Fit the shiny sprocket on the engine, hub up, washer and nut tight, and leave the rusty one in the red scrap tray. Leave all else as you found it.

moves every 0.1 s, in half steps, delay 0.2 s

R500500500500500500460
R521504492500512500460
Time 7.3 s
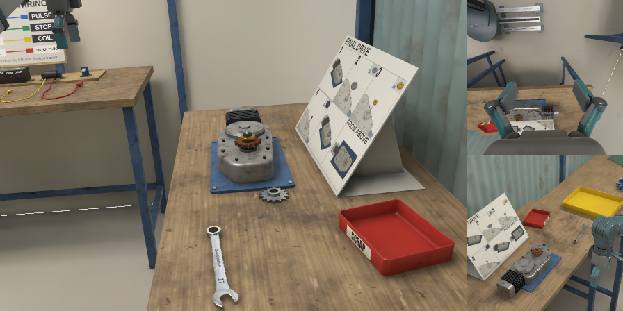C524 R389542544500600500495500600096e385495521

R554510478500528500460
R595516459500550500500
R629522444500568500460
R650524436500580500460
R660526432500586500468
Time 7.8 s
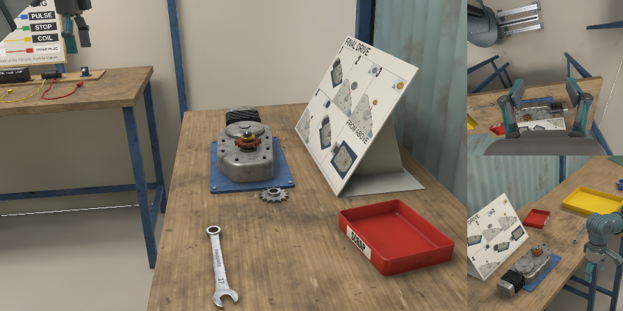C524 R399544540500600500513500599068e391496518

R662526431500586500500
R662528431500586500500
R662526431501586498500
R662528431499586498500
R662526431499586498500
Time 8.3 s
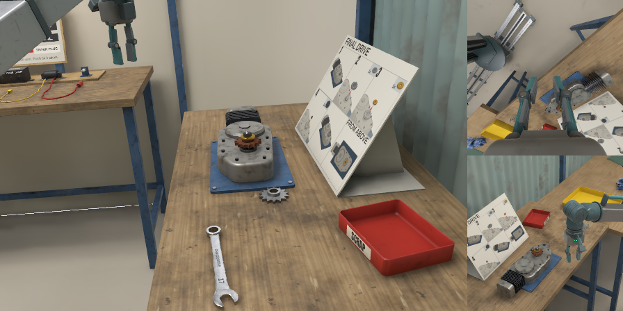C524 R431550526499600500567500575029e419501506

R662528431498586499500
R662526431500588500500
R662526431500588500500
R662530433501586498500
R660534432499586498500
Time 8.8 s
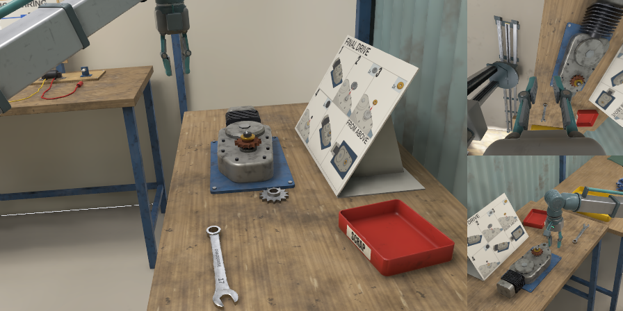C524 R465555511499600500598501522029e448506493

R650556438499580498500
R633582443500572500500
R600608457500554500500
R564620473500534500500
R531598486
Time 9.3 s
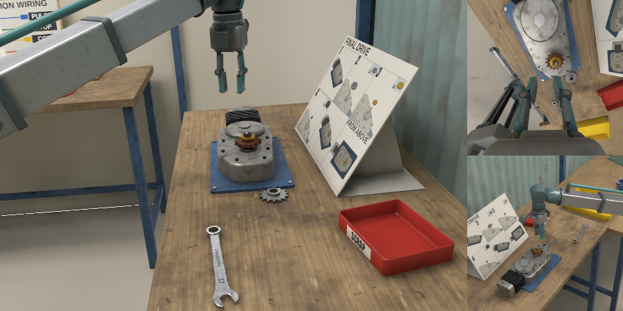C524 R495566498499600500594501465029e476513482

R510560495499506498500
R502524499
hold
hold
R500500500
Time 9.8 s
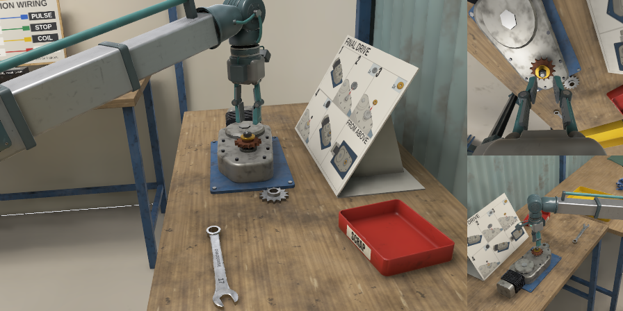C524 R501581495500600500589500455029e483529479

R498504499
R495522503
R492540506500502500500
R494548507
R496542505
R499528502
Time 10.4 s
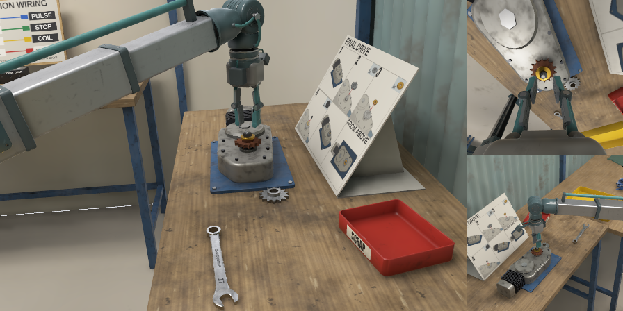C524 R501584496500600500589500455029e483531479

R500514500502500501470
hold
R500502500
R500500500500500500500
hold
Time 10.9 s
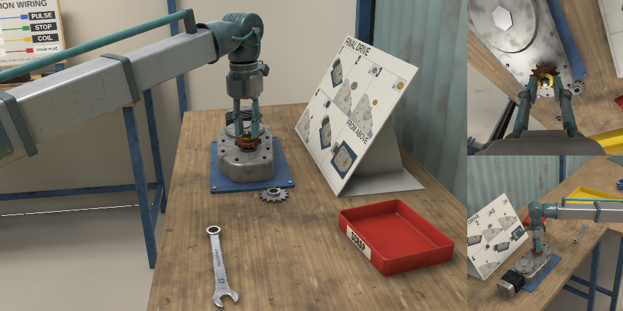C524 R500590496500600500589500454029e482536479

R500500500
R500500500500490500500
R500500500500446500500
R500500500500400500500
R500500500500362500500
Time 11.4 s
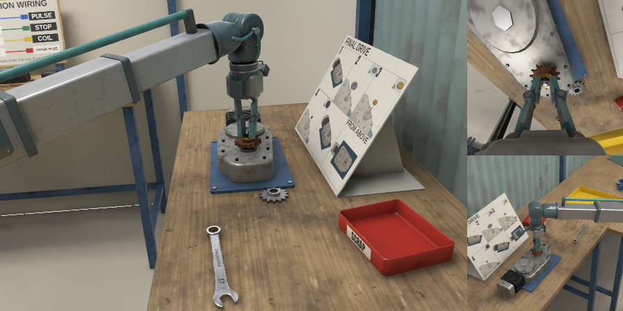C524 R500590496500600500589500455016e482536479

R500500500500350500500
R500500500500346500500
R500500500500344500500
R500500500500344500500
R500500500500344500500
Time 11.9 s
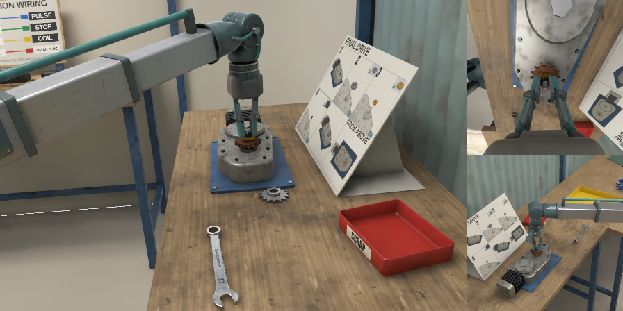C524 R500590496500600500593500538016e482536480

R500500500500346500500
R500500500500344500500
R500500500500344500500
R500500500500344500500
R500500500500346500500
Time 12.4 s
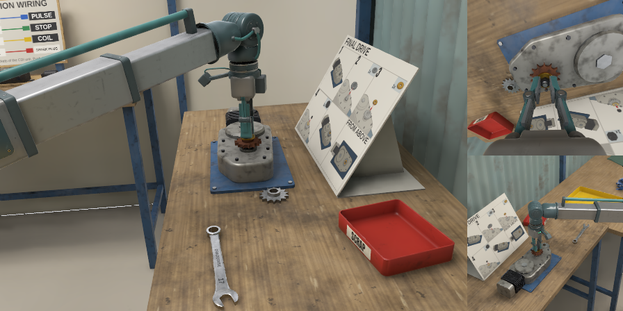C524 R500590496500600500508500600016e482536480

R500500500500346500500
R500500500500344500500
R500500500500344500500
R500500500500344500500
R500500500500344500500
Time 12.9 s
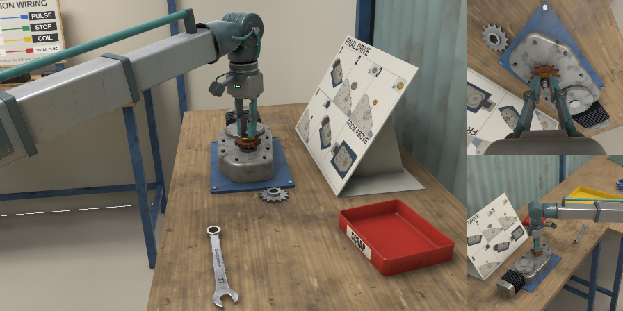C524 R500590496500600500415500553016e482536480

R500500500500344500500
R500500500500344500500
R500500500500346500500
R500500500500346500500
R500500500500344500500
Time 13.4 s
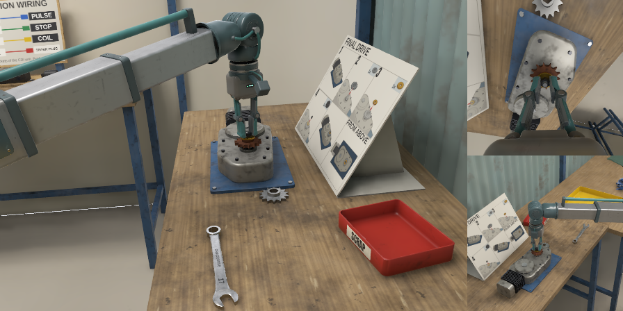C524 R500590496500600500415500448016e482536480

R500500500500344500500
R500500500500344500500
R500500500500356500500
R500500500500398500500
hold
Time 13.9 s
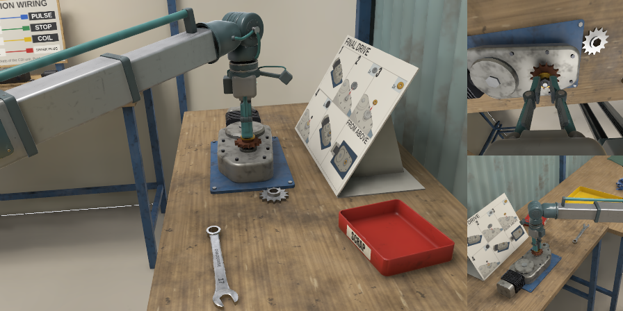C524 R500590496500600500507500400016e482536480

hold
hold
R500500500500498500500
hold
hold
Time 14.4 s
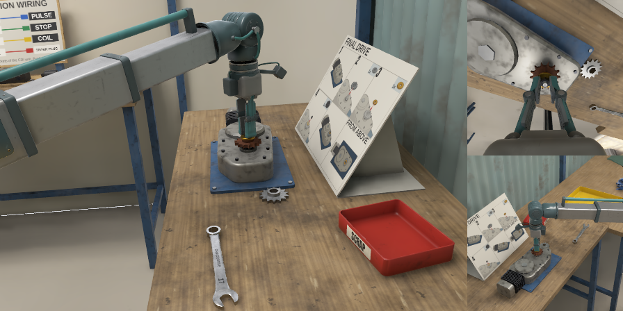C524 R500589496500600500550500413016e482536480

R500500500500500500510
R500500500500500500509
hold
hold
hold
R500500500500530500500
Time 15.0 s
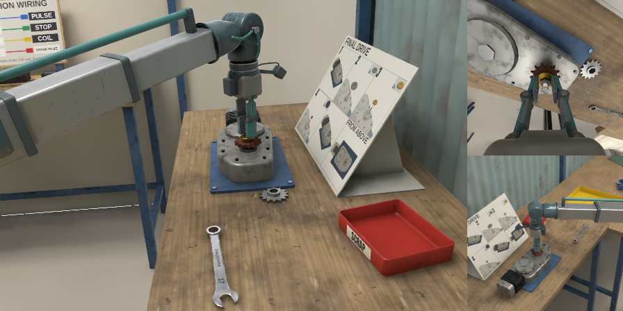C524 R500589496500600500550500414026e482536480

R500500500500578500500
R500500500500622500500
R500500500500644500500
R500500500500652500500
R500500500500654500500
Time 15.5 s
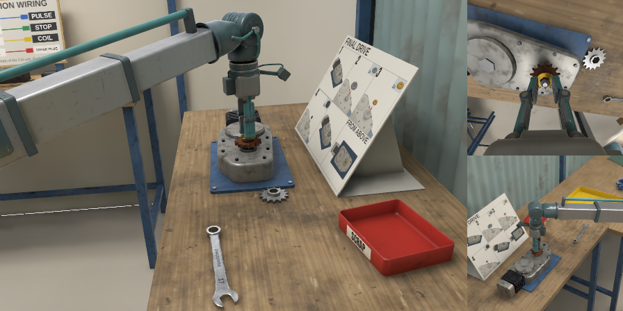C524 R500589496500600500520500402025e482536480

R500500500500654500500
R500500500500654500500
R500500500500654500500
R500500500500654500500
R500500500500654500500
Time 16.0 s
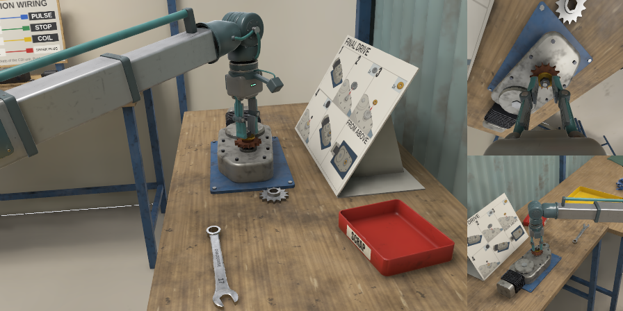C524 R500589496500600500423500436025e482536480

R500500500500654500500
R500500500500654500500
R500500500500654500500
R500500500500654500500
R500500500500654500500
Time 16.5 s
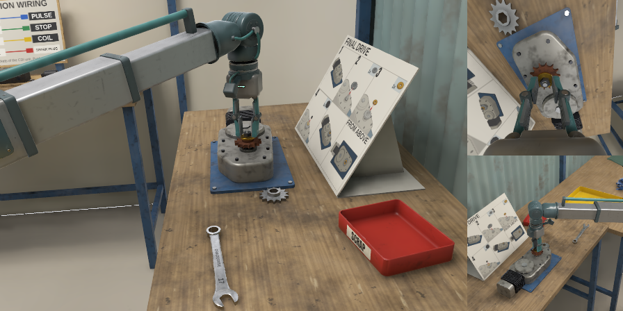C524 R500590496500600500408500539025e482536479

R500500500500654500500
R500500500500654500500
R500500500500654500500
R500500500500654500500
R500500500500654500500
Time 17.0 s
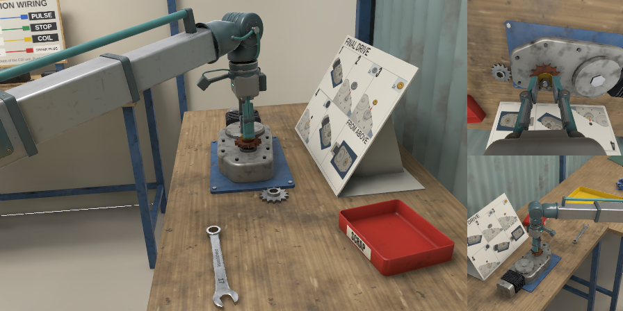C524 R500589496500600500492500600025e482536480

R500500500500654500500
R500500500500656500500
R500500500500654500487
R500500500500624500500
R500500500500576500500
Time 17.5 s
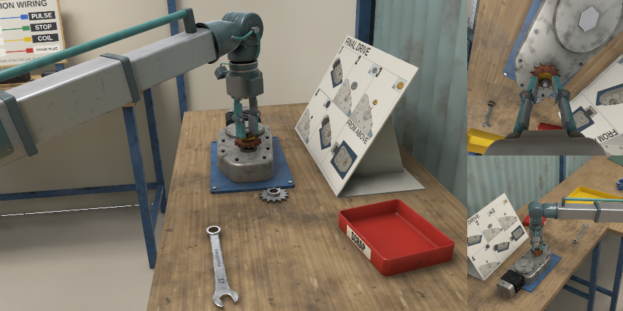C524 R500589496500600500585500553025e482536480

R500500500500534500500
R500500500500510500493
hold
R500500500500500500493
R500500500500470500500
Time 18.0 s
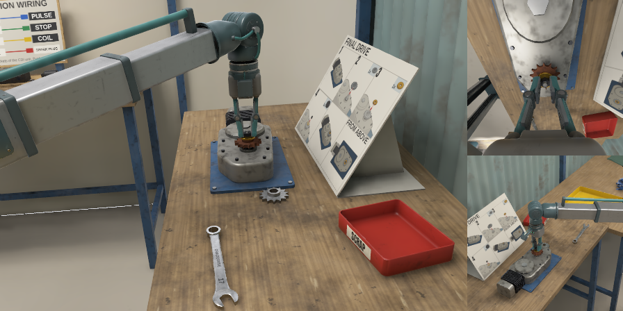C524 R500590496500600500600500500016e482536480

R500500500500422500500
R500500500500378500500
R500500500500356500500
R500500500500348500500
R500500500500346500500
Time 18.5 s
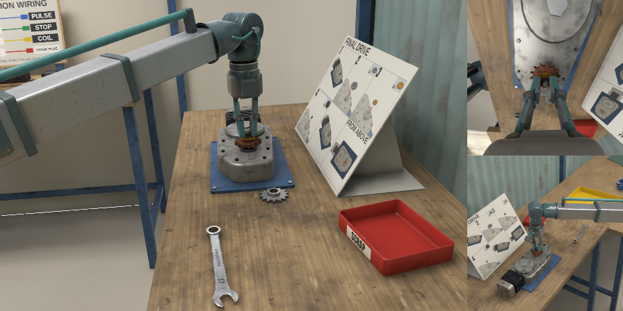C524 R500589496500600500595500532016e482536480

R500500500500346500500
R500500500500346500500
R500500500500346500500
R500500500500346500500
R500500500500346500500
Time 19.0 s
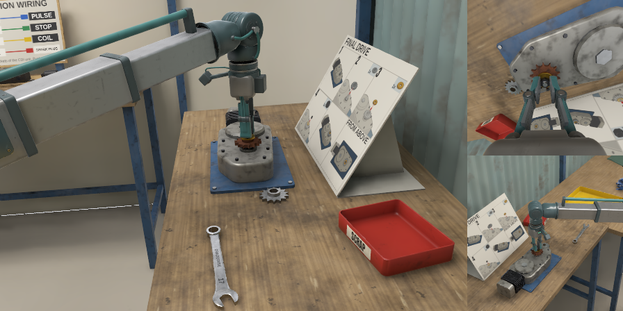C524 R500589496500600500516500599016e482536480

R500500500500346500500
R500500500500346500500
R500500500500346500500
R500500500500346500500
R500500500500346500500
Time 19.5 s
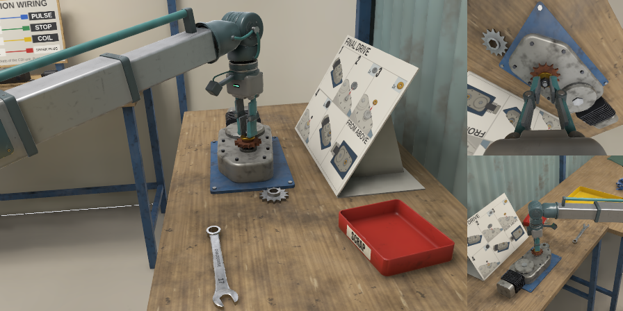C524 R500589496500600500420500560016e482536479

R500500500500346500500
R500500500500346500500
R500500500500346500500
R500500500500346500500
R500500500500346500500
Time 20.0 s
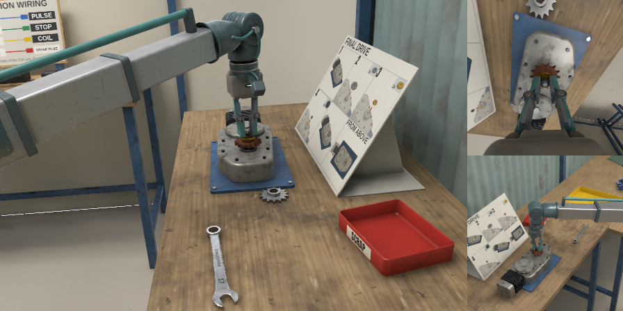C524 R500589496500600500410500457016e482536479

R500500500500344500500
R500500500500344500500
R500500500500346500500
R500500500500376500500
R500500500500424500500
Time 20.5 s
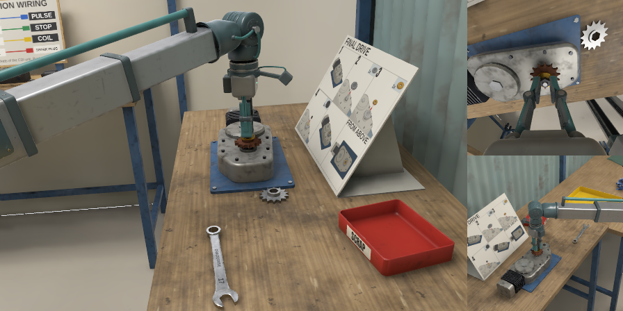C524 R500589496500600500497500400016e482536480

hold
R500500500500490500500
hold
hold
hold
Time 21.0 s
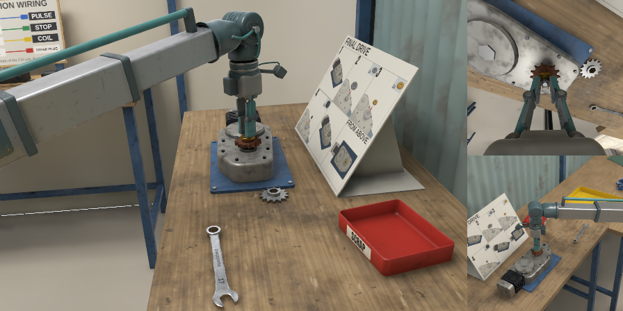C524 R500589496500600500550500413016e482536480

R500500500500500500510
R500500500500500500508
hold
hold
R500500500500512500500
R500500500500554500500
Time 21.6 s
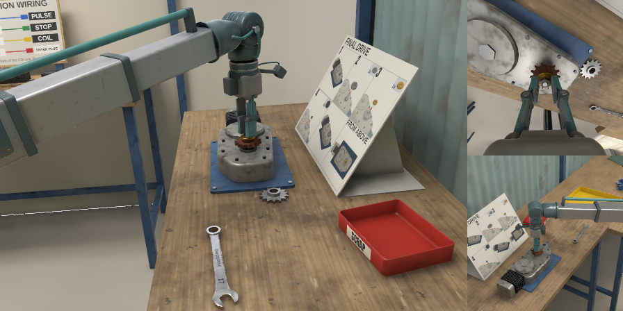C524 R500589496500600500550500414024e482536480

R500500500500600500500
R500500500500634500500
R500500500500648500500
R500500500500654500500
R500500500500654500500
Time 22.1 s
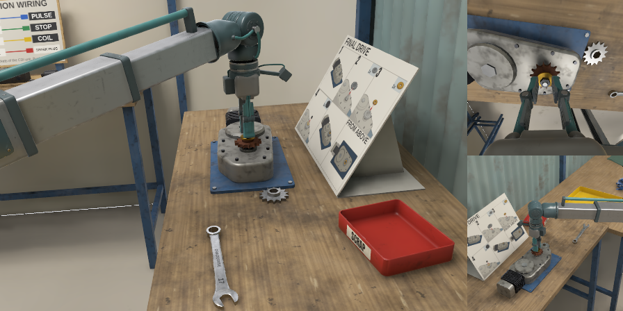C524 R500589496500600500509500400024e482536480

R500500500500654500500
R500500500500654500500
R500500500500654500500
R500500500500654500500
R500500500500654500500
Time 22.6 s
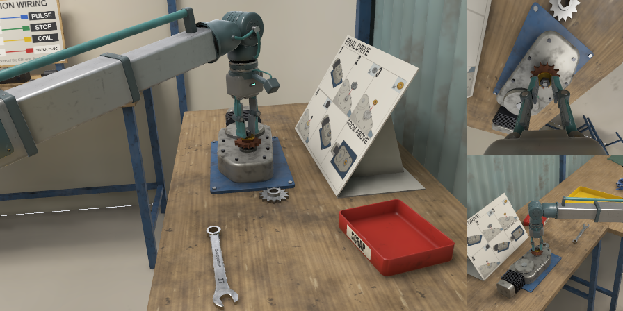C524 R500589496500600500416500445024e482536479

R500500500500654500500
R500500500500654500500
R500500500500654500500
R500500500499654502500
R500500500499654502500
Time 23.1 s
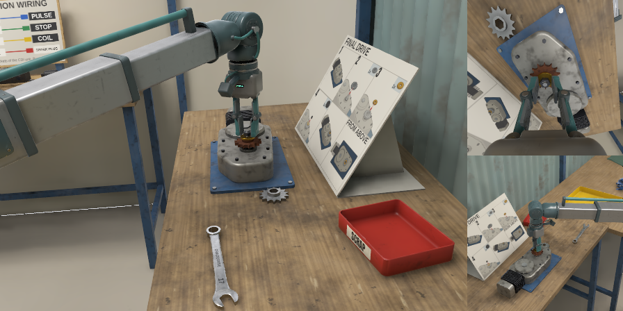C524 R500589496500600500413500549024e482536479

R500500500500654500500
R500500500500654500500
R500500500500654500500
R500500500500656500500
R500500500500656500500
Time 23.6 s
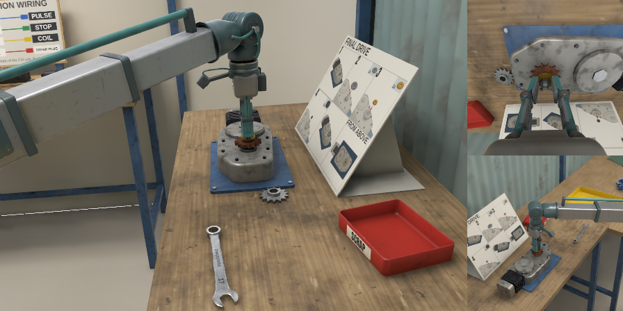C524 R500589496500600500503500600024e482536480

R500500500500654500500
R500500500500654500500
R500500500500642500487
R500500500500602500500
hold
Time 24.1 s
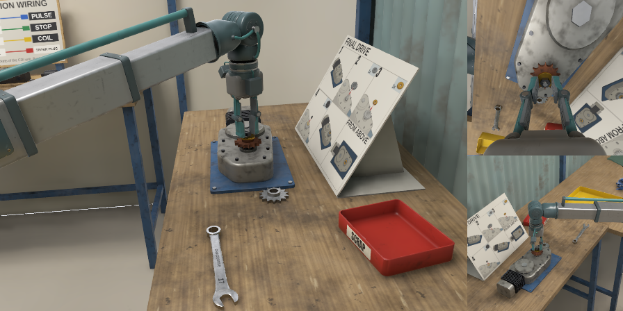C524 R500589496500600500590500543024e482536480

hold
hold
hold
R500500500500490500493
R500500500500448500500
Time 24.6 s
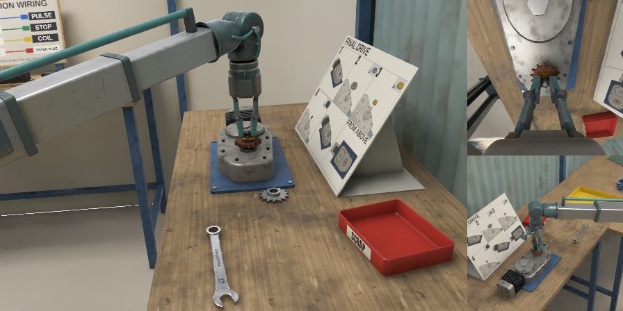C524 R500589496500600500600500500016e482536480

R500498500500400500500
R500498500500364500500
R500498500500350500500
R500498500500348500500
R500498500500346500500
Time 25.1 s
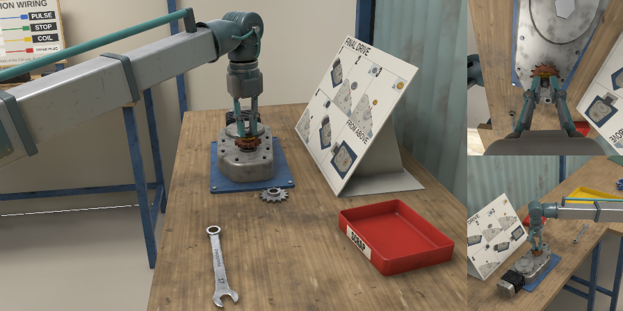C524 R500589496500600500591500542016e482536480

R500498500500346500500
R500498500500346500500
R500498500500346500500
R500498500500346500500
R500498500500346500500
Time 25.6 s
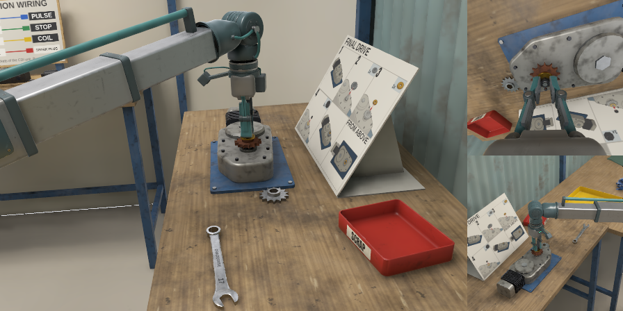C524 R500589496500600500506500600016e482536480

R500498500500346500500
R500498500500346500500
R500498500500346500500
R500498500500346500500
R500498500500344500500
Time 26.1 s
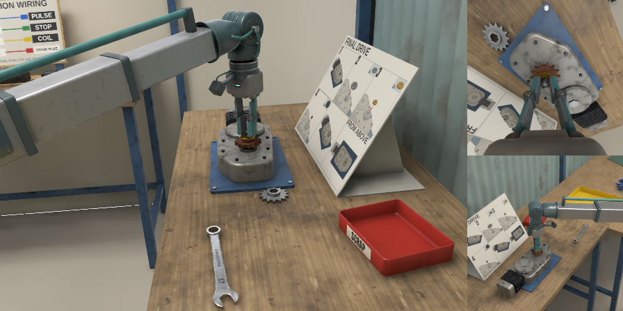C524 R500589496500600500414500551016e482536480

R500498500500344500500
R500498500500346500500
R500498500500346500500
R500498500500346500500
R500498500500346500500
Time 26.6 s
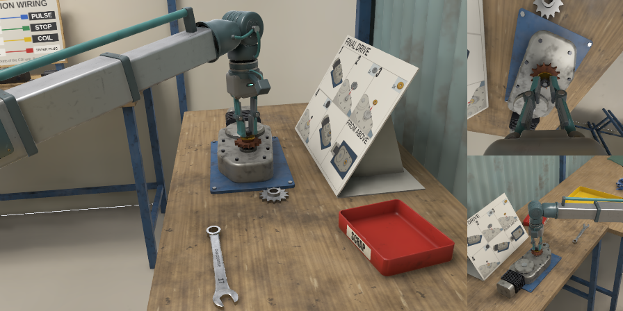C524 R500589496500600500415500447016e482536480

R500498500500346500500
R500498500500346500500
R500498500500356500500
R500498500500398500500
hold
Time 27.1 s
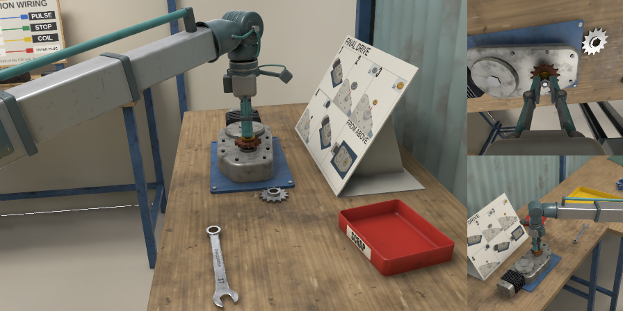C524 R500589496500600500508500400016e482535480

hold
hold
hold
hold
hold
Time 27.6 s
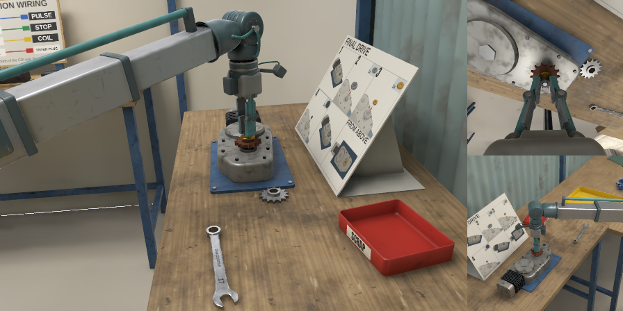C524 R500589496500600500550500413016e482535480

hold
hold
hold
R500498500500500500510
R500498500500500500508
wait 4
R500500500500510500500
R500500500500552500500
R500500500500600500500
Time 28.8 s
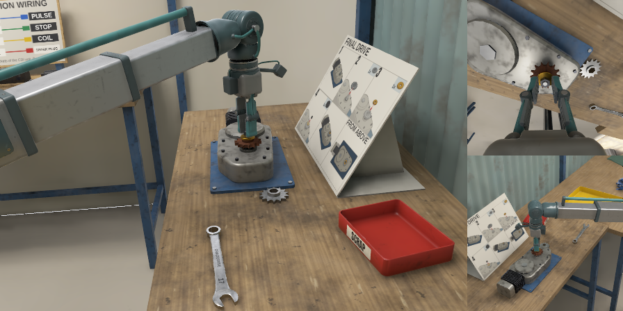C524 R500589496500600500550500413024e482535480

R500500500500636500500
R500500500500648500500
R500500500500652500500
R500500500500654500500
R500500500500654500500
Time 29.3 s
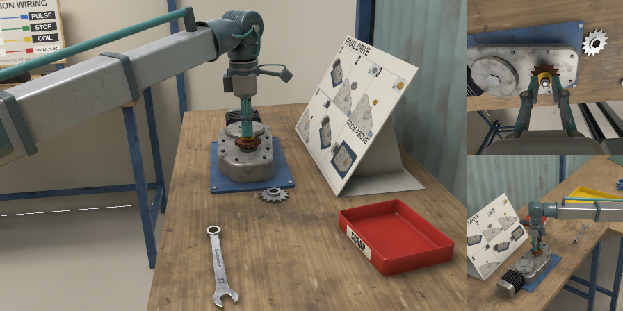C524 R500589496500600500488500401024e482535480

R500500500500654500500
R500500500500654500500
R500500500500654500500
R500500500500654500500
R500500500500654500500
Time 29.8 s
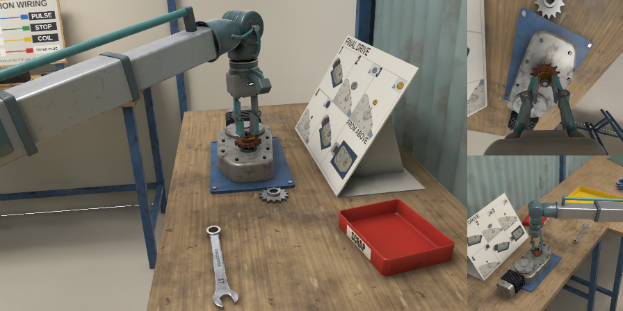C524 R500589496500600500407500464024e482535480

R500500500500654500500
R500500500500654500500
R500500500500654500500
R500500500500654500500
R500500500500656500500
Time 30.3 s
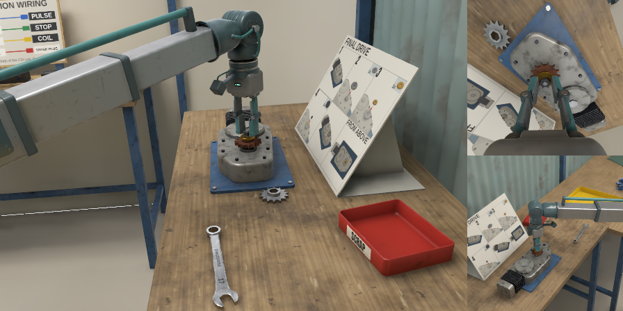C524 R500589496500600500425500566024e482535480

R500500500500656500500
R500500500500654500500
R500500500500654500500
R500500500500654500500
R500500500500654500500
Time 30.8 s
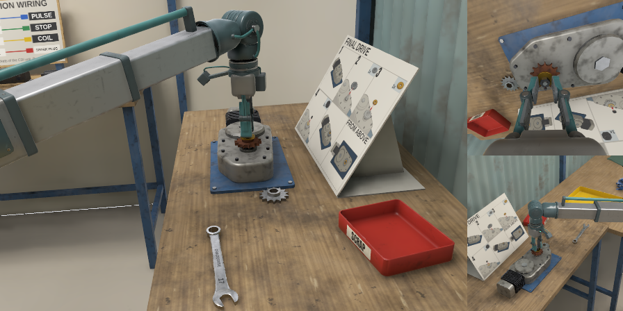C524 R500589496500600500525500597024e482535480

R500500500500654500500
R500500500500644500487
R500500500500602500500
hold
hold
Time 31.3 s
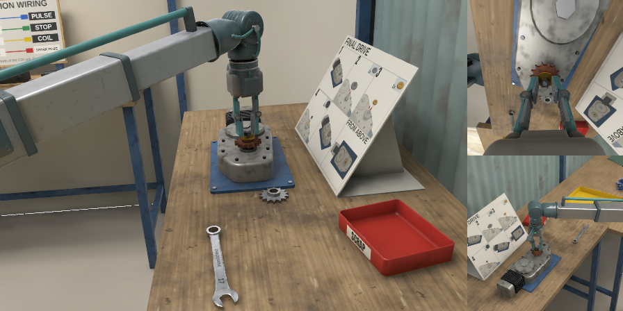C524 R500589497500600500597500524024e482535480

hold
hold
R500500500500490500493
R500498500500448500500
R500498500500400500500
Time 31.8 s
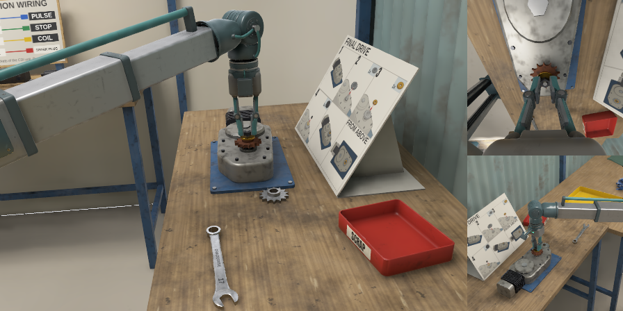C524 R500589497500600500600500500016e482535480

R500498500500364500500
R500498500500350500500
R500498500500348500500
R500498500500346500500
R500498500500346500500
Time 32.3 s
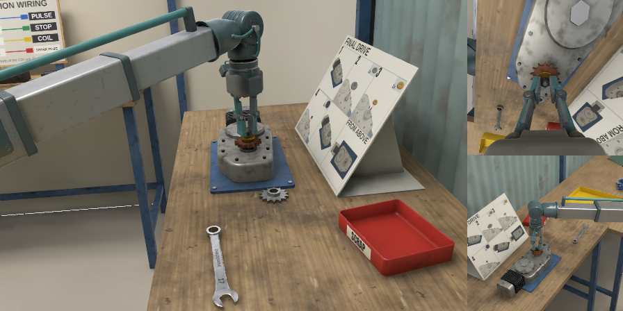C524 R500589497500600500580500560016e482535480

R500498500500346500500
R500498500500346500500
R500498500500346500500
R500498500500346500500
R500498500500346500500
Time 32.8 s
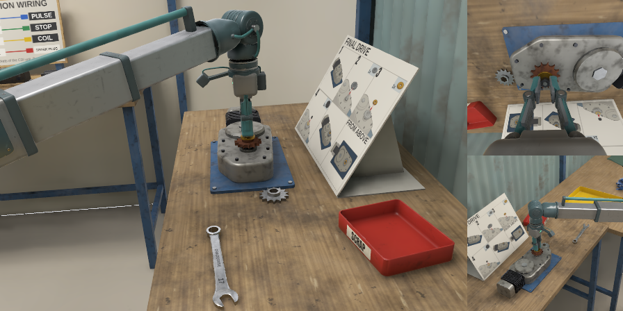C524 R500589496500600500484500599016e482535480

R500498500500346500500
R500498500500344500500
R500498500500344500500
R500498500500346500500
R500498500500346500500
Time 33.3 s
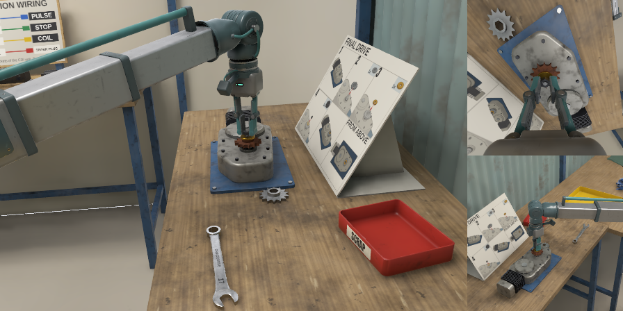C524 R500589496500600500405500531016e482535480

R500498500500346500500
R500498500500346500500
R500498500500346500500
R500498500500346500500
R500498500500346500500
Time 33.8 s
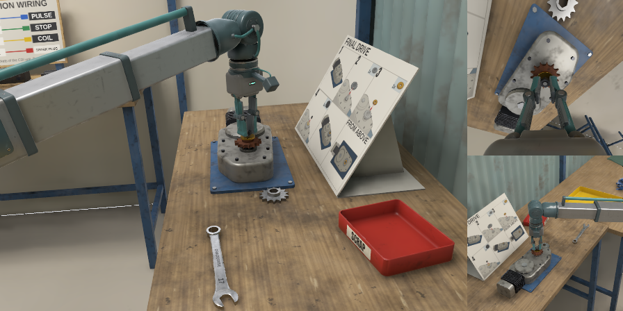C524 R500588496500600500429500430016e482535480

R500498500500346500500
R500498500500356500500
R500498500500398500500
hold
hold
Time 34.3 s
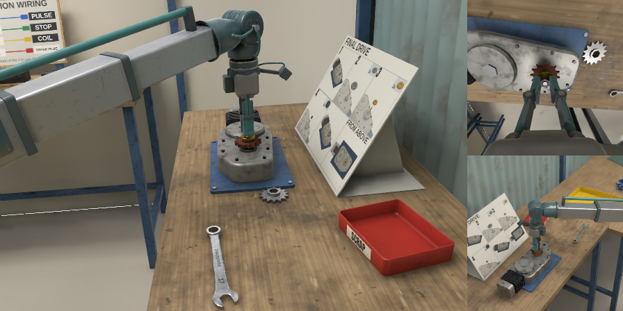C524 R500588496500600500528500404016e482535480

hold
hold
R500498500500500500510
R500498500500500500508
hold
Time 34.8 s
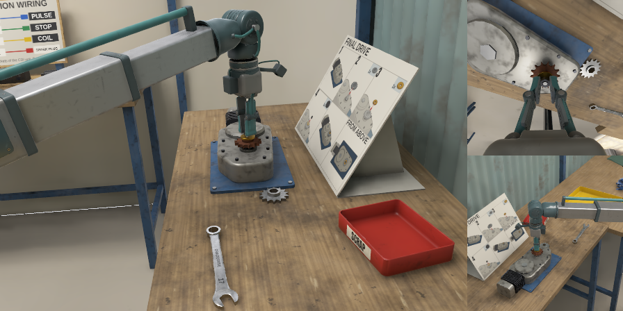C524 R500588496500600500550500413016e482535480

hold
hold
R500502500500530500500
R500502500500576500500
R500500500500620500500
R500500500500644500500
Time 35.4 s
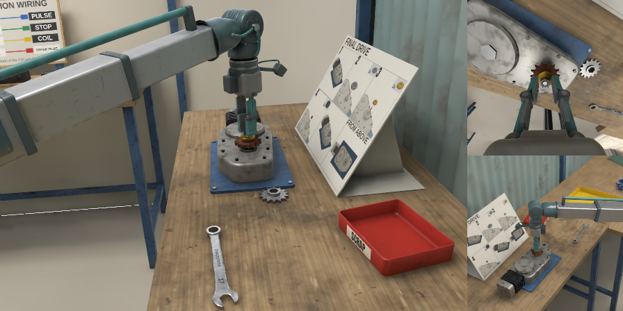C524 R500588496500600500548500412024e482535480

R500500500500652500500
R500500500500654500500
R500500500500654500500
R500500500500654500500
R500500500500654500500
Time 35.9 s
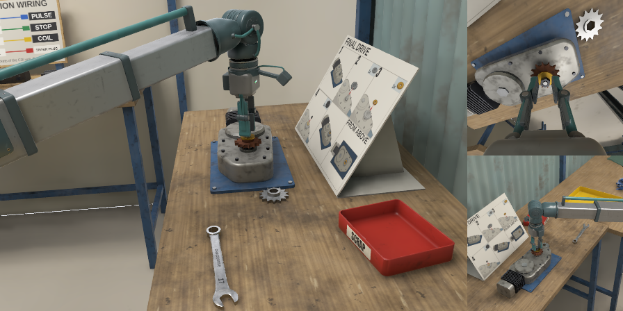C524 R500588496500600500457500410024e482535480

R500500500500654500500
R500500500500654500500
R500500500500654500500
R500500500500654500500
R500500500500654500500
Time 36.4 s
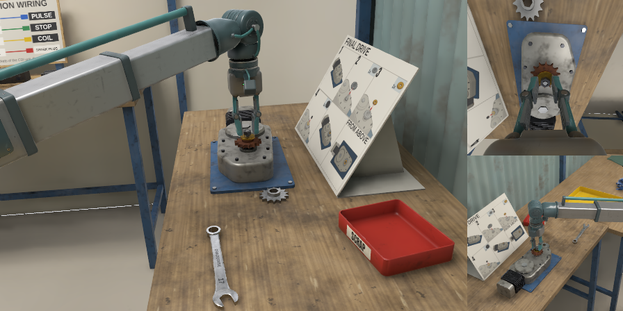C524 R500588496500600500400500496024e482535480

R500500500500654500500
R500500500500654500500
R500500500500654500500
R500500500500654500500
R500500500500654500500
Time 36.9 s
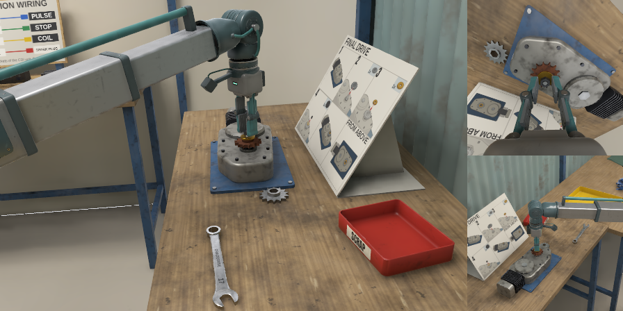C524 R500588496500600500451500587024e482535480

R500500500500654500500
R500500500500654500500
R500500500500656500500
R500500500500656500500
R500500500500654500475
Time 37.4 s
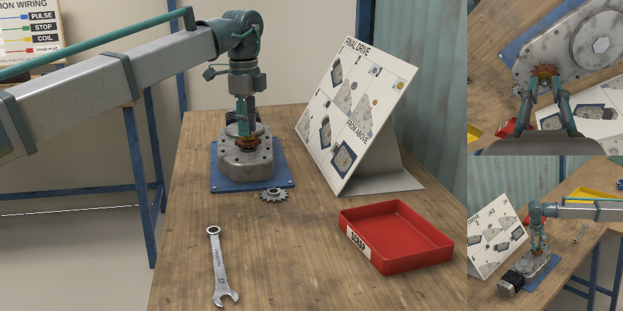C524 R500588497500600500554500584024e482535480

R500500500500624500500
R500500500500576500500
hold
hold
R500500500501472498500
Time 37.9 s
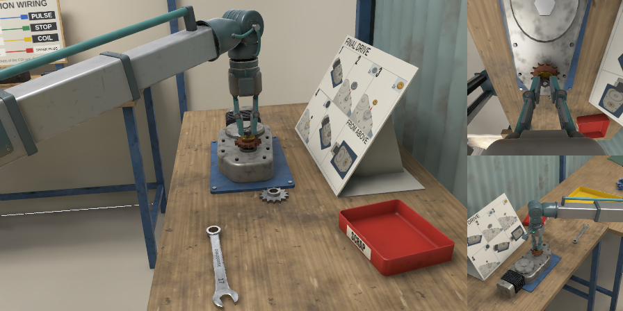C524 R500588497500600500600500504017e482535480

R500500500501426498500
R500500500500384500500
R500500500500360500500
R500500500500352500500
R500500500500350500500
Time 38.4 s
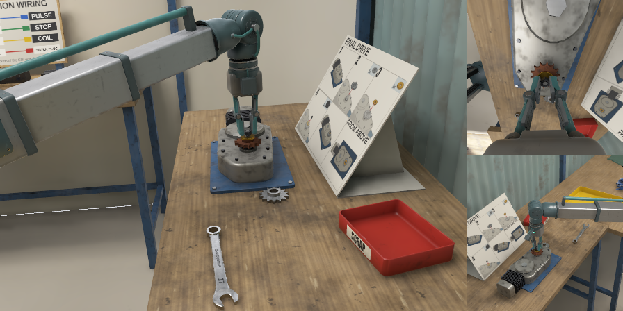C524 R500588496500600500595500531016e482535480

R500500500500350500500
R500500500500350500500
R500500500500350500500
R500500500500352500500
R500500500500352500500
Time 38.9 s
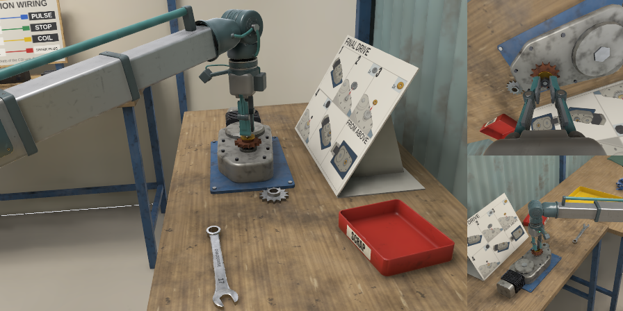C524 R500588496500600500520500598016e482535480

R500500500500350500500
R500500500500350500500
R500500500500350500500
R500500500500350500500
R500500500500350500500
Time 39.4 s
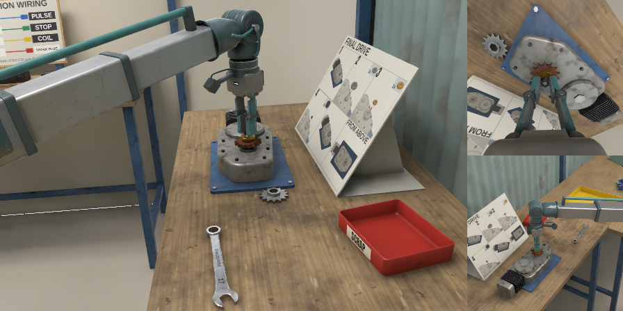C524 R500588496500600500425500566016e482535479

R500500500500350500500
R500500500500350500500
R500500500500350500500
R500500500500352500500
R500496500501380498500
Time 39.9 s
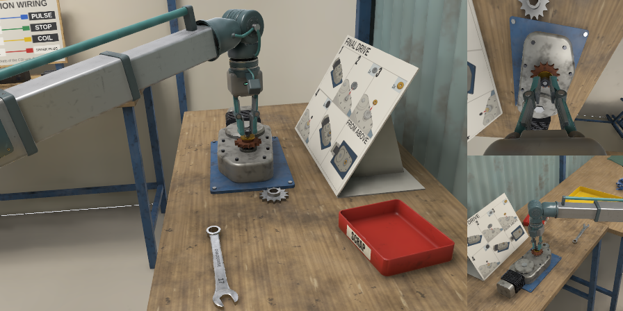C524 R500588496500600500406500466016e482535480

R500492500501426498500
R500490500
hold
hold
hold
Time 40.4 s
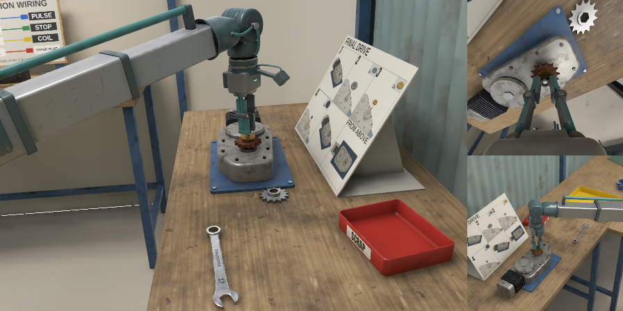C524 R500587496500600500452500412016e482534480

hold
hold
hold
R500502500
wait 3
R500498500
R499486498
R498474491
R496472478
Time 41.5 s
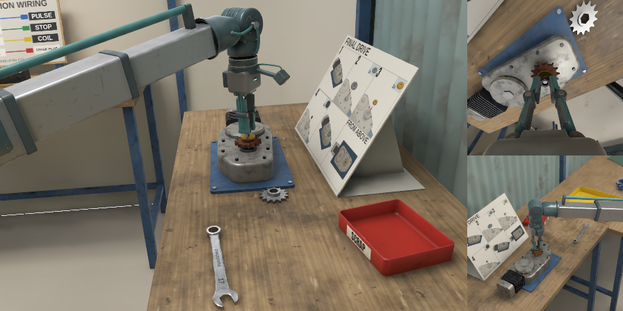C524 R500587496500600500454500411016e482534480

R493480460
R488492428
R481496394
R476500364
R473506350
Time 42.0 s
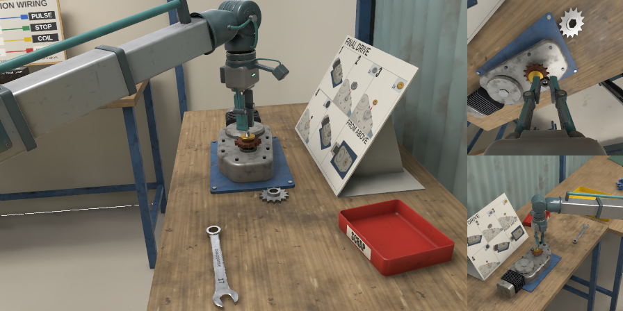C524 R499583489500600500454500411017e481530474

R473530350
R478560364
R484598399
R490624436
R494626469
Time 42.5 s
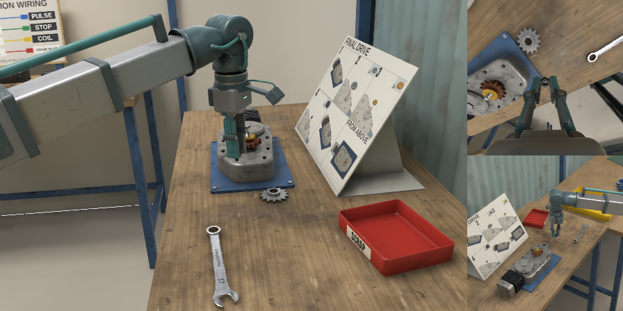C524 R494589460500600501454501411016e474534447

R497610489
R499580498
R500554500
R500528500
R500512500
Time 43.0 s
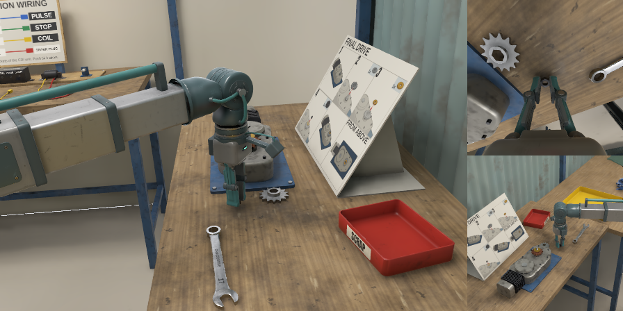C524 R493611454500600500454500411016e472554440

hold
hold
R500502500499500502512
hold
hold
hold
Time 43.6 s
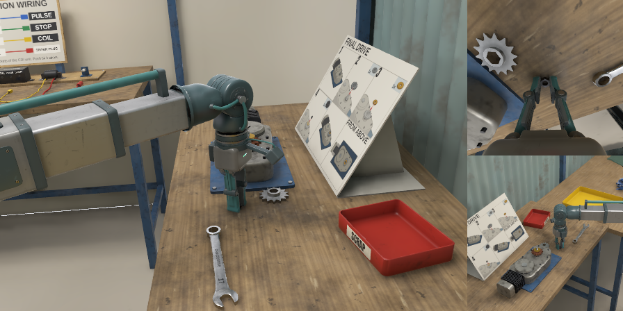C524 R493613454500600500454500411016e472557440

hold
hold
R500480500
R500444500
R501402502
R502370507
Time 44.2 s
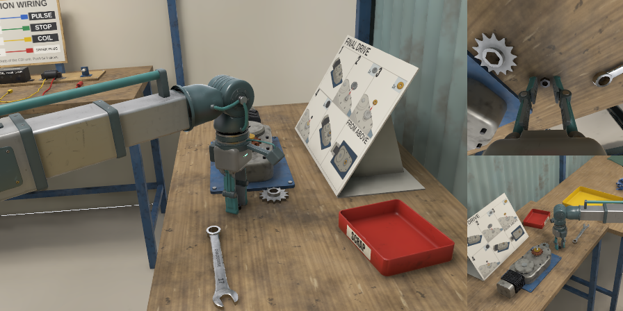C524 R493613454500600500454500411028e472557440

R504364528500500500518
R510378564
R518410603
R523448634
R525476647
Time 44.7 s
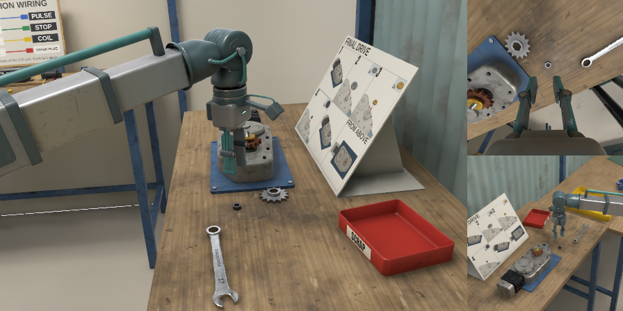C524 R493590457500600500454500411033e473537443

R525494647
R522500632
R518504603
R511512574
R509524548
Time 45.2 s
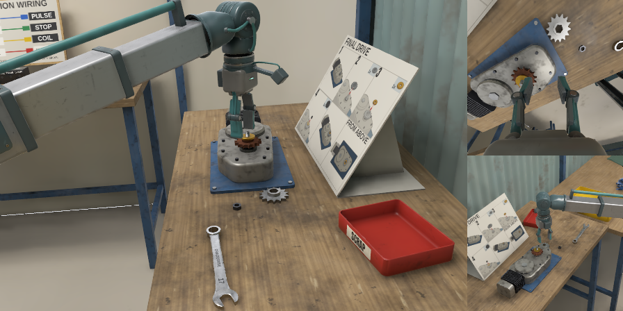C524 R498583485500600499454499411046e480530470

R504534530
R502540515
R501536504
R500524500
R500512500500500500460
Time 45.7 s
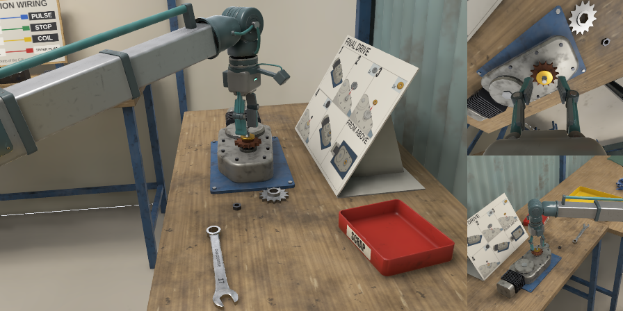C524 R500588496500600500454500411046e482534480

R500504500500500500460
R500502500500500500460
R500500500500500500460
R500500500500500500467
hold
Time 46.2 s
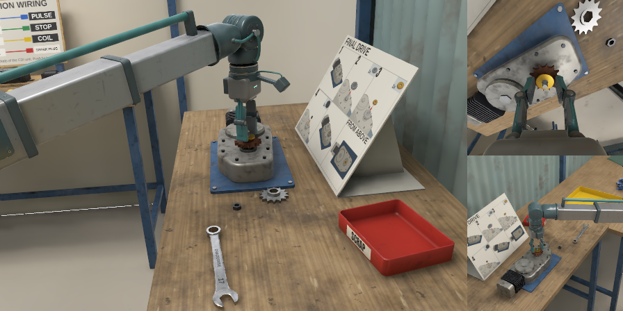C524 R500591496500600500454500411032e482537480

hold
hold
R500478500
R501458498
R496450493
R491458483
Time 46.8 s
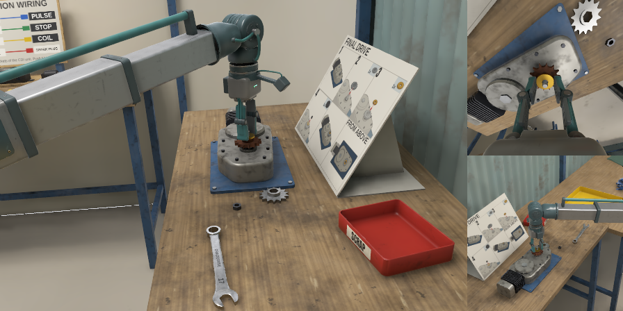C524 R500590497500600500454500411032e482537480

R479476465
R466488444
R446496413
R431500388
R421502370
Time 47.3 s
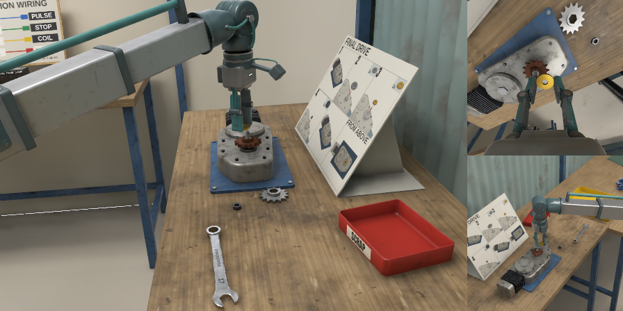C524 R497583490500600500454500411032e479530475

R419508366
R421532370
R430560385
R448600416
R470624447
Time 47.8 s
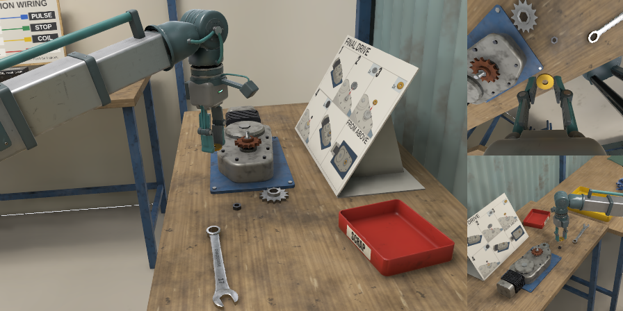C524 R481585465500600500454500411032e464532451

R486624477
R494606492
R498576499
R500552500
R500528500
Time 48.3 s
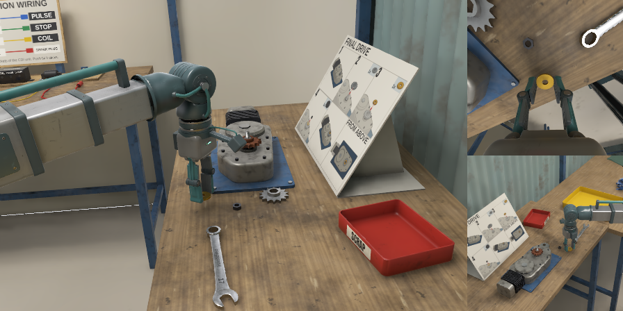C524 R475608456499600500454499411032e456551440

hold
R500504500
hold
hold
R500500500500500500512
hold
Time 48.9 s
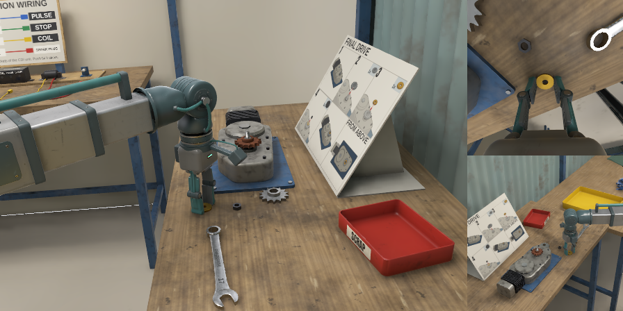C524 R475613456500600500454500411032e456557440

hold
hold
R500478500
R500438500
R501392502
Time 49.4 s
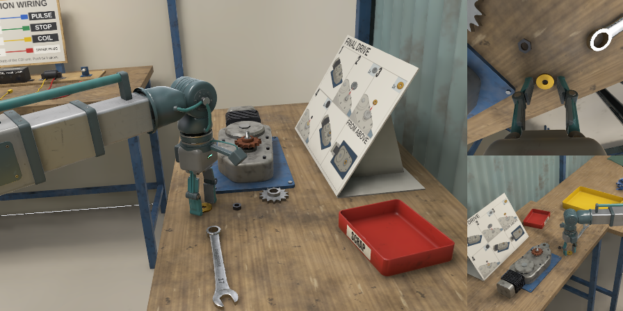C524 R475613456500600500454500411044e456557440

R505360510500502500500
R521360535500512500500
R542382571500526500500
R564418607500538500500
R580456630500548500500
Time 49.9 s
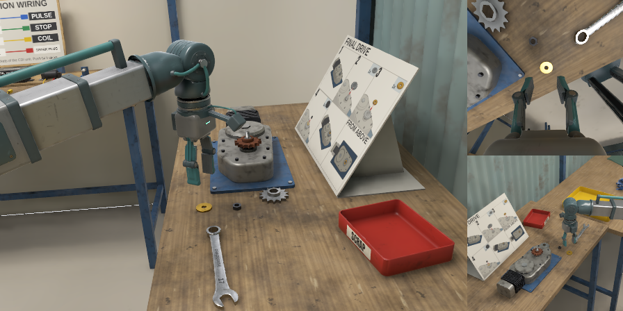C524 R476593457500600500452500412044e457540442

R588482641500552500500
R587496643500552500500
R575500626500546500500
R558502599500536500500
R539510566500524500500
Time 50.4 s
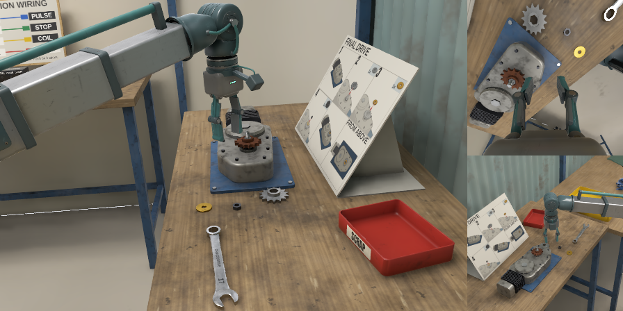C524 R491583482500600500427500431044e473530466

R524522538502514499500
R513526520502508499500
hold
hold
R500502500500500500500
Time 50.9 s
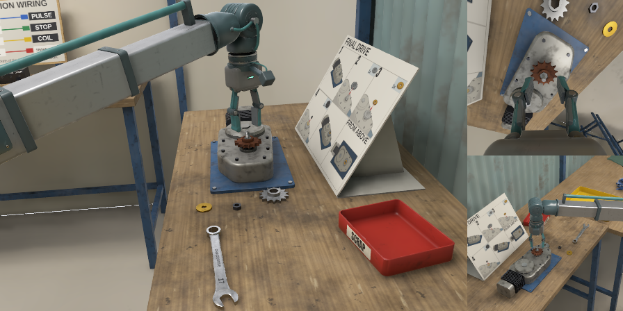C524 R500586496500600500416500446044e482532479

hold
hold
R500514500
R501526498
R500534500
R500530500
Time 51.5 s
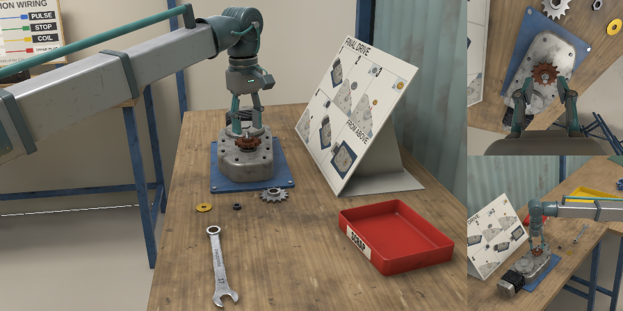C524 R500588497500600500416500446044e482534480

R500520500
R500512500
hold
hold
R500500500500500500460
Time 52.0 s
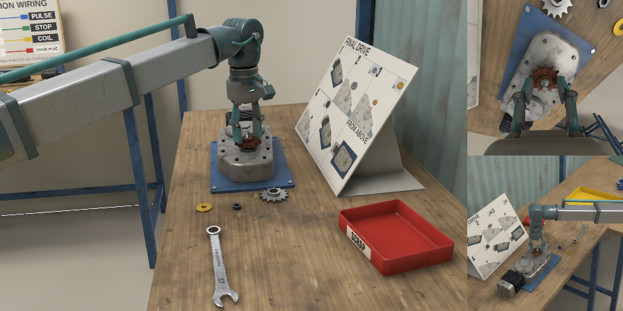C524 R500592496500600500416500446044e482538479

R500500500500500500460
R500500500500500500460
R500500500500500500460
R500500500500500500468
hold
hold
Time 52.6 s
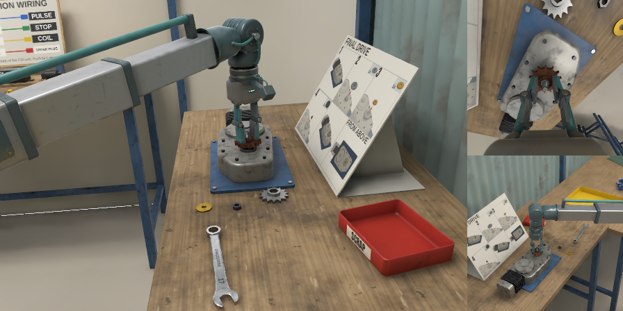C524 R500593496500600500416500446024e482539479

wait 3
R500478500
R500454500
R501438498
R504438495
R513454483
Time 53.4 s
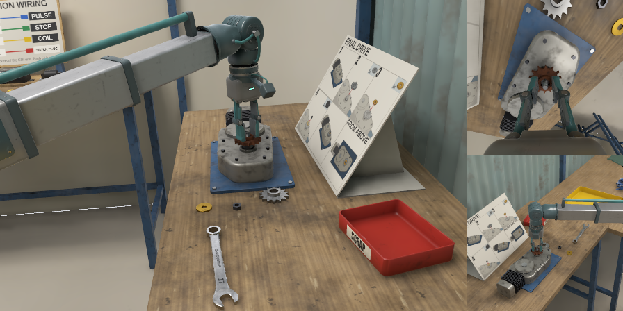C524 R500590496500600500416500446024e482536479

R526472468
R549486439500502500500
R570494410500504500500
R590498385
R601498371500506500500
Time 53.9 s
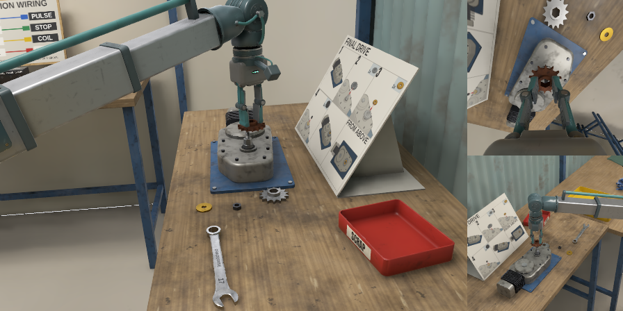C524 R504581492500600500416500446024e485529476

R605498364498506499500
R607498363498506499500
R607500363498506499500
R607500365500506500500
R607500365500506500500
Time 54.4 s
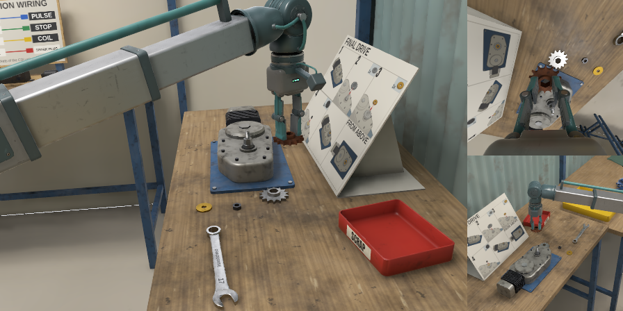C524 R524581466500600500414500450024e503528453

R607498363500506500500
R607498363498506499500
R605504364498506499500
R598530374
R587562388501504498500
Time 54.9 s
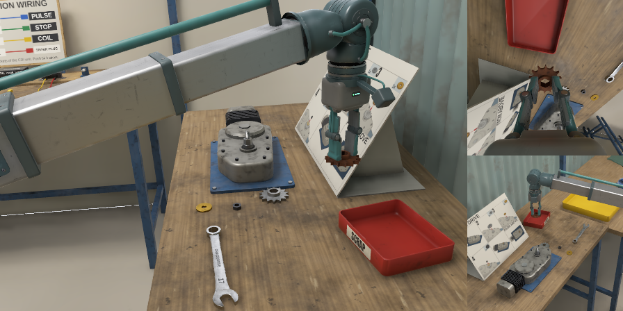C524 R546581438499600500412500453024e523528429

R561590422
R536600454
R513574483
R504540495
hold
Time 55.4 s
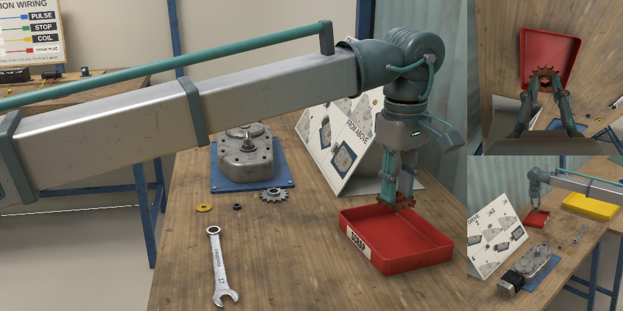C524 R562593417500600501410500456024e538539411

hold
hold
R499532502
R498562501
R498574501
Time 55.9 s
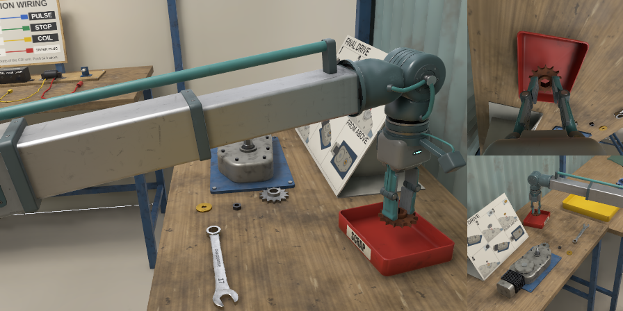C524 R562599417500600500410500456024e538544410

R500560500
R500534500
hold
hold
hold
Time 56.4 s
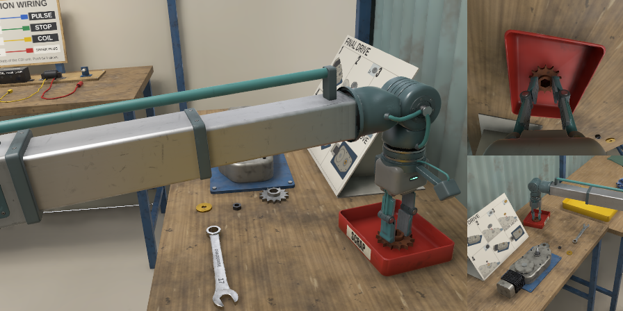C524 R562610417500600500410500456024e538554410

R500500500500502500513
hold
hold
hold
R500494500
R498460499
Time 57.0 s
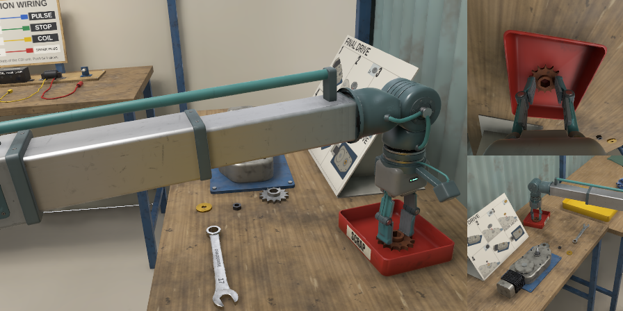C524 R562610417500600500410500456038e538554410

R494422505500498500504
R475400522
R450402548
R419436576
R396466599
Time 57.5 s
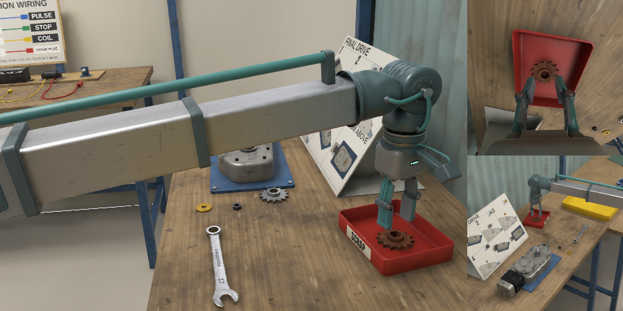C524 R561601418500600500410500456038e537546411

R381490613
R375498620
R373500619
R373502619
R376514618
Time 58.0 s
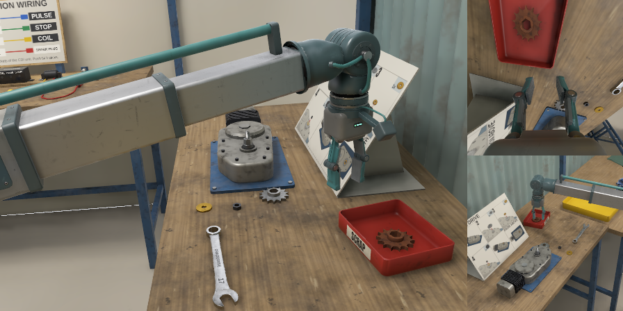C524 R541592437501600500410501456042e518539428

R384532612
R410562586
R439580557
R471566529
R488540511
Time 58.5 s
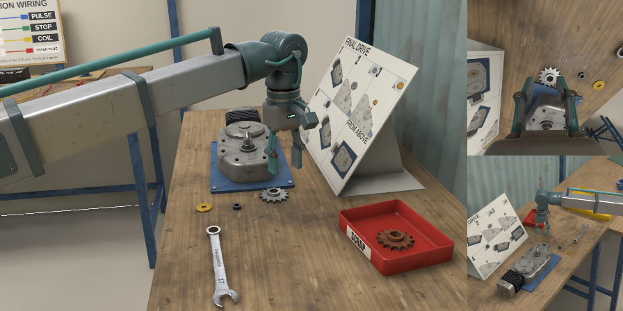C524 R517597460501600500410500456042e495542448

hold
hold
hold
hold
R498512499
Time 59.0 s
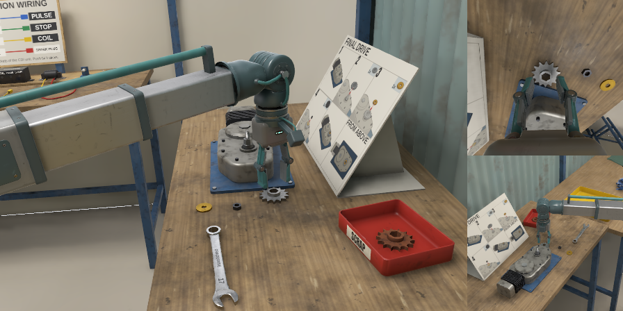C524 R513605464500600500410500456042e492550450

R498526499
R496534499
R498532499
R500520500
R500512500
hold
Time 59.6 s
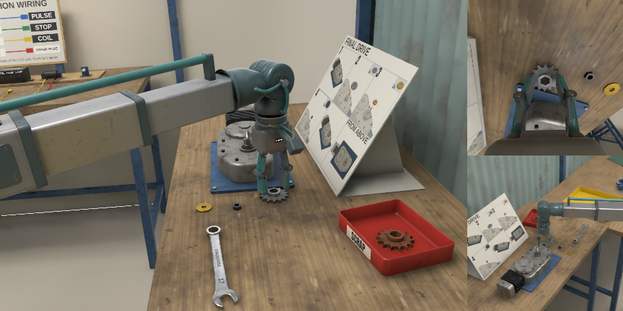C524 R512610464500600500410500456042e491554450

hold
R500500500500500500460
R500500500500500500460
R500500500500500500460
hold
R500500500500500500464
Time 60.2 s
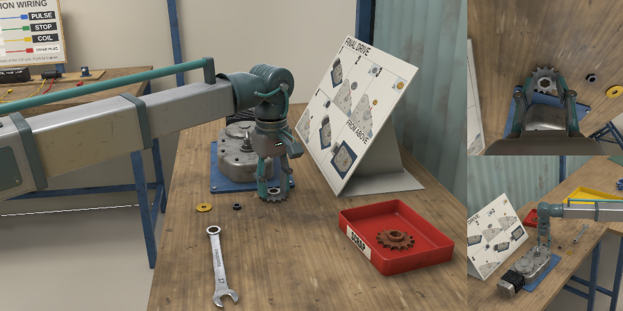C524 R513611464500600500410500456042e491555450

hold
hold
hold
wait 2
R500464500500498500500
R499422502
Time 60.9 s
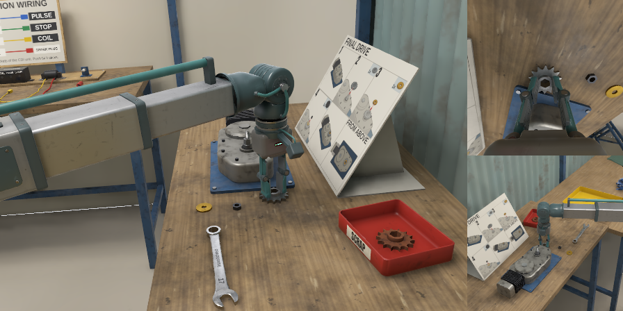C524 R513611464500600500410500456024e491555450

R499378504500496500500
R495356511500494500500
R484366541499492502500
R472390575499490502500
R456432612500490500500
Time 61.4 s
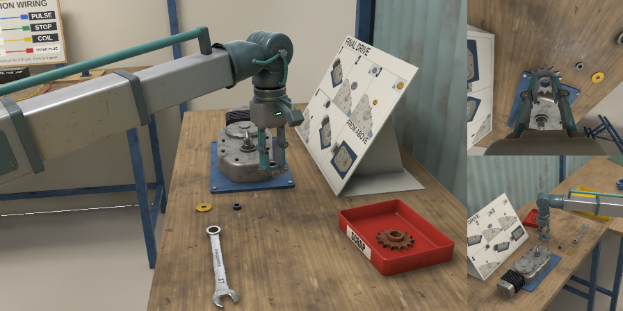C524 R512593465500600500411500453024e491542451

R450466633500490500500
R449488629500492500500
R456498612500494500500
R469508578500496500500
R481514551
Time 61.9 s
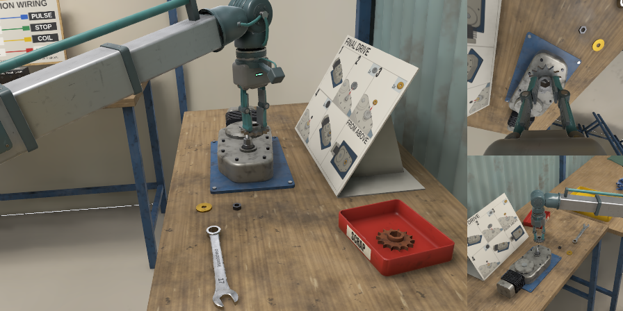C524 R504581488500600500415500448024e486529470

R491514524
hold
hold
hold
R500508500
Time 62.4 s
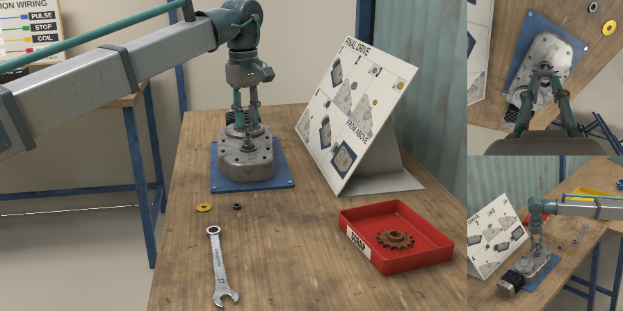C524 R500583496500600500416500446024e482530480

R500518500500498500500
R500526500
R500528500
R500528500
R501528498
R501528498
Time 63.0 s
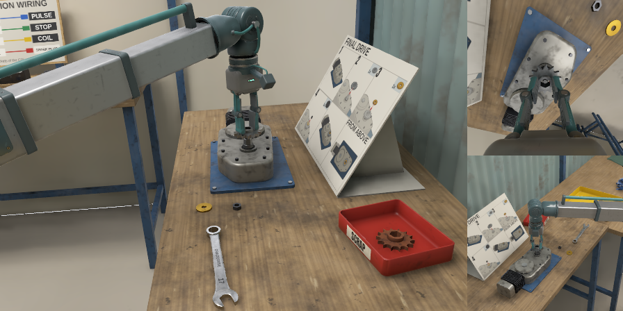C524 R500587496500600500416500446024e482533480

R500526500
R500518500
hold
hold
hold
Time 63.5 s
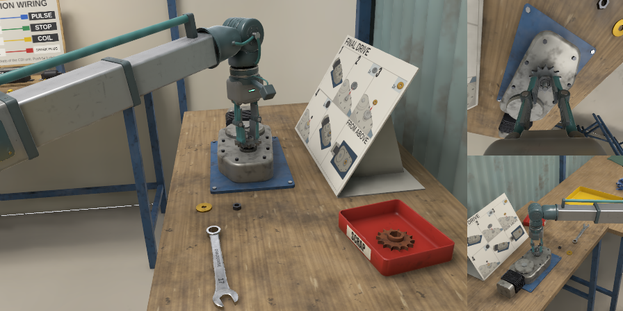C524 R500593496500600500416500446024e482538480

R500502500500500500513
hold
hold
hold
R498484499
R499458498
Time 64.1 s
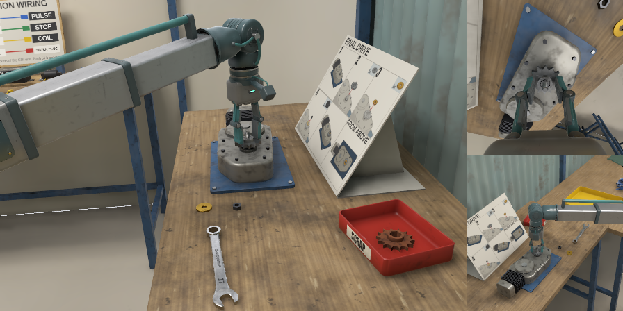C524 R500593496500600500416500446037e482539480

R493442488500500500508
R483444472
R466462444
R448480416
R432492390
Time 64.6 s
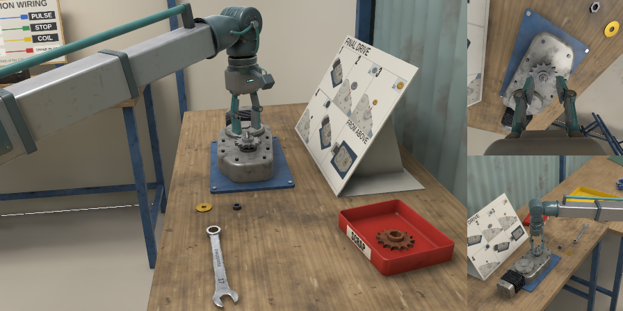C524 R499585495500600500416500446045e481532478

R421496372
R415508364
R415522362
R427556380
R445596411
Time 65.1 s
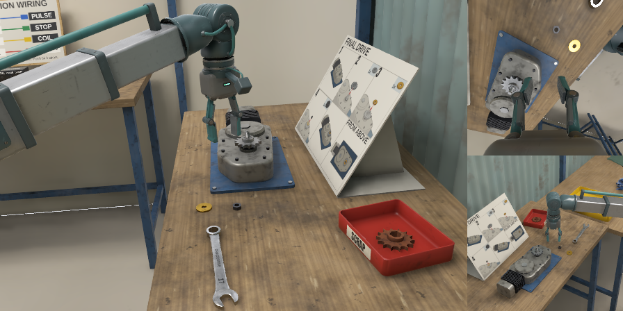C524 R486583473500600500416500446046e467531457

R468622447
R485624475
R494594492
R499556498
hold
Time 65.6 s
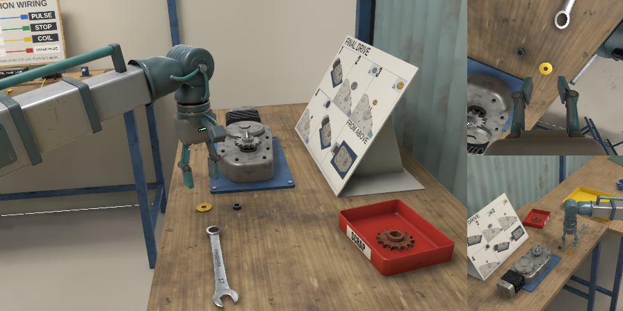C524 R475601456500600500416500446046e456547440

hold
hold
hold
R500510500
R502520501
R502528501
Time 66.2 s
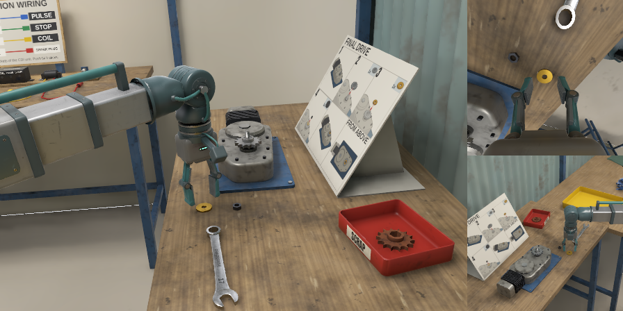C524 R475608456500600500416500446046e455553440

R502526501
R500520500
R500512500
hold
hold
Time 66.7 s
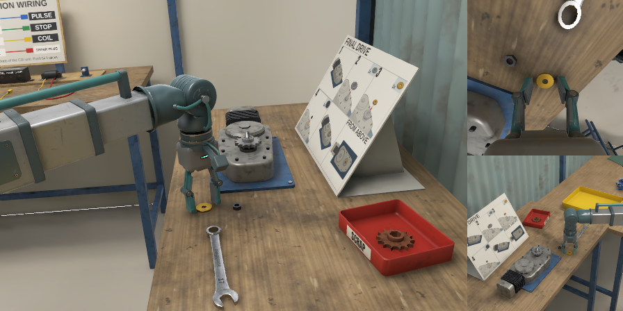C524 R475613456500600500416500446046e456556440

R500500500500500500460
R500500500500500500460
R500500500500500500460
hold
R500500500500500500460
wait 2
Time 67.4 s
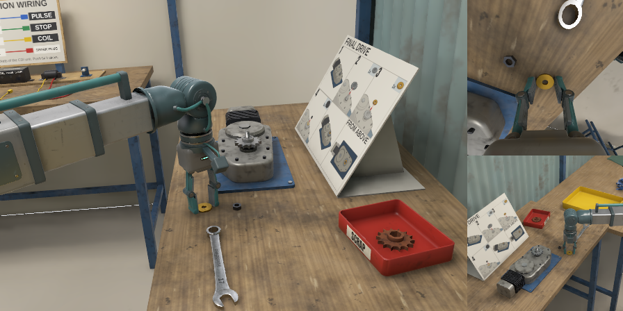C524 R475613456500600500416500446032e456557440

hold
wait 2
R500462500
R500422500
R501380502
R505362510
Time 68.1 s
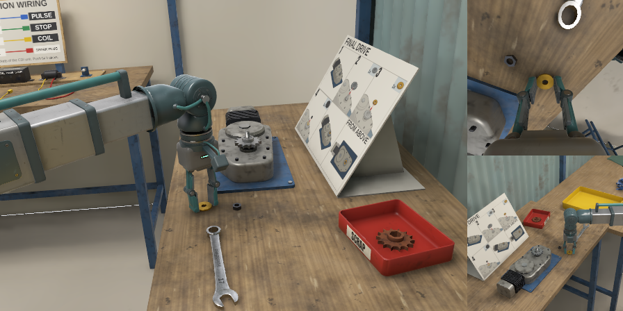C524 R475611456500600500416500446032e456556440

R522368538
R542390571
R561430604
R576466625
R582490633
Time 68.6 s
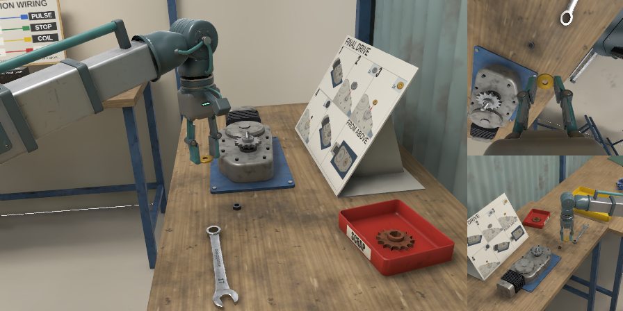C524 R479586462500600500416500446032e459535445

R581498635
R574500624
R563502606
R544508576
R528514546
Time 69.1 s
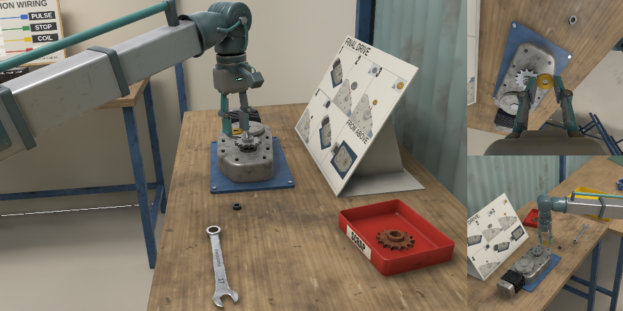C524 R495583488500600499416500446032e476531470

R515512521
R506508508
hold
hold
hold
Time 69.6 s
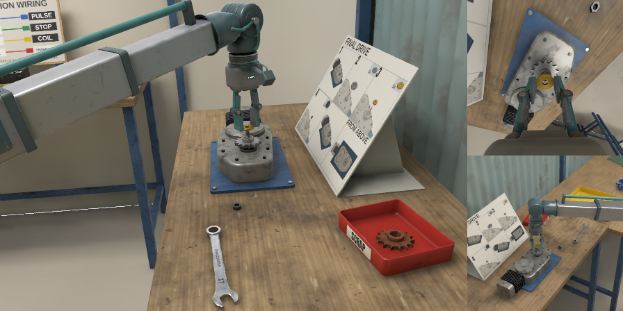C524 R500585496500600500416500446032e482532480

R500510500
R500522500
R500532500
R500532500
R500522500
R500512500
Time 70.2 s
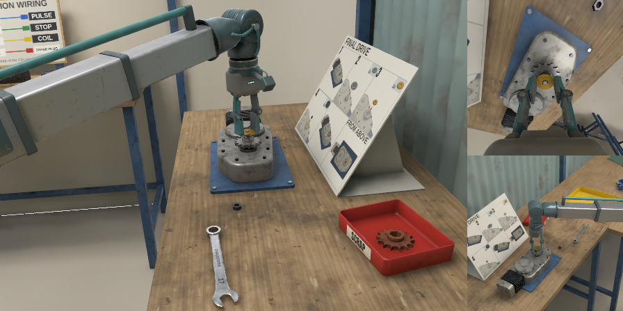C524 R500589497500600500416500446032e482535480

hold
hold
hold
R500500500500500500512
hold
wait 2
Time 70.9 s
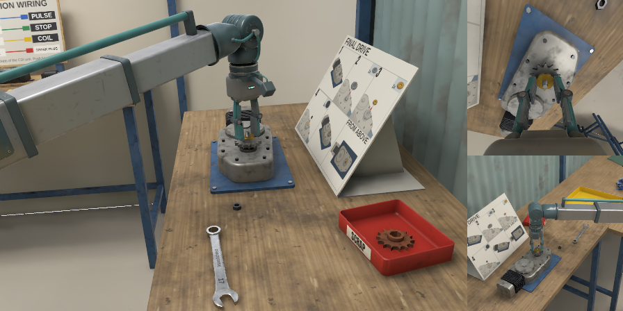C524 R500591496500600500416500446031e482537480

hold
hold
R501488498
R499468498
R499454489500496500486
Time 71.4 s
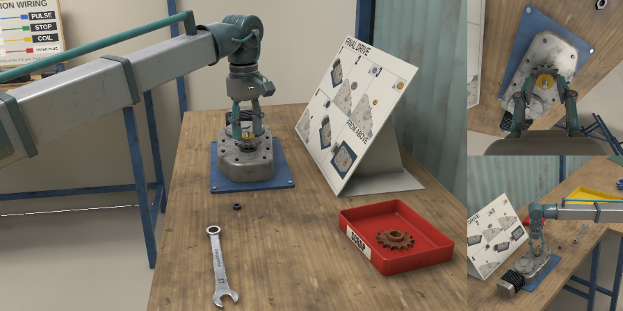C524 R500591496500600500416500446044e482537480

R495454474500492500500
R492468450500482500500
R486484421500472500500
R480494392500462500500
R477498366500452500500
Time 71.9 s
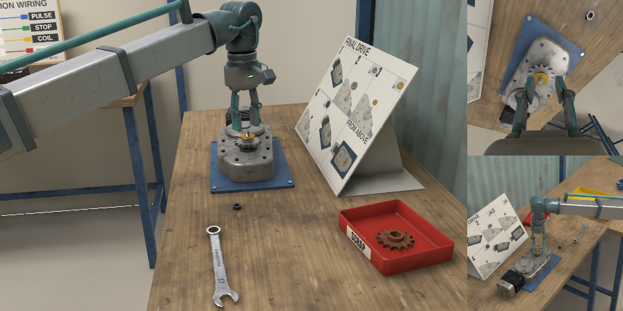C524 R499583491500600500419500441032e481531476

R475508353500448500500
R473524350500446500500
R476556370500454500500
R483594403499466502500
R490616441498478501500
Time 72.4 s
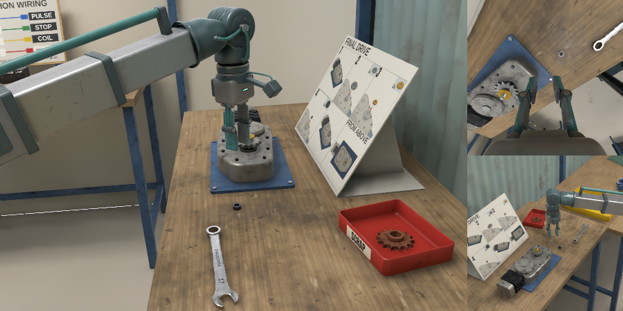C524 R494585464500600501444501417030e475532452

R496618472
R499590489
R501552498
hold
hold
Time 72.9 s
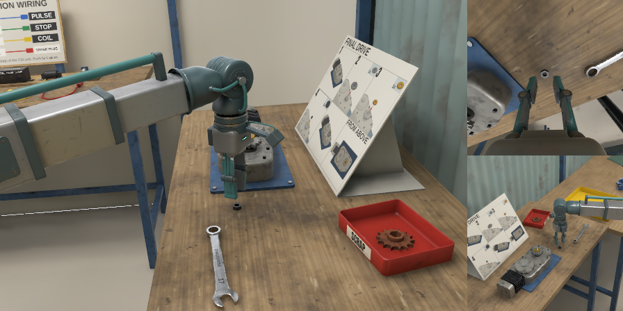C524 R493606454500600500455499411030e472549440

hold
R500514500501502498500
R499526502
R498534501
R500532500
R500522500
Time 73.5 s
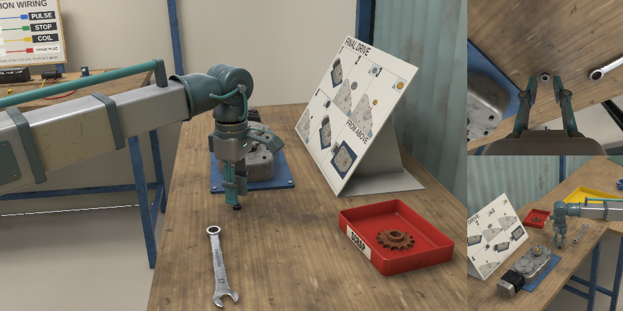C524 R493609454500600500454500411030e472553440

hold
hold
R500502500
R500500500500500500470
hold
R500500500
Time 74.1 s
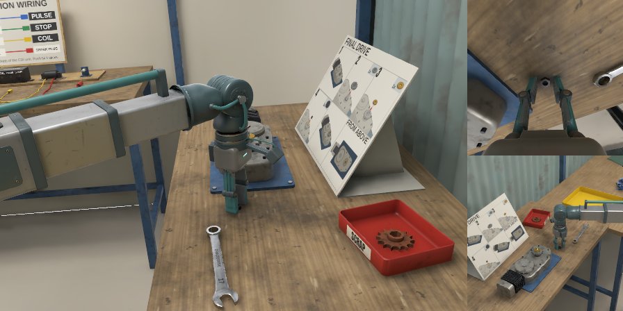C524 R493613454501600500454500411030e472557440

hold
hold
hold
hold
hold
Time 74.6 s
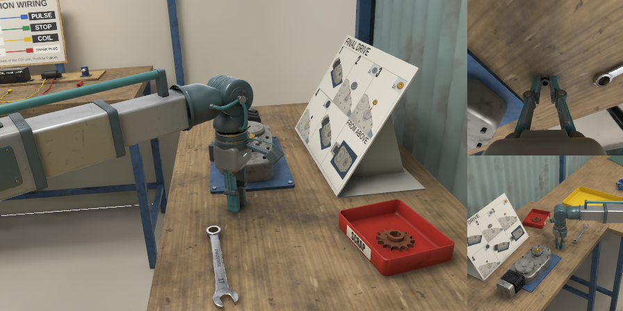C524 R493613454501600500454500411016e472557440

R500458500499486502500
R500412500499472502500
R502364507502454501500
R503348520502442501500
R511368562500430500500
R518402608500420500500
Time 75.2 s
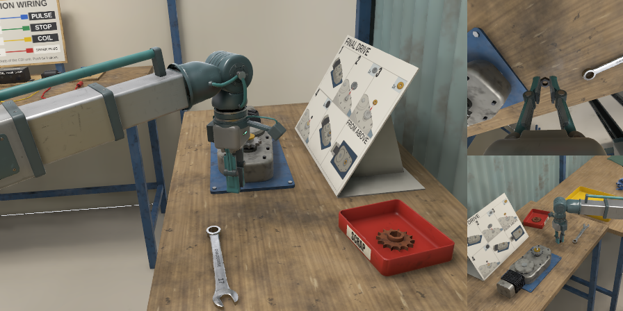C524 R493599454500600500469500405016e472547440

R525446649500418500500
R528476667500420500500
R527494662500428500500
R524500645500438500500
R517508605500454500500
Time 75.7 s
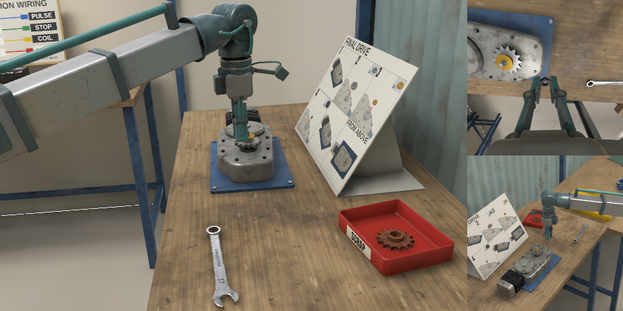C524 R497583478500600500523500403016e477531460

R512514566502470501500
R505514533
hold
hold
hold
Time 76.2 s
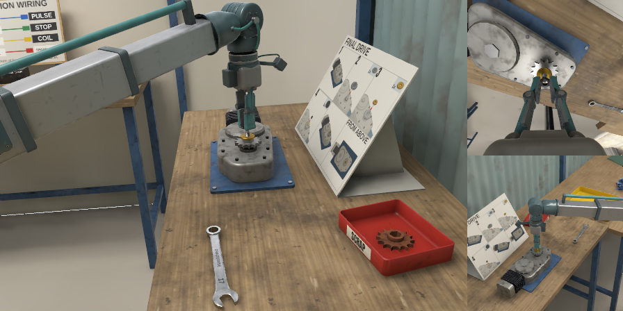C524 R500585496500600500548500412016e482532479

hold
R500508500
R500514500
R500520500
R500520500500508500500
R500514500500550500500
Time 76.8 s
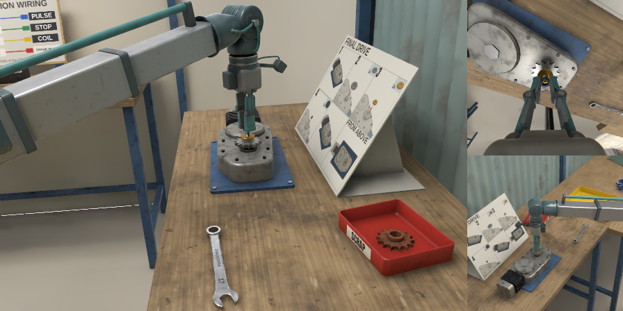C524 R500586497500600500548500412016e482533480

R500506500500598500500
R500502500500636500500
R500502500500652500500
R500502500500658500500
R500502500500658500500
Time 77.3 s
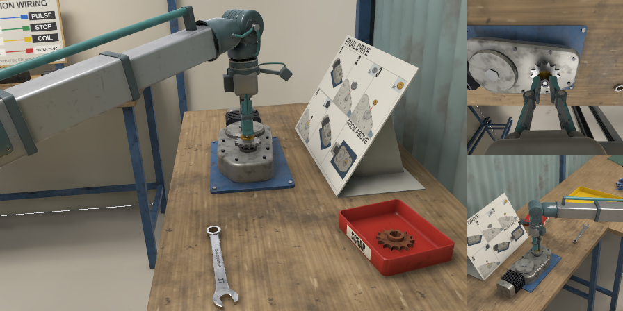C524 R500588496500600500498500400016e482535479

R500502500500658500500
R500502500500658500500
R500502500500660500500
R500502500500660500500
R500502500500660500500
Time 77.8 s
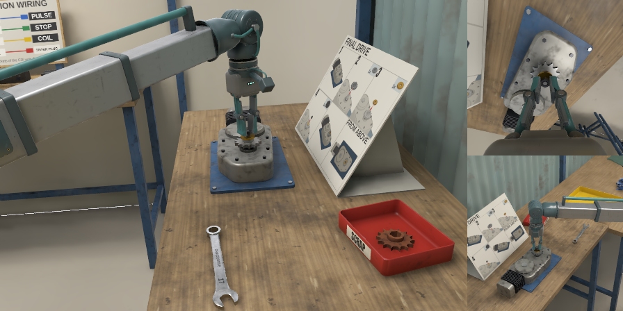C524 R500588496500600500410500457016e482535479

R500502500500660500500
R500502500500660500500
R500502500500658500500
R500502500500658500500
R500502500500658500500
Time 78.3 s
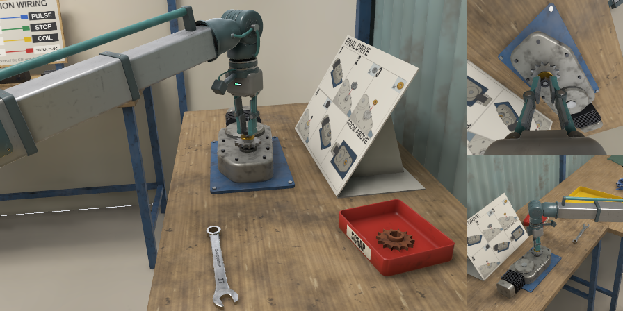C524 R500588496500600500422500563016e482535480

R500502500500660500500
R500502500500660500500
R500502500500660500500
R500502500500660500500
R500502500500660500500
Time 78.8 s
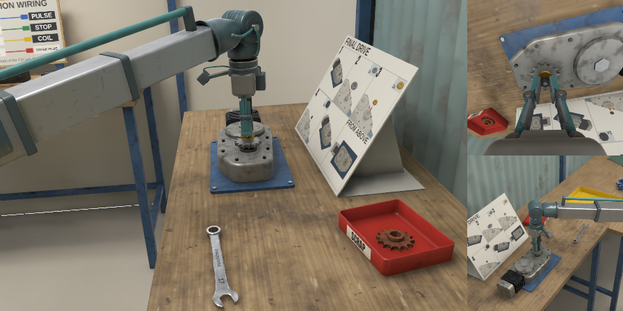C524 R500588496500600500522500597016e482535480

R500502500500660500500
R500502500500658500500
R500502500500658500500
R500502500500658500500
R500502500500652500500
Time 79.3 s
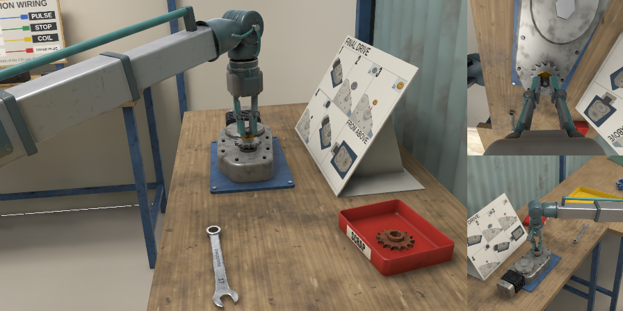C524 R500588496500600500597500523016e482535480

R500502500500610500500
R500502500500562500500
hold
hold
hold
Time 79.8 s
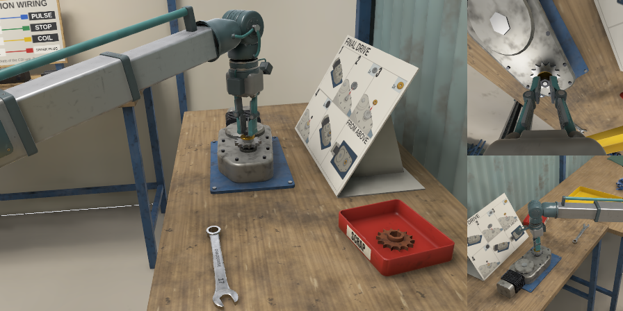C524 R500589496500600500584500445016e482535480

hold
R500502500500500500510
R500502500500500500509
hold
hold
R500500500500474500500
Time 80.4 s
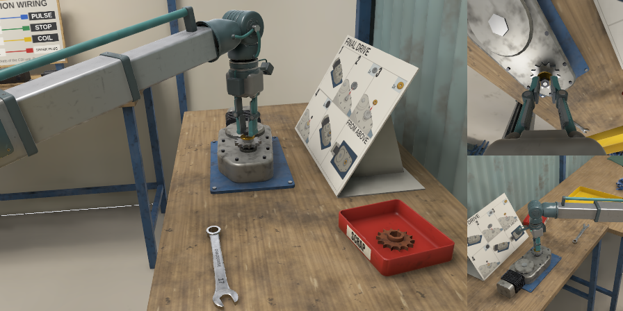C524 R500589497500600500583500444023e482535480

R500500500500428500500
R500500500500384500500
R500500500500358500500
R500500500500350500500
R500500500500346500500
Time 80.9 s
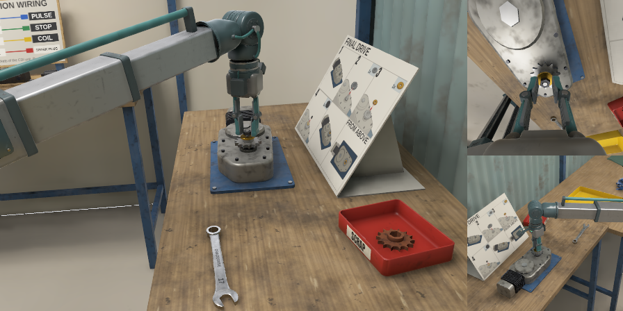C524 R500589496500600500596500472025e482535480

R500500500500346500500
R500500500500346500500
R500500500500346500500
R500500500500346500500
R500500500500346500500
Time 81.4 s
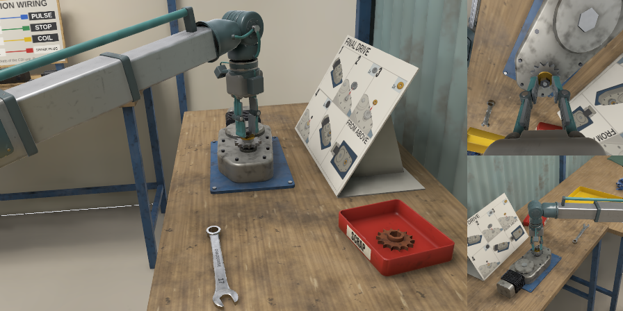C524 R500589496500600500570500571025e482535480

R500500500500346500500
R500498500500346500500
R500498500500346500500
R500498500500346500500
R500500500500346500500
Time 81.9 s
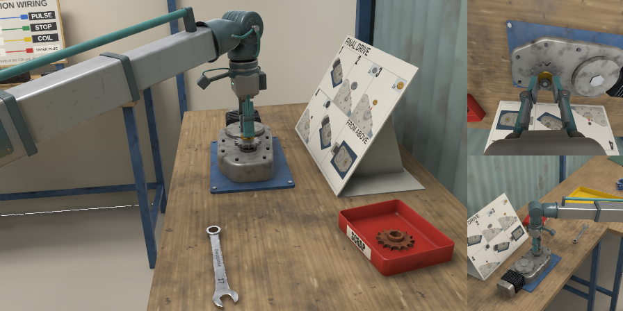C524 R500589496500600500470500595025e482535480

R500500500500344500500
R500500500500344500500
R500500500500346500500
R500500500500346500500
R500500500500346500500
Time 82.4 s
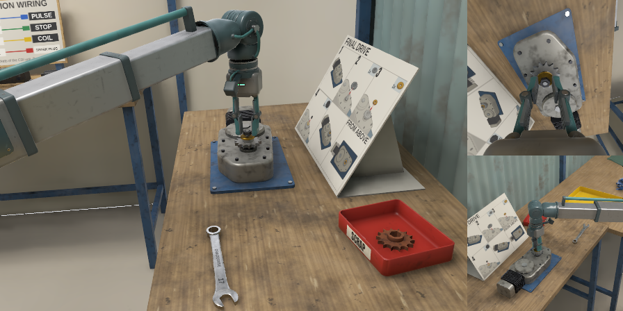C524 R500589496500600500401500517025e482535480

R500500500500346500500
R500500500500346500500
R500500500500346500500
R500500500500372500487
R500500500500418500500
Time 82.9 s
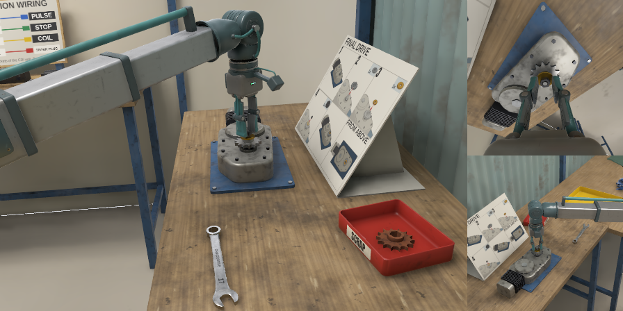C524 R500589496500600500440500420025e482535480

hold
hold
hold
R500500500500500500493
R500500500500500500493
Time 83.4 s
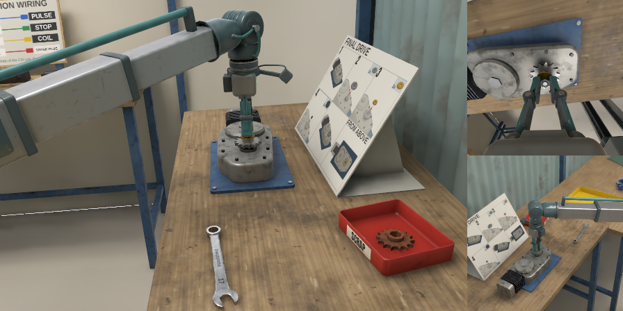C524 R500589496500600500493500400017e482535480

hold
R500500500500526500500
R500500500500572500500
R500500500500618500500
R500500500500642500500
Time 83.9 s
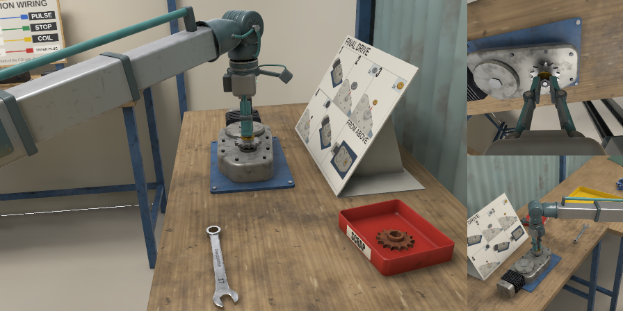C524 R500589496500600500487500401016e482535480

R500500500500652500500
R500500500500654500500
R500500500500654500500
R500500500500654500500
R500500500500654500500
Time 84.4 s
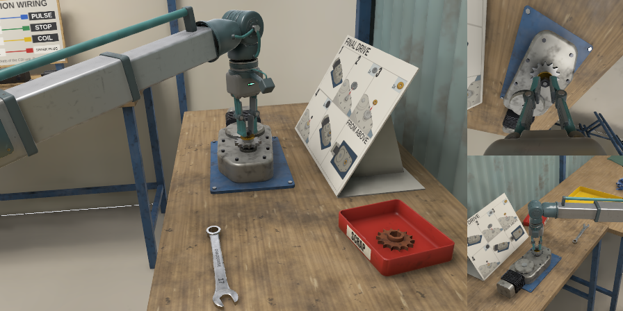C524 R500589496500600500410500457016e482535479

R500500500500654500500
R500500500500654500500
R500500500500654500500
R500500500500654500500
R500500500500654500500
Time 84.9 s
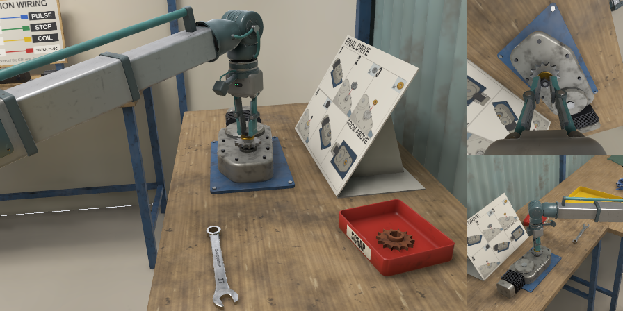C524 R500589496500600500420500560016e482535479

R500500500500654500500
R500500500500654500500
R500500500500654500500
R500500500500654500500
R500500500500654500500
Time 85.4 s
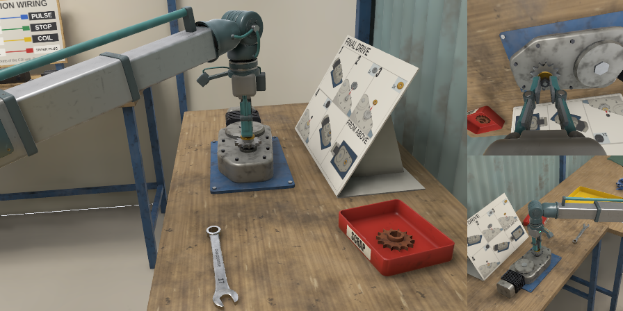C524 R500589496500600500516500599016e482535480

R500500500500654500500
R500500500500654500500
R500500500500656500500
R500500500500656500500
R500500500500654500500
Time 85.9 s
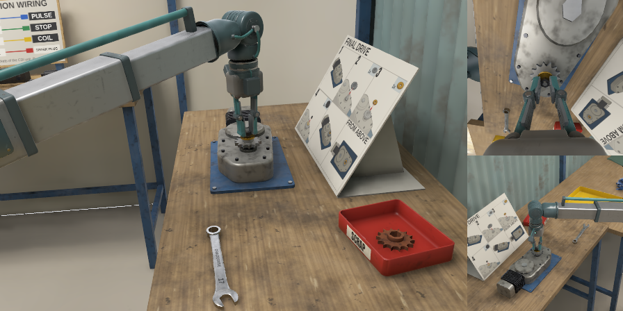C524 R500589496500600500595500531016e482535480

R500500500500628500500
R500500500500582500500
hold
hold
hold
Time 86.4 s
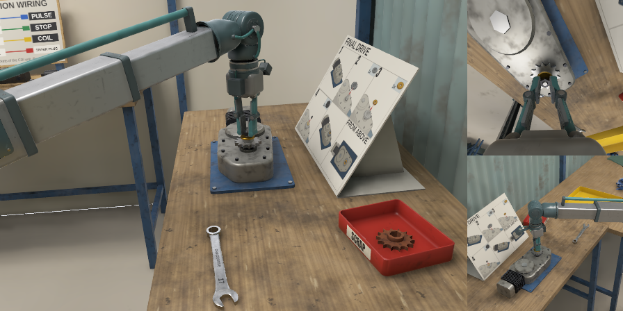C524 R500589496500600500584500446016e482535480

hold
R500500500500500500510
R500500500500500500508
hold
hold
R500500500500492500500
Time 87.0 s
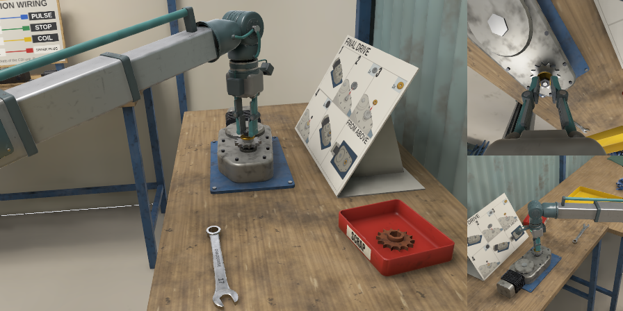C524 R500589496500600500583500444024e482535480

R500500500500452500500
R500500500500404500500
R500500500500366500500
R500500500500352500500
R500500500500348500500
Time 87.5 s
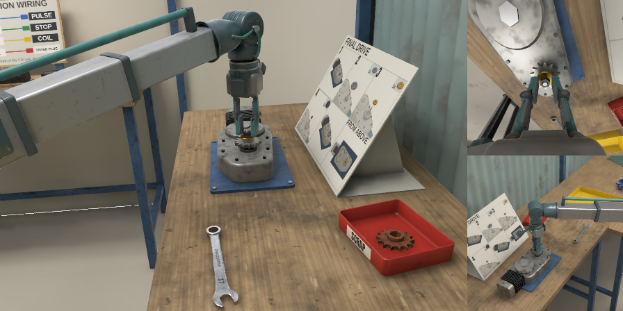C524 R500589496500600500596500472024e482535480

R500500500500346500500
R500500500500346500500
R500500500500346500500
R500500500500346500500
R500500500500346500500
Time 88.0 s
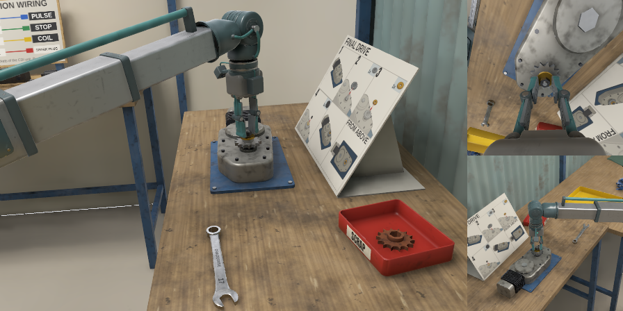C524 R500589496500600500570500571024e482535480

R500500500500346500500
R500500500500346500500
R500500500499346502500
R500500500499346502500
R500500500500346500500
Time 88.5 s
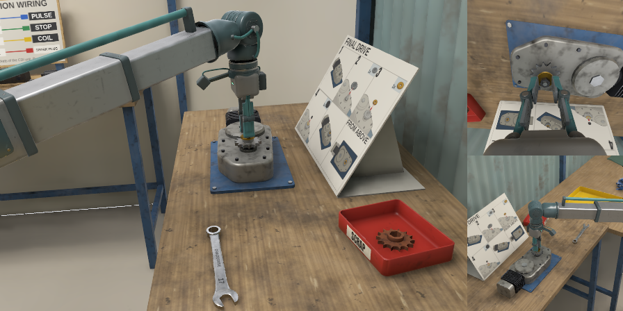C524 R500589496500600500470500595024e482535480

R500500500500346500500
R500500500500346500500
R500500500500346500500
R500500500500346500500
R500500500500346500500
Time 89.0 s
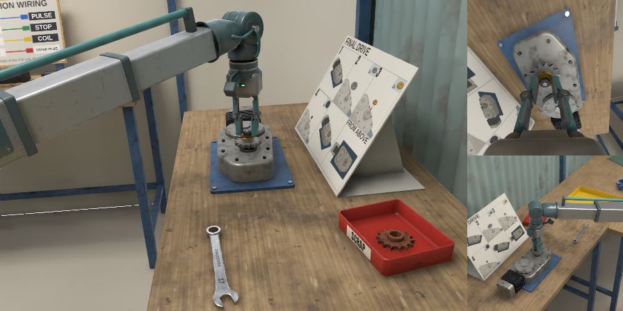C524 R500589496500600500401500517024e482535480

R500500500500344500500
R500500500500344500500
R500500500500346500500
R500500500500354500487
R500500500500394500500
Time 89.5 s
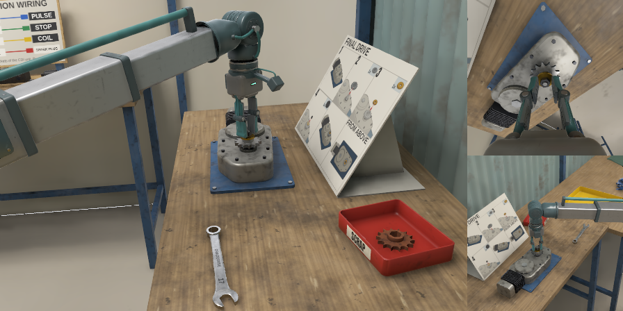C524 R500589496500600500440500420024e482535480

hold
hold
hold
hold
R500500500500508500493
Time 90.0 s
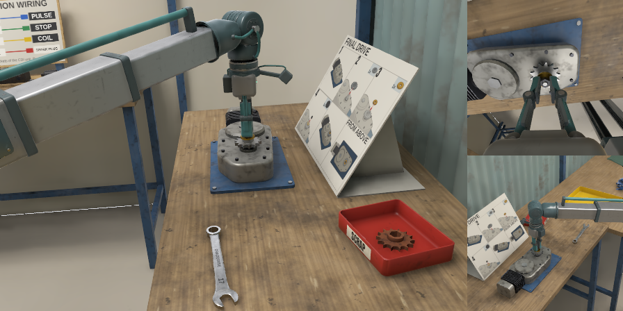C524 R500589496500600500493500400016e482535480

R500500500500548500500
R500500500500594500500
R500500500500632500500
R500500500500648500500
R500500500500654500500
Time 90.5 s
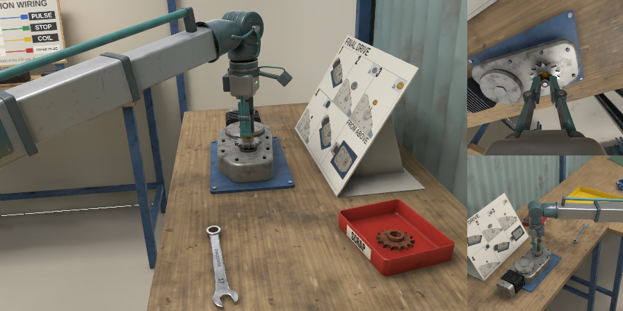C524 R500589496500600500463500407016e482535480

R500500500500654500500
R500500500500654500500
R500500500500654500500
R500500500500654500500
R500500500500654500500
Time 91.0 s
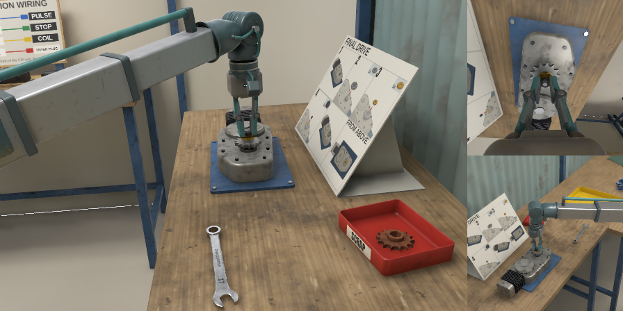C524 R500589496500600500401500488016e482536480

R500500500500654500500
R500500500500654500500
R500500500500654500500
R500500500500654500500
R500500500500654500500
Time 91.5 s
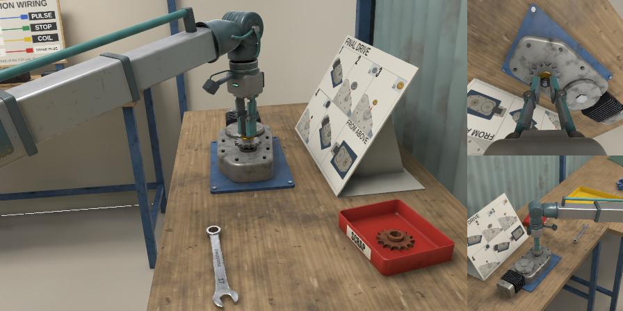C524 R500589496500600500444500583016e482536480

R500500500500654500500
R500500500500656500500
R500500500500656500500
R500500500500654500500
R500500500500654500500
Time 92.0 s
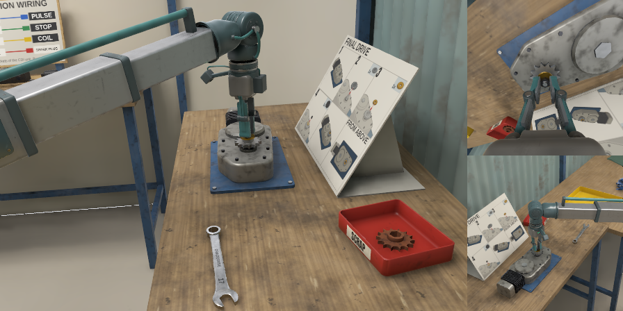C524 R500589496500600500548500588016e482536480

R500500500500654500500
R500500500500654500500
R500500500500654500500
R500500500500646500500
R500500500500606500500
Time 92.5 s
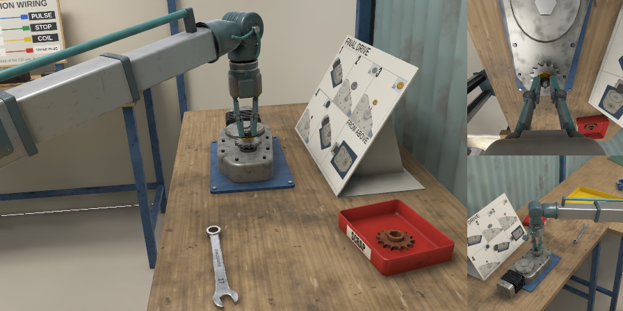C524 R500589496500600500600500499016e482536480

R500500500500560500500
hold
hold
hold
hold
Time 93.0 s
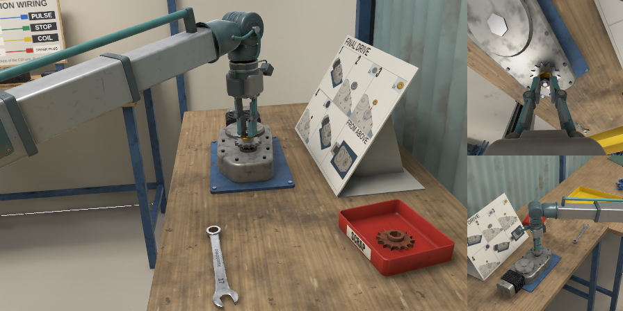C524 R500589496500600500583500444016e482536480

R500500500500500500510
R500500500500500500508
hold
hold
hold
hold
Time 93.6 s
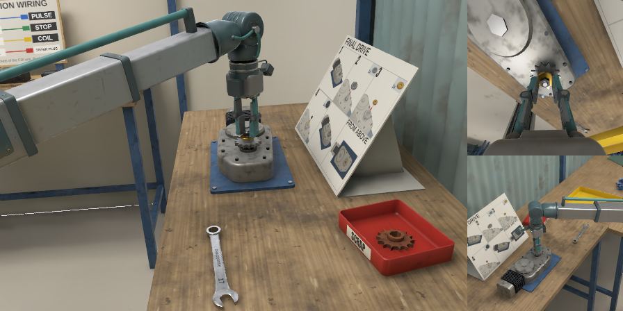C524 R500589496500600500583500444024e482536480

R500500500500472500500
R500500500500426500500
R500500500500382500500
R500500500500358500500
R500500500500350500500
R500500500500348500500
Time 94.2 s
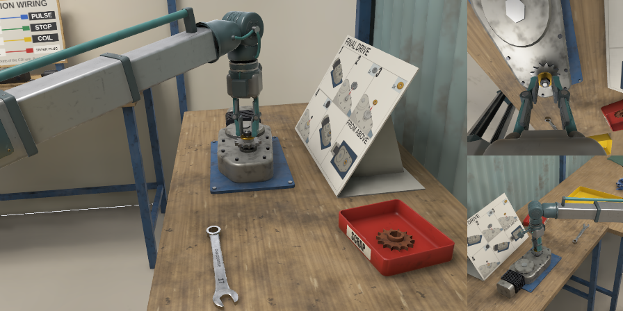C524 R500589496500600500598500482024e482536480

R500500500500346500500
R500500500500346500500
R500500500500346500500
R500500500500346500500
R500500500500346500500
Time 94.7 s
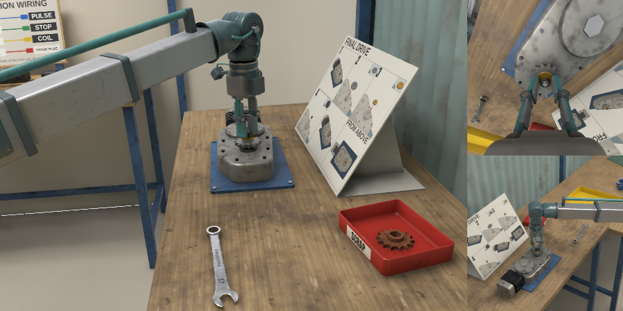C524 R500589496500600500562500578024e482536480

R500500500500346500500
R500500500500346500500
R500500500500346500500
R500500500500344500500
R500500500500344500500
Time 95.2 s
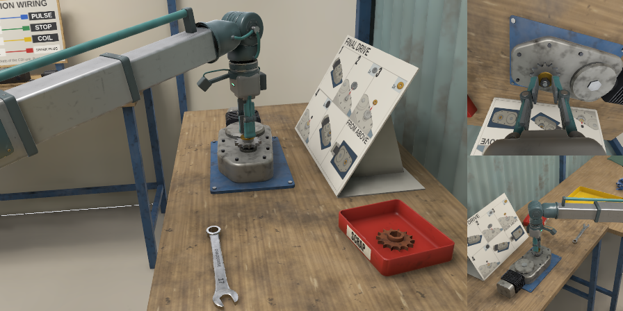C524 R500589496500600500459500591024e482536480

R500500500500346500500
R500500500500346500500
R500500500500346500500
R500500500500346500500
R500500500500346500500
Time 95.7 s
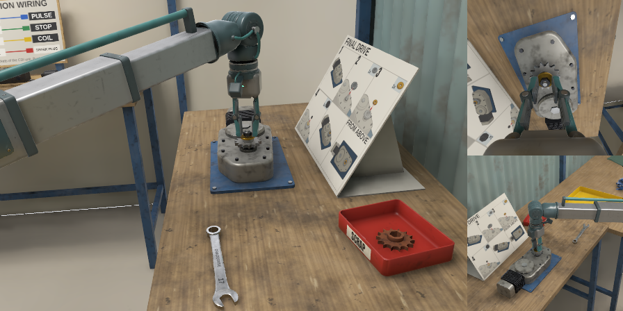C524 R500589496500600500400500506024e482536479

R500500500500346500500
R500500500500346500500
R500500500500346500500
R500500500500372500487
R500500500500418500500
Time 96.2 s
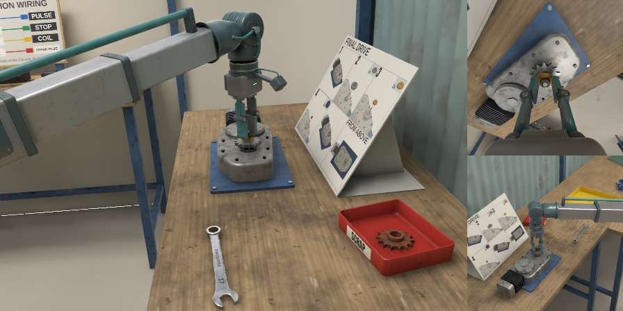C524 R500589496500600500449500414024e482536480

hold
hold
hold
hold
R500500500500526500493
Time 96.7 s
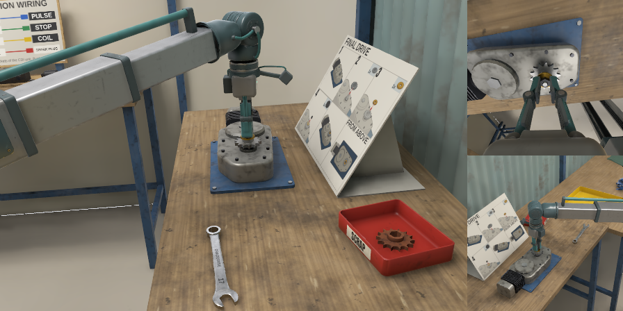C524 R500589496500600500493500400016e482536480

R500500500500572500500
R500500500500616500500
R500500500500642500500
R500500500500652500500
R500500500500654500500
R500500500500654500500
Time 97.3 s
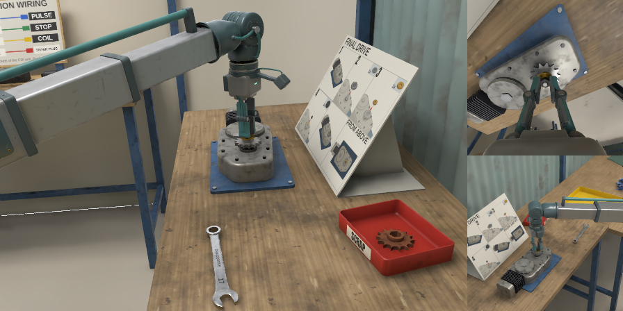C524 R500589496500600500445500417016e482536480

R500500500500654500500
R500500500500654500500
R500500500500654500500
R500500500500654500500
R500500500500654500500
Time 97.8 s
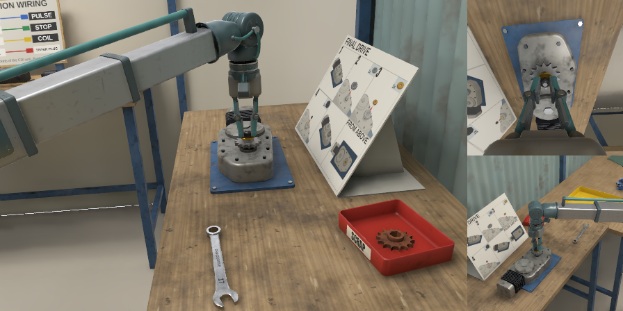C524 R500589496500600500401500510016e482536479

R500500500500654500500
R500500500500654500500
R500500500500654500500
R500500500500654500500
R500500500500654500500
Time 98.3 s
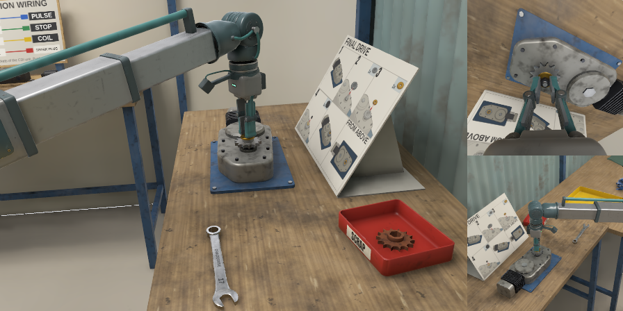C524 R500589496500600500463500593016e482536480

R500500500500654500500
R500500500500656500500
R500500500500656500500
R500500500500654500500
R500500500500654500500
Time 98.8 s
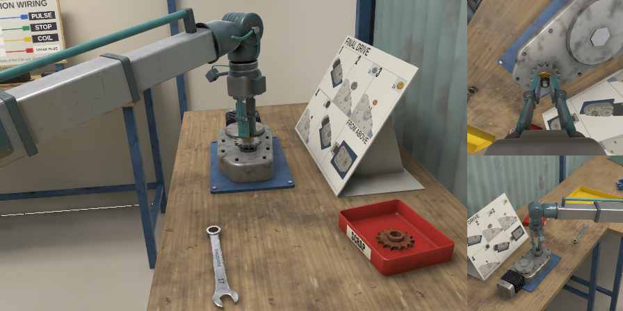C524 R500590496500600500565500576016e482536480

R500500500500654500500
R500500500500654500500
R500500500500628500500
R500500500500582500500
hold
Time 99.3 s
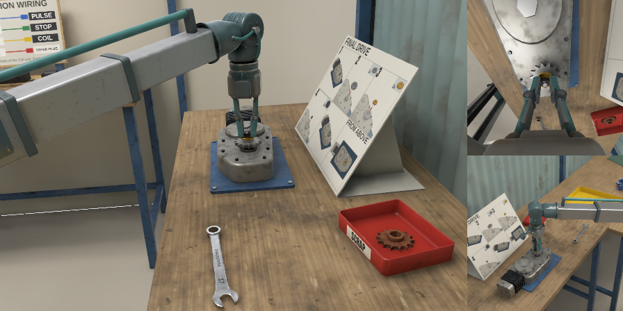C524 R500590496500600500597500477016e482536480

hold
hold
hold
R500500500500500500510
R500500500500500500508
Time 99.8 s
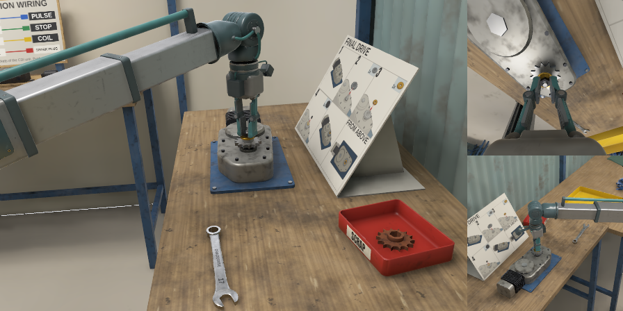C524 R500590496500600500583500444016e482536480

hold
hold
R500500500500492500500
R500500500500454500500
R500500500500408500500
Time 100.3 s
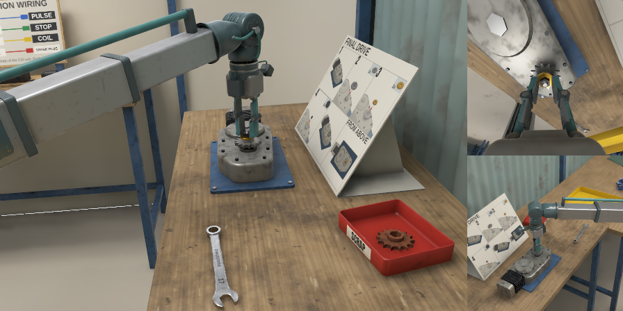C524 R500590496500600500583500444024e482536480

R500500500500372500500
R500500500500358500500
R500500500500354500500
R500500500500352500500
R500500500502352501500
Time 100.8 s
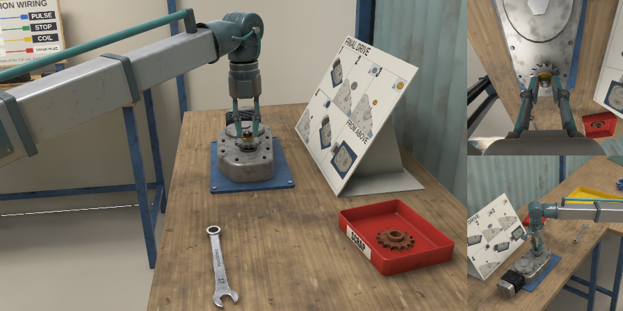C524 R500590496500600500599500511024e482536480

R500500500502352501500
R500500500500352500500
R500500500500352500500
R500500500500352500500
R500500500500352500500
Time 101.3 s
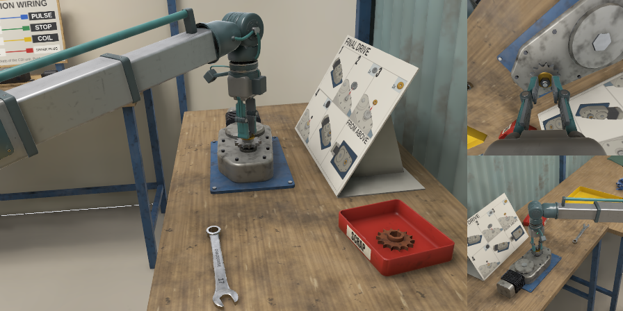C524 R500590496500600500540500592024e482536479

R500500500500352500500
R500500500500352500500
R500500500500352500500
R500500500500352500500
R500500500500352500500
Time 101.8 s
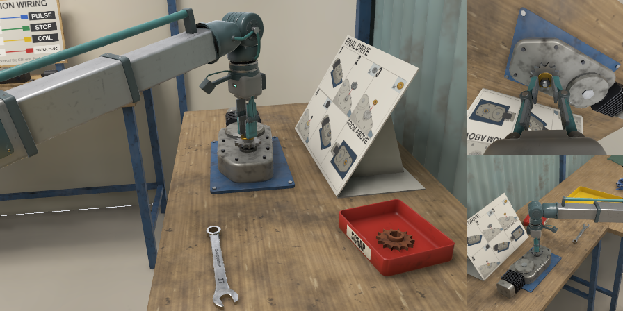C524 R500590496500600500441500581024e482536480

R500500500500352500500
R500500500500352500500
R500500500500360500475
R500500500500398500500
hold
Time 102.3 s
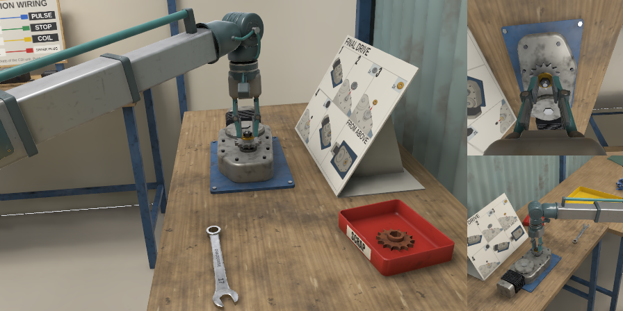C524 R500590496500600500401500489024e482536480

hold
hold
hold
R500500500500508500500
R500500500500546500500
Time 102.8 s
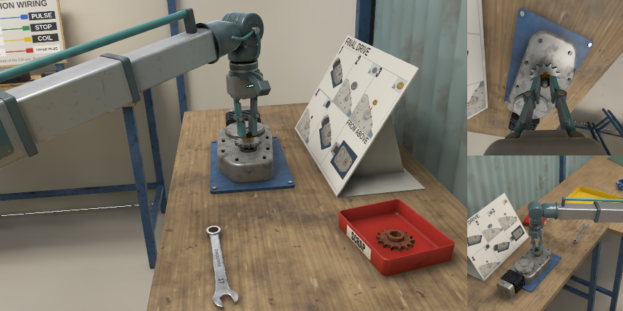C524 R500590496500600500410500456016e482536480

R500500500500590500500
R500500500500624500500
R500500500500640500500
R500500500500644500500
R500500500500646500500
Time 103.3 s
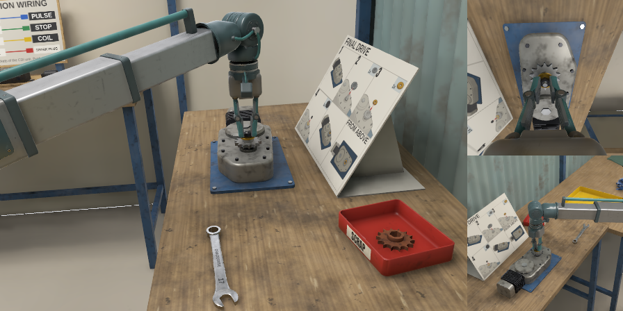C524 R500590496500600500400500503016e482536480

R500500500500646500500
R500500500500646500500
R500500500500646500500
R500500500500646500500
R500500500500646500500
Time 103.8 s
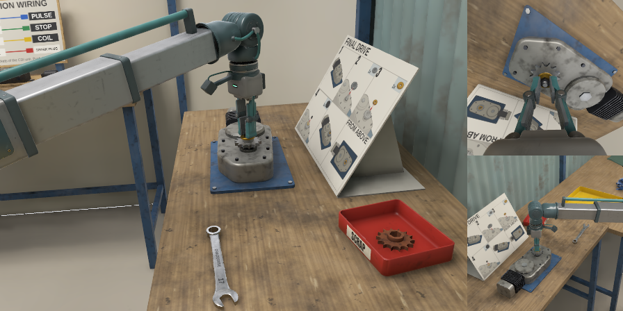C524 R500590496500600500451500587016e482536480

R500500500500646500500
R500500500500646500500
R500500500500646500500
R500500500500646500500
R500500500500638500500
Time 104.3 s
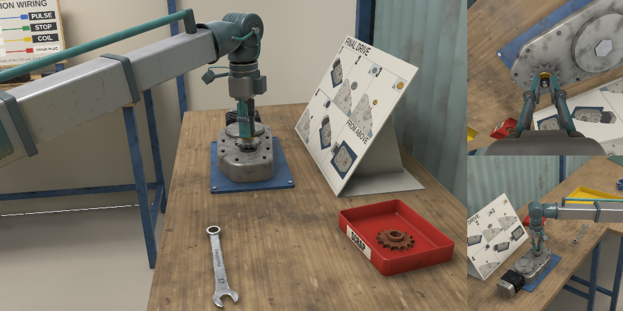C524 R500590496500600500550500587016e482536480

R500500500500600500500
hold
hold
hold
hold
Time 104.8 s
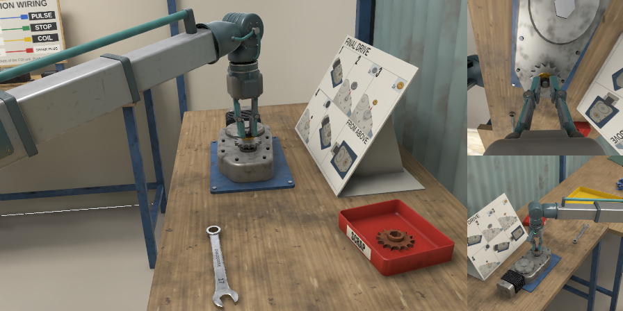C524 R500590496500600500595500531016e482536480

hold
R500500500500502500512
hold
hold
hold
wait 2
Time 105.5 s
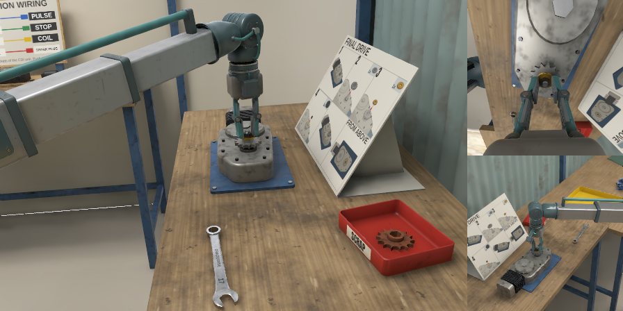C524 R500590496500600500596500529028e482536480

R501488498
R499468496
R498456487500500500506
R492460471500502500500
R486476442500504500500
R478490404500506500500
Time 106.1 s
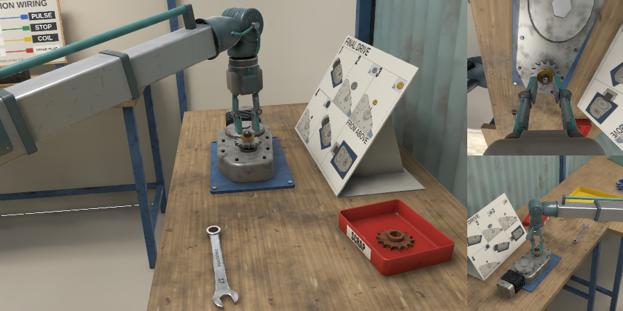C524 R500586496500600500596500529028e482533479

R471496373500508500500
R466498348500510500500
R463500337500510500500
R462500332500510500500
R462502332500510500500
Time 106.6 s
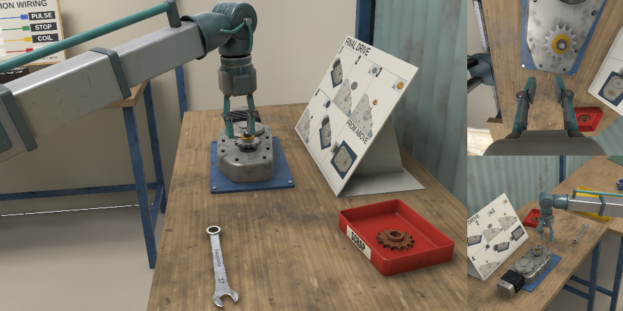C524 R496583477500600500597500525034e477530461

R464500333498510499500
R463506335498510499500
R463516337498510501500
R465548356498510501500
R475590388
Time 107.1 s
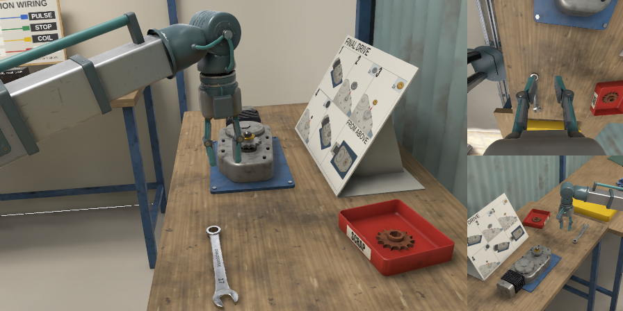C524 R488583442500600501598499518034e467531429

R484618428498506499500
R494624465
R498598487
R499558498500500500500
hold
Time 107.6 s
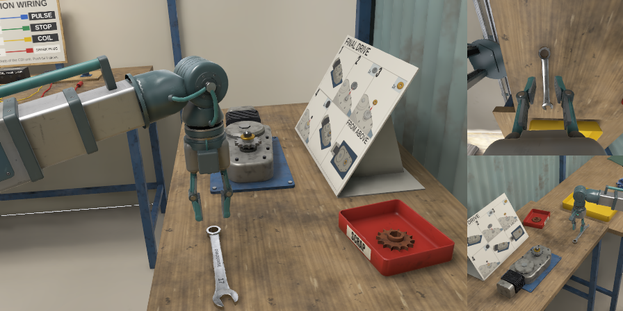C524 R483600420500600500599500513034e460546410

R500504500
hold
hold
R502512501
R503526503
R503534503
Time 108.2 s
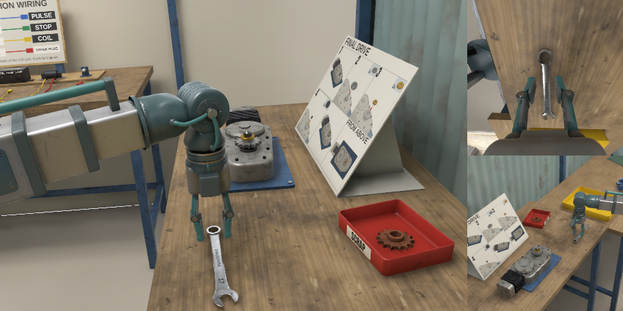C524 R483607420500600500599500513034e460552410

R503532503
R500520500
R500512500
hold
hold
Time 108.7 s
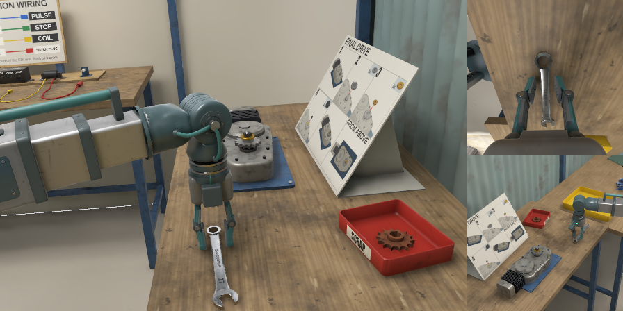C524 R483613420500600500599500513034e461556410

hold
R500500500500500500466
hold
hold
hold
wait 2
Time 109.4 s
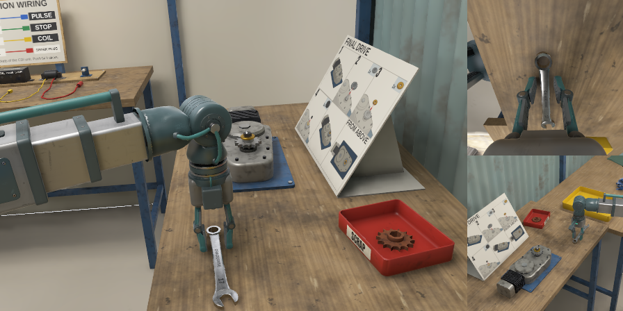C524 R483613420500600500599500513028e460557410

hold
hold
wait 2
R500458500
R500412500
R500368500
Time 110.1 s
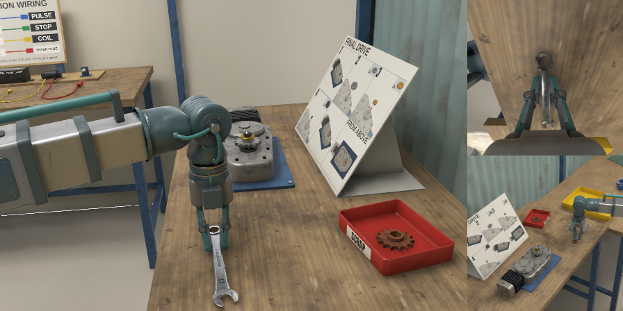C524 R483613420500600500599500513016e461557410

R498354508500492500500
R488372532500462500500
R477402562500426500500
R466442594498390499500
R460472615498366499500
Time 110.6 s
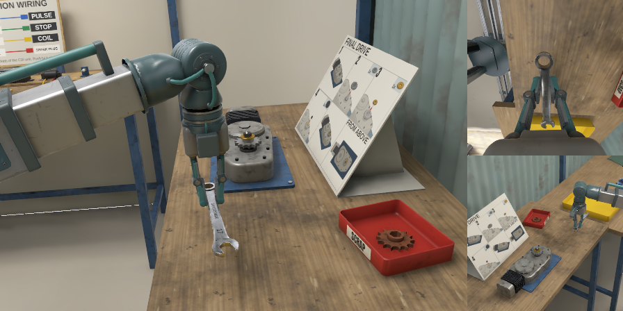C524 R482588423500600500597500523016e460538411

R456490627500354500500
R455498631499348502500
R455500631499348502500
R456500629500348500500
R459500619502360501500
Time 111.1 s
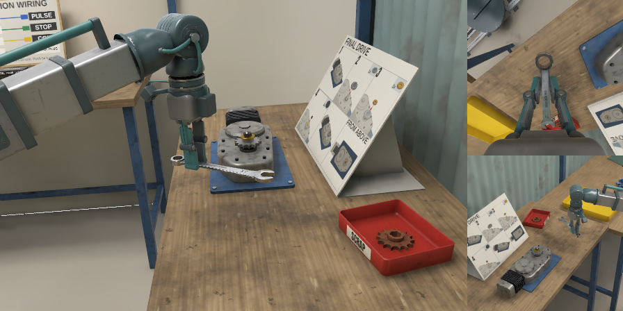C524 R474583447500600500537500593016e455532430

R463502604502378501500
R477516579502412501500
R487526557500442500500
R497526530500470500500
R500514515
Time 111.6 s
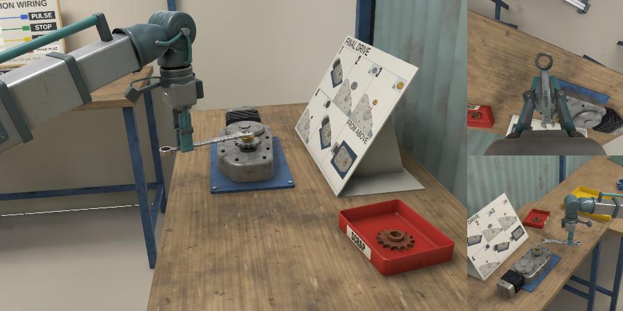C524 R467585469500600500452500588016e450532451

hold
hold
hold
R503508503
R508516507501498498500
R513516512
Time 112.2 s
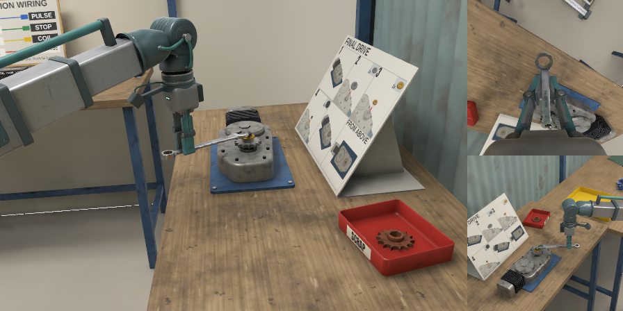C524 R467587472500600500445500583016e450535454

R516508515
R513500514
hold
hold
hold
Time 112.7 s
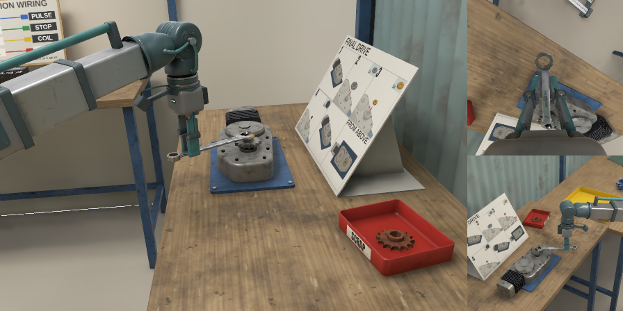C524 R469590474500600500444500583016e452537457

R505500506
R509500513502502501500
R499500531502516501500
R484498545500534500500
R473498557500548500500
R473498565501554498500
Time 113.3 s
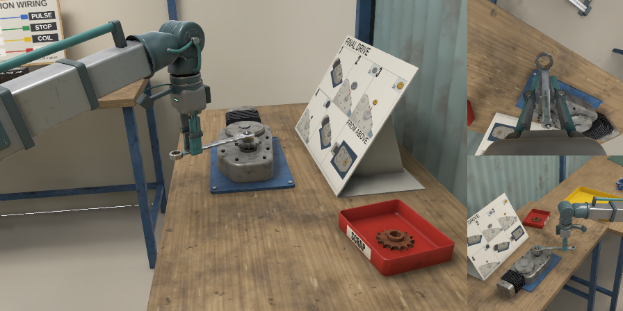C524 R470590477500600500447500585016e453537458

R478500568502554499500
R482500568502552499500
R489500551502538499500
hold
hold
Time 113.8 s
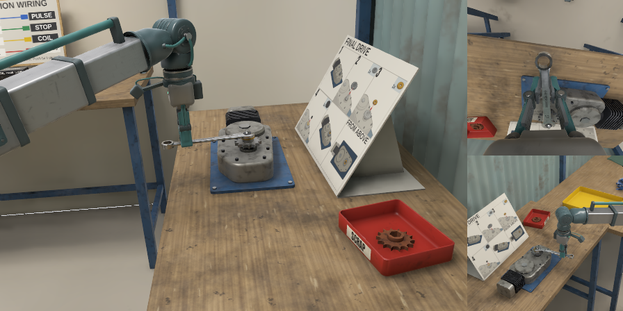C524 R465589489500600499482501598016e449537470

hold
hold
R499500531502520501500
R500500558502540501500
R502500580502558501500
R510500586502562499500
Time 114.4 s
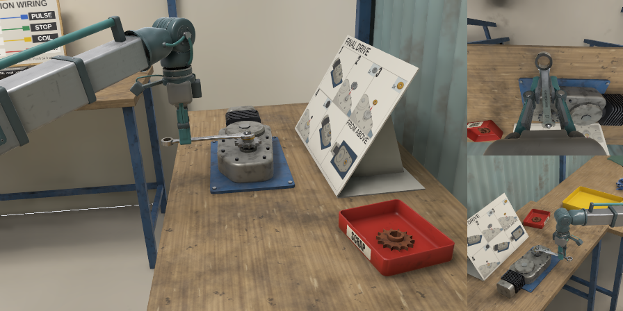C524 R464589493500600499492501600016e448537473

R518500587502564499500
R525500586502564499500
R533500585502564499500
R542500583503564497500
R550500579503566497500
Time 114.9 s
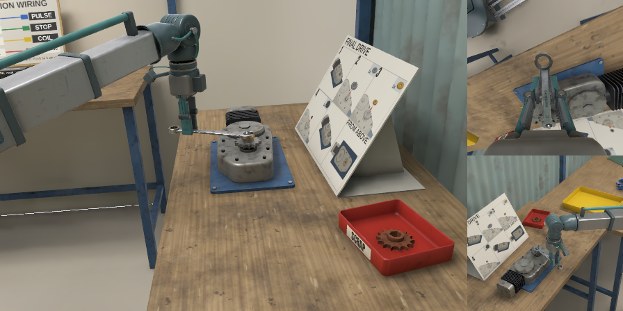C524 R466590508499600499535502593016e451536488

R557500575503566497500
R564500571503566497500
R567500564503562497500
R555500546503546497500
hold
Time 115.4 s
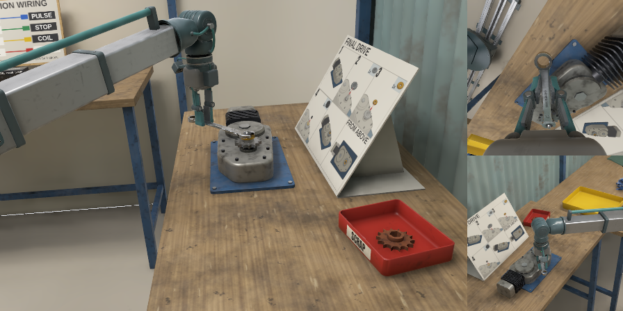C524 R475590522498600499573502568016e460536502

R523500515
hold
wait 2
R504500501504494495500
R493500494504488495500
R489500495
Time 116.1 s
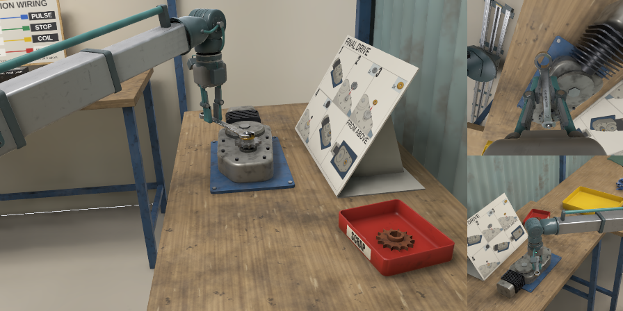C524 R479589526498600499582502557016e465536507

R484498497
R476496512
R466490523
R468478524
R475466514
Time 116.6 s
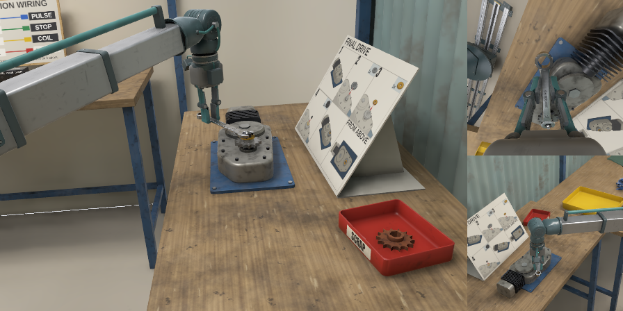C524 R477589525500600501579499561016e462536505

R487466496
R495472476498504501500
R502484436498508501500
R512492397498514499500
R516498361500520500500
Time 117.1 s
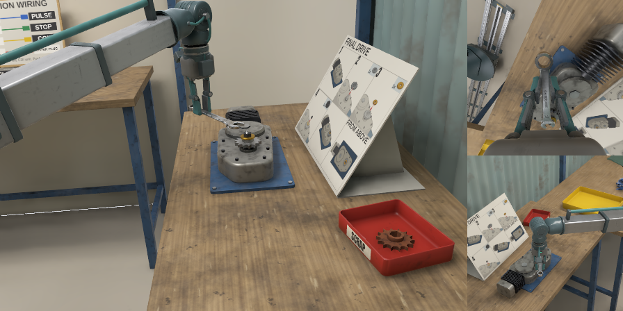C524 R472584527500600500579499561016e458531507

R518498341500522500500
R519500330500524500500
R517500328498524499500
R518500326498524499500
R520500327498524499500
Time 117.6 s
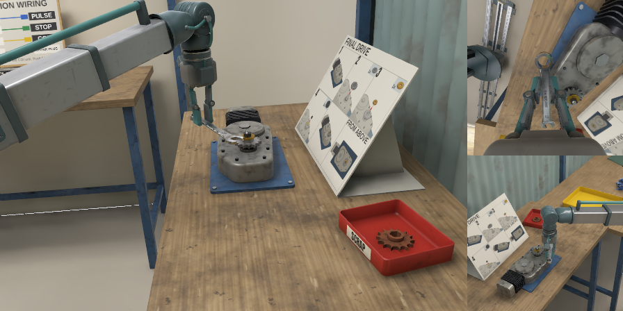C524 R474583504500600500586500551016e459531482

R520500327498524499500
R519500328498524499500
R519498328498524499500
R519498328498524499500
R519498328498524499500
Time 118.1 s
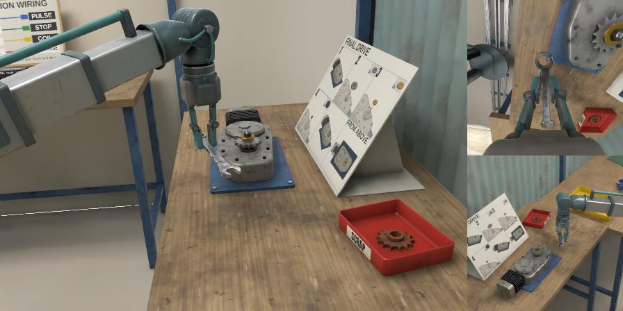C524 R478583465500600500594500534016e460532449

R518502332498524499500
R516520353498522499500
R513546379498518499500
R508586423
R506616460
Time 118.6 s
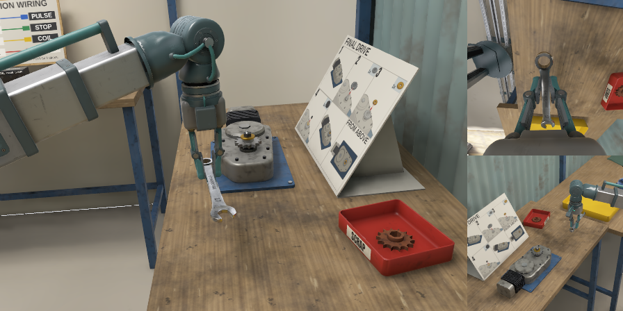C524 R482584430500600501598500518016e461533418

R502626486
R501616496
R500588500
R500560500
R500532500
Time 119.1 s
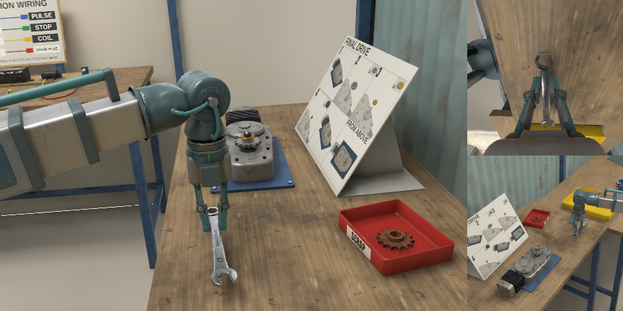C524 R483605420500600500599500513016e461550410

R500514500
hold
hold
hold
R500500500500500500518
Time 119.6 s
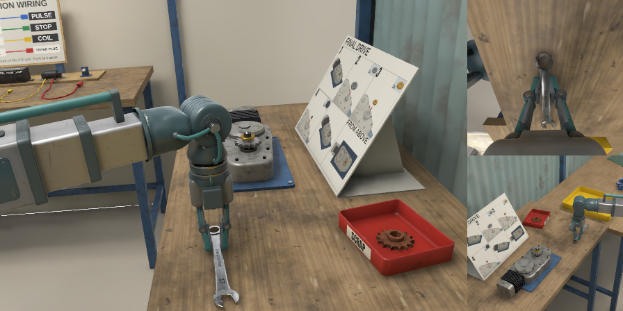C524 R483613420500600500599500513016e460557410

hold
hold
hold
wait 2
R500482500500500500526
R500450500
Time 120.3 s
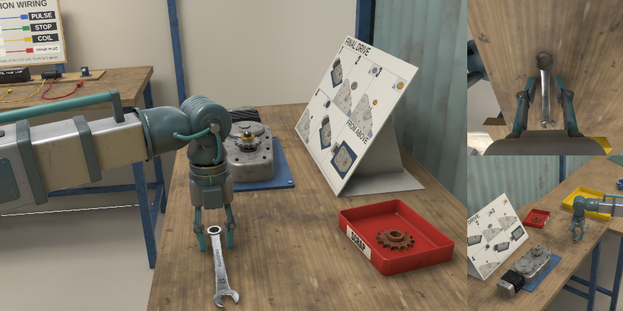C524 R483613420500600500599500513034e460557410

R500410500
R500380500
R500376500
R500388500
R500418500
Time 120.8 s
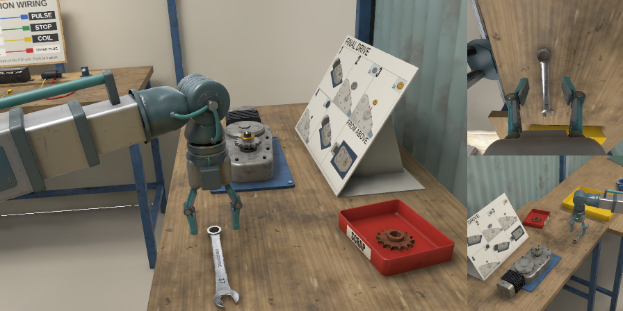C524 R483602420500600500599500513060e461547410

R500454500
hold
hold
hold
hold
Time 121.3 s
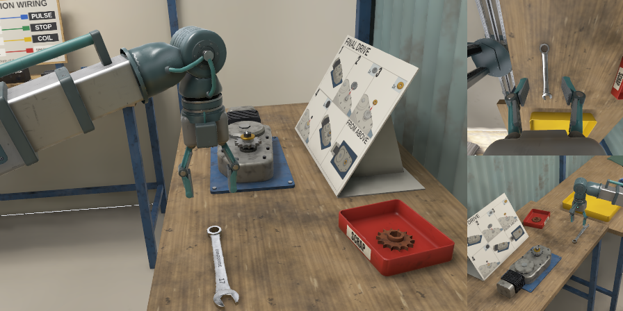C524 R483586420500600500599500513060e461534410

hold
hold
hold
hold
hold
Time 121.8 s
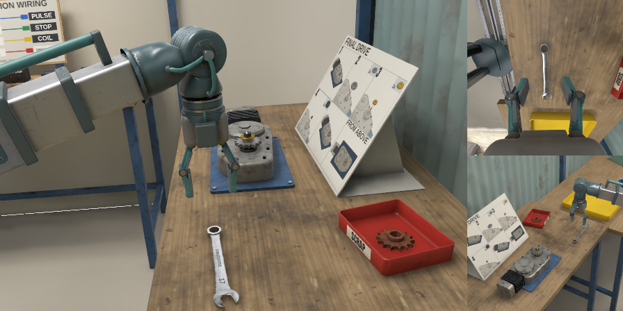C524 R483586420500600500599500513060e461534410

hold
hold
hold
hold
hold
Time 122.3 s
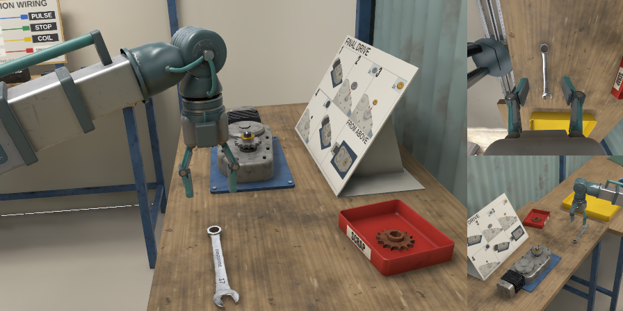C524 R483586420500600500599500513060e461534410

done
